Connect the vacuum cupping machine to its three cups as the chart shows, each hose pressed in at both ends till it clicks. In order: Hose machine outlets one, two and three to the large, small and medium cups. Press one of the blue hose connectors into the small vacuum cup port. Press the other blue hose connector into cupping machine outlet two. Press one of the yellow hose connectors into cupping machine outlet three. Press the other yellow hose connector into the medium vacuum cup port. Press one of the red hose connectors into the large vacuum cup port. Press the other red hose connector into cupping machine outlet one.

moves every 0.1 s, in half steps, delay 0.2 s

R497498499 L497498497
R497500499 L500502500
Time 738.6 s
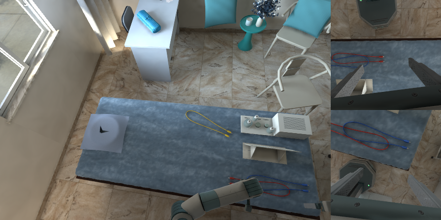C563 R680819242500600500600500497128e721746168 L570799262500600500400500502128e491748233

R498502501 L505504503
R498510507 L518516509500492500500
R498520515500502500460 L531530518501482497460
R499532523500502500460 L546546527501464496460
R501542529500504500460 L556558537502444493460
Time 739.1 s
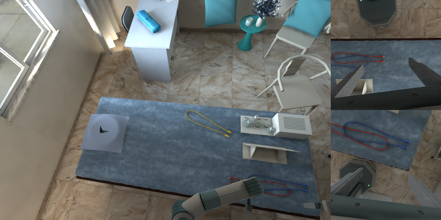C563 R680820243500600500600500497128e721746169 L572801263500600500400500500128e494749234

R500548532502504499460 L563568541502430493460e550512520
R500554532502506499460 L565574540501424491460e552512519
R500556532502506499481 L567578540501422491483
R498560534 L568582542501420489500
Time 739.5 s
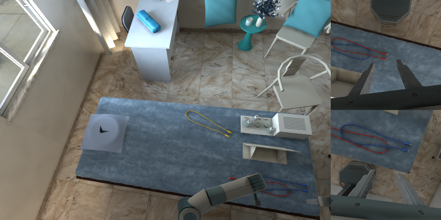C563 R680827248500600499600500495050e720747174 L580810269503600501404503472049e500751237

R498562534500504500500 L566586542501420489500
R500566534500506500500 L563590541500420487500
R499568530 L562592537498420488500e557532522
R498568528502506499500 L560594536498420488500e557534522
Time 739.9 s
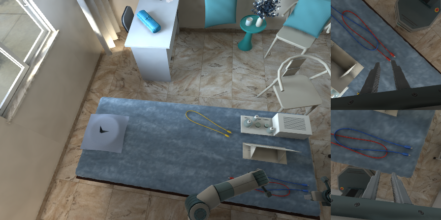C563 R681839255500600499600500492031e719750184 L594827278507600503433507426032e512755242

R500568525502506499500 L555594533496420489500e557536520
R499568523502506499500 L552596532496420487500e553540521
R498568521 L544596528493422485500e548540518
R498568520503506501500 L541596525493422485500e545542517
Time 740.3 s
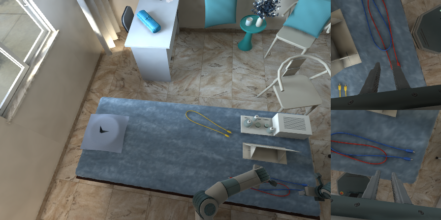C563 R681850260500600499599500489031e718753190 L604842283511599505471508405032e520759245

R498566515 L531592519493424485500
R499562511502506499500 L526586515494430487500
R498552507 L518576509495448491500
R497544505 L511564507498468492500
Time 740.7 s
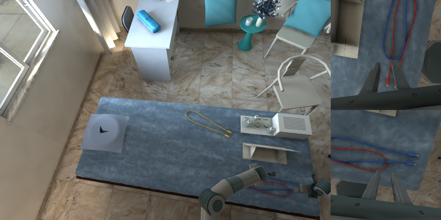C563 R681864264500600500599500485031e717758198 L612862289516598507525503403032e529768248

R498532501 L505548503
R497522499 L500532500501494497500
L499516498
R499502498
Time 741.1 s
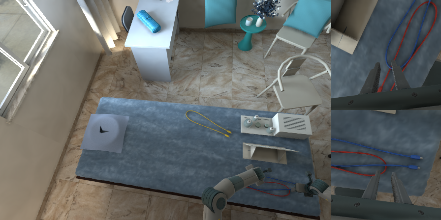C563 R681872265500600500599500484031e716760201 L614872290518598509543500410032e532772249

hold
hold
hold
hold
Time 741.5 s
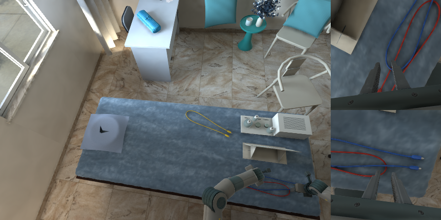C563 R681873265500600500599500484031e716761202 L615875290519598509544500410032e532773250

hold
R497496497 L497496497
R496494495 L496496495
hold
R497496497 L497496497
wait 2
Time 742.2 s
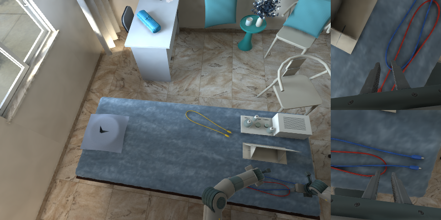C563 R681873265500600500599500484031e716761201 L614874290519598509544500410032e532772250

hold
L500506500
L503518501
L510540505
L515560508
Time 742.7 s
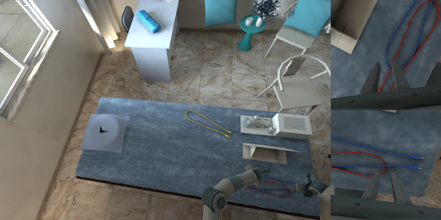C563 R681873265500600500599500484031e716761201 L614875290519598509544500410032e532772250

L518568509
L514564506
L508548504
L500532500
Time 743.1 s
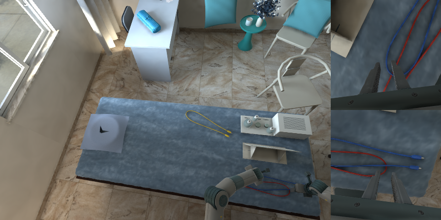C563 R681873265500600500599500484031e716761201 L617885292518598509544500410032e536779252

L499518498
L499508498
hold
hold
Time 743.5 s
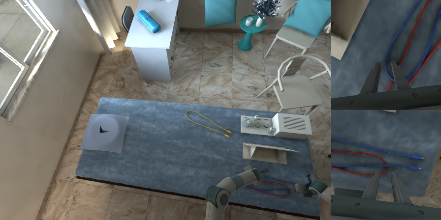C563 R681873265500600500599500484031e716761201 L618891292519598509544500410032e538785253

L497498499500500500468
hold
hold
hold
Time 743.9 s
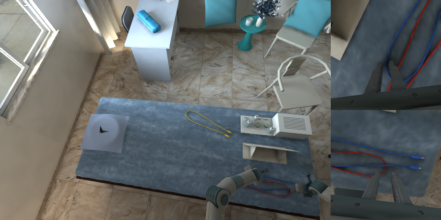C563 R681873265500600500599500484031e716761201 L618892292518598509544500410006e538785253

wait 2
L499488496
L499474496e503488497
L500444494500502500500e499466490
L498414492503502501500e493448485
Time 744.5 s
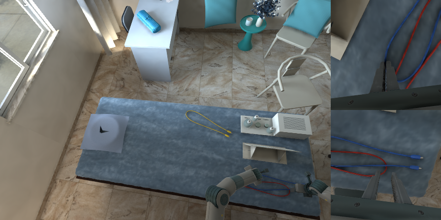C563 R681873265500600500599500484031e716761201 L618890292519598509544500410005e538784253

L494388489505504503500e485432480
L486372490509506503500e481418473
L480364490512510505500
L472362490514510506500
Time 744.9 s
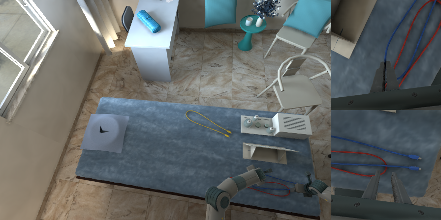C563 R681873265500600500599500484031e716761201 L617873291518598512542503409005e535771249

L465364490514512506500
L457364490514510506500
L449368491514510506500
L443372491514510506500e454428454
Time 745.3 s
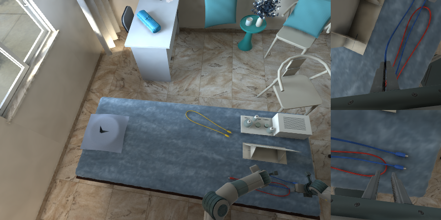C563 R681873265500600500599500484031e716761201 L612849290516597520535513407005e528755241

L437378493513510508500
L434380491513510508500
L428384491513510508500
L422388493515510508500
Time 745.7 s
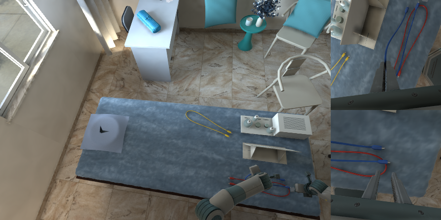C563 R681873265500600500599500484031e716761201 L603829289513595527529522407005e521744235

L418394492515510508500e436454451
L414396494516510510500e438458448
L412402494514510510500e436464451
L410406495514510510500e435472453
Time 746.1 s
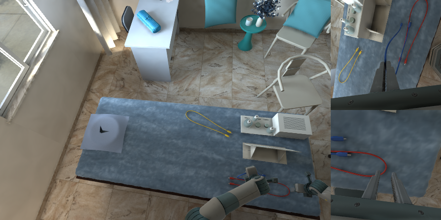C563 R681873265500600500599500484031e716761201 L588808288510593536521533408005e506733223

L406412496514510510500e433478454
L405416497514508510500e431484453
L402420495514508510500e431488455
R497496499500500500500 L402424495514508510500e431492455
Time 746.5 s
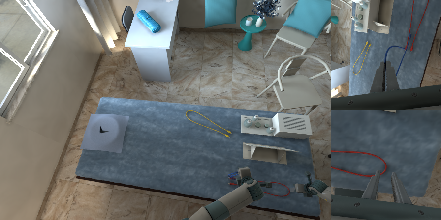C563 R681873265500600500599500484031e716761201 L572792287507590543513542410005e494728214

L400432496514510510500e432496457
L401438498514510510500
L401444500514508510500
L404448501514506510500
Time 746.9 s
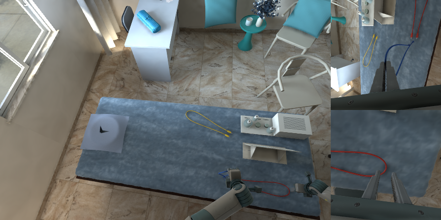C563 R681873265500600500599500484031e716761201 L554779287505586550505550414005e481727205

L410456499511506509500
L416464499509504508500
L426472498e448528495
L435478500
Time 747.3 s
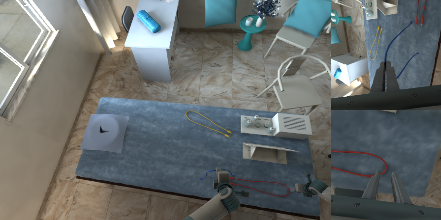C563 R681873265500600500599500484031e716761201 L540772287503583556499556417005e472728200

L452486501501500502500
L468492500
hold
hold
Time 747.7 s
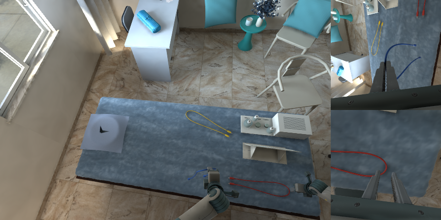C563 R680873265500600500599500484031e716761202 L529769288502582557498557418005e463733198

L499498496
hold
R499498498
hold
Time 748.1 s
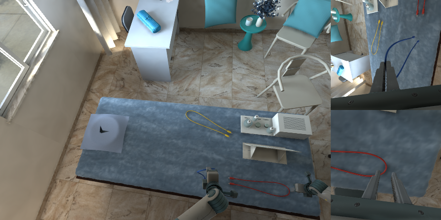C563 R681873265500600500599500484031e716761202 L528769288501582557497557418005e462733198

hold
hold
hold
hold
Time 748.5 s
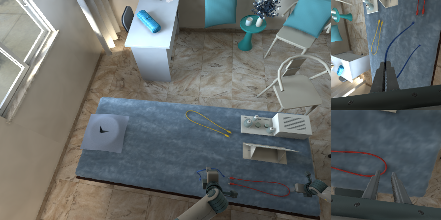C563 R681873265500600500599500484031e716761202 L528769288501582557498557418005e462733198

hold
hold
hold
hold
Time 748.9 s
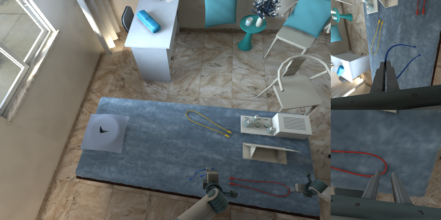C563 R681873265500600500599500484031e716761202 L528769288501582557498557418005e462733198

hold
hold
hold
hold
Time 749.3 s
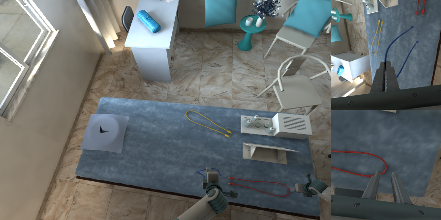C563 R681873265500600500599500484031e716761202 L528769288501582557498557418005e462733198

hold
hold
hold
hold
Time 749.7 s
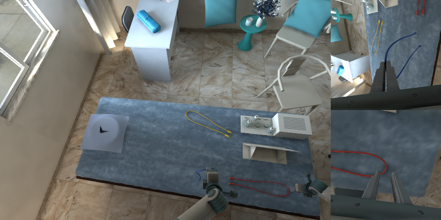C563 R681873265500600500599500484031e716761202 L528769288501582557498557418005e462733198

hold
hold
hold
R499508498
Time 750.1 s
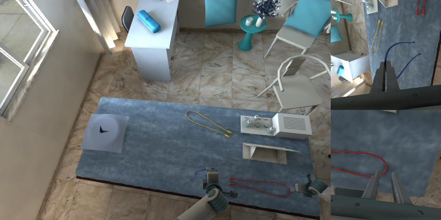C563 R681873265500600500599500484031e716761202 L528769288501582557498557418005e462733198

R499520498
R499544498
R499566498
R497576499
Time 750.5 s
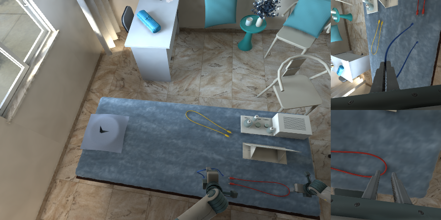C563 R681877265500600500599500484031e716762203 L528768288501582557498557418005e462733198

R497572499
R497556499
R499538498
R499520498
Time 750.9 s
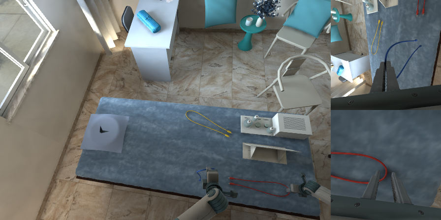C563 R680888265500600500599500484031e715767208 L528769288501582557498557418005e462733198

R499508498
hold
hold
hold
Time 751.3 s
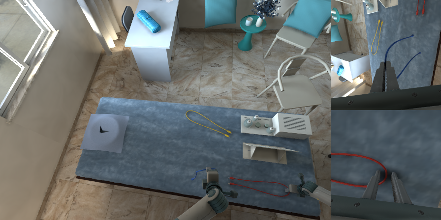C563 R681893265500600500599500484031e715770210 L528769288501582557498557418005e462733198

R499498498500500500469
hold
hold
hold
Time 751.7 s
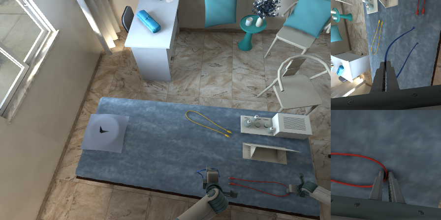C563 R680893265500600500599500484005e715770210 L528769288501582557498557418005e462733198

hold
hold
hold
hold
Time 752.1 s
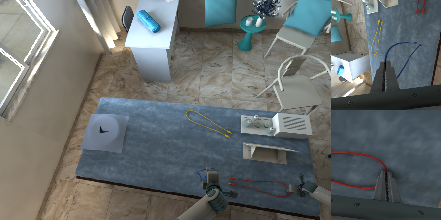C563 R681893265500600500599500484005e715770210 L528769288501582557498557418005e462733198

hold
hold
hold
hold
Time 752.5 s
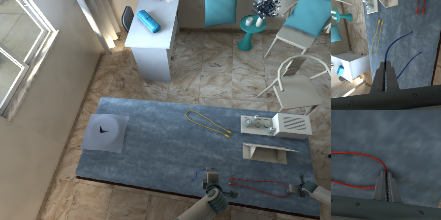C563 R681893265500600500599500484005e715770210 L528769288501582557498557418005e462733198

hold
hold
R497488499
R495474497500502500500
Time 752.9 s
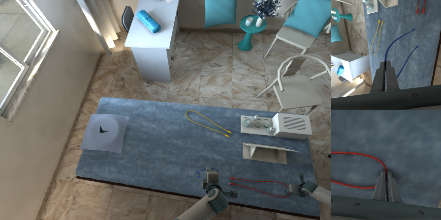C563 R681893265500600500599500484005e715770210 L528769288501582557498557418005e462733198

R489444499503504501500
R485414500504510501500
R480386504509520501500
R477370507513530500500
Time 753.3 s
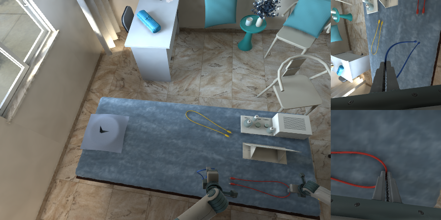C563 R679885265500600501598501481005e715765207 L528769288501582557498557418005e462733198

R474364510515536502500
R473364513515540502500
R471366513516542505500e493452450
R469368516518542505500e494458454
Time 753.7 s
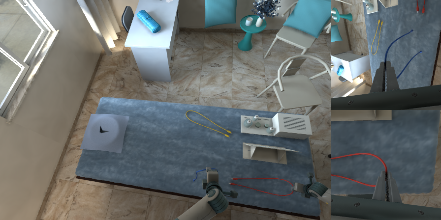C563 R675861267500599510592504462005e714753197 L528769288501582557498557418005e462733198

R469372516519542507500
R468376518519542507500e487462464
R466380519518542509500e488470470
R466382519518542511500e488472475
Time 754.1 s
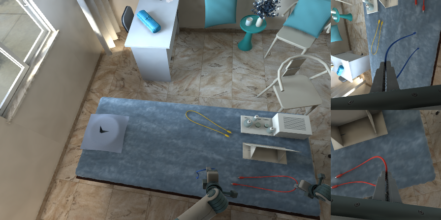C563 R670841270500598520581511443005e713747190 L528768288501582557498557418005e462733198

R467386521519542513500e490478482
R467390521519540513500e484476484
R464394520519540513500e482476489
R462398520519540515500e483480493
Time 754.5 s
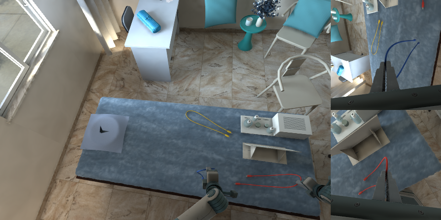C563 R664818275500595532560525424005e711740183 L528769288501582557498557418005e462733198

R460402521519540515500e485484498
R462408520520538517500e489490504
R464414520521538519500e484484501
R464418518519538519500e484486503
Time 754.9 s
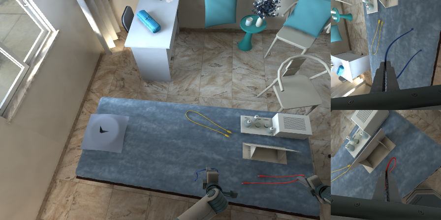C563 R658803278501591541540537416005e708738182 L528769288501582557498557418005e462733198

R464422518519536521500e483488505
R463428516519534521500e480486504
R467438515516530518500e483490507
R470446512513524515500e487494512
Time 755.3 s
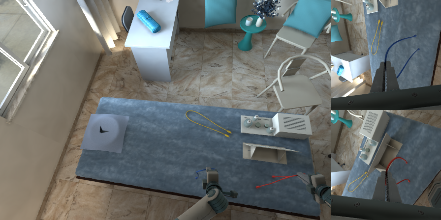C563 R652789282501586551515550415005e706735182 L528769288501582557498557418005e462733198

R473458508509516510500e486496515
R477464505
R482474502
R489482499
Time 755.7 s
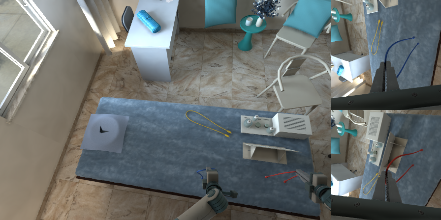C563 R646779284502582557498557418005e702733183 L528769288501582557498557418005e462733198

hold
hold
R499498498
hold
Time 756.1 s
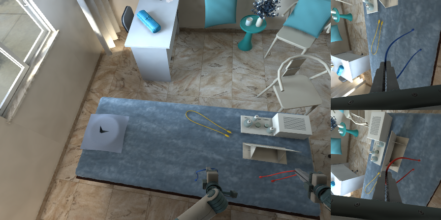C563 R645777285502582558498558418005e701732184 L528769288501582557498557418005e462733198

hold
hold
hold
hold
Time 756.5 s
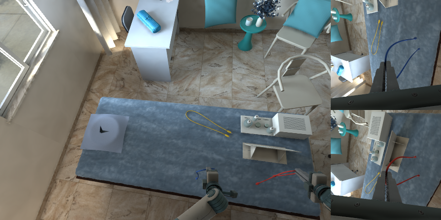C563 R644777285502582558498558418005e701732184 L528769288501582557498557418005e462733198

hold
hold
hold
hold
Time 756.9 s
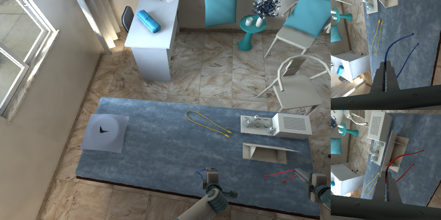C563 R644777285502582558498558418005e701732184 L528769288501582557498557418005e462733198

hold
hold
hold
hold
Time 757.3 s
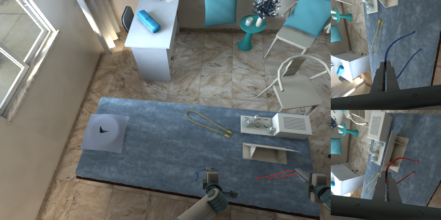C563 R644777285502582558498558418005e701732184 L528769288501582557498557418005e462733198

hold
hold
hold
hold
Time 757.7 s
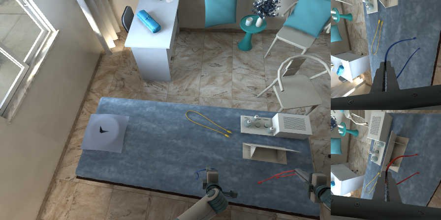C563 R644777285502582558498558418005e701732184 L528769288501582557498557418005e462733198

hold
hold
hold
hold
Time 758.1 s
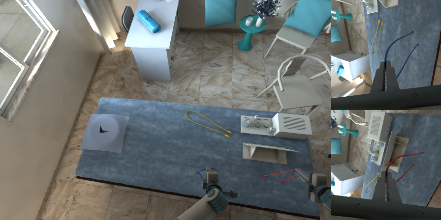C563 R644777285502582558498558418005e701732184 L528769288501582557498557418005e462733198

hold
E508499
E527497
E556495
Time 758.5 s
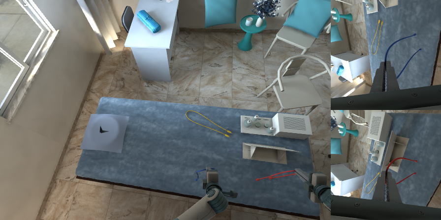C563 R644777285502582558498558418005e701732184 L528769288501582557498557418005e462733198

E588492
E617490
E639487
E652486
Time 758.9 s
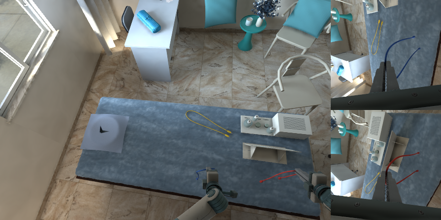C563 R644777285502582558498558418005e701732184 L528769288501582557498557418005e462733198

E657486
E652486
E638487
E615489
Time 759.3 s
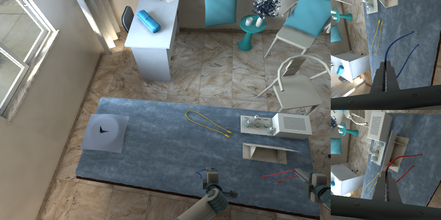C563 R644777285502582558498558418005e701732184 L528769288501582557498557418005e462733198

E585492
E551496
hold
hold
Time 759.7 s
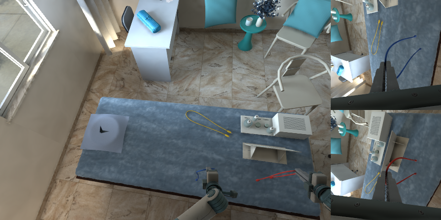C563 R644777285502582558498558418005e701732184 L528769288501582557498557418005e462733198

hold
hold
hold
hold
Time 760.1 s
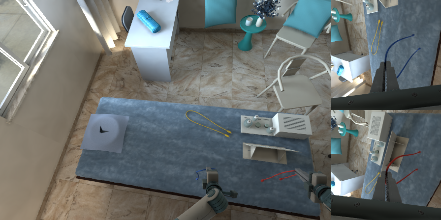C563 R644777285502582558498558418005e701732184 L528769288501582557498557418005e462733198

hold
hold
hold
hold
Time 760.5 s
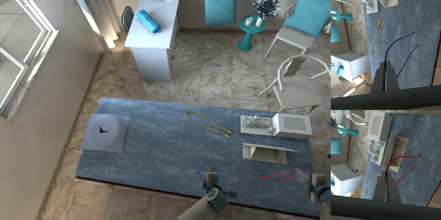C563 R644777285502582558498558418005e701732184 L528769288501582557498557418005e462733198

hold
hold
hold
hold
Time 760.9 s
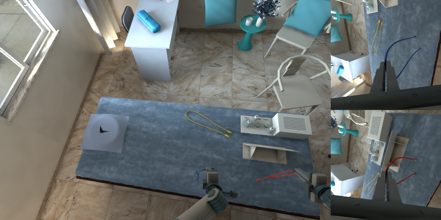C563 R644777285502582558498558418005e701732184 L528769288501582557498557418005e462733198

hold
hold
hold
hold
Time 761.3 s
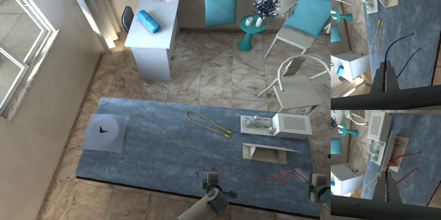C563 R644777285502582558498558418005e701732184 L528769288501582557498557418005e462733198

hold
hold
R501492497e500496504 L499492498e500496504
R501478497e500482504 L499478498e500482504
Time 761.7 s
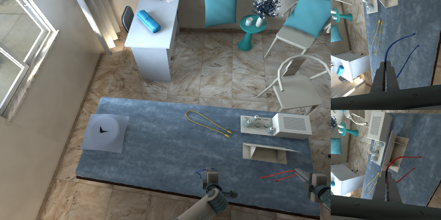C563 R644777285502582558498558418005e701732184 L528769288501582557498557418005e462733198

R501460497e500464504 L501460497e502464504
R498446496e497452503 L500446496e503452503
R498440496e495448504 L500440496e503448503
R498444496e497450503 L498442496e502450504
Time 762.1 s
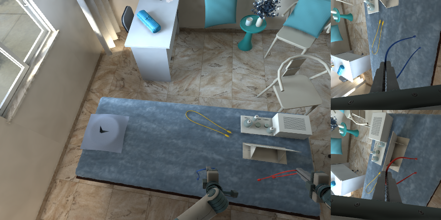C563 R645772285502582558498558418005e701727184 L528763288501582557498557418005e462728198

R499456498e501454506 L499456498e500454504
R499474498e501470506 L499474498e498470505
Le499488503
L501498497
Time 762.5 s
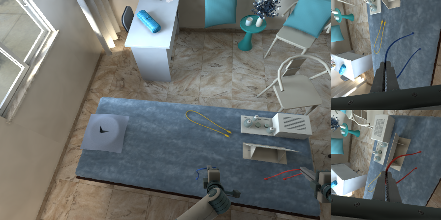C563 R644764285502582558498558418005e701718184 L528755288501582557498557418005e462720198

hold
hold
hold
hold
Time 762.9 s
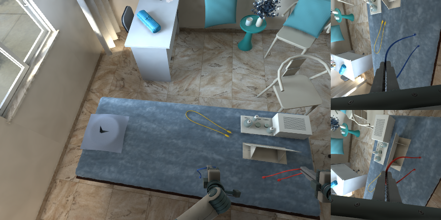C563 R644764285502582557498557418005e701718184 L528755288501582557498557418005e462719198

hold
hold
hold
B500501500
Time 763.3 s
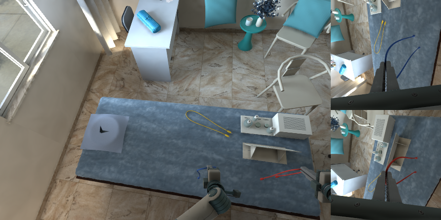C563 R644763285502582558498558418005e701718184 L528755288501582557498557418005e462719198

B501504500
B501507499
R497498497 B501511499
B502515499
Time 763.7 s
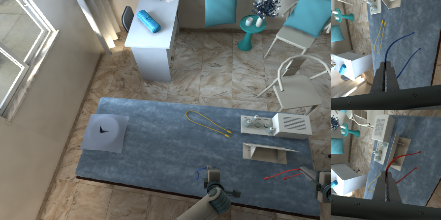C563 R644764285501582558498558418005e700718184 L528755288501582557497557418005e462719198

B503519499
B503523499
B504527499
B504530498
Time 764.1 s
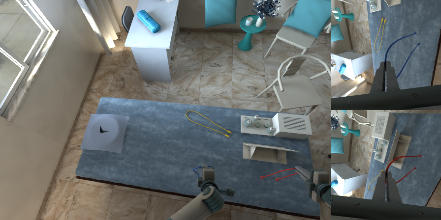C563 R637764286502582558497558418005e694718185 L521755289501582557497557418005e456719200

B505533498
B505536498
B505540497
B506543497
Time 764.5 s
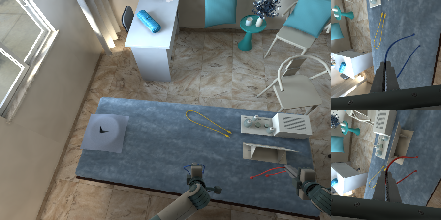C563 R623764288502582558497558418005e678718187 L507755292502582557497557418005e440719203

B507546497
B507549497
R497498499 B507552497
B507554497
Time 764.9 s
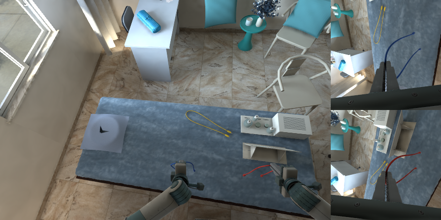C563 R604764291503582557496558418005e659718189 L488755296502582557496557418005e420719208

B508557496
B508560496
B509562496
B509564496
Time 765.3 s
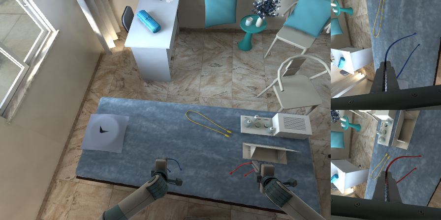C563 R585764294503582557495558418005e641718191 L469755300503582557495557418005e403719212

B509566496
B509567496
B510569496
B510571495
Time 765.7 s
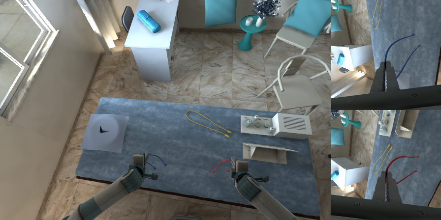C563 R555764300504582557494558418005e607718196 L439755307504582557494557418005e369719221

B510572495
B511573496
B511574496
B511574495
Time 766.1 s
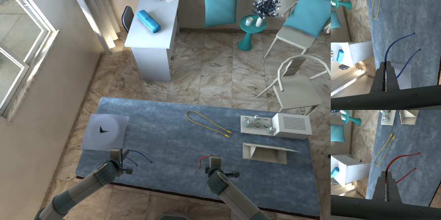C563 R526764305505582557493558419005e577718201 L410755315504582557493557418005e339719229

B510575495
B510575495
B511575495
B511575495
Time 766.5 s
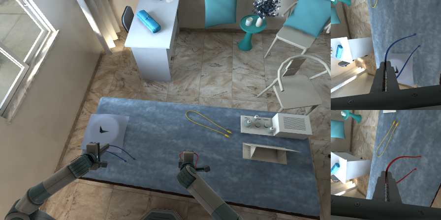C563 R500764311506582557492557419005e553718205 L384755322505582557492557418005e316719236

B510576496
B510575496
B511574495
B511573495
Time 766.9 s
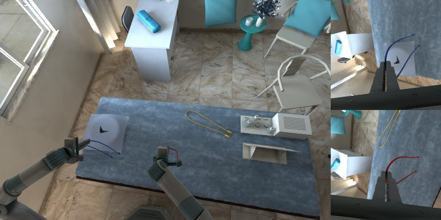C563 R470764318506582557491557419005e521718211 L354755330506582557491557418005e285719245

B510572495
B510571496
B510570496
B510568496
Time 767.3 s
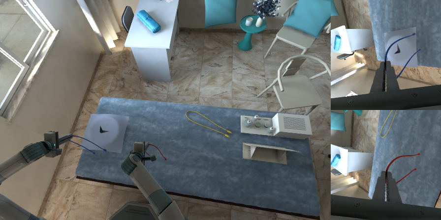C563 R437764325507582557490558419005e483718219 L322755340507582557489557418005e247719257

B509566496
B509565496
B509563496
B508560496
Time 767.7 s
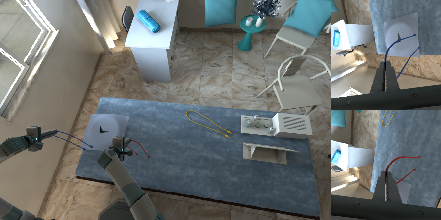C563 R410764332508582557489558419005e455718225 L295755348508582556488557419005e220719266

B508557496
B508555496
B507553497
B507550497
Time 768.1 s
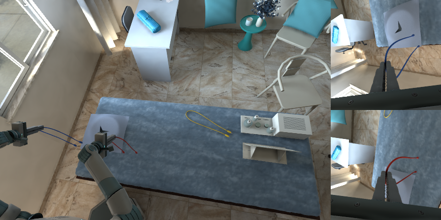C563 R387763338509582557488558419005e431718231 L272755355508582556488557419005e196719274

B507547497
B506544497
B505541497
B505537498
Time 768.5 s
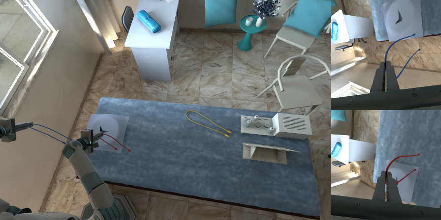C563 R368764343509582557487558419005e411718236 L254755362509582556487557419005e177719281

B505534498
B504531498
B504527498
B504523499
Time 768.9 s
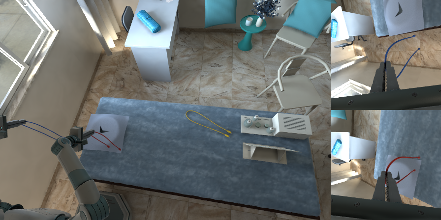C563 R355764347510582557487558419005e397718239 L240755366509582556486557419005e163719286

B503520499
B502517499
B501513499
B501509499
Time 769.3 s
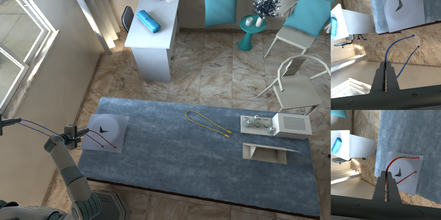C563 R347764350510582557486557419005e390718241 L233755369509582556486557419005e156719289

hold
B500503498
B500507489
B501515475
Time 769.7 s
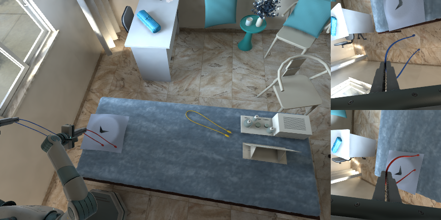C563 R345764350510582557486558419005e386718242 L230755370510582556486557419005e152719291

B501523461
B501531450
B502537440
B503541432
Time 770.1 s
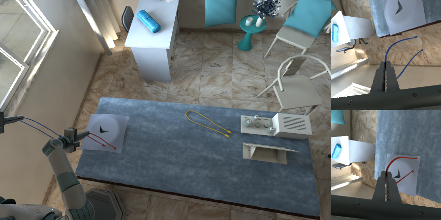C563 R351764342516582555477557421005e380718230 L240755374515582555477557421005e152719304

B503543428
B503543427
B503542430
B502538436
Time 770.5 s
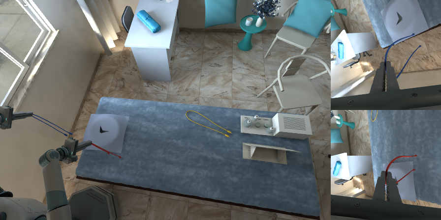C563 R359764324527582551461558428005e364718209 L257755379527582550461557428005e158719329

B501533444
B501527455
B501519468
B500510483
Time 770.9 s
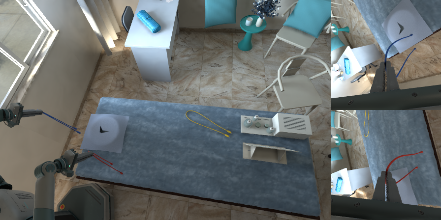C563 R363763309536582545450558436005e348718194 L271755380535582545449557435005e165719347

hold
L501496494 B500501498
B500501497
B500502496
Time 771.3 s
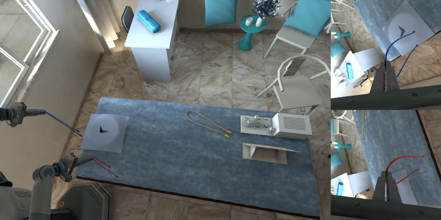C563 R364764306537582544447557437005e345718191 L274755380536582544447557437005e167719351

B500504495
B500505493
B500505491
B500506490
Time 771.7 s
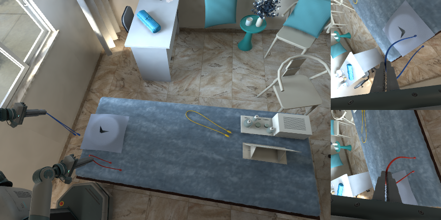C563 R364764304538582544447558438005e344718191 L276755380537582543446557438005e168719352

B500507489
B500508487
B501508486
B501509486
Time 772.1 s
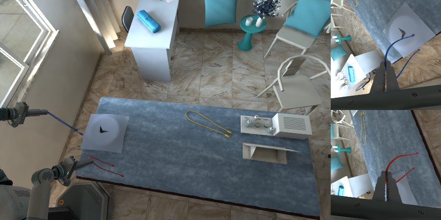C563 R364764301539582542444558440005e340718188 L279755380539582542444557440005e170719356

B500509485
B500509484
B500510483
B500511483
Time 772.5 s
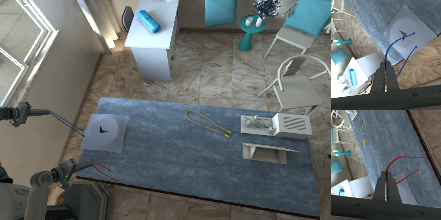C563 R365764297541582540442557443005e335718185 L283755380540582540441557443005e173719361

B500511483
B500510482
B500510482
B500511483
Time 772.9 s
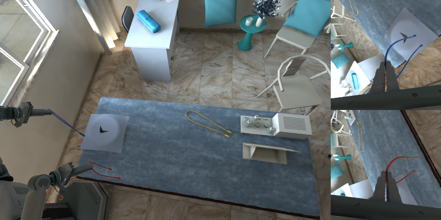C563 R364764292543582538439558446005e329718182 L287755379543582538438557446005e177719366

B500511483
B500510483
B501510483
B501510484
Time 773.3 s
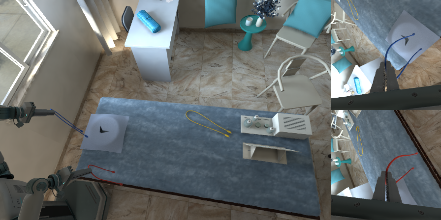C563 R364764287545582536436558449005e323718179 L292755378544582536436557449005e181719371

B500509485
B500508486
B500508486
B500507487
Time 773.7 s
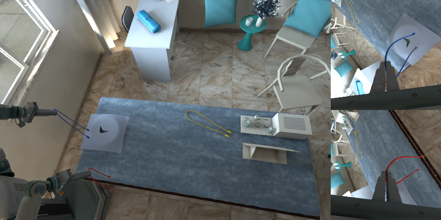C563 R364764283547582534434557452005e318718176 L296755377546582534433557452005e185719375

B500507489
B500506491
B500505492
B500504493
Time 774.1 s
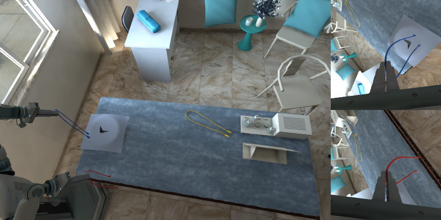C563 R364764280548582532432558454005e315718175 L298755376547582532432557454005e187719377

B500504494
B500503495
hold
hold
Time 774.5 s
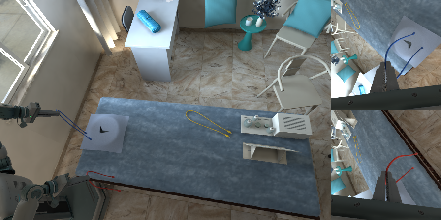C563 R363764278548582531431558456005e312718174 L300755376548582531431557456005e189719379

hold
hold
hold
hold
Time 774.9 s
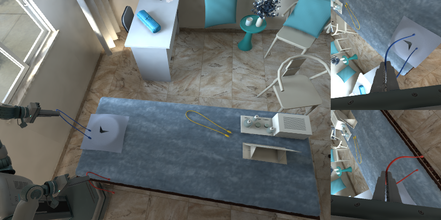C563 R363764278548582531431558456005e312718174 L300755375548582531431557456005e189719379

hold
hold
hold
hold
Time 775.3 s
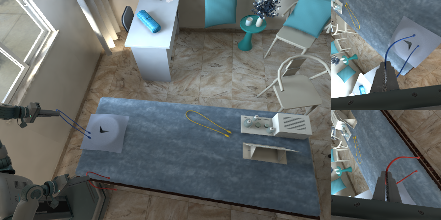C563 R363764278548582531431558456005e312718174 L300755375548582531431557456005e189719379

hold
hold
hold
hold
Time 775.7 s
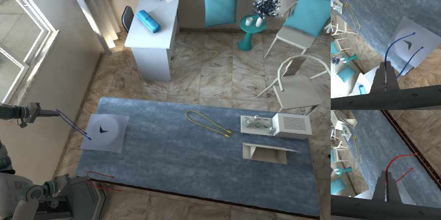C563 R363764278548582531431558456005e312718174 L300755375548582531431557456005e189719379

hold
hold
hold
hold
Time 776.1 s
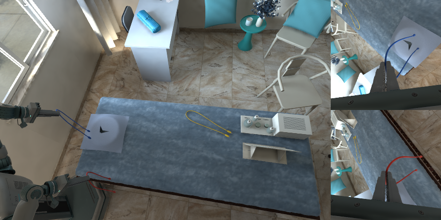C563 R363764278548582531431558456005e312718174 L300755375548582531431557456005e189719379

hold
hold
hold
hold
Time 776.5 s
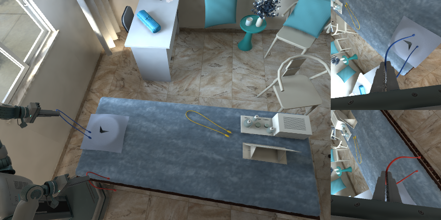C563 R363764278548582531431558456005e312718174 L300755375548582531431557456005e189719379

hold
hold
hold
hold
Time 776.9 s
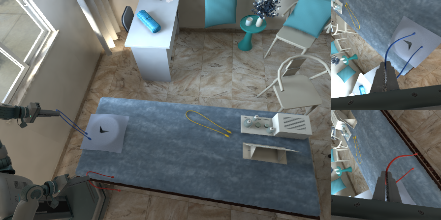C563 R363764278548582531431558456005e312718174 L300755375548582531431557456005e189719379

hold
hold
hold
hold
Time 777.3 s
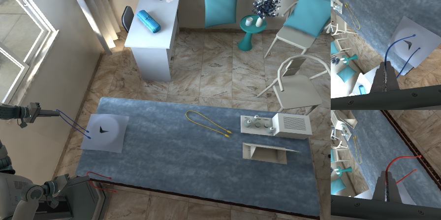C563 R363764278548582531431558456005e312718174 L300755375548582531431557456005e189719379

hold
hold
hold
hold
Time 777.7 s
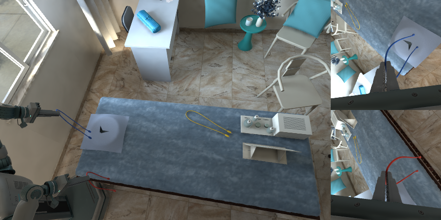C563 R363764278548582531431558456005e312718174 L300755375548582531431557456005e189719379

hold
hold
hold
hold
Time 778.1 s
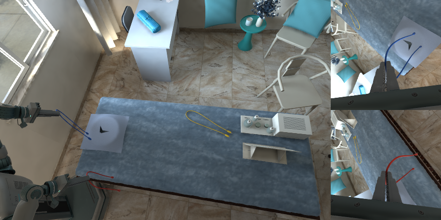C563 R363764278548582531431558456005e312718174 L300755375548582531431557456005e189719379

hold
hold
hold
hold
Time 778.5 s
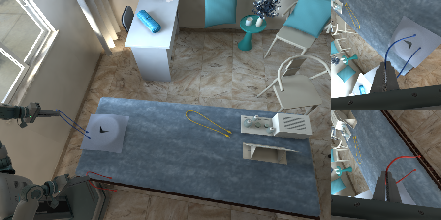C563 R363764278548582531431558456005e312718174 L300755375548582531431557456005e189719379

hold
hold
hold
hold
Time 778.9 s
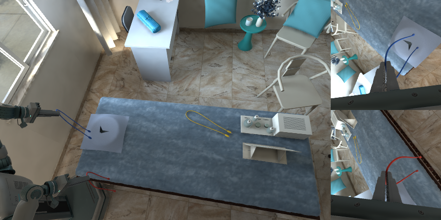C563 R363764278548582531431558456005e312718174 L300755375548582531431557456005e189719379

hold
hold
hold
hold
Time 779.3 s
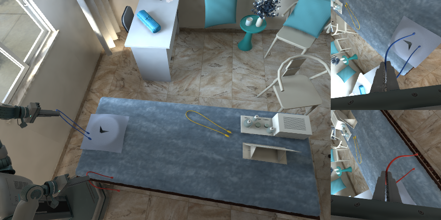C563 R363764278548582531431558456005e312718174 L300755375548582531431557456005e189719379

hold
hold
hold
hold
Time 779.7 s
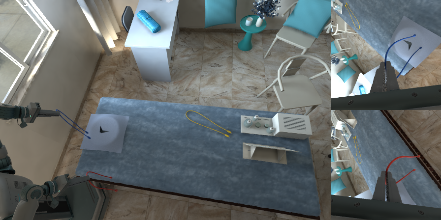C563 R363764278548582531431558456005e312718174 L300755375548582531431557456005e189719379

hold
hold
hold
hold
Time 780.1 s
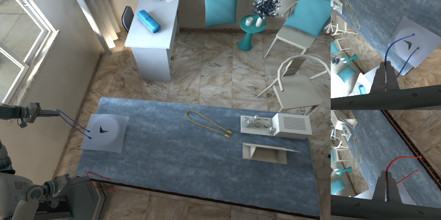C563 R363764278548582531431558456005e312718174 L300755375548582531431557456005e189719379

hold
hold
hold
hold
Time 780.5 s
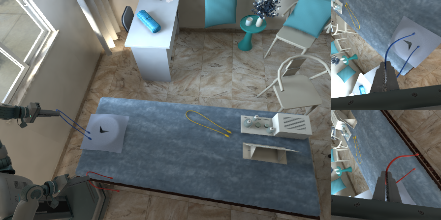C563 R363764278548582531431558456005e312718174 L300755375548582531431557456005e189719379

hold
hold
hold
hold
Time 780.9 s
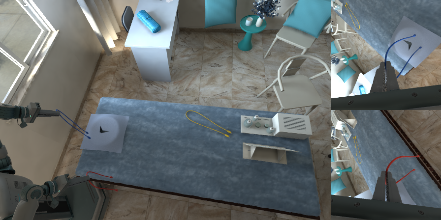C563 R363764278548582531431558456005e312718174 L300755375548582531431557456005e189719379

hold
hold
hold
hold
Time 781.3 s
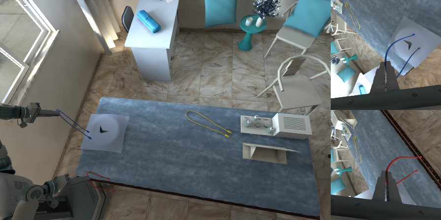C563 R363764278548582531431558456005e312718174 L300755375548582531431557456005e189719379

hold
hold
hold
hold
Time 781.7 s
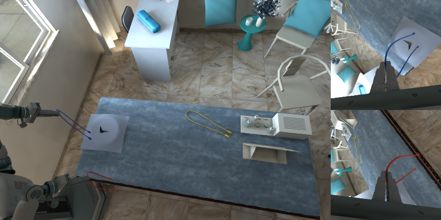C563 R363764278548582531431558456005e312718174 L300755375548582531431557456005e189719379

hold
hold
hold
hold
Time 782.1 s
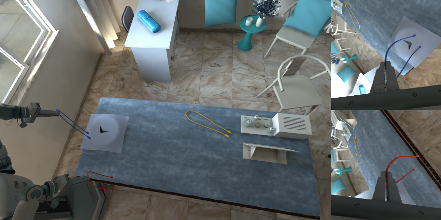C563 R363764278548582531431558456005e312718174 L300755375548582531431557456005e189719379

hold
B498502498
B490510491
B480521481
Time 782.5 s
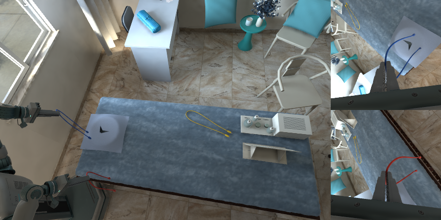C563 R363764278548582531431558456005e312718174 L300755375548582531431557456005e189719379

B473529474
B473529474
B479522480
B490511490
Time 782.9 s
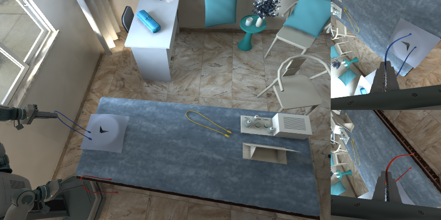C563 R352763270550582528429558460005e297718171 L295755372549582528428557460005e185719382

B498507491
B502511482
B501521468
B500530457
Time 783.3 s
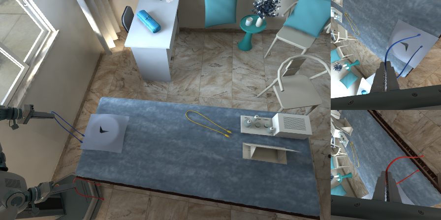C563 R348765266551582525426557464005e284719170 L297755370551582525426557464005e186720387

B500539446
B501545438
B501549431
B502551426
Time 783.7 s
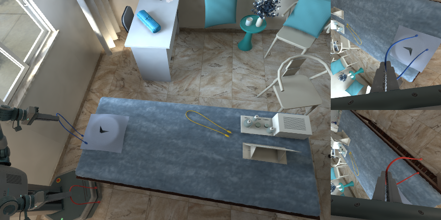C563 R340763256555582519423558474005e269718168 L303754366554582519422557474005e194719395

B503552424
B503552425
B502550428
B501546433
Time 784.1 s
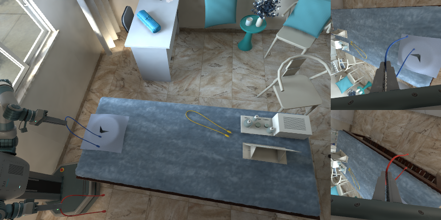C563 R329764239557582504418557494004e234718173 L320755355557582505418557494005e223719412

B501540442
B501534452
B501526463
B500517475
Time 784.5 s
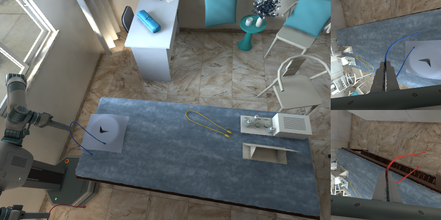C563 R317763231558582495419558507004e215718179 L327755347557582495418557507005e240719417

B500508488
B500504497
B500506500
B500512501
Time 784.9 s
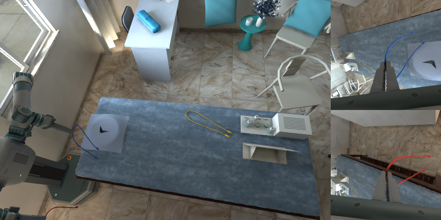C563 R313764228557582491419558512004e206718184 L330755343556582492419557513005e250719419

B500518501
B500524500
B500530500
B500536500
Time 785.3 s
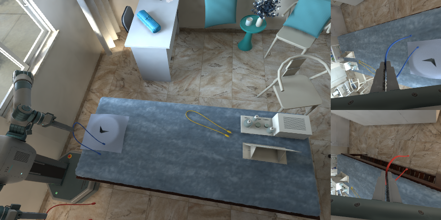C563 R314764233557582492419558512004e207718189 L331755348556582492419557513005e250719424

B500540500
B500544500
B500549501
B500554501
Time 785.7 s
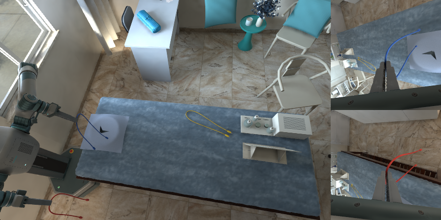C563 R317764252557582492419558512004e210718208 L334755367556582492419557513005e253719443

B500557500
B500561500
B500564500
B500567500
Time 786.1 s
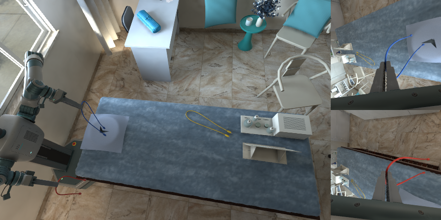C563 R320764273557582491419558512005e213718226 L337755388556582492419557512005e256719461

B500569501
B500571501
B500572500
B500573500
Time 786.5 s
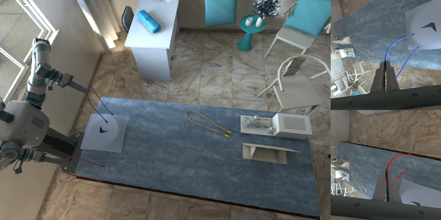C563 R325764306557582492419558512005e218718262 L342755421556582492419557512005e261719498

B500574500
B500574500
B499574501
B499573501
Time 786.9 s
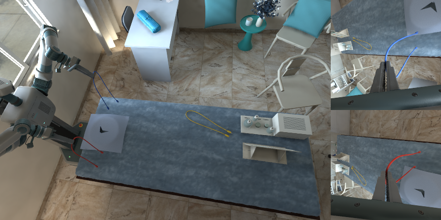C563 R330764338557582491419558512005e223718294 L347755453556582492419557512005e266719529

B500571500
B501569500
B500568500
B500565500
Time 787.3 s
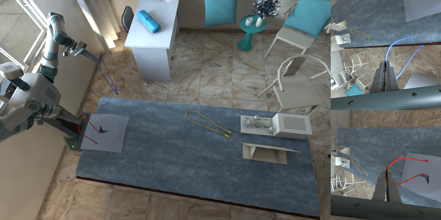C563 R334763370557582491419558512005e228718325 L351755485556582492419557512005e270719561

B500562501
B500558501
B500555500
B500551500
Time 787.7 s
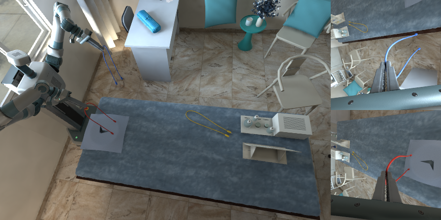C563 R339763397557582492419558512004e232718352 L355755512556582492419557512005e274719588

B500546500
B500541500
B500536500
B500531500
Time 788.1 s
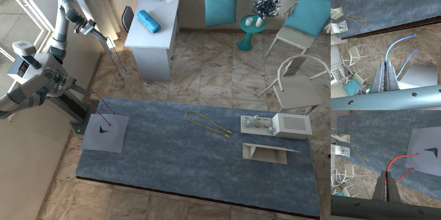C563 R341763415557582491419558512004e234718368 L358755531556582492419557512005e276719604

B500526500
B500520500
B500515500
B500509500
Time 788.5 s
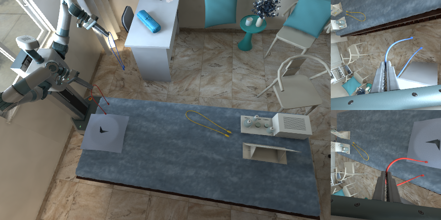C563 R343763429557582491419558512004e236718384 L360755544556582492419557512005e278719619

hold
hold
hold
hold
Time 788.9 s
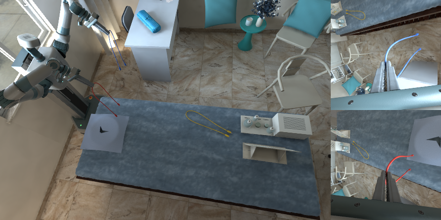C563 R343763431557582491419558512004e237718386 L360755546556582492419557512005e279719622

hold
hold
hold
hold
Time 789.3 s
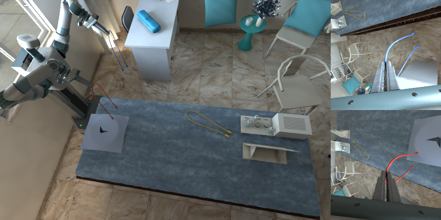C563 R343764431557582492419558512004e237718386 L360755546556582492419557512005e279719622

hold
hold
hold
hold
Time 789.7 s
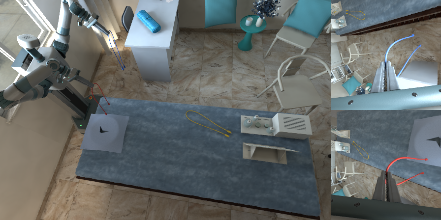C563 R343764430557582492419558512004e237718386 L360755546556582492419557512005e279719622

hold
hold
hold
hold
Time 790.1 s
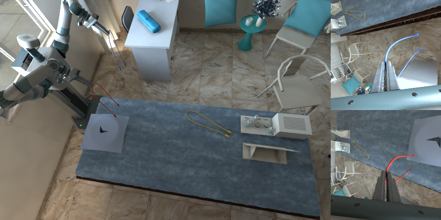C563 R343764431557582492419558512004e237718386 L360755546556582492419557512005e279719622

hold
hold
hold
hold
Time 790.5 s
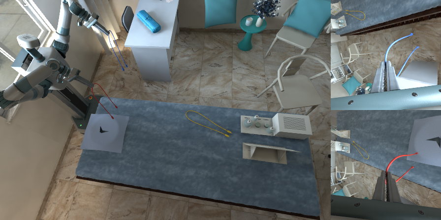C563 R343764431557582492419558512004e237718386 L360755546556582492419557512005e279719622

hold
hold
hold
hold
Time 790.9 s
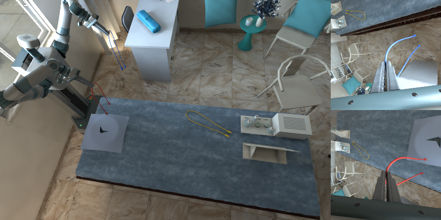C563 R343764431557582492419558512004e237718386 L360755546556582492419557512005e279719622

hold
hold
hold
hold
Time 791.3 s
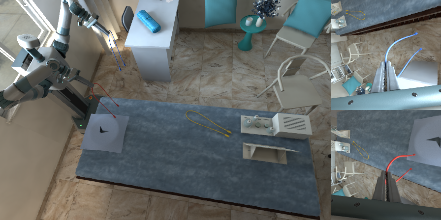C563 R343764431557582492419558512004e237718386 L360755546556582492419557512005e279719622

hold
hold
hold
hold
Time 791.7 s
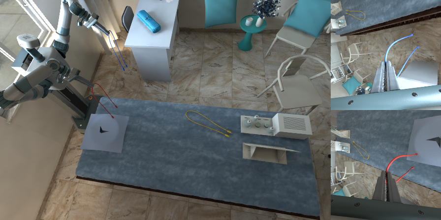C563 R343764431557582492419558512004e237718386 L360755546556582492419557512005e279719622

hold
hold
hold
hold
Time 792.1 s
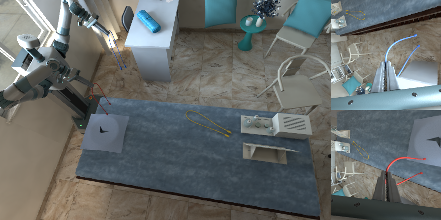C563 R343764431557582492419558512004e237718386 L360755546556582492419557512005e279719622

hold
hold
hold
hold
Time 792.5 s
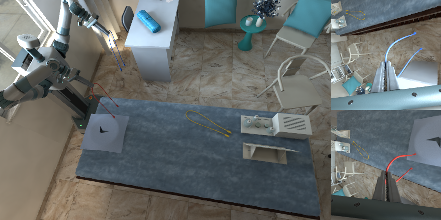C563 R343764431557582492419558512004e237718386 L360755546556582492419557512005e279719622

hold
hold
hold
hold
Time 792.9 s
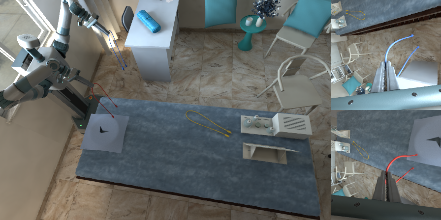C563 R343764431557582492419558512004e237718386 L360755546556582492419557512005e279719622

hold
hold
hold
hold
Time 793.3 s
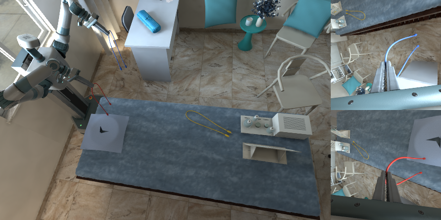C563 R343764431557582492419558512004e237718386 L360755546556582492419557512005e279719622

hold
hold
hold
hold
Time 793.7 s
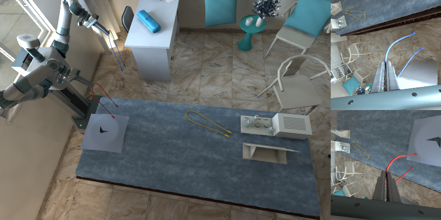C563 R343764431557582492419558512004e237718386 L360755546556582492419557512005e279719622

hold
hold
hold
hold
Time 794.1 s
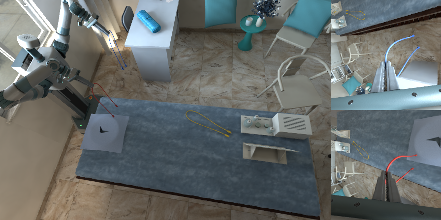C563 R343764431557582492419558512004e237718386 L360755546556582492419557512005e279719622

hold
hold
hold
hold
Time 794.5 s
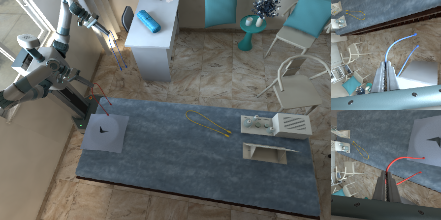C563 R343764431557582492419558512004e237718386 L360755546556582492419557512005e279719622

hold
hold
hold
B500501499
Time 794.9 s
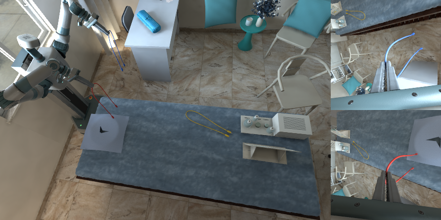C563 R343764431557582492419558512004e237718386 L360755546556582492419557512005e279719622

B500504495
B500508488
B500512481
B501516474
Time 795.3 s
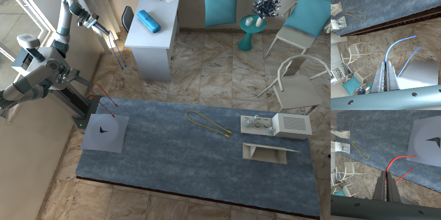C563 R342764429557582491419558513004e235718387 L361755544556582491419557514005e281719622

B501520468
B501524462
B501528456
B501532450
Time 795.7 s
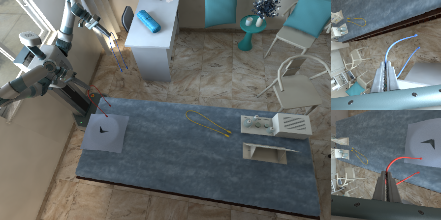C563 R335764425556582486421558521004e224718393 L364755537555582486421557521005e292719622

B502535445
B503538440
B503541435
B503543431
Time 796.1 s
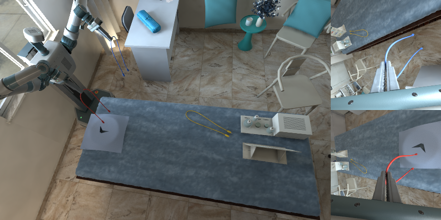C563 R322763418553582477425558533004e207718405 L369755525552582477425557534005e312719620

B503545427
B503548424
B504550421
B504551419
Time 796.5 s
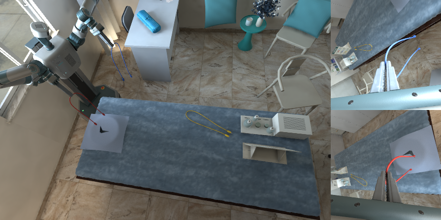C563 R306764413547582467433558547004e193718419 L372755509547582468433557547005e331719614

B504552418
B505553416
B505553415
B504553415
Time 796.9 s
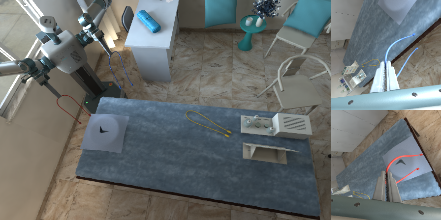C563 R281764412536582455449558564004e173718452 L371755485536582456448557564005e363719596

B504552416
B505552417
B504551419
B504550421
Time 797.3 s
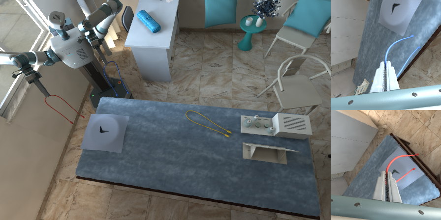C563 R258763417524582447466558574004e164718483 L364755465524582448466557575005e385719574

B504548424
B504546426
B503544430
B502541434
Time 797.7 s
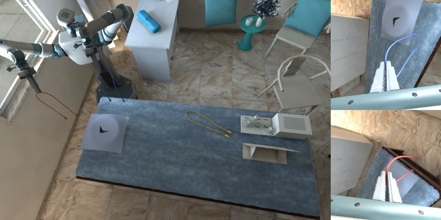C563 R240764426511582443485558580004e163718512 L354755448511582444485557581005e399719550

B502538439
B502535444
B502533449
B502529454
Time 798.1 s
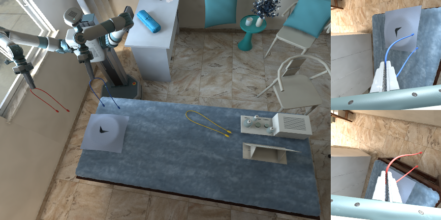C563 R227763436500582442500558582004e167718536 L343755437500582443500557582005e406719528

B501525460
B501521467
B500517473
B500512480
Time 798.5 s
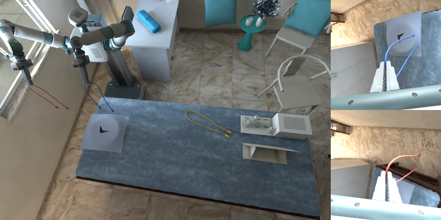C563 R219764444493582443510558581004e172718550 L335755430493582444510557582005e409719513

B500508486
B500505493
B500503498
B500504500
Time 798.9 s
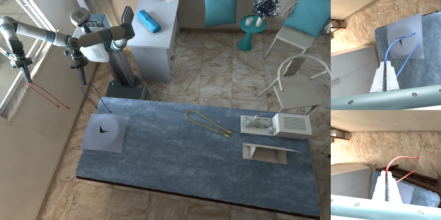C563 R217764448490582443514558581004e175718556 L331755428491582444514557581005e409719508

B500509500
B500514501
B500519501
B500524500
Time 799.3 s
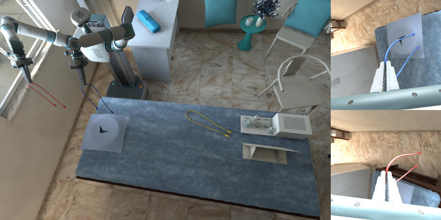C563 R218764447491582443514558581004e177718555 L333755428491582444514557581005e411719508

B500529500
B500533500
B500537500
B500541500
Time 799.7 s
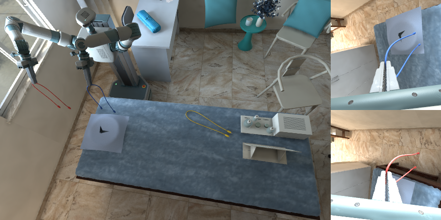C563 R230764445491582443514558581004e187718553 L345755426491582444514557581005e421719506

B500544501
B500548501
B500552501
B500556500
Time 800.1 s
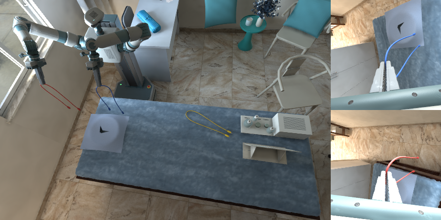C563 R251764442491582443514558581004e209718549 L366755423491582444514557581005e444719503

B500559500
B500562501
B500564501
B500566500
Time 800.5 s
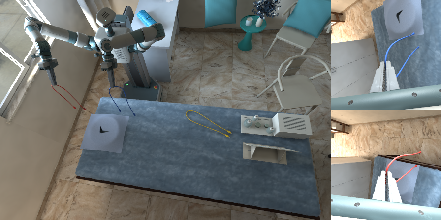C563 R273764438491582443513558581004e227718546 L387755419491582444514557581005e462719499

B500569500
B500571501
B500572501
B500573501
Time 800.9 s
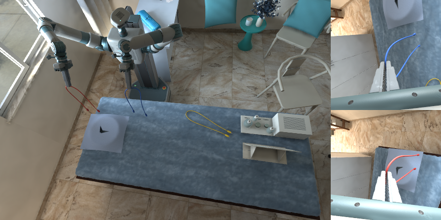C563 R306764432491582443513558581004e264718540 L421755414491582444514557581005e498719494

B500574500
B500575500
B500575501
B500575501
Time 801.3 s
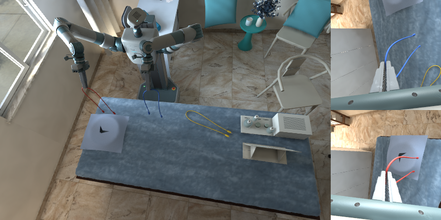C563 R334764428491582443513558581004e287718536 L449755409491582444513557581005e522719490

B500575501
B500574501
B500573501
B500572500
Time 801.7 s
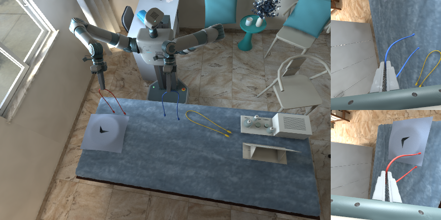C563 R371764422491582443513558581004e328718529 L486755404491582444513557581005e563719484

B500571500
B500569501
B500567501
B500564500
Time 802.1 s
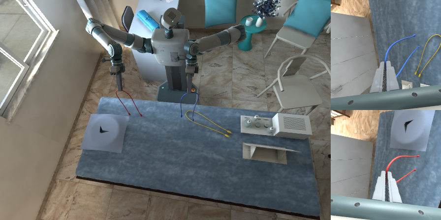C563 R402764417491582443513558581004e359718524 L517755399491582444513557581005e593719479

B500562500
B500559501
B500556501
B500552500
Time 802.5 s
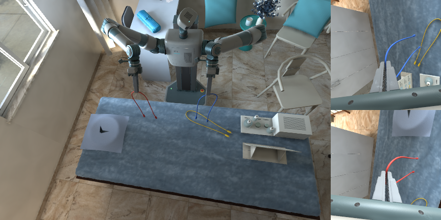C563 R426764413491582443513558581004e379718521 L541755395491582444513557581005e614719476

B500549500
B500545500
B500541500
B500537501
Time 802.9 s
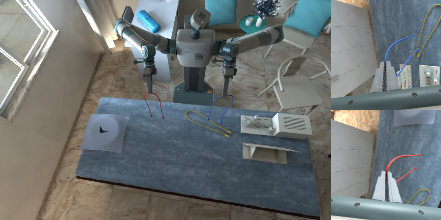C563 R450763409491582443513558581004e407718516 L565755391491582444513557581005e642719472

B500533501
B500529500
B500525500
B500520500
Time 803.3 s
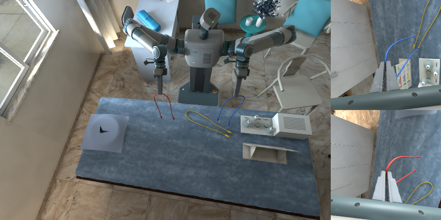C563 R464763407491582443512558581004e419718514 L579755389491582444513557581005e654719470

B500514500
B500510500
hold
hold
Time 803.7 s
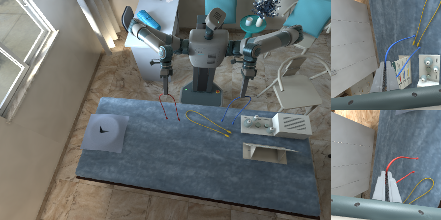C563 R472763406491582443512558581004e427718513 L587755388491582444513557581005e662719469

hold
hold
hold
hold
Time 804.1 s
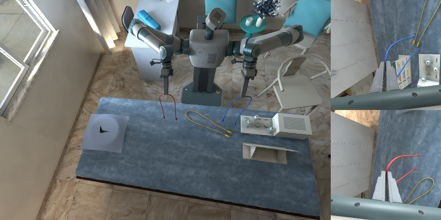C563 R472764406491582443513558581004e429718513 L587755388492582444513557581005e664719469

hold
hold
hold
hold
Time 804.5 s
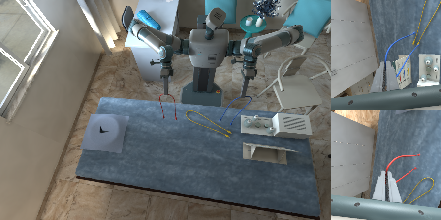C563 R472764406491582443512558581004e428718513 L587755388492582444513557581005e664719469

hold
hold
hold
hold
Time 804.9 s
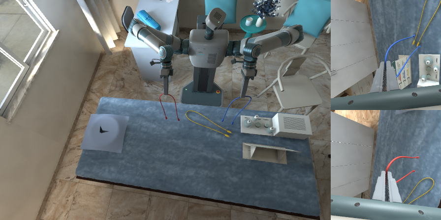C563 R472764406491582443512558581004e428718513 L587755388492582444513557581005e664719469

hold
hold
hold
E490504
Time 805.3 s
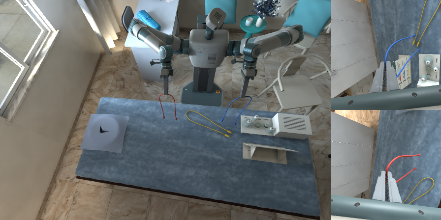C563 R472764406491582443512558581004e428718513 L587755388492582444513557581005e664719469

E466513
E434525
E401538
E374548
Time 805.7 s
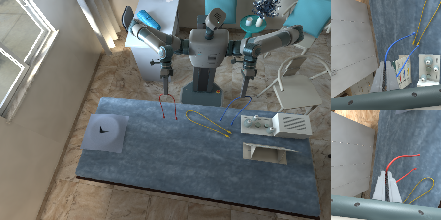C563 R472764406491582443512558581004e428718513 L587755388492582444513557581005e664719469

E359554
E356555
E366551
E388542
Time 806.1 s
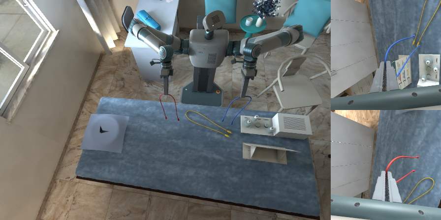C563 R472764406491582443512558581004e428718513 L587755388492582444513557581005e664719469

E421530
hold
hold
hold
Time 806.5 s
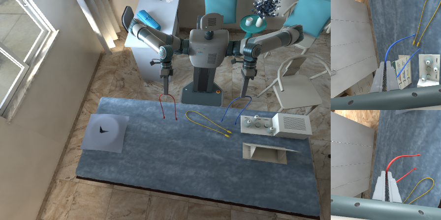C563 R472764406491582443512558581004e428718513 L587755388492582444513557581005e664719469

hold
hold
hold
hold
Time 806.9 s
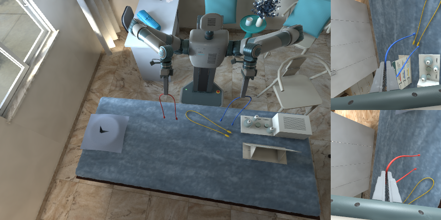C563 R472764406491582443512558581004e428718513 L587755388492582444513557581005e664719469

hold
hold
hold
hold
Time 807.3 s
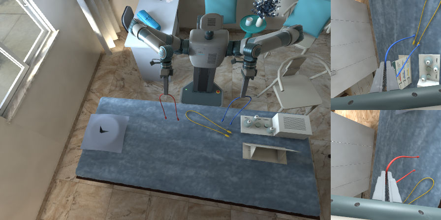C563 R472764406491582443512558581004e428718513 L587755388492582444513557581005e664719469

hold
hold
hold
hold
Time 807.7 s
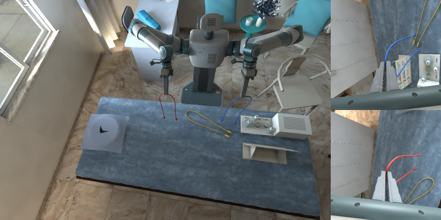C563 R472764406491582443512558581004e428718513 L587755388492582444513557581005e664719469

hold
hold
hold
hold
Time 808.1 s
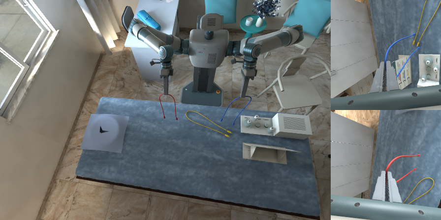C563 R472764406491582443512558581004e428718513 L587755388492582444513557581005e664719469

hold
hold
hold
hold
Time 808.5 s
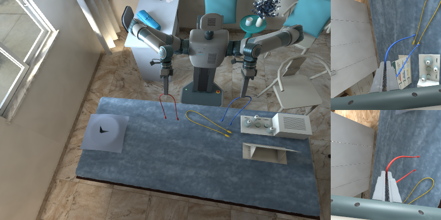C563 R472764406491582443512558581004e428718513 L587755388492582444513557581005e664719469

hold
hold
hold
hold
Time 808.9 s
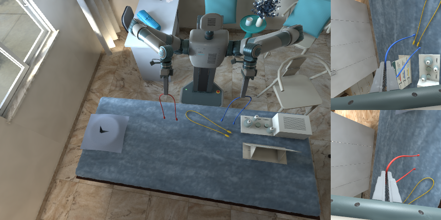C563 R472764406491582443512558581004e428718513 L587755388492582444513557581005e664719469

hold
hold
hold
hold
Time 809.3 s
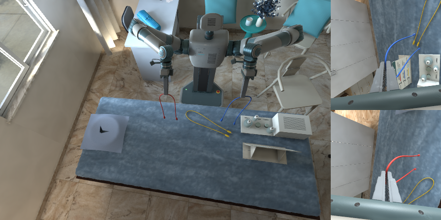C563 R472764406491582443512558581004e428718513 L587755388492582444513557581005e664719469

hold
hold
hold
hold
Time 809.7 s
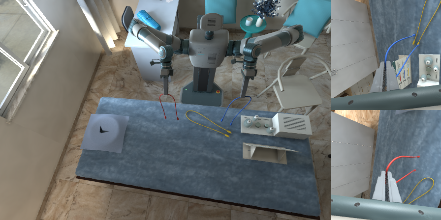C563 R472764406491582443512558581004e428718513 L587755388492582444513557581005e664719469

hold
hold
hold
hold
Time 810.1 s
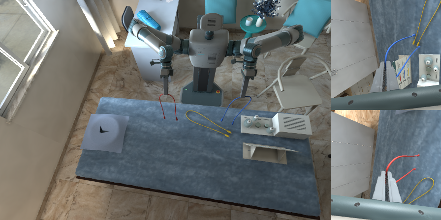C563 R472764406491582443512558581004e428718513 L587755388492582444513557581005e664719469

hold
hold
hold
hold
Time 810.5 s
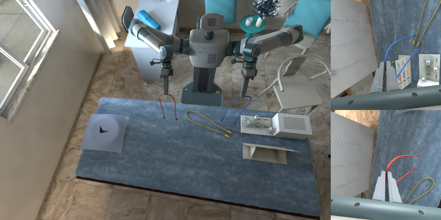C563 R472764406491582443512558581004e428718513 L587755388492582444513557581005e664719469

hold
hold
hold
hold
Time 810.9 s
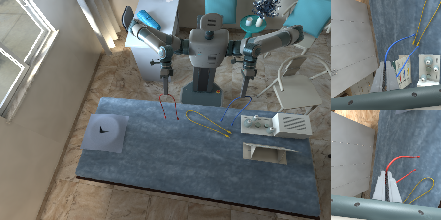C563 R472764406491582443512558581004e428718513 L587755388492582444513557581005e664719469

hold
hold
hold
hold
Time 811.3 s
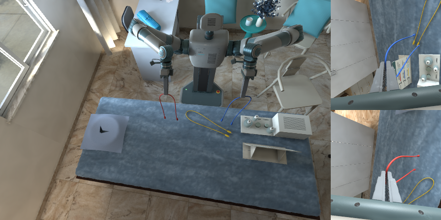C563 R472764406491582443512558581004e428718513 L587755388492582444513557581005e664719469

hold
hold
hold
hold
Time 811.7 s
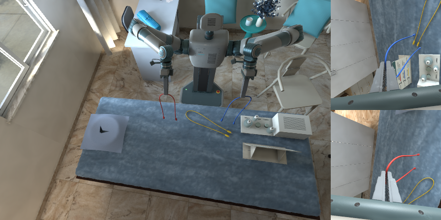C563 R472764406491582443512558581004e428718513 L587755388492582444513557581005e664719469

hold
hold
hold
hold
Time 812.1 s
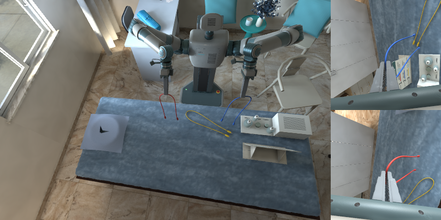C563 R472764406491582443512558581004e428718513 L587755388492582444513557581005e664719469

hold
hold
hold
hold
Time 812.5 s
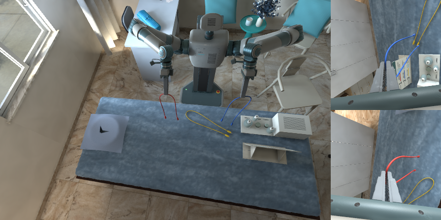C563 R472764406491582443512558581004e428718513 L587755388492582444513557581005e664719469

hold
hold
hold
hold
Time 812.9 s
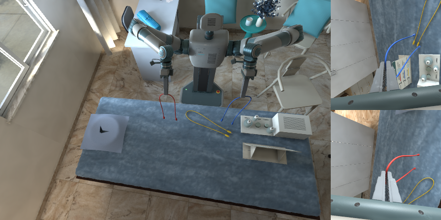C563 R472764406491582443512558581004e428718513 L587755388492582444513557581005e664719469

hold
hold
hold
hold
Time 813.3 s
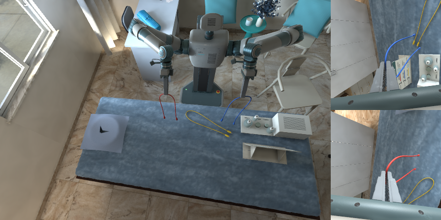C563 R472764406491582443512558581004e428718513 L587755388492582444513557581005e664719469

hold
hold
hold
hold
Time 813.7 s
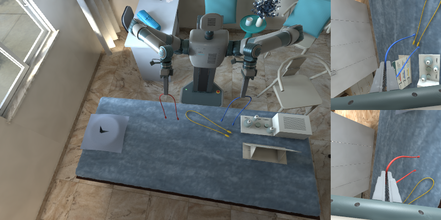C563 R472764406491582443512558581004e428718513 L587755388492582444513557581005e664719469

hold
hold
hold
hold
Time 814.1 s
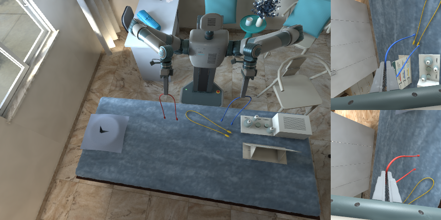C563 R472764406491582443512558581004e428718513 L587755388492582444513557581005e664719469

hold
hold
hold
hold
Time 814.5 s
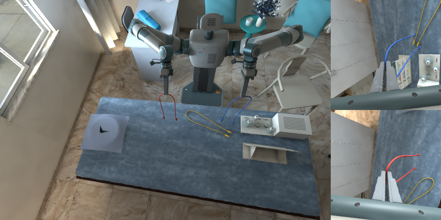C563 R472764406491582443512558581004e428718513 L587755388492582444513557581005e664719469

hold
hold
hold
hold
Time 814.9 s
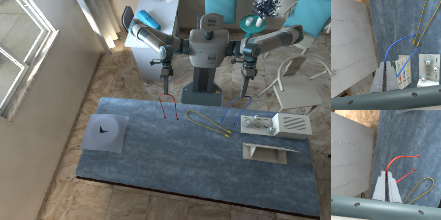C563 R472764406491582443512558581004e428718513 L587755388492582444513557581005e664719469

hold
hold
hold
hold
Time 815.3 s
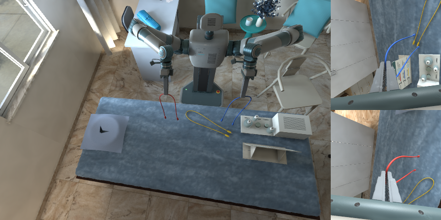C563 R472764406491582443512558581004e428718513 L587755388492582444513557581005e664719469

hold
hold
hold
hold
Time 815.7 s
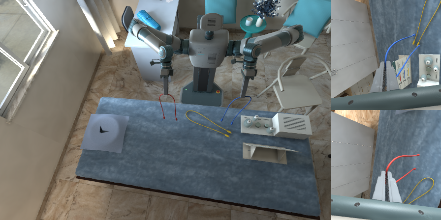C563 R472764406491582443512558581004e428718513 L587755388492582444513557581005e664719469

hold
hold
hold
hold
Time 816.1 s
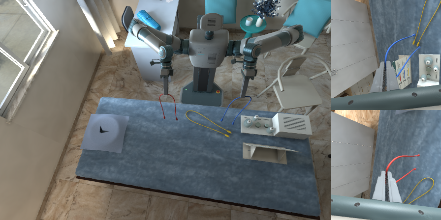C563 R472764406491582443512558581004e428718513 L587755388492582444513557581005e664719469

hold
hold
hold
hold
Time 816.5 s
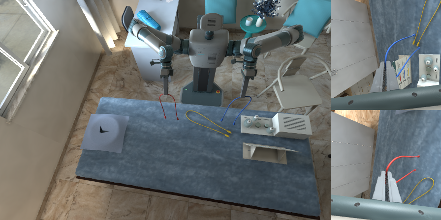C563 R472764406491582443512558581004e428718513 L587755388492582444513557581005e664719469

hold
hold
hold
hold
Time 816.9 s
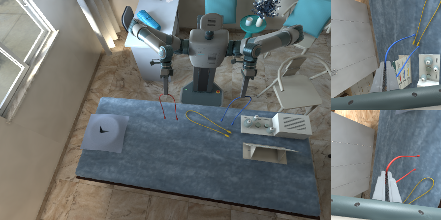C563 R472764406491582443512558581004e428718513 L587755388492582444513557581005e664719469

hold
hold
hold
hold
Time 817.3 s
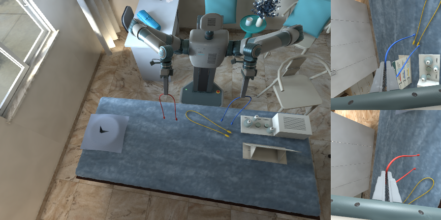C563 R472764406491582443512558581004e428718513 L587755388492582444513557581005e664719469

hold
hold
hold
hold
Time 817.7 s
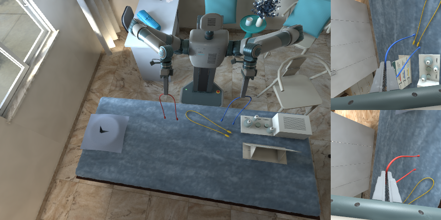C563 R472764406491582443512558581004e428718513 L587755388492582444513557581005e664719469

hold
hold
hold
hold
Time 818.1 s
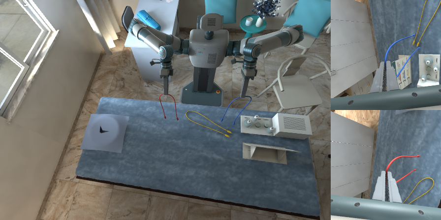C563 R472764406491582443512558581004e428718513 L587755388492582444513557581005e664719469

hold
hold
hold
hold
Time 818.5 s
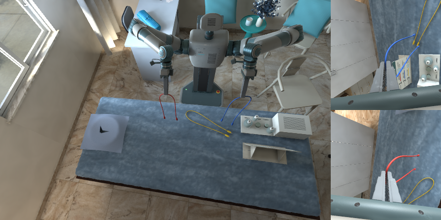C563 R472764406491582443512558581004e428718513 L587755388492582444513557581005e664719469

hold
hold
hold
hold
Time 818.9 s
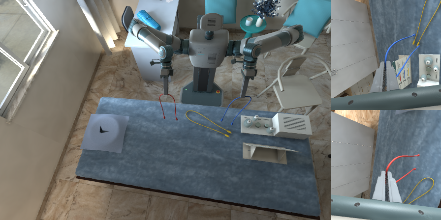C563 R472764406491582443512558581004e428718513 L587755388492582444513557581005e664719469

hold
hold
hold
hold
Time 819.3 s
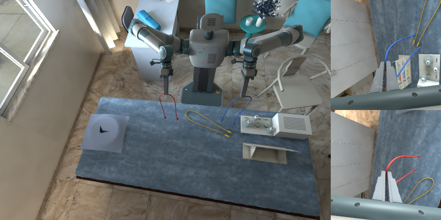C563 R472764406491582443512558581004e428718513 L587755388492582444513557581005e664719469

hold
hold
hold
R504500496498498500500 L495502494498500500500
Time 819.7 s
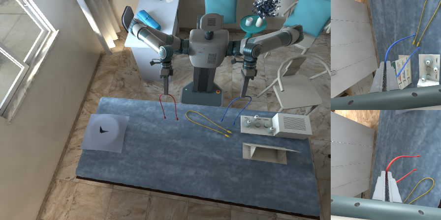C563 R472764406491582443512558581004e428718513 L587755388492582444513557581005e664719469

R507504487496496500500 L488506483496500500500
R513514467494490499500 L474514462492500501500
R517522448492484499500 L462522441490500501500
R522526436488480497500 L453528426486500503500
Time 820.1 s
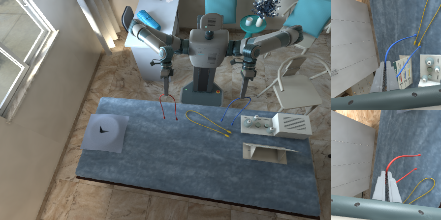C563 R473764403493581442511559580004e428719511 L585756385492581442513559580005e662720467

R523528431486480497500 L448530419486500503500e455510454
R525526431486480497500 L448530421484502504500e454510456
R526526433486480499500 L448528423484502504500
R528524433484480500500 L448528423484502504500
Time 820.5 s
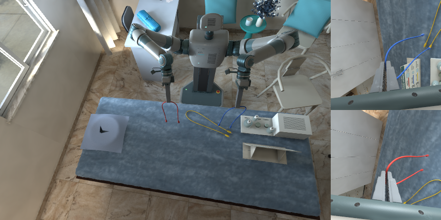C563 R476769392500577437503563577004e428722506 L577761372491577437512563576005e656721461

R528526433484480500500 L448528421484500504500
R526526433484480500500e495536450 L448528421484500504500
R524526433484480500500e495540450 L448530423484500504500
R522528442486482499500e495538452 L453532432486502503500
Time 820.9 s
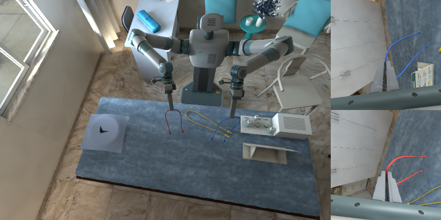C563 R481774380508572431494570571004e427726498 L568767358489572431511570571005e647723453

R520534456490486499500e496534460 L461536446490502501500
R511548489498490502500 L476550482498500500500
R500562522506494503500 L494564521506500499500
R495570547515498505500 L505576550514500499500e509512493
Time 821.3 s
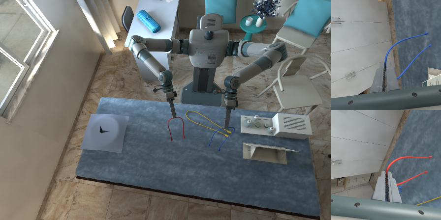C563 R484780369516567427487575565004e427732490 L560773346488567427511574566005e639727445

R490574559518500504500 L512580565518500498500e516512494
R487582572520500504500 L514588577520500496500e518510496
R484590582520500504500 L516596587522500496500e522512498
R481596592518500504500 L518602599522500496500e524512500
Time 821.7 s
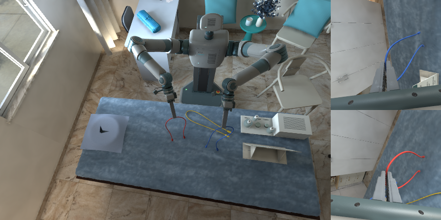C563 R483795378515574434484568572004e423735492 L560789356489573433512568572005e641730444

R480596600518500504500 L518602607520500498500e526512499
R478598605518500504500 L519604613520500498500e524514498
R478600605520500504500 L521606612520500496500e519518492
R478604605520500504500 L521610612520500496500e513522489
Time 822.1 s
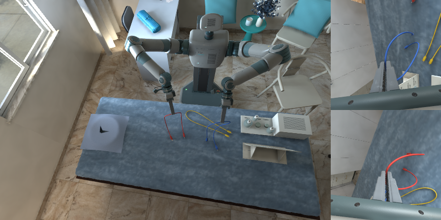C563 R479810393513580441483560578004e418738496 L563805371490580440513560579005e644731445

R480606602520500504500 L521612611520500496500e508524483
R480606602520500504500 L519614611520500498500e502526480
R480606602518500504500 L519614609520500498500e497532474
R479606598518500504500 L518614605520500496500e491538469
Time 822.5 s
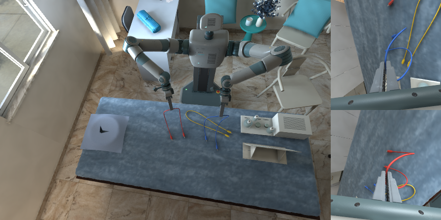C563 R475832413511587452481549585004e410745502 L566828393492587451514550586005e648735443

R481604590518500504500 L517612597520500496500e486544463
R484602582520500504500 L517610589520500496500e486556457
R485602578520500504500 L516610583520500498500e497584448
R487602574519500506500 L516610577520500498500e499594448
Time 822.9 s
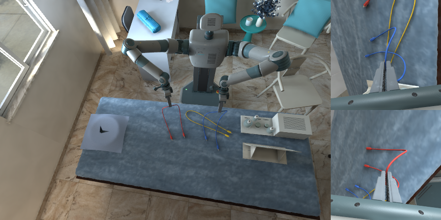C563 R471851429509592462480539590004e405753503 L569848410494592461515539591005e646742437

R489600569519500506500 L513608573520500498500e491590453
R490598561521500506500 L512606565522500496500e484580457
R489596553520500504500 L510602557522502496500e492592461
R490592545522500504500 L509598549522500496500e502606464
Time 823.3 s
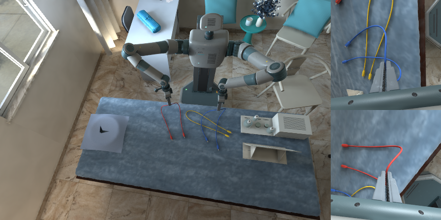C563 R469869442506596473479527594004e404760499 L571868423496596473515527595005e645757428

R494586539522500504500e524524439 L508592541522500498500e505598471
R497568526521500506500e539500430 L507574529522500498500
R500550516520500504500e546492431 L506554518520500498500
R499538510518500504500 L503540512520500498500e501540492
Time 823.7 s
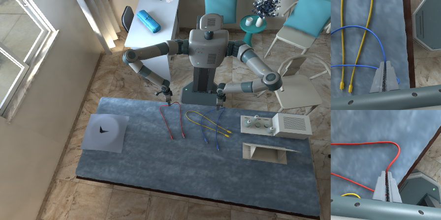C563 R467883448504599485479515596004e405765493 L572883430498599485516515598005e644771424

R501530508518500504500 L501532508518500498500e505544493
R501522506514500503500 L501524506514500499500e510542495
R502514504 L502516504510500499500e514536499
R502504502504500502500 L502508504
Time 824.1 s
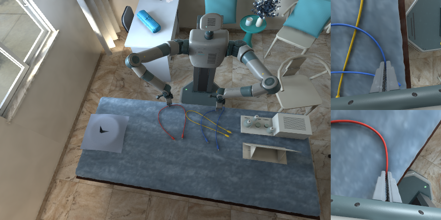C563 R467891450501600498478502598004e413764480 L573891432500600498516502599005e645780422

hold
hold
hold
hold
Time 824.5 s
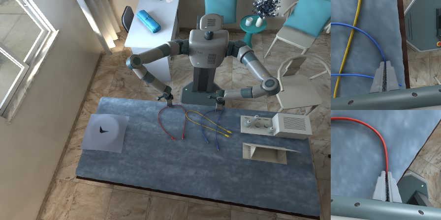C563 R467892450500600500478500598004e414764479 L573892432500600500516500599005e646783422

R500500502500500500527 L502500502500500500527
hold
hold
R502498502
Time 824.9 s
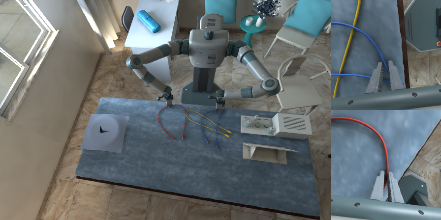C563 R467892450500600500478500598032e414764479 L573892432500600500516500599032e646783422

hold
hold
R502492502 L500492502
R502482502 L500482502
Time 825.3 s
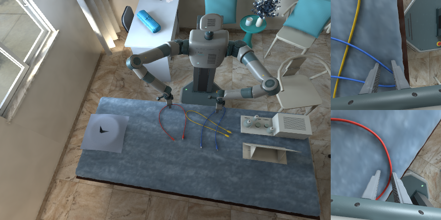C563 R467892450500600500478500598032e414764479 L573892432500600500516500599032e646783422

R500464502 L502466502
R500448502 L502448502
R500434500 L502438500
R498424496 L504436496
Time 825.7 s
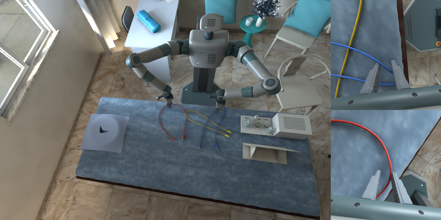C563 R467888450500600500478500598032e414762480 L573888432500600500516500599032e647781422

R495414490498504498500 L513438485
R490406485494510499500 L527438469500500502500e543460526
R486402479492518497500 L546438453500500504514
R484404475489524495500 L565436441501500506500
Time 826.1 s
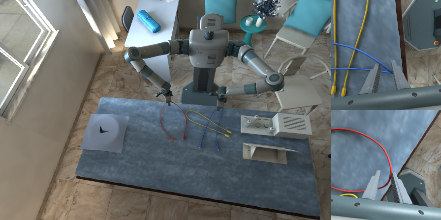C563 R466875449501600499480501598031e413754487 L574877430500600500516500599032e650774425

R483414471489526493500 L582442434
R481424470489526493500 L593448427500500504500
R481436468489524493500 L599454424500500504500e588500556
R481448470489522493500 L603460426500500504500e580504555
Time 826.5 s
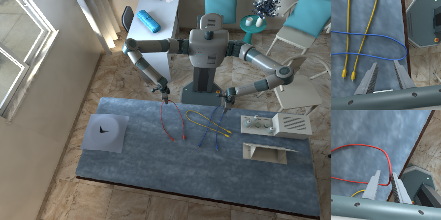C563 R463858444504600492494508599031e410747500 L586866420497600500516500599046e664769432

R479456470489522493500 L605464427500500504500e571508551
R479460470489522493500 L607470427500500504500e563514548
R479462470491522493500 L611472427500498504500e554516543
R479466468491520493500 L615476426e546518538
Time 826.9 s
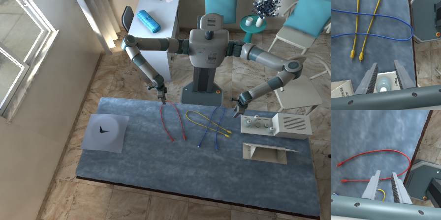C563 R459848437507598484510515598031e406746509 L606859405493600501516500599046e683771445

R479468468491520493500 L618478428500500502500e539520532
R477472466491520491500 L618480432500500504500e531516527
R477472466491520491500 L616482434
R475474466491522491500 L616484436498500504500
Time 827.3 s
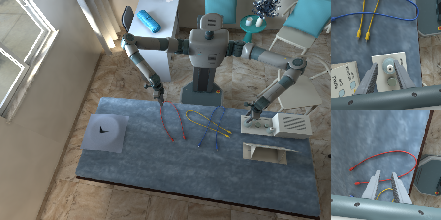C563 R455843431510597478523519595031e405747513 L627855391490599502516500599046e691774452

R474474464491522489500 L619488440
R472472463491524489500 L621492444500498504500
R470468459489524487500 L622496452500498504500e506514503
R467464455488526485500 L621502460500498504500e504514502
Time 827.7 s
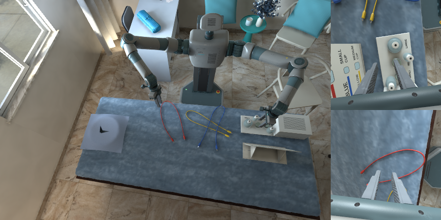C563 R450838425513595472537522590031e403749516 L648853380487599502516500599046e694777455

R465458451488528485500 L611508479498500504500e509514505
R463450449490526485500 L597516501498500504500
R465450455493518489500 L574518517
R475460468495510492500 L547516524
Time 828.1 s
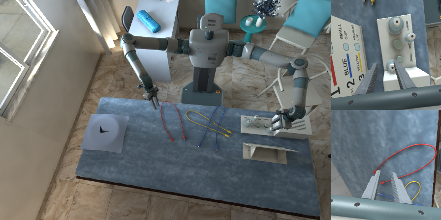C563 R445833417516592464552523582031e402750517 L666854375484599503515500599046e696779456

R486476483 L520508518
R493488495498502500500
hold
hold
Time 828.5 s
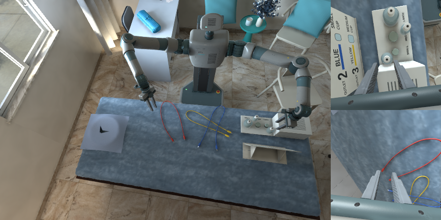C563 R441826411517590461558522578031e402750517 L674857378483598502515500599046e700782461

hold
L500498504
hold
R498500502
hold
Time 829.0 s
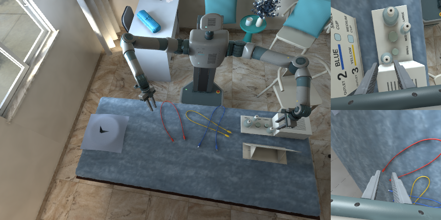C563 R441826411517590461558523578031e402750517 L674857378483599502515500599046e700782461

hold
L498508502
L496522502
L492548505
L488568505502500500500
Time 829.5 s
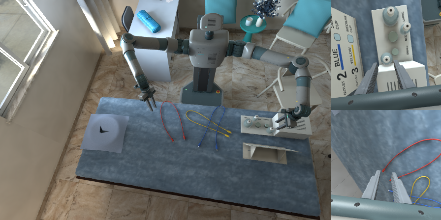C563 R441826411517590461558523578031e402750517 L674858378483599502515500599046e700783461

L488570505
L490560505
L494546505
R498498504 L494536505
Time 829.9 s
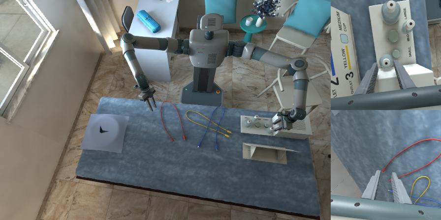C563 R441826411517590461558523578031e402750517 L672870379483599503515499599046e699787459

L496524502
L496514502
L498506502
hold
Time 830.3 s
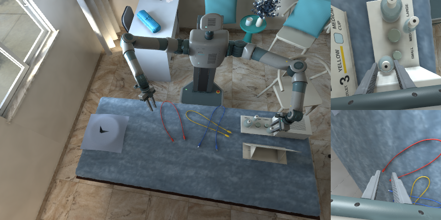C563 R441826411517590461558523578031e402750518 L672876379483599503515499599046e699789459

hold
L500498502498500500474
hold
hold
hold
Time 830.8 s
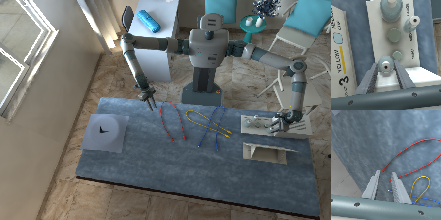C563 R441826411517590461558523578031e402750518 L672876379483599503515500599046e699789459

hold
hold
hold
hold
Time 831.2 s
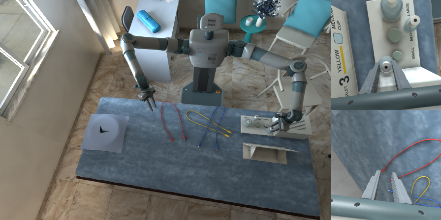C563 R441826411517590461558523578031e402750518 L672876379483599502515500599025e699789459

L498498502500500500493
hold
L498496502500500500504
L500496502
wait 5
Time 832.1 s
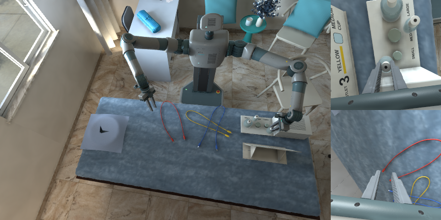C563 R441826411517590461558523578031e402750518 L672876379483599503515500599025e699789459

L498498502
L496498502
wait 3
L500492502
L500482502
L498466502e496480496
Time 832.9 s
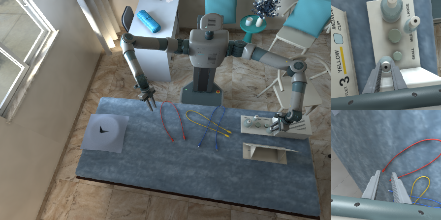C563 R441826411517590461558523578031e402750518 L671876379483599503515500599025e699789459

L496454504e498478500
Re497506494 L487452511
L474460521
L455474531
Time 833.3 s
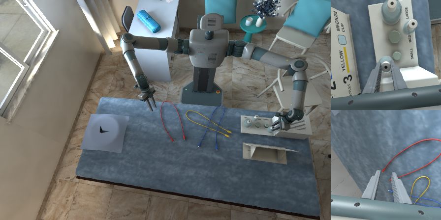C563 R441826411517590461558523578031e402750517 L671870380483599502515500599025e700786460

L442488540502500500490
L432496547502500502495
L430498547
L436502544500500502493
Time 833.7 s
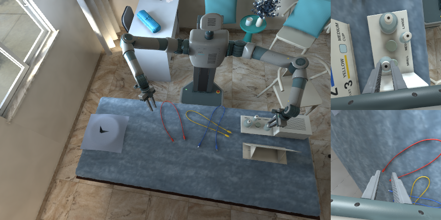C563 R441826411517590461558523578031e401751517 L663867385483599503515500599024e701785462

L447506537500500500504
L464514526
L481518514e495498494
L495524507
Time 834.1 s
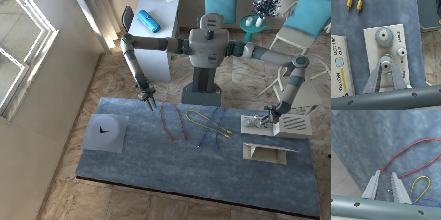C563 R441826411517590461558523578031e401751517 L652868392483599503515500599024e703785464

L500526502
L500528502
L500526502
L500520502
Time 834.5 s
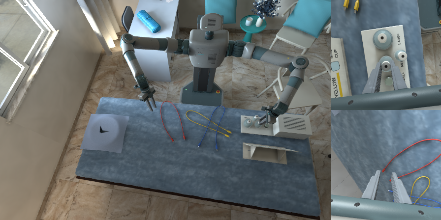C563 R441826411517590461558523578031e401751517 L651873392483598503515499599024e702786463

R500500502 L500520502
hold
hold
hold
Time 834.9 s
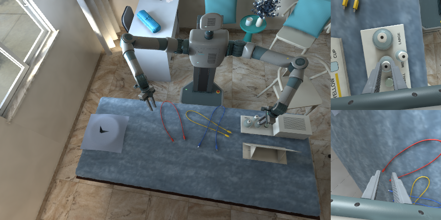C563 R440826412517590461558523578031e401751517 L651874392483599503515500599025e702787463

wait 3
R500498502
R498498502500502498500
R494498505499504494500e497502508
R492496505497506492500e493506513
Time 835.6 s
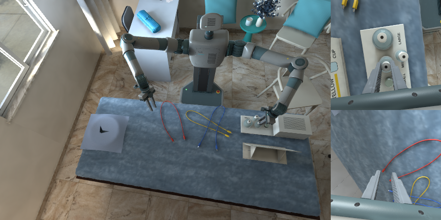C563 R440826412517590461558523578031e401751517 L651874392483598503515500599024e702787463

R491496507497508488500e492506519
R489496507497510486500e490510523
R485498510496512484500e489514527
R483498510494514482500e487518529
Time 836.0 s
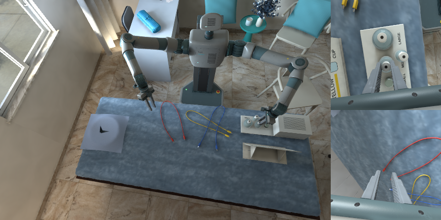C563 R439826412520589459562521575031e400753521 L651875392483598503515500599024e702787462

R481498510494516478500e484522538
R481496510494518477500e482526542
R479498510493518473500e482532542
R479498510491520471500e482536544
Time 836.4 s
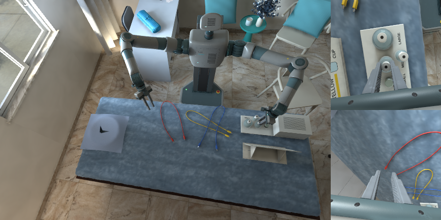C563 R435826414527584454571515569031e397757528 L651875392483598503515500599024e702787462

R479500508491522469500e480542546
R480500506491524465500e480546546
R480500504490524463500e480554546
R480502502488526461500e482560546
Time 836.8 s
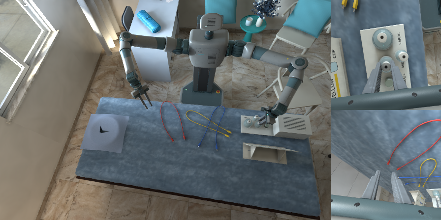C563 R431826415535576446581504559031e393764536 L651875392483598503515500599024e702787462

R482504500488526457500e484564542
R483506496488526455500e484574542
R487508491489526453500e485580534
R489512487489528451500e487588531
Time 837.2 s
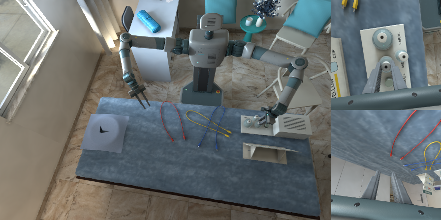C563 R428826416542564436588489547031e391772543 L651875392483599503515500599024e702787462

R494516482489528447500e490592525
R498520478491528445500e494596517
R503524472493526444500
R511528465495526444500e500604498
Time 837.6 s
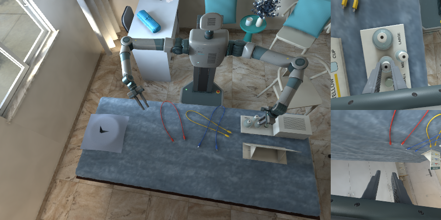C563 R425828414548545425587465534031e389787549 L651875392483599503515500599024e702786462

R520532460494524442500e504608483
R532536453496522442500e508604475
R543540446500520442500e512606461
R556544438504518441500e517604448
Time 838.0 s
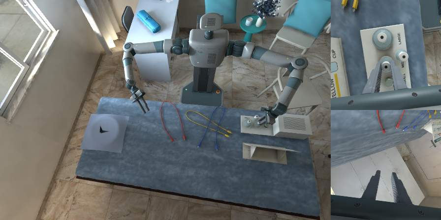C563 R427834407547523415572434522031e389810547 L651875392483599503515500599024e702787462

R570548435509516443500e522600436
R586548429511512445500e527594425
R605550427515508448500
R621550426517504452500
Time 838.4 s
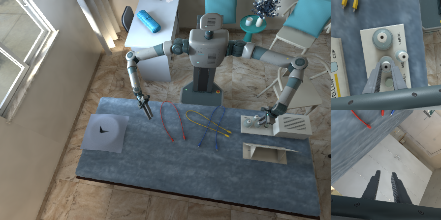C563 R437843395543509410545412513031e392828537 L651875392483599503515500599024e702787462

R638548426522502456500
R648544427522500462500
R654538429523498470500e550540379
R658534428524496478500e556528372
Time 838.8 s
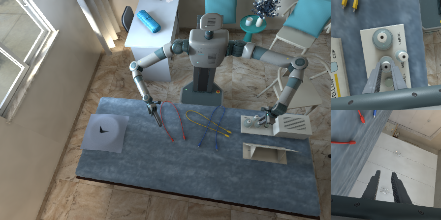C563 R459852382543506410517401501031e399841518 L651875392483599503515500599024e702787462

R660528432525494486500e559512368
R665526438525492493500e563498365
R670524447524490500500e567484365
R671522459525488508500e571470366
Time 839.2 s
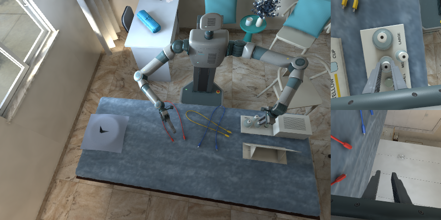C563 R483857370546511412503401489031e407845502 L651875392483598503515500599024e702786463

R670520471523486512500
R665520482524484518500
R658522493522484524500
R647520502521484528500
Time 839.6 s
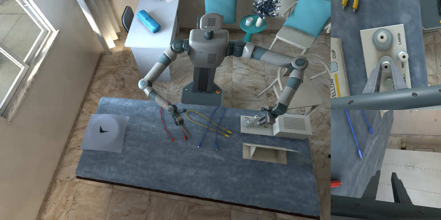C563 R514861362552524418507403475031e420842479 L651875392483598503515499599024e702787463

R632522509519486532500
R616522515518486536500e589410405
R600524520516486541500e590402413
R581522522514488543500e591398423
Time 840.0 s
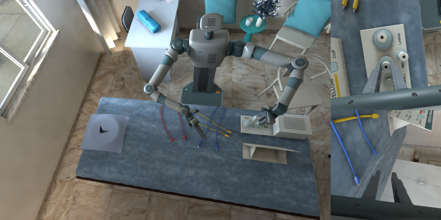C563 R540865361554542427524409465031e435831459 L651875392483598503515499599024e702787463

R562522522512490545500e590400435
R546518520508492545500e589398445
R530514519507492548500e592400453
R514512517507494548500e589404461
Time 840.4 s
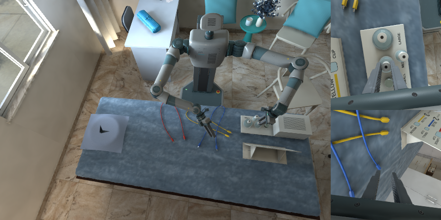C563 R557870365544563436551424460031e454810443 L651875392483598503515500599024e702786463

R501506514505498548500e586410472
R489504509505500548500e588412477
R479500508502502546500e587416484
R466494503502506546500e585420490
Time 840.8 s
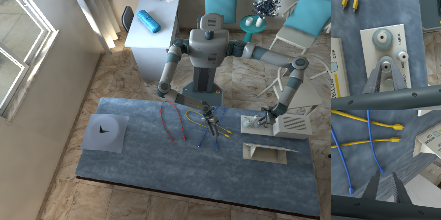C563 R560872367528574439570440460031e465797438 L651875392483598503515500599024e702787463

R458490502502508544500e580424496
R456486500502510542500e578432500
R454480498500510538500e573434505
R452476499500510536500e567442508
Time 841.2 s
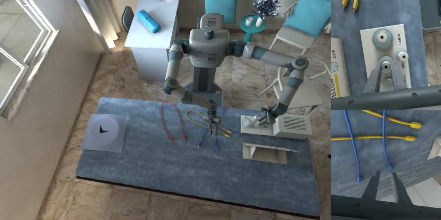C563 R554872368502580439584465457031e483779436 L651875392483598503515500599024e702786463

R452472499499512534500e563452508
R456470498499512530500e559460508
R460470498497512526500e553466509
R464470500496510524500e547470509
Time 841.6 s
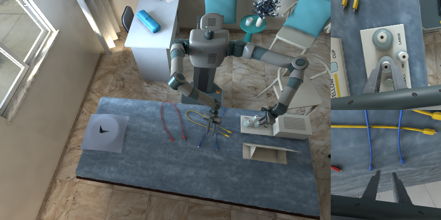C563 R546868368481577440586484452031e494769437 L651875392483598503515500599024e702787463

R466472499498508520500e541476508
R472474499498508518500e535478509
R476476500497506514500e529482507
R484482502499506510500e525488506
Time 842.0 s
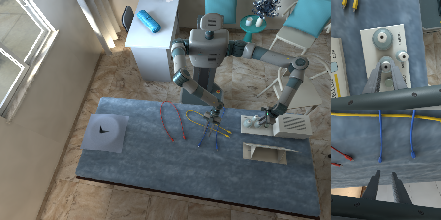C563 R541863367468573440585494448031e499765439 L651875392483598503515500599024e702787463

R488486501499504506500
hold
R496496500
R498498500500500502500
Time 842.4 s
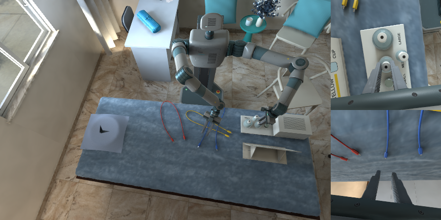C563 R537860367461570440583499445031e504761440 L651875392483598503515500599024e702786463

hold
hold
R498500502
R498504500
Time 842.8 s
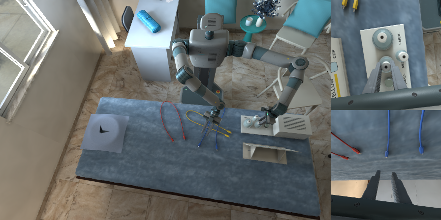C563 R537859367460569440583500445031e504761440 L651875392483598503515500599024e702786463

R496512498e493520493
R491530493e483542486
R485558485500498500500e467578475
R480582478e455610470
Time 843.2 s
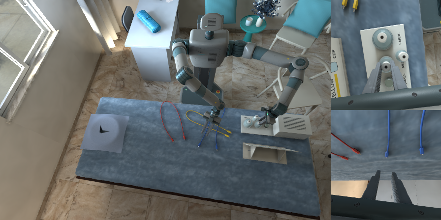C563 R536861366460569440583500445031e503764439 L651875392483598503515500599024e702786463

R475594472500496500500e451624473
R473592466e454624480
R468582459e467610487
R470568457
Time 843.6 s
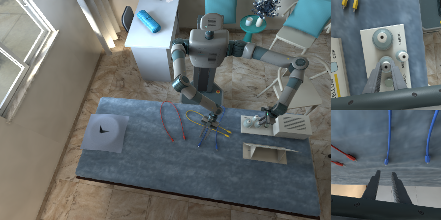C563 R533875362461570440584501446031e497778435 L651875392483598503515500599024e702786463

R475552466
R486540479
R493530489
R498524496
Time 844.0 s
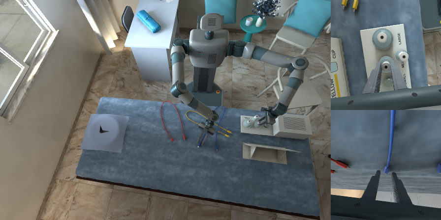C563 R528888355461570440584501446031e492796434 L651875392483598503515500599024e702786463

R498514498
hold
R498504500
hold
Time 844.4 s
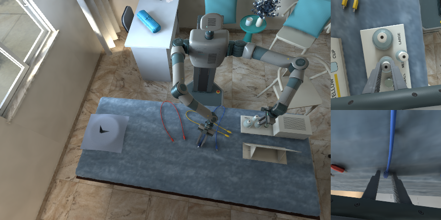C563 R528891354461569439584500446031e493798434 L651875392483598503515500599024e702787463

R498504500500500500469
hold
hold
hold
hold
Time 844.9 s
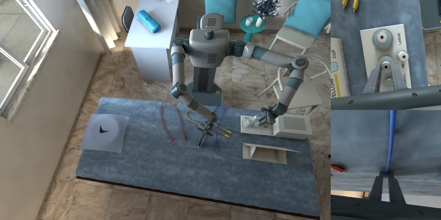C563 R528891354461569439585500447014e493798434 L651875392483598503515500599024e702787463

hold
hold
L502508502
hold
L500504502500500500514
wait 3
L498494502
L500488502
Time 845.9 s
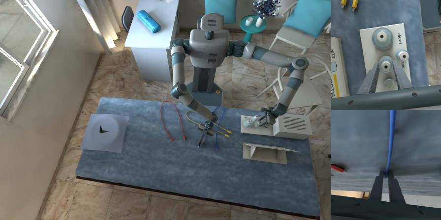C563 R528891354461569439584500446014e493798434 L651876392482598503515500599038e702787463

L502480502
L504462502
R498502502 L506446499
R498498504 L508430499
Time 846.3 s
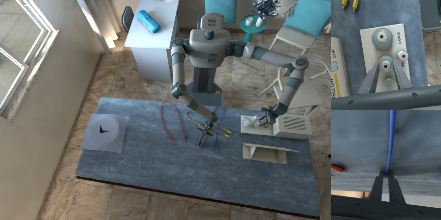C563 R528891354461569439584500447014e493798434 L651874393482598503515500599038e702786464

R499490506502500496500 L504424500500496498500
R499474514505502487500 L492414497498488498500e496468502
R502458524506504477500 L477408494496474498493
R505450536512506461500 L454412486492458497500
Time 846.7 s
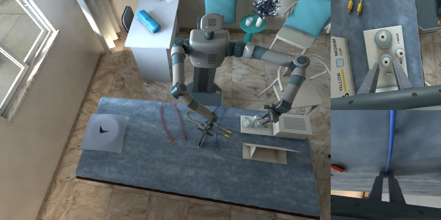C563 R528891355462570439584500447014e492798434 L653864392483598503515500599038e703784465

R508452543519510448500 L432424479488444497500
R511454547522512440500e391470521 L407444471486438499500
R511458551526514439500 L392464466484436502500
R513462555528514441500 L382486463484438504500e448462445
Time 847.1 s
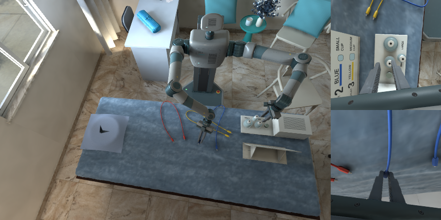C563 R529882361478582447580484442014e475789436 L644847389485599492487506599031e701776464

R513464555529514445500 L378502464484440506500e437464436
R511468555529514449500 L374516464485444510500e429472429
R511470555530514453500 L374526466485446512500e422482425
R511472555532514455500 L372532464485446512500e414486422
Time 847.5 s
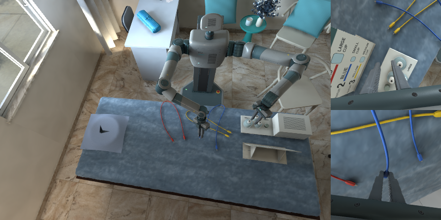C563 R531876369501592460568470433014e462788439 L626845383489597480455513588031e694771457

R512474557534514457500 L372540464483448514500e404494419
R510476559536514458500 L372546462483448514500e400504419
R508474560536514460500 L374550464481450516500e392514420
R510474561538514460500 L380552465482450518500e390526424
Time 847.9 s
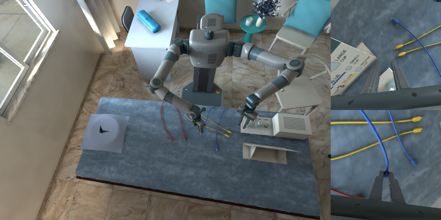C563 R534871379527594479550467420014e447793445 L601851375492594466425516564031e674767440

R510470561540512462500 L384554465482448520500e391536430
R510468565546512461500 L392556464480446522500
R509464567548512461500 L398558464478446524500
R509462569549510465500 L412556466478450524500
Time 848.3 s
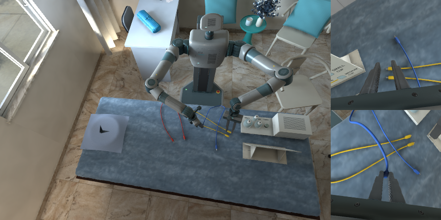C563 R535866390548588497536477410014e439799449 L580861368495589455408513536031e655772427

R507460568541508470500 L431552471480458522500
R505464556528504481500 L456538478485472515500
R504474538 L479524488493486509500
R504486522506500497500 L493510495
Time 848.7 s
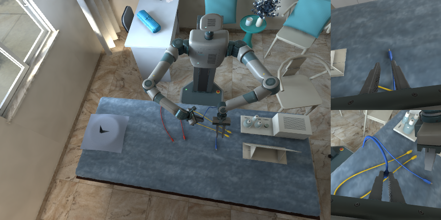C563 R536860401565574516527497404014e434806453 L565871362498583444400502507031e641783420

hold
hold
hold
hold
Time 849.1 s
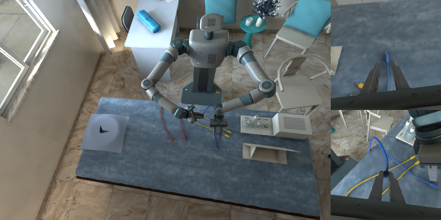C563 R537858405567572519527500404014e433806454 L563873361498582442400500503031e640785420

hold
hold
hold
L500504496e490502497
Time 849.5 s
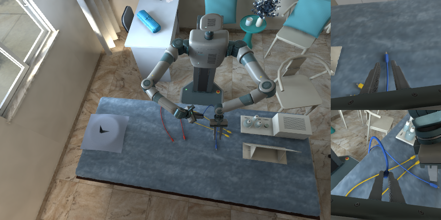C563 R537858405567572519527500404014e433806454 L563874361498582442400500503031e640785420

L499514488
L497532472500504500500
L498548456498506500500
L497558450498508500500
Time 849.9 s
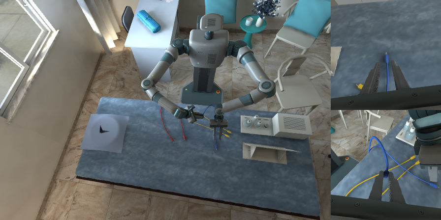C563 R537858405567572519527500404014e433806454 L563874360498582442400500503031e639785419

L496556454498508500500e477542492
L497548468
L498538482
L499528492
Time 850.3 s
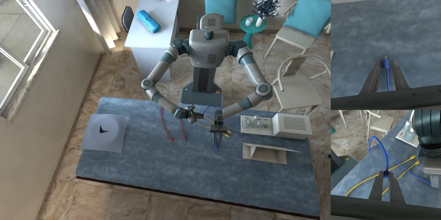C563 R537858405567572519527500404014e433806454 L562885351496581442400500508031e636793418

L500520498
L500512500
hold
hold
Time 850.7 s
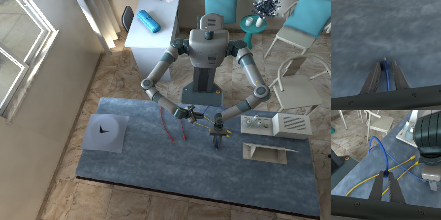C563 R537858405567572519527500404014e433806454 L562891349495581442400500508031e635797418

hold
L500500502500500500469
hold
hold
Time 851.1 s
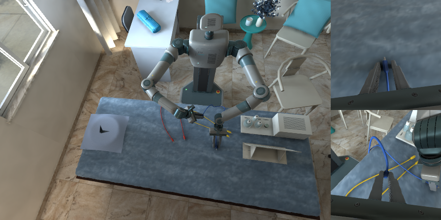C563 R537858405567572519527500404014e433806454 L562891349495581442400500508030e635797418

hold
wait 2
L505492506
L511484511
L527460528
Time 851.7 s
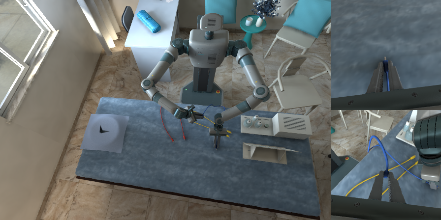C563 R537858405567572519527500404014e433806454 L562891349495581442400500508014e635797418

L543438546e554456515
L556424563e573444523
L563422572e577442529
L565428572e578450533
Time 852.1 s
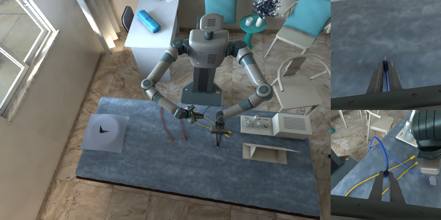C563 R537858405567572519527500404014e433806454 L567884354495581441400500509014e644790420

L565434570e574454535
L565438570
L563438570
L563438570
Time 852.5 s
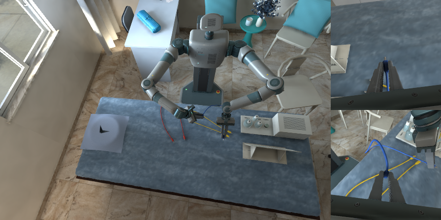C563 R537858405567572519527500404014e433806454 L578872366494581441400500509014e659782427

L563440570e567462548
L561442566e565466550
Re504496498 L554446561e559470549
L541458546
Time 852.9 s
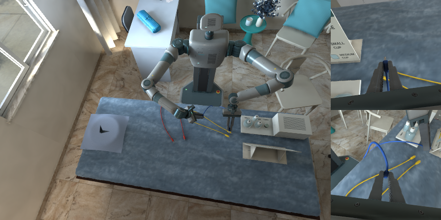C563 R537858405567572519527500404014e433806454 L589861379495581441400500509014e672775436

L525472530
L512486515
hold
R498498502
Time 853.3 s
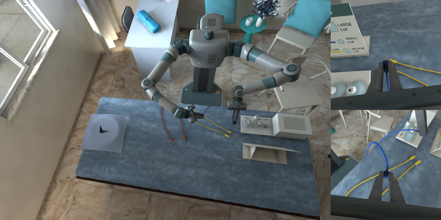C563 R537858405567572519527500404014e433806454 L596854386495581442400500509014e679773441

hold
hold
B500503504
B499512515
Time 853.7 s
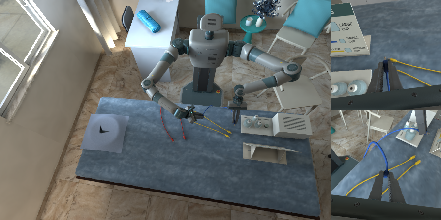C563 R537858405567572519527500404014e433806454 L596854386495581442400500508014e679773441

B496524531
B494536546
B493545558
B491550565
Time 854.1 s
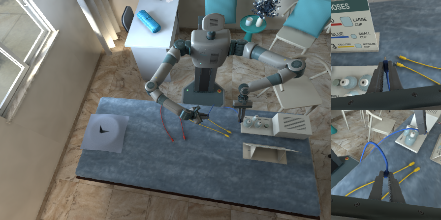C563 R558858404566571525535500406014e451806444 L618854390501581442400501500014e697773452

B490552568
B491551567
B492547562
B493540553
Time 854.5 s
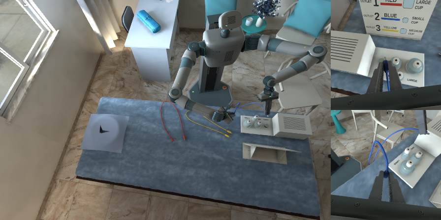C563 R611858408559572537553500415014e497805426 L673854407511581443402500480014e736773484

B495530540
B498517524
hold
hold
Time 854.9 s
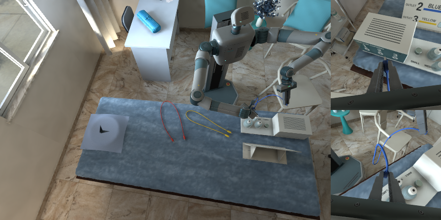C563 R642858417553573544563501423014e526805420 L704854423518581444405499468014e756773506

hold
hold
hold
hold
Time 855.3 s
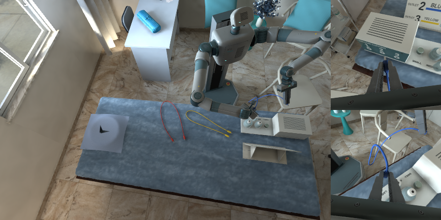C563 R640858416554572544563500422014e525806420 L702854422519581445405500468014e756772506

hold
hold
hold
hold
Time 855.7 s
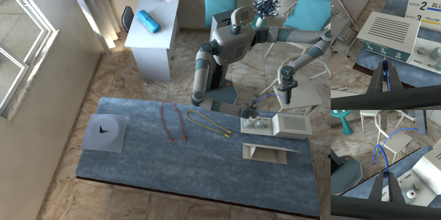C563 R641858416554572544563500423014e526805420 L703854423519581445405500468014e756773507

hold
hold
hold
hold
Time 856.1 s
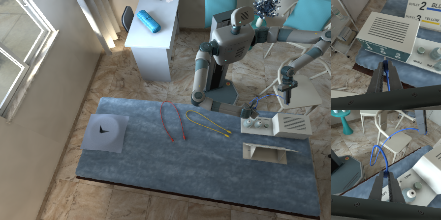C563 R641858416554572544563500422014e526806420 L703854423519581445405500468014e756773506

hold
hold
hold
hold
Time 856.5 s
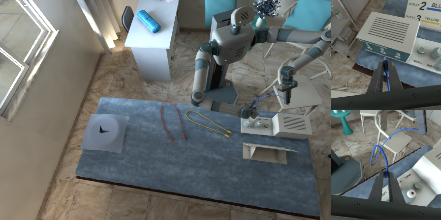C563 R641858416554572544563500422014e526806420 L703854423519581445405500468014e756773506

hold
hold
hold
hold
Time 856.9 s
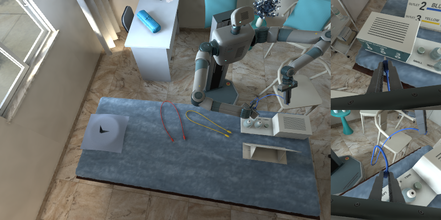C563 R641858416554572544563500422014e526806420 L703854423519581445405500468014e756773506

L500496500500502500500
L502496494500508500500
L509508484502520501500
L518524476502532501500
L527548475502538501500
L532564479500538500500e525540533
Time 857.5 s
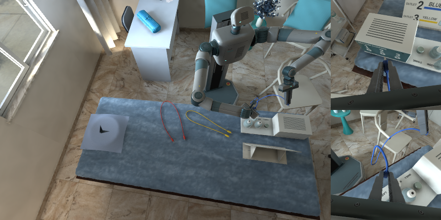C563 R641858416554572544563500422014e526806420 L704856420513582444403500478014e758774509

L535578484498536499500e520540528
L533580488498534499500e518554523
L528578490498534499500e518564523
L523570493498530499500e513556517
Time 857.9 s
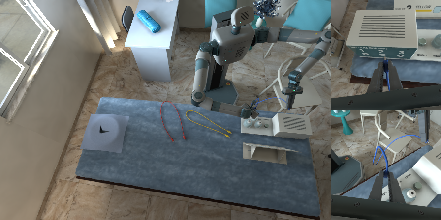C563 R641858416554572544563500422014e526806420 L710869417500582443400500500014e762782515

L516550497496522501500e506536508
L507530498e502518501
L500512500498506499500e499508496
hold
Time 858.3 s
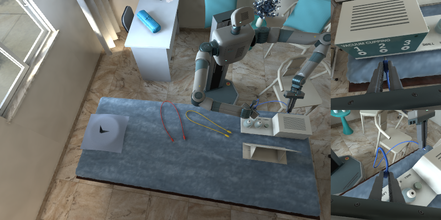C563 R641858416554572544563500422014e526806420 L714878415492581442401500514014e764789518

hold
hold
hold
hold
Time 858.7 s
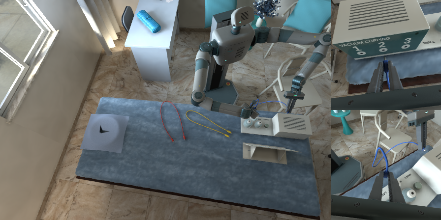C563 R641858416554572544563500422014e526806420 L714880415491581442401501516014e764790518

hold
hold
hold
hold
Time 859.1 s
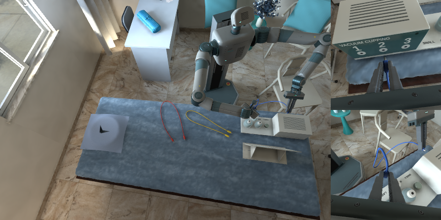C563 R641858416554572544563500422014e526806420 L714880415491581442401501516014e764790518

L498498499
L497498495
L499498491
L497496489
L497496489
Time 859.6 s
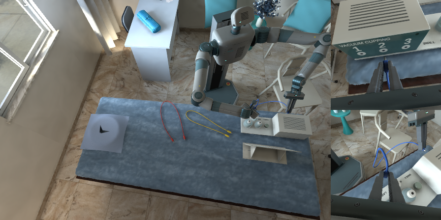C563 R641858416554572544563500422014e526806420 L714880415491581442401501516014e764790518

L497496489
L497498489
L497498489
L497498489
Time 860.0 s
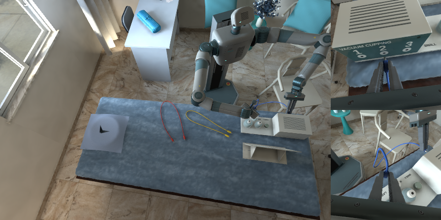C563 R641858416554572544563500422014e526806420 L714880412491581442401501516014e764789516

L495498488
L495498488
L495498488
L497498489
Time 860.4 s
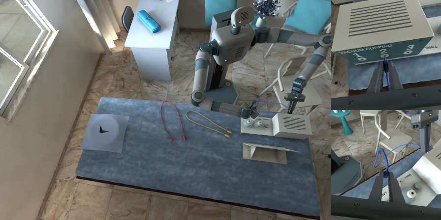C563 R641858416554572544563500422014e526806420 L713880410491581442401501516014e762789513

L497496489
L497496484
L495494482
L495494482
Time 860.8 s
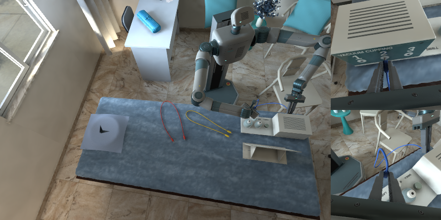C563 R641858416554572544563500422014e526806420 L713880408491582443401500516014e762789511

L495494482
L497494478
L495494475e488498477
L498498499498500499500e499500497
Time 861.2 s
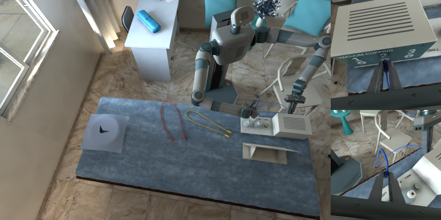C563 R641858417554572544563500423014e526806420 L713880407491582444401500516014e761789510

L499496508e503506505
hold
hold
hold
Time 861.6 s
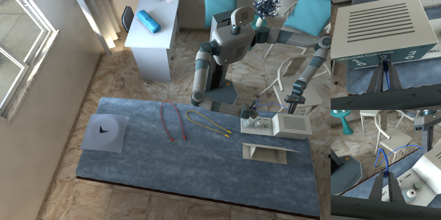C563 R641858416554572544563500422014e526806420 L713880406492582443401501516013e761789510

hold
L496492494497500501500
L495492488
L496492486
hold
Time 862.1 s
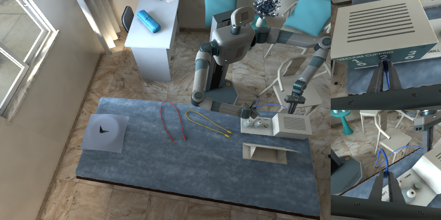C563 R641858416554572544563500422014e526805420 L713880406491582443401500516013e761789509

hold
hold
hold
hold
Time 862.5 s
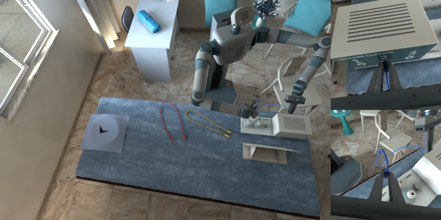C563 R641858416554572544563500423014e526806420 L713880406491582444401500516013e761789509

L497494491
L498494493496500499518
hold
L497494495
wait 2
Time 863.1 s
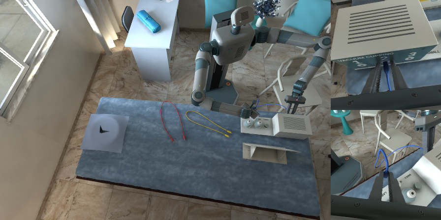C563 R641858416554572544563500422014e526806420 L713880405491582443401501516031e761789509

L498494499
L499490504
L500476513
L503464524
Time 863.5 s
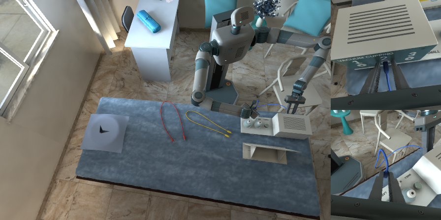C563 R641858416554572544563500422014e526806420 L713880405491582443401501516031e761789509

R499494504 L502452532
R501490504500502500500 L503446537e510472533
R507482504500512500500 L501442536
R515478499499526502500 L499438535
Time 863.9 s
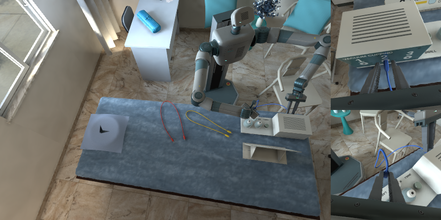C563 R641858416554572544563500422014e526806420 L713875408491581442401501516031e762787513

R523486480497542501500 L498436539
R529502461498550499500 L496434545
R526522452501548498500e489494503 L498440546
R520534450501540496500 L498450539e507480536
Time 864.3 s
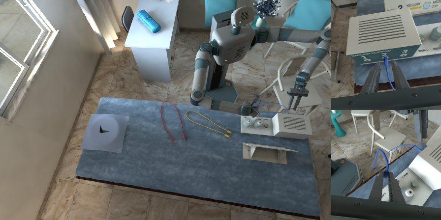C563 R644855414560573533549500413014e523802420 L714863416491581442401501516031e765782523

R510532463501526498500 L498466527
R503522478498514499500 L497480516
R499510491498506499500 L498490508
L497494503
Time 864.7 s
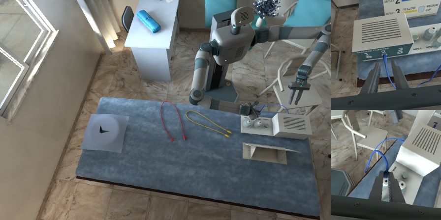C563 R648861406566572520528501404014e523802420 L714855422491581442401501516031e766779529

hold
hold
hold
R497500503
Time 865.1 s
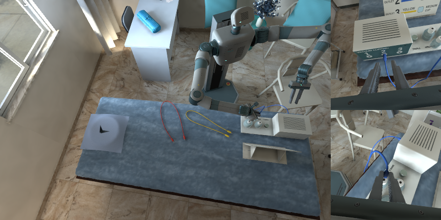C563 R648862406567572518527500404014e522803420 L714854422491581442401501516031e766779529

R497504503
R497508503
R499510504
R499512504
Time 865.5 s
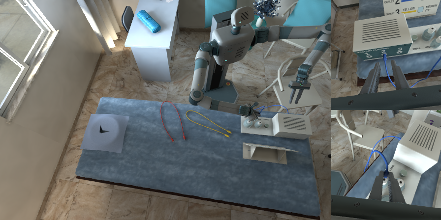C563 R648862406567572518527500404014e522803420 L714854422491581442401501516031e766779529

R499512504
R499512504
R499512502
R497512501
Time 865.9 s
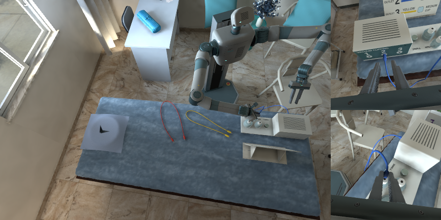C563 R648864406567572518527500404014e522804420 L713854422491581442401501516031e766779529

R497512501
R497510501
R497510501
R497512501
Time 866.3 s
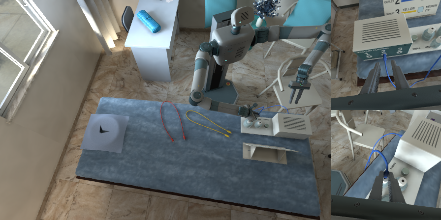C563 R648867406567572518527500404014e523806420 L713854422491581442401501516031e766779529

R499512502
R497514501
R497516501
R497520501
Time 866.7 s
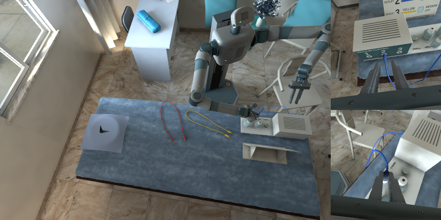C563 R648869406567572518527500404014e523808421 L713854422491581442401501516031e766779529

R497520501
R497524501
R497528501
R500498500500500500500
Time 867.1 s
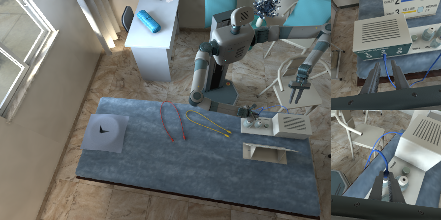C563 R648870406568571518527499404014e522809421 L713854422491581442401501516031e766779529

R499492502499500502500
hold
hold
R497494503
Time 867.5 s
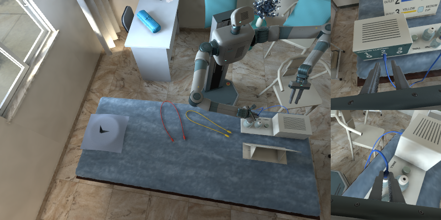C563 R648871406568571518527500404014e522810421 L714854422491581443401501516031e766779529

hold
R497498501502500501500
R497506503
R499514504
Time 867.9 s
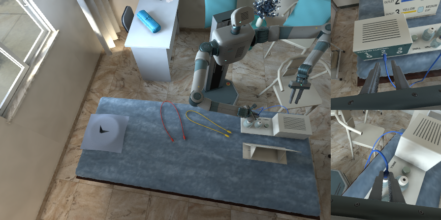C563 R648870406567572518527499404014e523809421 L713854422491581442401501516031e766779529

R499514504
hold
R497512501499500502500
hold
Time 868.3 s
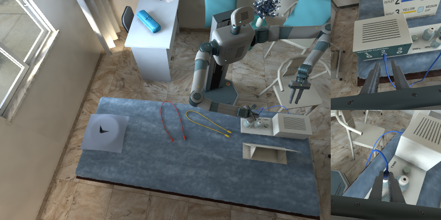C563 R648871406568571519527500404014e523810421 L713854422491581442401501516031e766779529

hold
R499506502
R499498502
R499480504
R499460504e506470496
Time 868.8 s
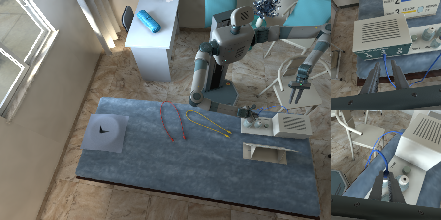C563 R648871406568571519527500404014e523810421 L713854422491581442401501516031e766779529

R499442504
R497438503
R497440503
R497440501
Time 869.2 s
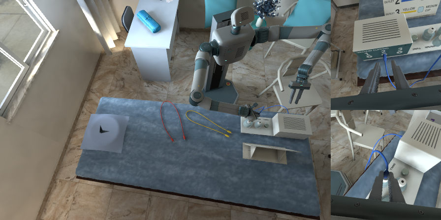C563 R648863406567572518527500404014e522804420 L714854422491581442401501516031e766779529

R498440499
R501442498
R514456488e523480493
R531470474e545486491
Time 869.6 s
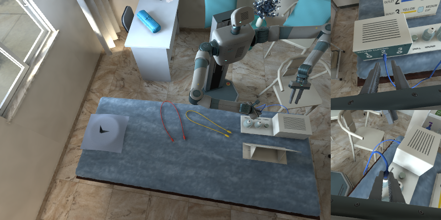C563 R648854406567572518527500404014e522800420 L714854422491581442401501516031e766779529

R546486462
R557494455
R560496452
R560498452
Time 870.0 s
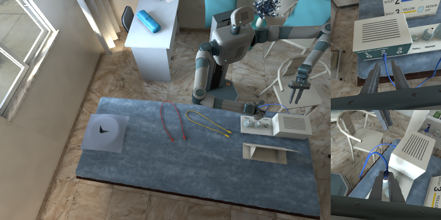C563 R655849400567572519527500404014e531798418 L714854422491581442401501516031e766779529

R555502455
R546508460e573510494
R530524474
R515536486
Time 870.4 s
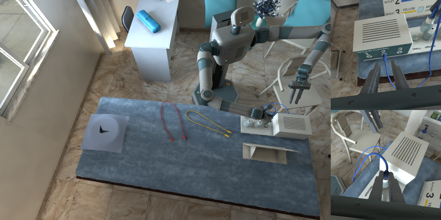C563 R666850392567572519527501404014e544800417 L714854422491581442401501516031e766779529

R501548496
R498550499
R497548501
R499546502
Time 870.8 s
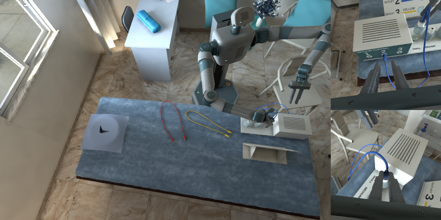C563 R668857390567572519527500404014e547803417 L714854422491581442401501516031e766779529

R499536504
R497528503e506514502
R497524503
R496524501
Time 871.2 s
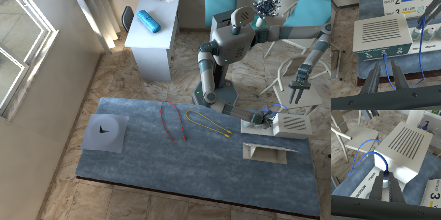C563 R668865390567572519527500404014e548809418 L714854422491581442401501516031e766779529

R497526501
R497526501
R497520501
R497512501
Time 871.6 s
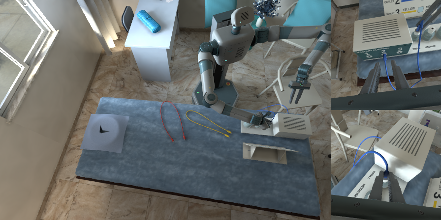C563 R668870390567572519527500404014e548812418 L714854422491581442401501516031e766779529

hold
hold
hold
R497498501500500500500
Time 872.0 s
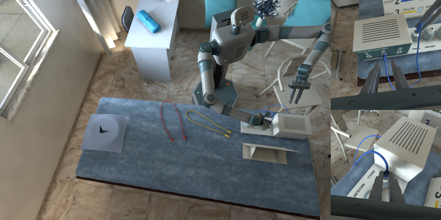C563 R668871390568571519527500404014e548813418 L713854422491581442401501516031e766779529

hold
hold
hold
hold
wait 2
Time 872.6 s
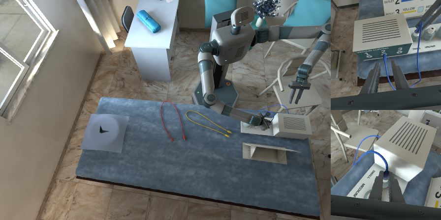C563 R668871390568571519527500404014e548813418 L714854422491581442401501516031e766779529

hold
R497498501500500500518
hold
hold
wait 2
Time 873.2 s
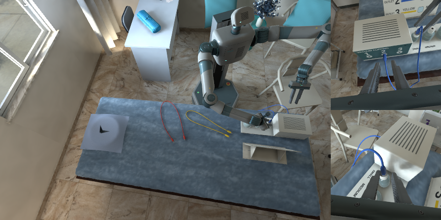C563 R668871390568571519527500404032e548813418 L714854422491581442401501516031e766779529

R497502503
R495504503499500502500
R485500499
R476490496
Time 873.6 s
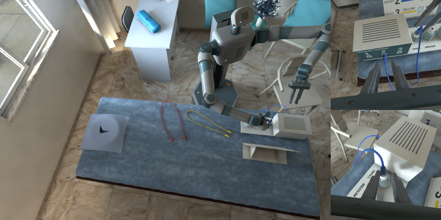C563 R668872390567572519527500404032e548813418 L714854422491581442401501516031e766779529

R461478491
R447470487
R426468482
R410468479e438486503
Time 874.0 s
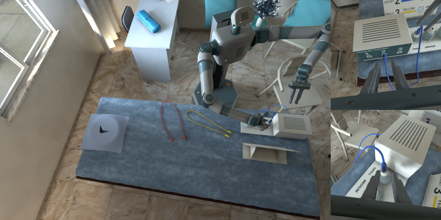C563 R663870389567572518527500404032e545812418 L714854422491581442401501516031e766779529

R399466475e429482506 L496496501
R396462477498498499500e428478508 L490490499500498500500
R402460483488492498500 L474480496502494501500
R413456491476482496500 L457468490502488501500
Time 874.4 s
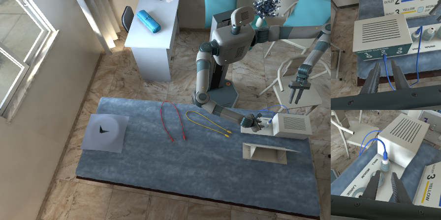C563 R646863384567572518527500404032e529808419 L713854422491581442401500515031e766779529

R419460497460472493500 L438462484504482499500
R419468497449466494500 L425462480506478500500e458452411
R417474496443462494500 L413466476506474500500e444450394
R415480496442460496500 L404470473506474502500e431448387
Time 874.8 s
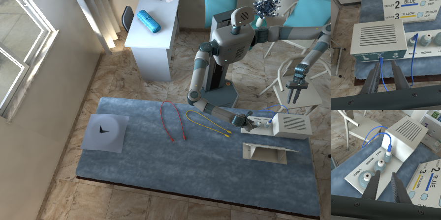C563 R633857382567573514537483409032e519806421 L706849420495582443400500508031e764776523

R411488496442460496500 L395474472506472502500e421452382
R411492496442460498500 L392476469506472502500e409454380
R408496498443460500500 L388478470504472499500e400458381
R408496498442458502500 L386478469504474499500e390462386
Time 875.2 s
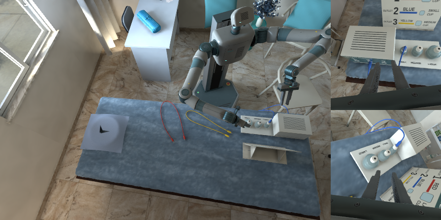C563 R615854381567574502558449436032e500805429 L686844414505585447401499489031e749764499

R407498495442458504500 L386478469502474501500e383466395
R409498496444460505500 L390478470502474501500e382470405
R415496497454468506500 L397478473502478501500e387476419
R427492499465476503500 L409480477502484501500
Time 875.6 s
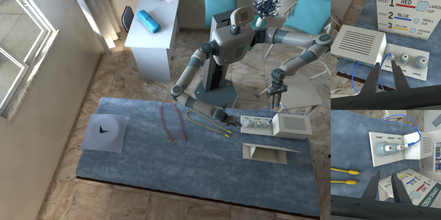C563 R601854380567574493569435469032e489806435 L668840409512586450403499475031e734759484

R447492502480486502500 L434484483500490500500
R468494502491492501500 L461488490
L484494497
hold
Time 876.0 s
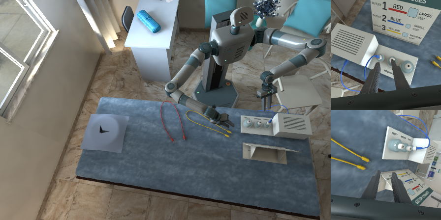C563 R587853379567574488573432493032e478806443 L652837404518586453406500465031e715754471

hold
hold
hold
hold
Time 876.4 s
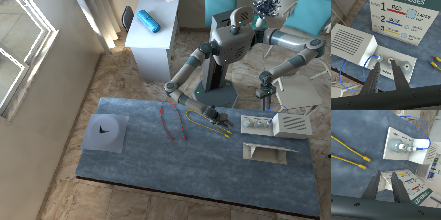C563 R587853379566574488574433494032e478806444 L652837404517586453406500465031e714754471

hold
R503496503 L505498504
hold
hold
hold
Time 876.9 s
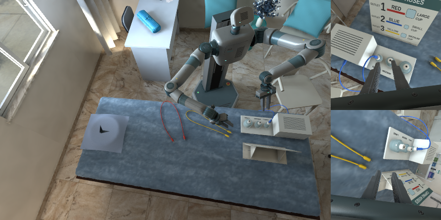C563 R587853379566574488574433493032e478806444 L652837404517586452406500465031e714754471

hold
B499496501
B498487502
R499498502 B496474504
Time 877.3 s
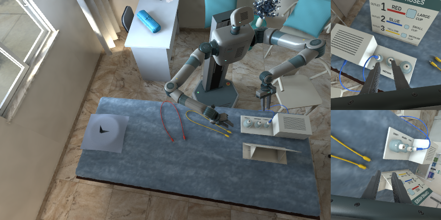C563 R587853379566574488574433494032e478806443 L652837404517586452406499465031e714754471

L493498502 B494462506
B492451507
B491444508
B490440509
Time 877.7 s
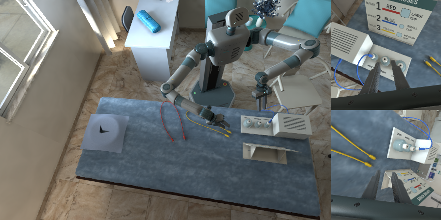C563 R578853378566574489574433495032e469806441 L642837404518586453407499464031e705754471

B490439510
B491441509
B491446508
B492453507
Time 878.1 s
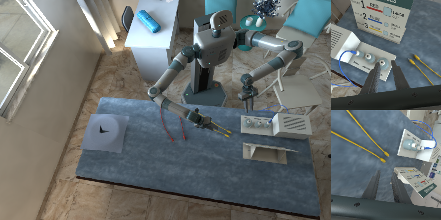C563 R555853375567574491574433497032e447806435 L619837402519586453408500461031e682754471

B494462506
B496474504
B498488502
hold
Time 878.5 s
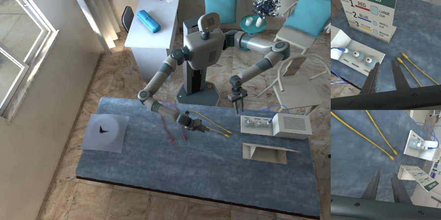C563 R539853371567574492574432498032e427806428 L602837400521586454409500459031e661754471

hold
hold
hold
hold
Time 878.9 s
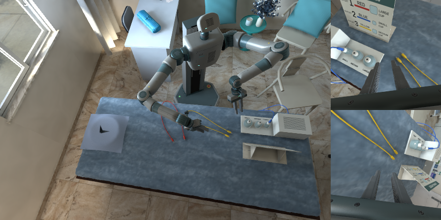C563 R540853372567574492574433498032e426806428 L603837400520586454409499459031e661755471

hold
hold
hold
hold
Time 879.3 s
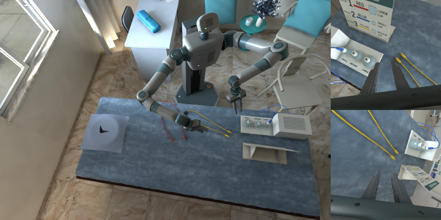C563 R539853371567574492574433498032e426806428 L602837400520586454409500459031e660754471

hold
hold
L500494506500498500500
L496494509500492500500
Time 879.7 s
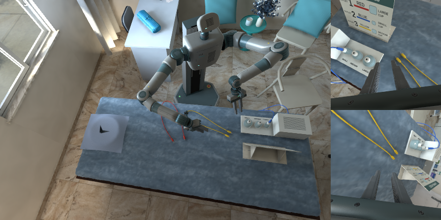C563 R539853371567574492574433498032e426806428 L602837400520586454409500459031e660754471

L481500510500480500500
L465512506499468497500
L445538493499458497500
L434562482499454497500
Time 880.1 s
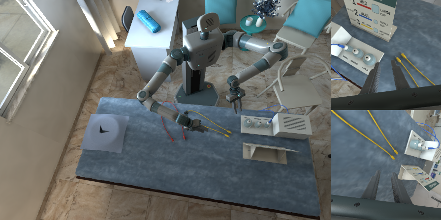C563 R539853372567574492574433498032e426806428 L599837401525586456413500450031e655754468

L431582473497456497500
L438588467495460496500e380564433
L451590466495466496500
L462590466495470496500
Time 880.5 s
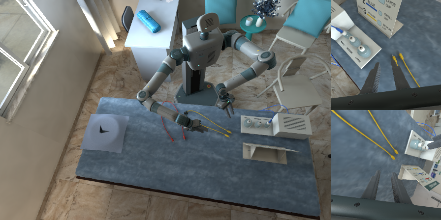C563 R539853371567574492574433498032e426806428 L589848397537585463428501431031e639759458

L477590467495474496500
L487586467494478498500
L495564474
L500542483
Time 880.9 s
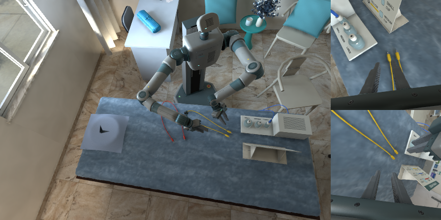C563 R539853371567574492574433498032e426806428 L582867390546583470444501417031e619775448

L503518493498500499500
hold
hold
hold
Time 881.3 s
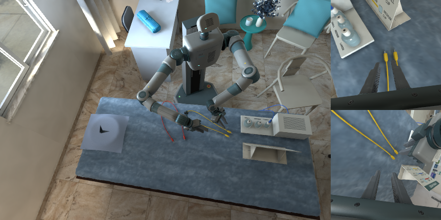C563 R539853371567574492574433498032e426806428 L582872387547583470446500416031e617780447

L507504498
L515514495
L529534486
L543552478
L549562474
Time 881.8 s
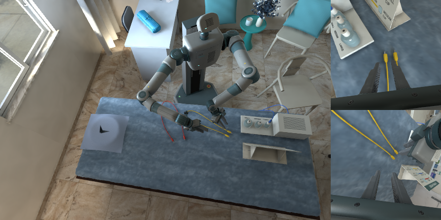C563 R539853371567574492574433498032e426806428 L583873387547583470446500416031e618781447

L546560475
L533552483
L519540490497500501500
L510530497
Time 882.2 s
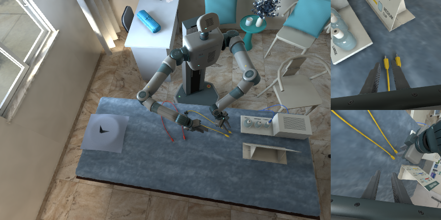C563 R539853371567574492574433498032e426806428 L591885382547583470446501416031e621790446

L504522500
hold
L501506503
hold
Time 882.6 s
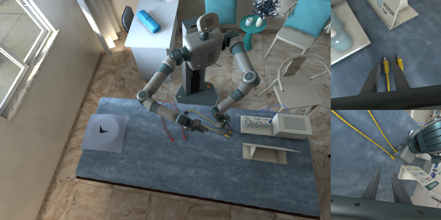C563 R539853371567574492574433498032e426806428 L593890381547583470446500416031e622793446

hold
L501498503500500500469
hold
hold
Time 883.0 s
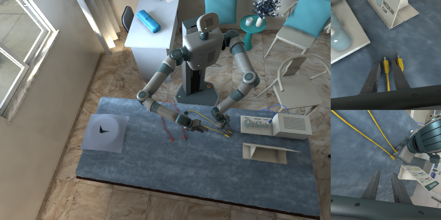C563 R539853371567574492574433498032e426806428 L593891381547583469446500416031e622794446

hold
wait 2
R503494508 L504492506499502502500e500490500
R506492513496498500500 L510482508501506503500e514480503
R516488526484490502500 L519464516502516507500
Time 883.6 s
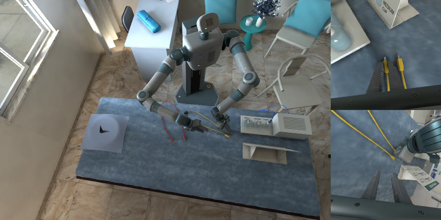C563 R539853371567574492574433498032e426806428 L593891381547583469446500416014e622793446

R525486536471482503500 L531448525504530510500
R539490543460474508500 L542436534505542515500
R549498545453470509500 L550434541506550517500
R560510543451466511500 L555434546503556519500
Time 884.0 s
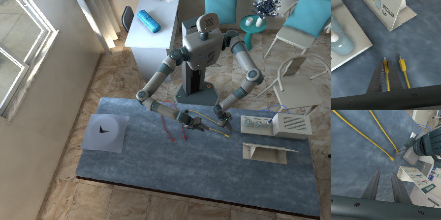C563 R541852375567574490574434507032e425806429 L596886383542584466438499421014e629787448

R567520542448466512500 L560436550501558520500
R571530537449466514500 L563436553497558518500e653458602
R574536531449468514500 L566438556495558517500e646464614
R575542523450468517500 L569438560491558516500e639472626
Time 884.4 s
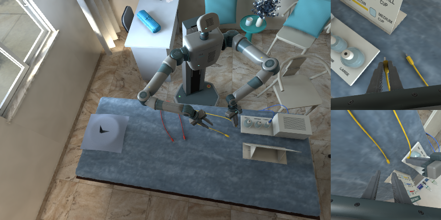C563 R552854383565573479573448544032e430807426 L606874391517589457415491449014e662774465

R571548515450468517500 L571438560490558515500
R568554503450468519500 L573436561488558515500
R559558493451468519500 L571436559486556514500
R549558481460474519500 L567438554485546511500e584498635
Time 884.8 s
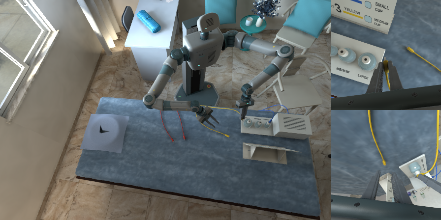C563 R565862386562572469565474571032e441812420 L618863401492586450403481483014e686770488

R536554475471482514500 L560444550488534508500
R521540478482490508500 L544458537492520503500
R510526485 L525474523
R502510490 L511488511
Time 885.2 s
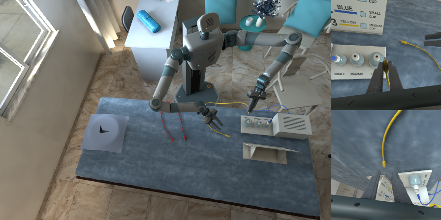C563 R574872383560571462555498583032e449817416 L630852411473581448404474510014e699769510

R500504496
L499496502502500501500
L499498502
hold
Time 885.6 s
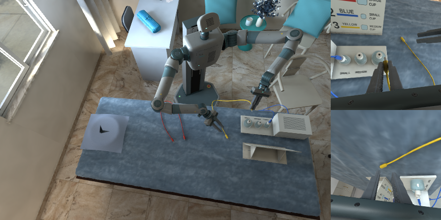C563 R575875381560570461554500584032e450818416 L633850412471581448404474513014e700769513

hold
hold
hold
R497498501 L497498501
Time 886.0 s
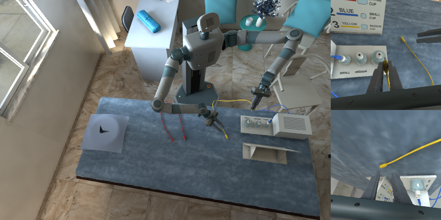C563 R575875381560570461554500584032e450818416 L633850413471581449404474512014e700769513

hold
hold
L497498501
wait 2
R502500501502506501500
R506504500502516501500
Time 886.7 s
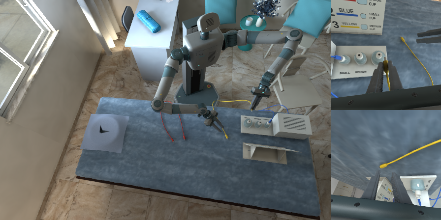C563 R575875381560570461554500584032e450818416 L632850412471581449404474512014e700769512

R515510495503534503500
R523514492503550503500
R530512490501562503500
R530514490499566502500
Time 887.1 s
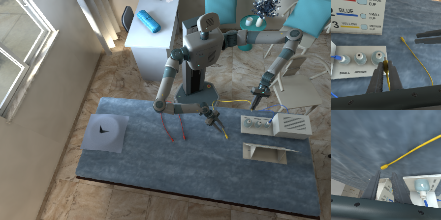C563 R576876380554571455564500576032e454820415 L632850412471581449404474512014e700769512

R530512488497566501500
R527516485496562499500
R526526472494548498500
R523538459494530498500
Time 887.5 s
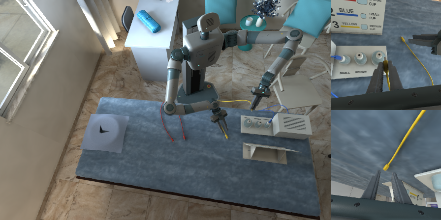C563 R582879378532572439589500546032e472828412 L633850412471581449404474512014e700769512

R514542460
R507540471498506499500
R502534484
R501526492
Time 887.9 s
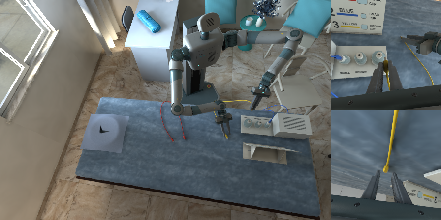C563 R586887371521570432596500530032e486835413 L633850412471581449404474512014e700769512

R499516497
R500508500500498500468
R499502502
hold
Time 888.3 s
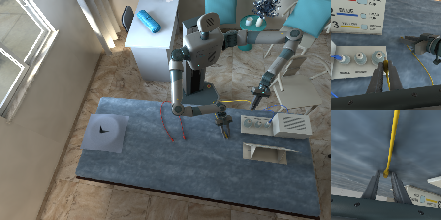C563 R586891370521570432596500529032e487836413 L633850412471581449404474512014e700769512

L497498501
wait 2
R501496503 L500494511
R502490505 L504490523
R510476513501502496500 L514484546
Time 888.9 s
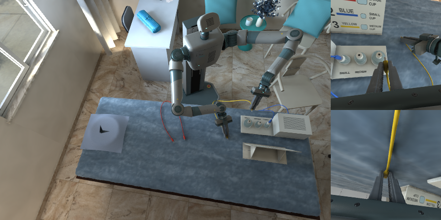C563 R586891370521570432595500530014e487836413 L632850412471581449404474512014e700769512

R518462520506504491500 L525478572
R529452529510508487500 L544480591e542538605
R535446536514510482500 L560486599500502500500e542548622
R542446540515512478500 L578498596500502500500e536556631
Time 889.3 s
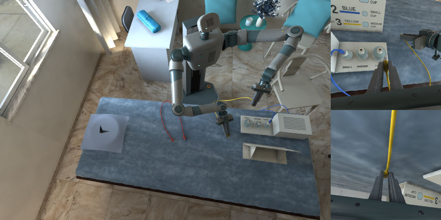C563 R589886373523571434596495528014e489835413 L637847423471580448404474512014e705772525

R545448544518512477500 L590508587e526552631
R550450548518512477500e538494498 L598520578
R552452549520512478500 L603528565500502500500
R557452553520512478500 L609536552
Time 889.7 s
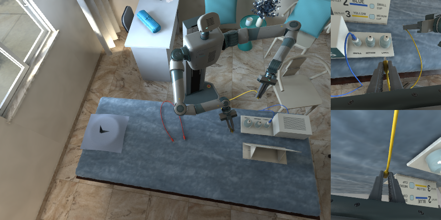C563 R597876380528575440596480519014e494834413 L653848439471580448404474513014e710782549

R558454553520512478500 L611544540
R561454557520512478500 L611550525
R561454557521512478500 L607554508
R563454559521514480500 L601556489499500497500
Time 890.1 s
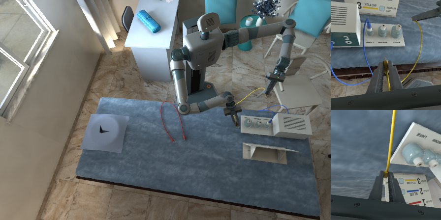C563 R607869388533577446594466510014e500834413 L670855446470580448405473514014e711790562

R563454559521514480500 L593560472
R563454559521514480500 L580560454
R561454559523512481500 L568560437499500497500
R556456554522512483500 L549554420
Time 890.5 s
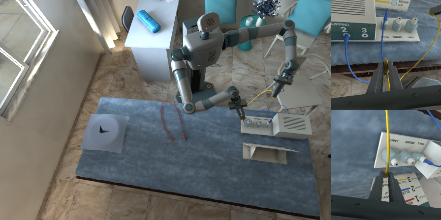C563 R620860400540579454588453495014e514834415 L690867443469580448405473515014e711793561

R551458550519510486500 L532550409
R543462543 L515540409
R534468535504504495500 L502532415498500499500
R522476526501502496500 L495520436
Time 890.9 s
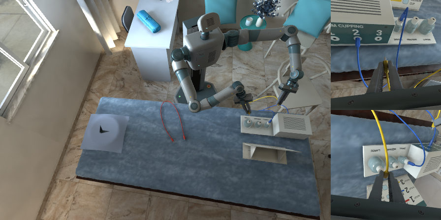C563 R629854408543581460584447485014e522833417 L697876430469580448405473515014e711793548

R513484516 L493510458
L495502481
hold
hold
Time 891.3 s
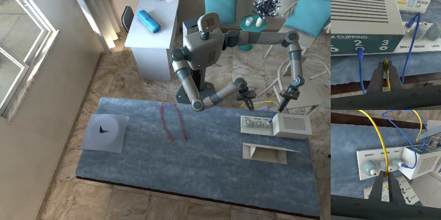C563 R633851412544580460582446483014e528831419 L697880419469580448405474516014e710795534

hold
hold
hold
R496498500 L496496500
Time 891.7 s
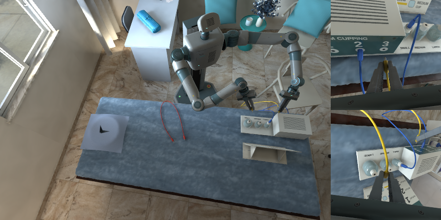C563 R633850412544580460582446483014e528831419 L697880418470579447405474516014e710795533

hold
hold
hold
hold
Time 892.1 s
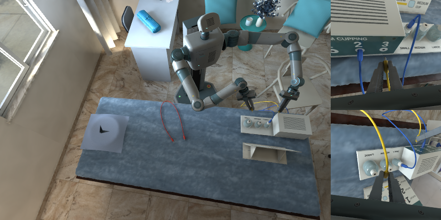C563 R633851412544580460582446483014e528831419 L697880418469579448405474516014e710795533

hold
hold
L496496499
L496496494
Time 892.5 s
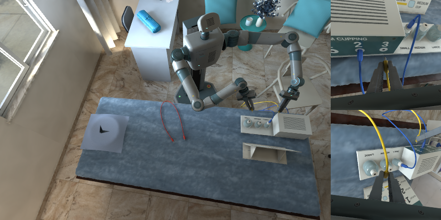C563 R633851412544580460583446483014e528831419 L697880418469579448405474516014e710795533

L496498490
L496498488
L496498488
L496496488
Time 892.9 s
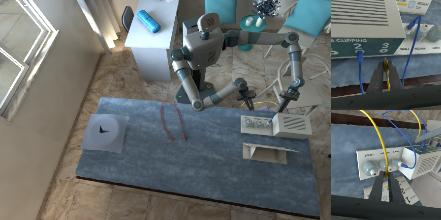C563 R633851412544580460583446483014e528831419 L697880417469579448405474516014e710795532

L496496488
L496496488
L496498488
L496496488
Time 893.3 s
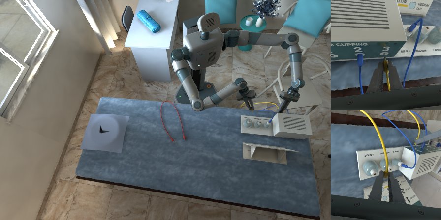C563 R633851412544580460583446483014e528831419 L696880414469580448405474516014e709795529

L494496487
L494496487
L494498489
L496498490
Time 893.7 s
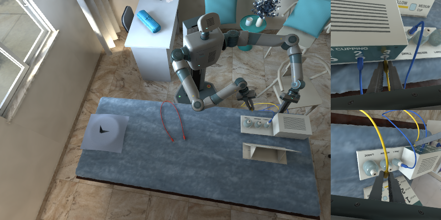C563 R633851412544580460583446483014e528831419 L696880412469580448405474516014e709796527

L495496485
L494496483
L495496481
L495496481
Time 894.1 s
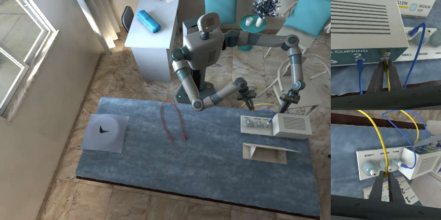C563 R633850412544580460583446483014e528831419 L696880410469580448405474516014e708796525

L494496478
L493496474e493500475
L498498499500500500500e500506496
L498496506498500499500e501502507
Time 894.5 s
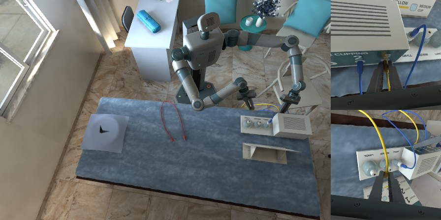C563 R633850412544580460583446483014e528831419 L696880409469580449405473516014e707796522

Le503508510
hold
hold
hold
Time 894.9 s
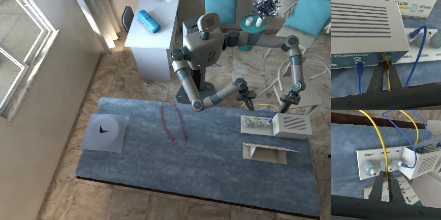C563 R633851412544580460582446483014e528831419 L696880409469580449405474516014e708796523

L494496493498500499500
L493496486
L493496484
hold
hold
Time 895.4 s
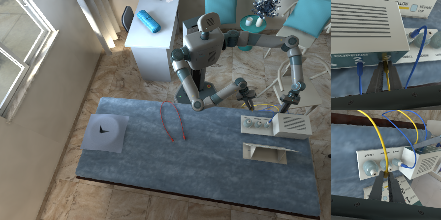C563 R633850412544580460583446483014e528831419 L696880409470580449405474516014e708796523

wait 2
L496496490
L495496491
L495496491496498500518
L494496493
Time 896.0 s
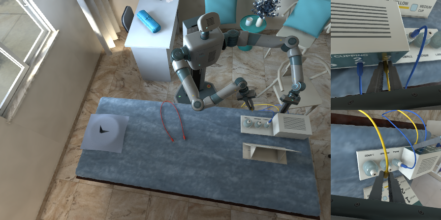C563 R633850412544580460583446483014e528831419 L696880409469581449405474516014e708796522

hold
hold
L497494497
L499490497
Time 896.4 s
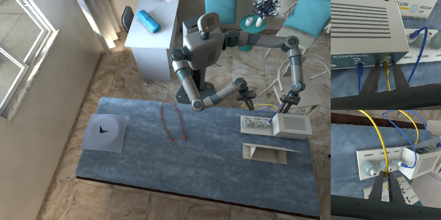C563 R633851412544580460582446483014e528831419 L695880408470580448405474515032e708796523

L499486502
L504472512
L510458523
R498496506 L515446532
R499494513 L516436530
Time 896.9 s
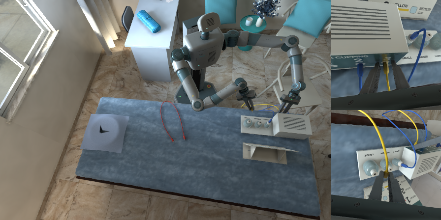C563 R633851412544580460582446483014e528831419 L696877409470580448405474515032e708795526

R503490525503502497500 L509424525
R508488535509506493500 L505412519e502466522
R515486545523512485500 L500400515
R522486547534518479500 L497394514
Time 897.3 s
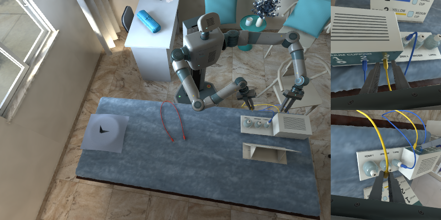C563 R634850414545580461582446482014e530831419 L699866414470579447405474515032e710790533

R530488538545524475500 L494398510
R535492525552528473500 L491410507
R539498505556530473500 L484430502
R539504488557532475500 L481448499
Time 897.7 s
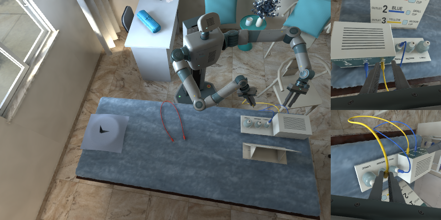C563 R637848421550582471573442464014e533836422 L699850416470579447405474515032e710785536

R536512469558532478500 L479464494
R535516456559530481500 L477476493
R531522439559530482500 L476482490
R528526429560530485500 L474486490
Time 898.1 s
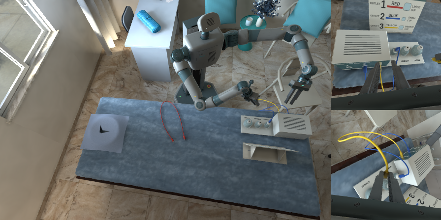C563 R646849419559580492553454429014e536844428 L696840415470580447405474515032e709781536

R521530420560528489500 L474484490e494484483
R514534415559526493500 L474482490
R505534416547522495500 L477476493
R499532422534516496500 L483474495
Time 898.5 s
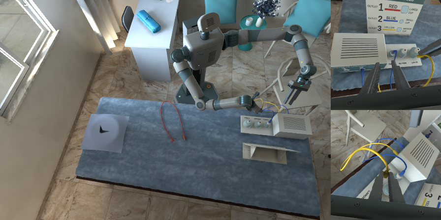C563 R651855406565575511536482409014e539844430 L692837413470579447405474515032e708779534

R495522442 L487478499
R495512464 L491484501
R495504485
hold
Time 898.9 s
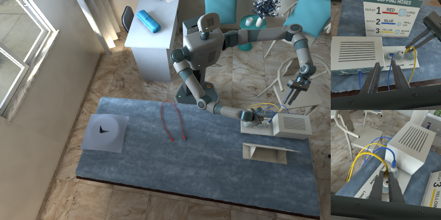C563 R651860393568571520528500404014e541840428 L690834412470580448405474515032e708777533

L497496501
hold
hold
hold
R497496501
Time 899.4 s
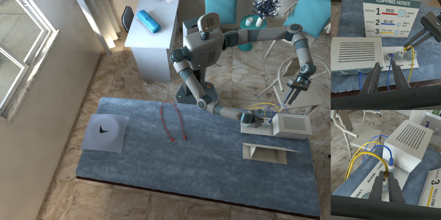C563 R651861392568571520528500404014e541840428 L689833412470580448405474515032e708777533

R499496504 L499496504
hold
R499496504
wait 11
R497500503
R497504503501500498500
R497508503
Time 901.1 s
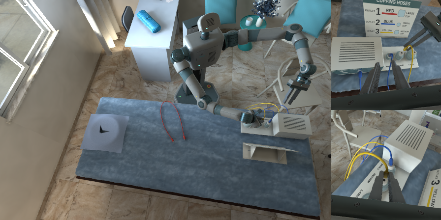C563 R651861392568571520528500404014e541840428 L690833412470580447405474515032e708777533

R497510501501500496500
R497510501
R497510503
R497510503501502498500
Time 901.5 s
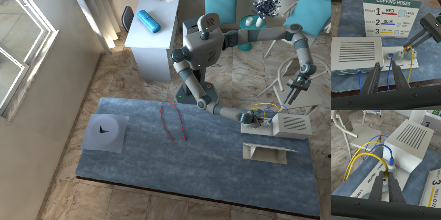C563 R651862392568570520528500404014e541841429 L690833412470580447405474515032e708777533

R497510503
R497512503501500498500
R497512501
R497512501
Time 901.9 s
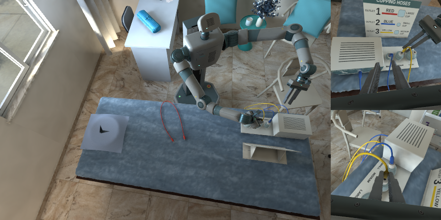C563 R651865392569569520527500404014e540843430 L690833412470580447405474515032e708777533

R499510502
R499510504
R497510503
R497514503
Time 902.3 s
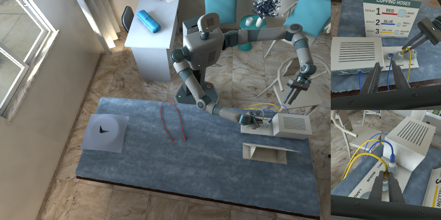C563 R651867392569569520528500404014e540844430 L690833412470580447405474515032e708777533

R497516503
R497520501
R497520501
R497524501
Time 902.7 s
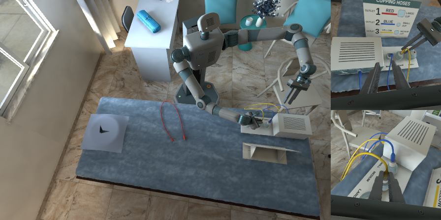C563 R651869392570568520528500404014e540845430 L689833412470579447405474515032e708777533

R497528501
R498500499500500500500
R499496502501500503500
hold
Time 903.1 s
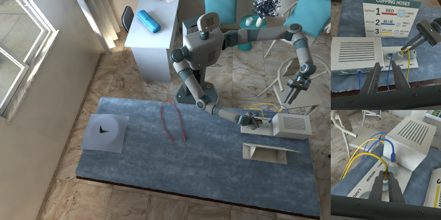C563 R651870392571568520528499404014e540845431 L689833413470579447405474515032e708777533

hold
hold
hold
R497498503
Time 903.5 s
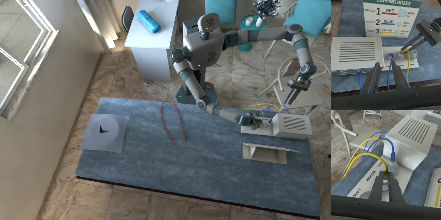C563 R652870392570569521528500404014e540845430 L690833412470580448405474515032e708777533

R497506503
R497514503
R497512503
hold
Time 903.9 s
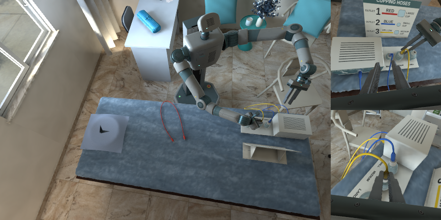C563 R652870392570569521528500404014e540845431 L690833412470580447405474515032e708777533

hold
R497498501500500500500
hold
hold
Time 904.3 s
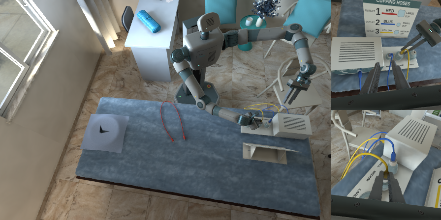C563 R651870392571568520528500404014e540846431 L689833412470579447405474515032e708777533

hold
R497496503
hold
hold
hold
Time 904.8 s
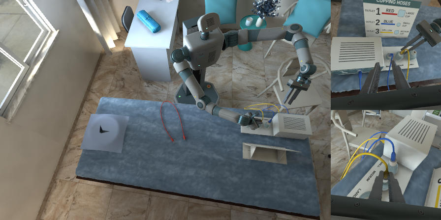C563 R651870392570568520528500404014e540846431 L690833412470580447405474515032e708777533

R497496501501500498518
R497498501500500500500
R497498501
hold
hold
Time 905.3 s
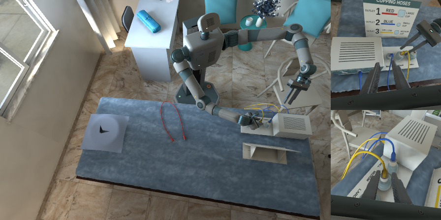C563 R651870392571568520528500404032e540846431 L690833412470580447405474515032e708777533

hold
hold
R493500502
R487502499501500503500
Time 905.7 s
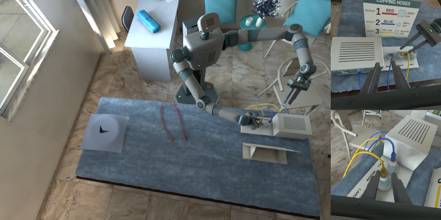C563 R651870392570568520528500404032e540846431 L690833412470579447405474515032e708777533

R474498496
R461486491
R443476486
R431468483
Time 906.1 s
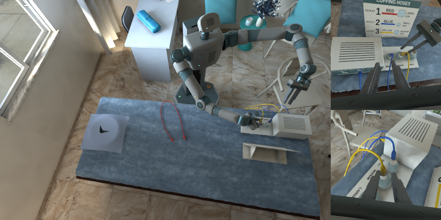C563 R649870392569569520528500404032e537847430 L690833412470579447405474515032e708777533

R416468478
R404468475
R406466476496498500500
R419464481487494499500
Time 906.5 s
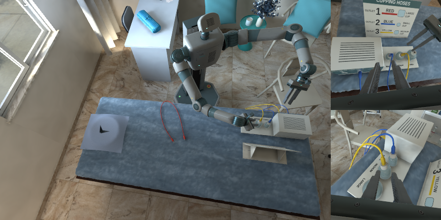C563 R637865388569569520528500404032e527849426 L689833412470579447405474515032e708777533

R441466485472488500500
R462472487460482499500
R477476489448478501500
R481480488443476503500
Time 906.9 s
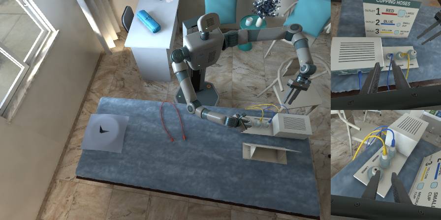C563 R623860384569571515532490406032e518850423 L689833412470580448405474515032e708777533

R481484488442474505500
R482488486443474508500
R484492485442472509500
R484494485444472512500
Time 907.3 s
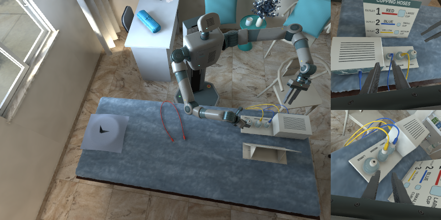C563 R620857382566575500545460420032e513848421 L690833412470579447405474515032e708777533

R484494485445472515500
R484494485447474515500
R484492487448474518500
R482492486450474519500
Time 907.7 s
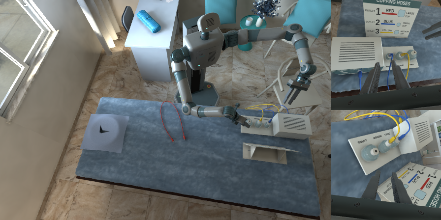C563 R618856379562577486559442443032e509846420 L690833412470579447405474515032e708777533

R483490489459478516500
R487492490474486511500
R491492494
hold
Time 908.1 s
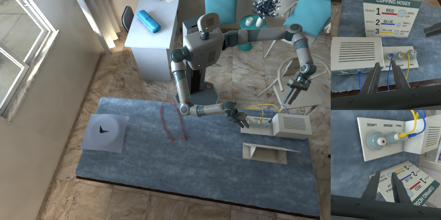C563 R615855376557577471573437475032e505843417 L690833412470579447405474515032e708777533

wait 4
R496498500
hold
hold
hold
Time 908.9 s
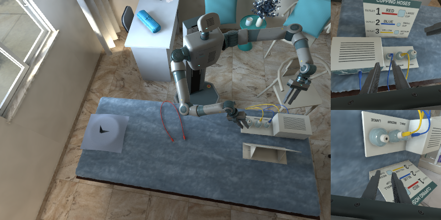C563 R615854376556577469574437478032e504842417 L690833412470580447405474515032e708777533

B500499499
B498493490
B494483475
B490472459
B487463446
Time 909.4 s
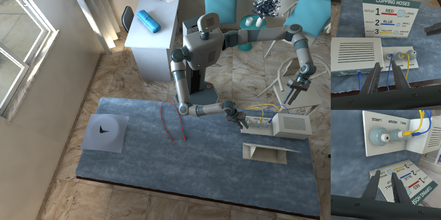C563 R610855374555577468574437476032e496842418 L686834409468579448405473517032e704777528

B485457437
B484454432
B484455432
B485458437
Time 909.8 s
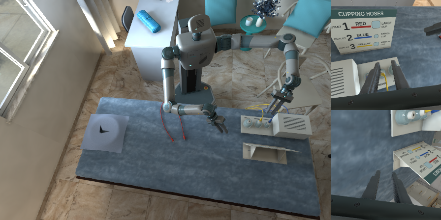C563 R568854366550577460570437466032e466842425 L648833390461580453409474531032e686777507

B487464446
B490473458
B494484474
hold
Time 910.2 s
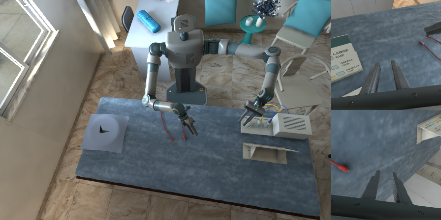C563 R509854367542577451561437453032e419842446 L592833374453580462417474549032e652777479

hold
hold
hold
hold
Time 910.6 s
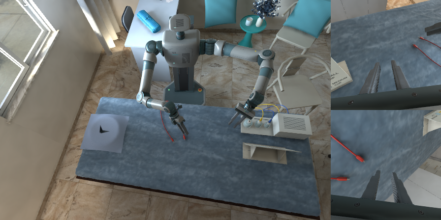C563 R502854368540577450560437451032e416842448 L585833372452580463418474551032e649777477

hold
hold
hold
hold
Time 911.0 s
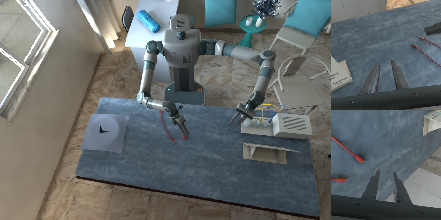C563 R502854368540577450560437451032e416842448 L585833372452580463418474551032e649777477

R498498502
hold
hold
E504499
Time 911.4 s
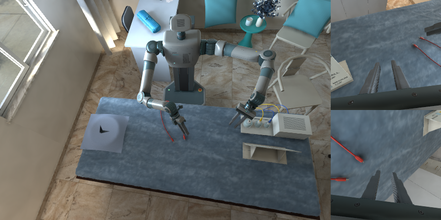C563 R502854368540577450560437451032e416842448 L585833372452580463418474551032e649777477

E523493
E554483
E584474
E599469
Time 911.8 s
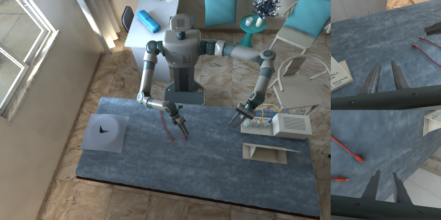C563 R502854368540577450560437451032e416842448 L585833372452580463418474551032e649777477

E594471
E568479
hold
hold
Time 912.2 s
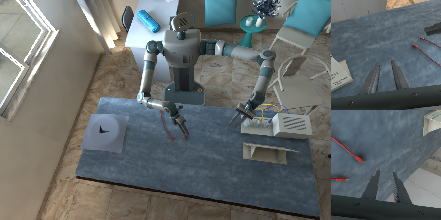C563 R502854368540577450560437451032e416842448 L585833372452580463418474551032e649777477

hold
hold
hold
hold
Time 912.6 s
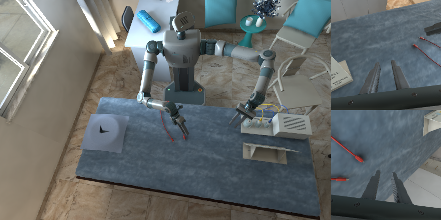C563 R502854368540577450560437451032e416842448 L585833372452580463418474551032e649777477

hold
R496494507497498501500
R493490512494494506500
R481490521485482514500
R465492529477468524500
R445504536471460532500
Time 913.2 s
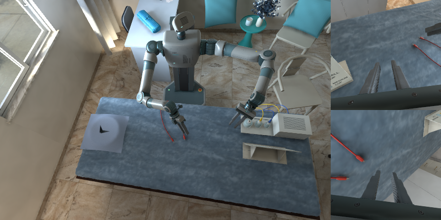C563 R501854369539577449562437454032e415842448 L585833372452580463418474551032e649777477

R432514540467456534500
R420528540466454536500
R414538539467454539500
R410546537468454541500
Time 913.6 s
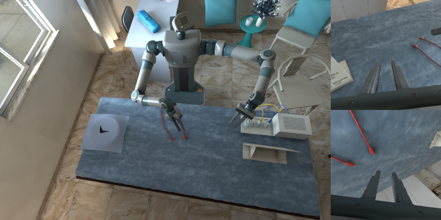C563 R490856375537574444584447486032e399841454 L585833372452579463418474551032e649777477

R411550532468456541500
R415552525468456541500
R421552518469458540500
R433552508471460539500
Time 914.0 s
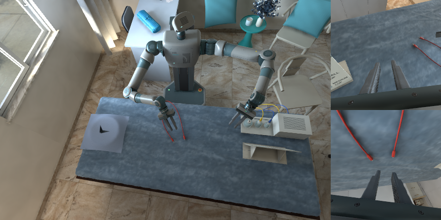C563 R477863380535571439593468516032e386841462 L585833372452579463418474551032e649777477

R446550497475464536500
R465540492481474526500e480506523
R480526491489486515500
R491514495
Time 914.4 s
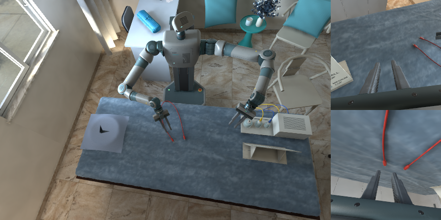C563 R465873381534568435590497543032e373840472 L585833372452579463418474551032e649777477

hold
hold
hold
R503502495
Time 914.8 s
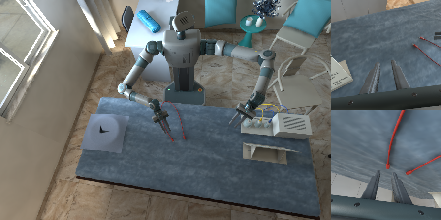C563 R464875380533568435589500545032e372841473 L585833372452580463418474551032e649777477

R510508487500498500500
R521524471500494500500
R530538455500490500500
R537546447500488500500
R534546448498490499500
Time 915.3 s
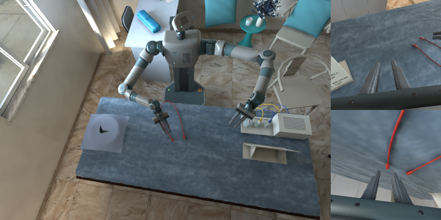C563 R465877377534568435589500547032e374842471 L585833372452580463418474551032e649777477

R525540464498494499500
R514536478
R507528492
R501522498
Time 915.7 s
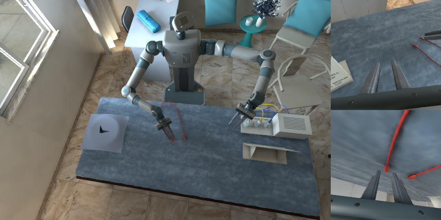C563 R472887368538568437585500552032e382845466 L585833372452580463418474551032e649777477

R499514502
hold
hold
hold
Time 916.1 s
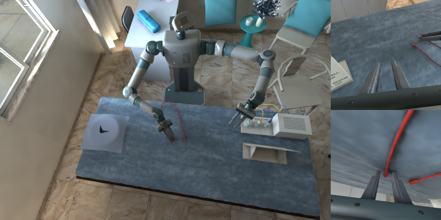C563 R473891367539568437585500552032e383846466 L585833372452580463418474551032e649777477

R497500501500498500468
hold
hold
R499500502
hold
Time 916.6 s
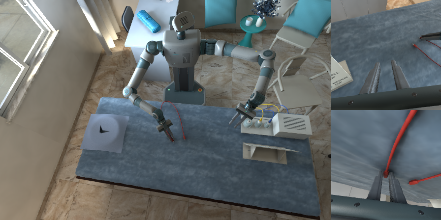C563 R472891367539568437585500553014e383846466 L585833372452579463418474551032e649777477

hold
R499492502 L496494503
R501482503504502497500 L493490505500498500500
R501458503512506491500 L477486512500492496500
R502436505521512482500 L458486518500484491500
R501426507533518475500 L429496524501476489500
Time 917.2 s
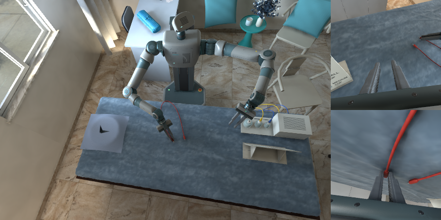C563 R473888367539569439586497552014e383845466 L584832373453580463417474550032e649776477

R501430510540520470500 L408510524502472488500
R502442508540520470500 L395524524500472488500
R502452508538520473500 L389532522500474488500
R502460508536518477500 L388538524499476490500e434472433
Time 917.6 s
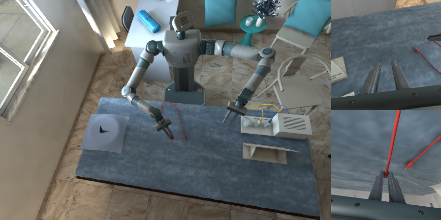C563 R473876368545574449588472538014e383838462 L570834376465583457409480536032e645769473

R502464508534518480500 L385542525500476491500
R502466508533518482500 L383546524499476493500
R501468507535518483500 L381548520497476494500
R500470509535518483500 L378552521497478494500e383486411
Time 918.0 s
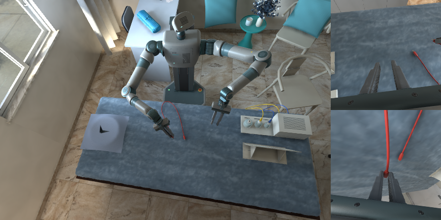C563 R473871369549577459587456522014e384835460 L552840380476585453404486524032e636765465

R500472509534518485500 L379554519497478494500e369492410
R502472508535518487500 L382554518498478492500
R502472508535518487500 L385556518498476492500
R502472508536520488500 L390556516495476493500e353524427
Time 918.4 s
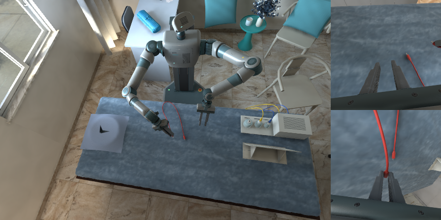C563 R474866370553579470583445502014e387832457 L531850383487585449401490510032e616762450

R501474510536520488500 L394556514495476493500e350530436
R501470510540522490500 L400556510493476492500e347536446
R500466509542522491500 L404558508493474492500e348542456
R501460510541522493500 L416558503492476493500e358548466
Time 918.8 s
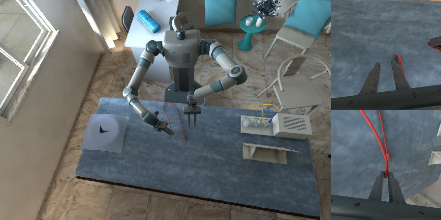C563 R474861371556581482578441479014e390828453 L511860385499584446400496495032e591764436

R502458508538518494500 L432554498492478493500
R503462506525512496500 L456538496
R504472505 L477522496
L494508499
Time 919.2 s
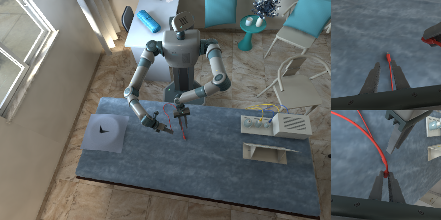C563 R474855372559581494571445455014e395823449 L497871385511582443402500481032e565772430

L501502503500500500500
hold
R499498502500502500500
hold
R501498503 L502498501
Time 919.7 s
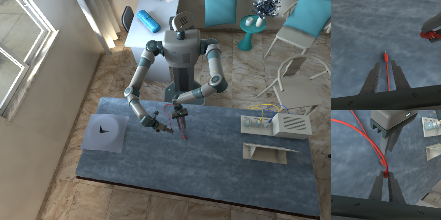C563 R474852372559581496570446453014e396821448 L495873384512581443402500480032e560775429

hold
L502498501
hold
R503498502 L502500501
R505498503 L503500499
hold
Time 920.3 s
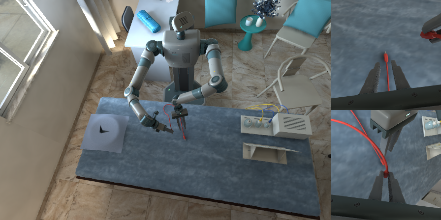C563 R474852372559580495569446452014e396821448 L495873384512581443402500480032e560775429

hold
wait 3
L502504497
L504512489
L509532471
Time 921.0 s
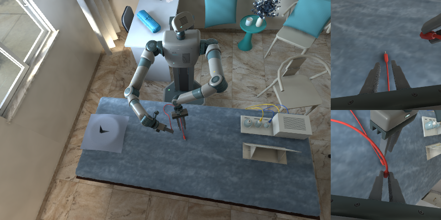C563 R474852372559580495569446452014e396821448 L495873384512581443402500480032e560775429

R502498501 L511548456499500502500
L513558448
L513560452e495552493
L510550466
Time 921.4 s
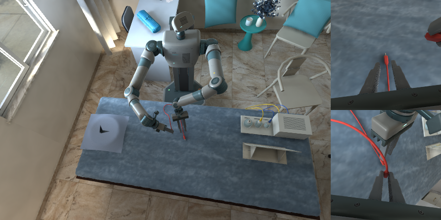C563 R474852372559580495569446452014e396821448 L496878379512581443402500479032e561779428

L506540481
L502528492
L503522499
L502512501
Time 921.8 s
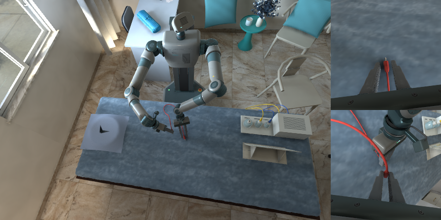C563 R474853372559580495569446452014e396821448 L498888372512581443402500480032e560787427

L502508501
hold
hold
L501498503500500500468
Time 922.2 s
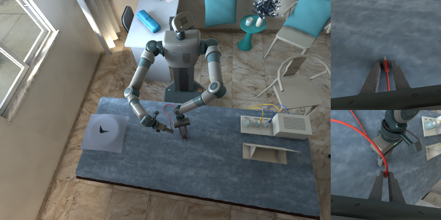C563 R474852372559580495569446452014e396821448 L498891371512581443402500480032e560790427

hold
hold
hold
hold
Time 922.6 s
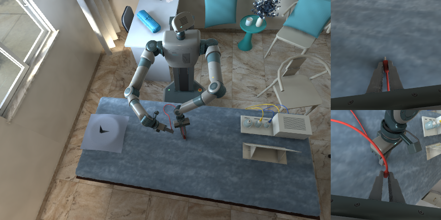C563 R474852372559580495569446452014e396821448 L498891372512581443402500480014e559790427

hold
R502490505 L503490502
R502478508 L506478506
R505458519 L515450511
R508440530502500501500 L524426518e528446507
R511434541 L535410524e540432511
R515436552504500500500 L540408531e547428515
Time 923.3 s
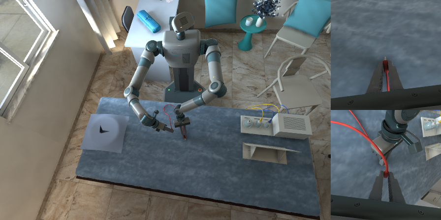C563 R475850373559580495569446452014e396820448 L499888372512581443402500480014e561787427

R519450561505502498500 L550410537e556432518
R520458571505502498500 L557410541e565432523
R522468583505502498500 L570406551e577430530
R526474597505500498500 L581402557e589428538
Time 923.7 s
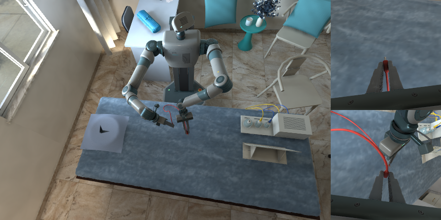C563 R477838383559581496569447450014e391816450 L507870378511581443402499480014e573771431

R527478603507500499500 L585402561e594428546
R527482603507500499500 L583404560e589434550
R523482589 L574414553e577440550
R519482573505500498500 L561426543
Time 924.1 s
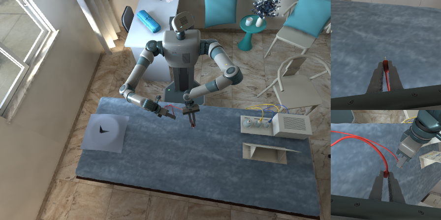C563 R481834397559580497568448448014e387817452 L518855386511581442402499480014e585761436

R513484551503500499500 L542448531
R507488532 L526466519
hold
L504492505
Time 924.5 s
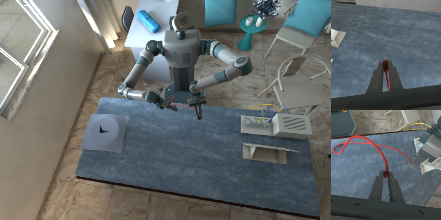C563 R484831410559580499568449447014e383817454 L529842394511581443402499480014e598751445

hold
hold
hold
hold
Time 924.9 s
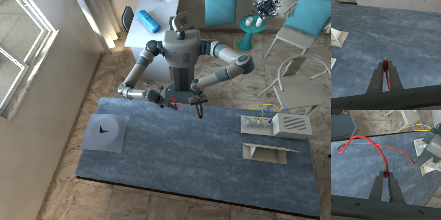C563 R485830412559580499568449447014e383817455 L531840395512581443402500480014e600750446

hold
L499498502
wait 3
B500502503
B501506511
B503513522
B504520534
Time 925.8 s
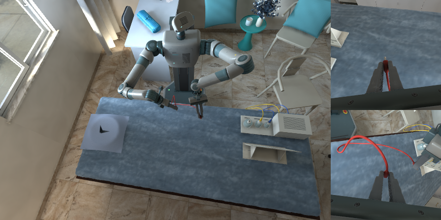C563 R486830412560580499568449447014e386817453 L532840395512581443402500479014e602750447

B504527545
L508500503 B505533554
B506537562
B506540569
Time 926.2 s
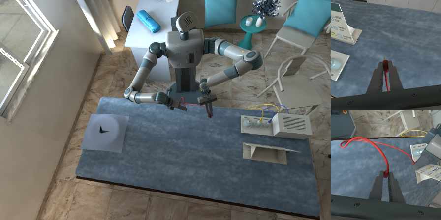C563 R507831409560580505572449454014e402817441 L554840397518581445405500470014e618750455

B506543574
B506546577
B506546578
B506545577
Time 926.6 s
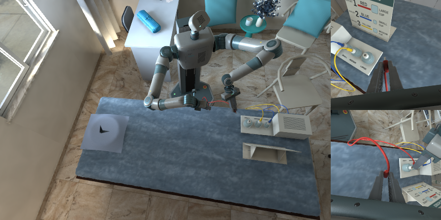C563 R554831410557580517581449469014e445817420 L603840407528581449413500451014e653750477

B506544574
B505541570
B505537563
B505532555
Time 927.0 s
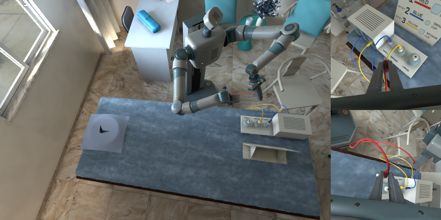C563 R606831423551581530586450489014e497817407 L654840432539581457426500433014e687750511

B504527545
B503520535
B503513524
B502506512
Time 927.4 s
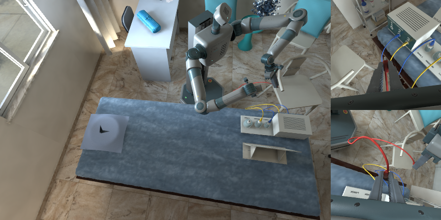C563 R644831441545581538586450505014e542817406 L690840459546581465440499420014e709750544

hold
hold
hold
hold
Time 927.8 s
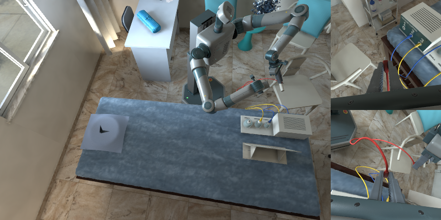C563 R650831444544580540586449507014e546817406 L695840464547581466442500418014e710750548

hold
hold
hold
hold
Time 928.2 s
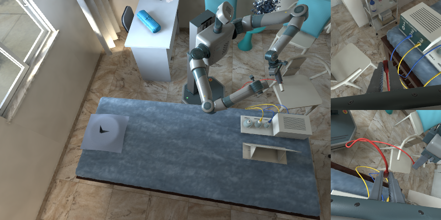C563 R650830445544580540586449507014e547817406 L695840464547581466442500418014e710750548

hold
hold
hold
hold
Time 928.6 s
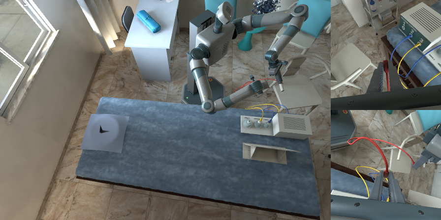C563 R650830444544580540586449507014e547817406 L695840464547581466442500418014e710750548

hold
hold
hold
hold
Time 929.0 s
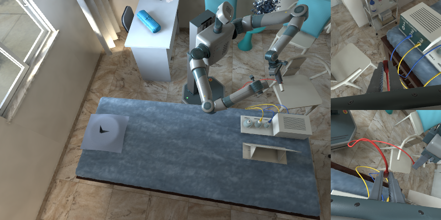C563 R650830444544580540586449507014e547817406 L695840464547581466442500418014e710750548

hold
hold
hold
hold
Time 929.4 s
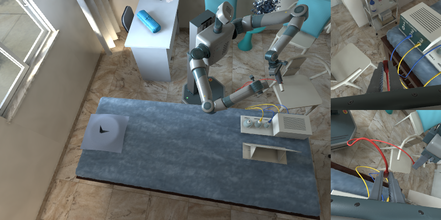C563 R650830444544580540586449507014e547817406 L695840464547581466442500418014e710750548

hold
R499494503 L499490503
R498488501 L501480502500502500500
R496474501503504501500 L506458498502508499500
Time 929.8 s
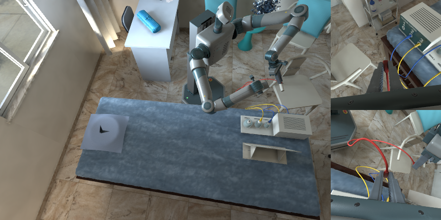C563 R650830444544580540586449507014e547817406 L695840464547581466442500418014e710750548

R494462500505512503500 L515440493503518501500
R491452499511524507500 L533440479507536502500
R486450496516534510500 L553454462508554504500e529514566
R486458496518536511500 L569490447507562502500e534538548
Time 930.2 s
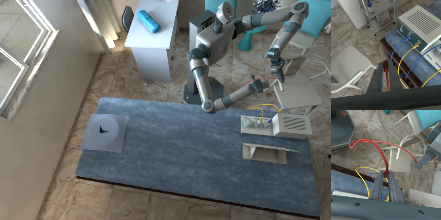C563 R649825444545580539587451500014e546814406 L697831462543582463434501425014e712747554

R486472494518536511500 L576524436504560501500e536556526
R487482492516532510500 L576554434502554499500e534572502
R485490492515528508500 L571568433501548497500e529576486
R486496496514526506500 L567578433499546496500e524578476
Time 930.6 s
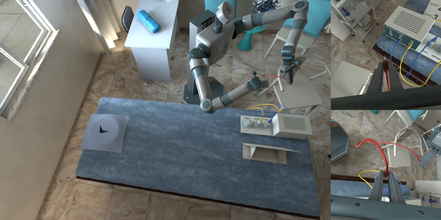C563 R647819443548579537588457478014e544811405 L709832453529585455414503450014e716752561

R484500497514526506500 L562586432497544497500
R486500496514524506500 L557594427495542497500
R486500496514524506500 L552598427494542495500
R486500496513524508500 L547602424494542495500
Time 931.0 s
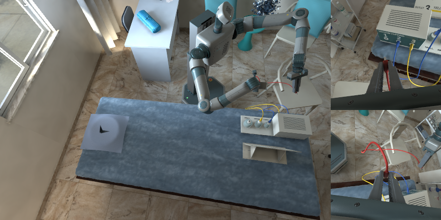C563 R644819442552578536583464458014e539811404 L722848439515585449402504479014e721769556

R486500494513524508500 L540600422494542494500
R486498496513522506500 L530596423492538494500
R486498496512520505500 L521590426492534494500
R487496498509516503500 L510578434492524496500
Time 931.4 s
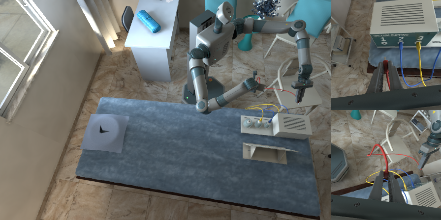C563 R642819440553577535578472443014e535811404 L730865425503583444400506504014e721788546

R489494497 L501566443495514497500
R492492501 L495546459497506499500
L494528475
hold
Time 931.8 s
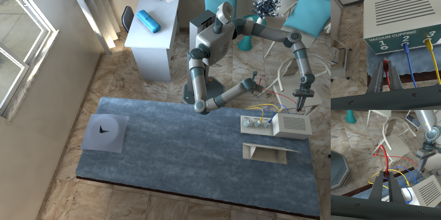C563 R641819440554577534574476437014e533811404 L732877415498581442401508515014e718799537

R499496503
hold
hold
hold
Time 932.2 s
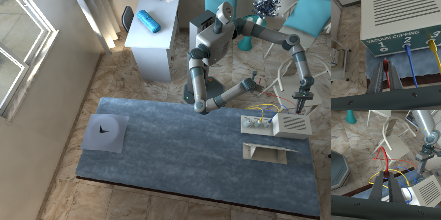C563 R640819440554577534574476437014e532811404 L732879413498581441402508515014e716803534

hold
hold
hold
hold
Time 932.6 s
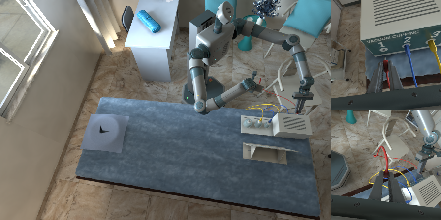C563 R640819440554577534574476437014e532811404 L731880413498581441402508515014e716803534

hold
hold
hold
hold
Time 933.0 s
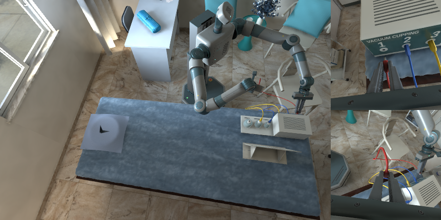C563 R640819440554577534574476437014e532811404 L731880413498581441402508515014e716803534

R499498503500502500500 L498498501
L497498497
L498498492
L497498490
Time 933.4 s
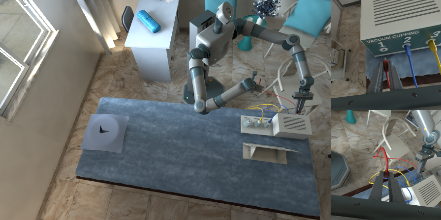C563 R640819440554577534573476437014e532811404 L731880413498581441402508515014e716803534

L497498490
L496498489
L496498489
L496498489499500498500
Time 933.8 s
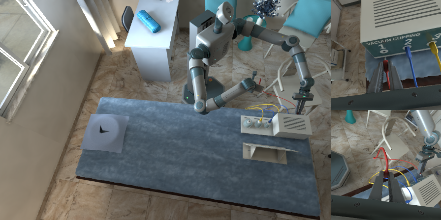C563 R640819440555577534573476436014e532811404 L731880410497581442402508516014e715804531

L496498489
L496496489
L496496489
L496496489
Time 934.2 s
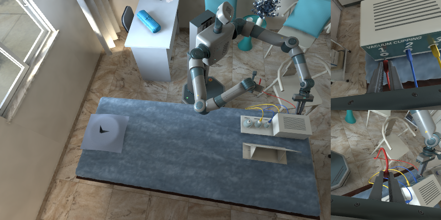C563 R640819440555577534573476436014e532811404 L731880408498581442402509516014e713804529

L496498489
L496498489
L494498489
L496498487
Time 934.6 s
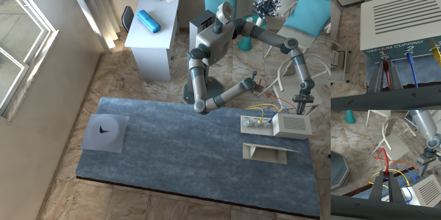C563 R640819440555577534573476436014e532811404 L731880406498581442402509516014e712805527

L495498483
L494498481
L494498481
L495498477
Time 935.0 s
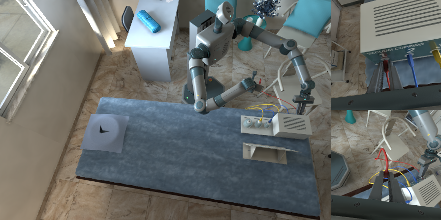C563 R640818440554577534573476437014e532811404 L730880405498582443402508516014e710806524

R499500498 L493498473
L499500504497500499500
L499498509
R498498501
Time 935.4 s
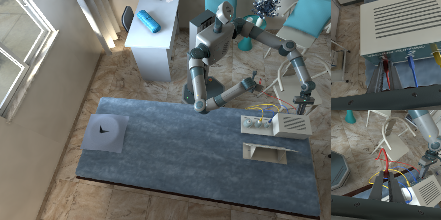C563 R641819440554577534573476437014e533811404 L730880403498582443402508516014e708806522

hold
hold
hold
L494498494498500501500
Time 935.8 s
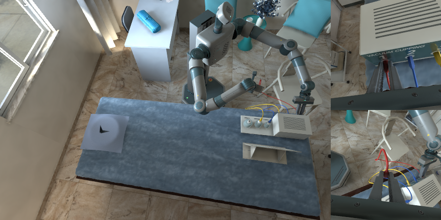C563 R640819439555577534573476436014e532811404 L730880403498581442402509516014e710806524

L494498487
L494498487
hold
L494498489
hold
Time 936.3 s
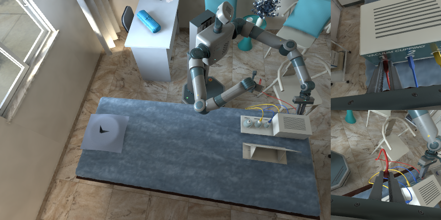C563 R640818440554577533573476437014e533811404 L730880403498582442402509516014e709806522

hold
hold
hold
hold
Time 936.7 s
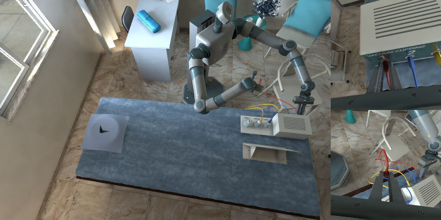C563 R641818440554577533573476436014e532811404 L730880403498582443402509515014e708806522

hold
L494498489
hold
L495496491
L494496494496500501518
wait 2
L497494499
hold
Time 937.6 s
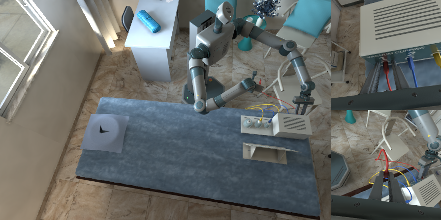C563 R640819439554577534573476436014e532811404 L730880403498582442402508516032e709806522

L496492501
L497486505
L497472518
R499498504 L499456530
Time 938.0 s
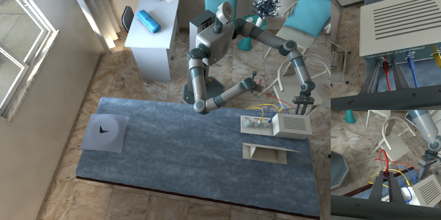C563 R640818440555577533573476436014e532811404 L730880403498581442402508516032e709806523

R499496511 L500442538
R502494518 L499432536
R505492534503504501500 L493422532
R506494544505508503500 L485412526
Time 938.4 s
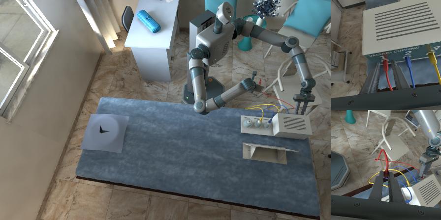C563 R640818440555577534573476436014e533810404 L730872407498581441402509515032e714799530

R502506539509514503500 L478404522
R497520518512520505500 L469404520
R489542478516524503500 L462418514
R482558445516524505500 L459438509
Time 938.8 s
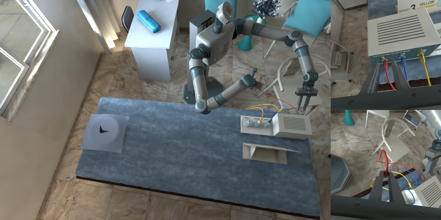C563 R641818446555577533571478433014e534810404 L728859411498581441402509515032e716791535

R478572417516522505500 L459460505
R478574404514520504500 L461474504
R477574400509518503500 L465484503e493482492
R477572400509516503500 L470486503
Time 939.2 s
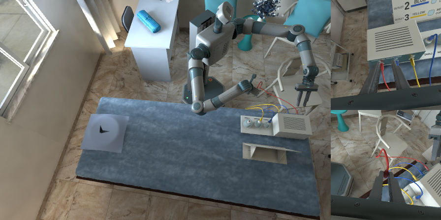C563 R639827439557575533561488422014e527817405 L721847413498581441402509515032e717783537

R479572400508516504500 L470488503
R478574398509516503500 L471486503500502500500
R481572401507516502500 L473486502
R480570405507514502500 L476484503
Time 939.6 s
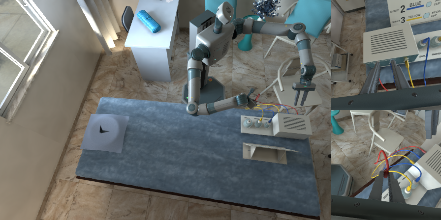C563 R635843418559574532552495415014e516825407 L715844413498581441402509515032e716778537

R483564413504510501500 L476482503
R485558425503506501500 L480480504
R489542447 L485484505
R494526468 L491488505
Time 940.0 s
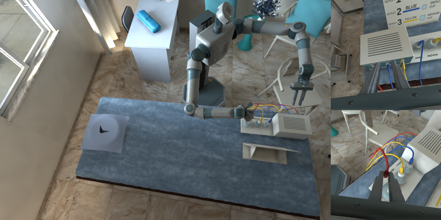C563 R632855401561573531546500411014e514829409 L711842413498581441402509516032e716776537

R498510486 L495494504
hold
hold
hold
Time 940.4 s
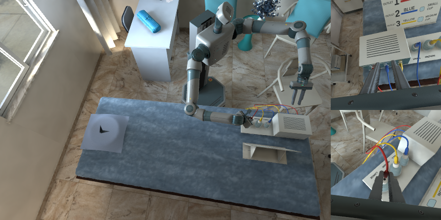C563 R631860395561573531545500411014e514830409 L709840413498581441402509516032e715775538

hold
hold
R501496504 L502498506
Re504496499
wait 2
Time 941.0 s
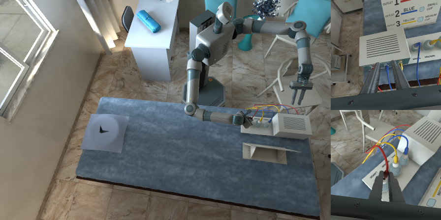C563 R631860395560574531545500411014e514830409 L709840413497581441402509516032e715775538

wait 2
R501500502
R501504502
R501508504
R499510504
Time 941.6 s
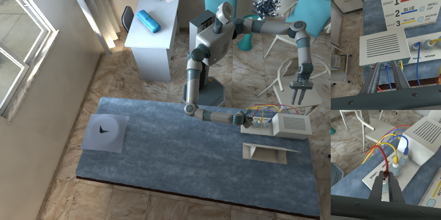C563 R631860395561574530545500411014e514830409 L709840413497581441402509516032e716775538

R499512504
R499512503
R499512503
R501512504
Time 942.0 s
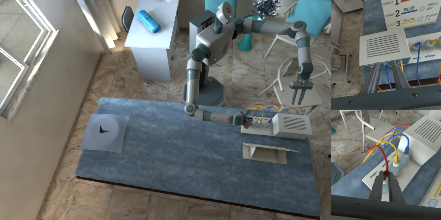C563 R631862395560574531545500411014e514831409 L709840413497581441402509516032e716775538

R501512504
R501510502
R499510503
R499512503
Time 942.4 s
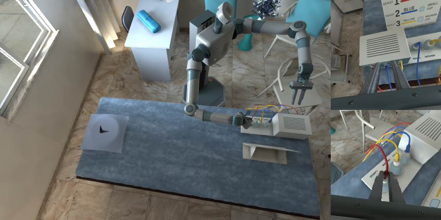C563 R631865395561573531545500411014e514832410 L709840413497581441402509516032e716775538

R499512503
R499512503
R499514503
R499518503
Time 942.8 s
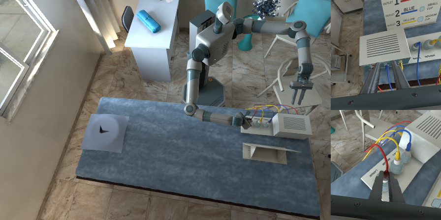C563 R631867395561573531545500411014e514833410 L709840413497581441402509516032e716775538

R501520502
R501520502
R501524502
R501528502
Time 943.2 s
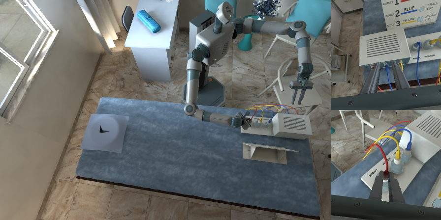C563 R631868395561573531545500411014e514834411 L709840413497581441402509516032e716775538

R500500500500500500500
R501492502499500503500
hold
hold
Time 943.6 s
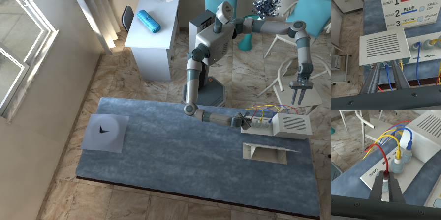C563 R631869395562572531545500411014e514835411 L709840413497581441402509516032e715775538

hold
hold
R501506504
R501514504
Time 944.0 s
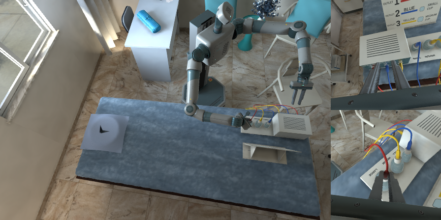C563 R631869395561573530545500411014e514834410 L709840413497581441402509516032e716775538

R501514504
hold
hold
hold
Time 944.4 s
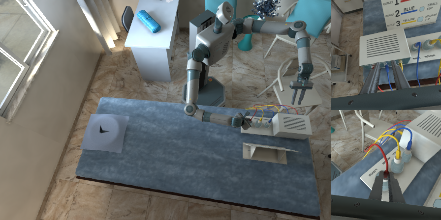C563 R631869395562573530545500411014e514835411 L709840413497581441402509516032e716775538

R499510504
hold
R499508504
R499506504499500504518
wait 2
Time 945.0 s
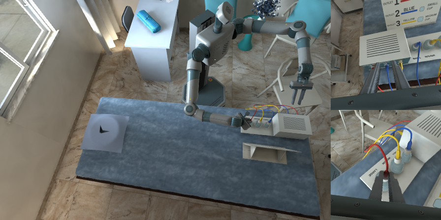C563 R631870395561573530545500411023e514835411 L709840413497581441402509516032e715775538

hold
R497496503
R494494500
R486490496
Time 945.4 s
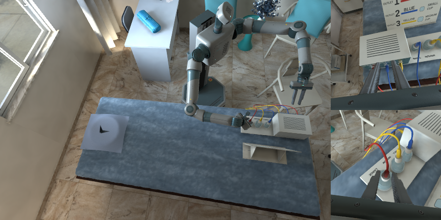C563 R631870396560574530545500411032e514835411 L709840413497581441402509516032e716775538

R474482490
R459474482
R442470475
R429468468
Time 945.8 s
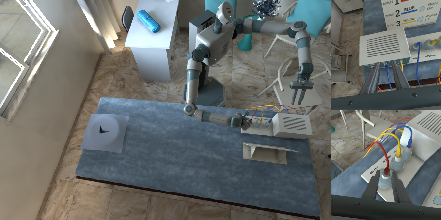C563 R628869394560574530545500411032e512834411 L709840413497581441402508516032e716775538

R416468462
R409468458
R424472465
R447476477e473480502
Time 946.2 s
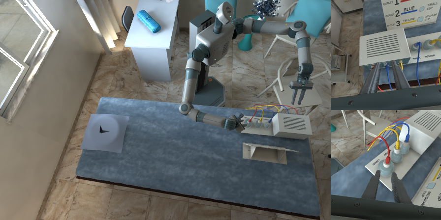C563 R615863388560574530545500411032e504830411 L709840413497581441402509516032e716775538

R474482490500500500500
R491484497
R498484501
R501486502
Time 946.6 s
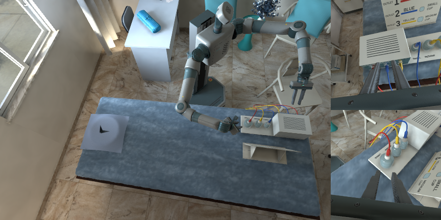C563 R606859383561574530545500411032e497826412 L709840413497581441402509516032e716775538

R499488503
hold
hold
hold
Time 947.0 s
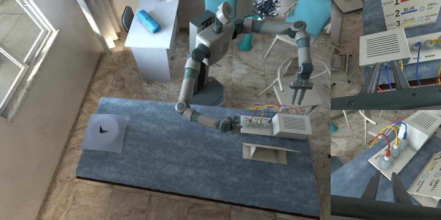C563 R606858383561574530545500411032e497826412 L709840413497581441402509516032e716775538

hold
hold
hold
R501498502
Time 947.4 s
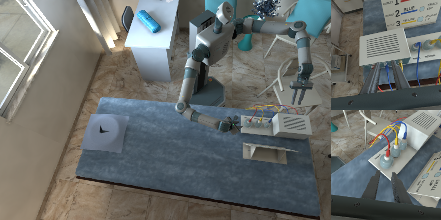C563 R606858383561574530545500411032e497826412 L709840413497581441402509516032e716775538

hold
hold
hold
hold
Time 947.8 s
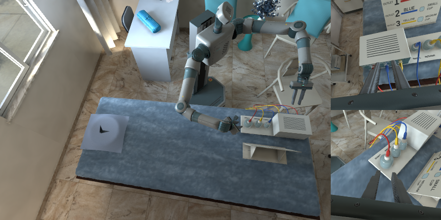C563 R606858383561574530545500411032e497826412 L709840413497581441402509516032e716775538

done
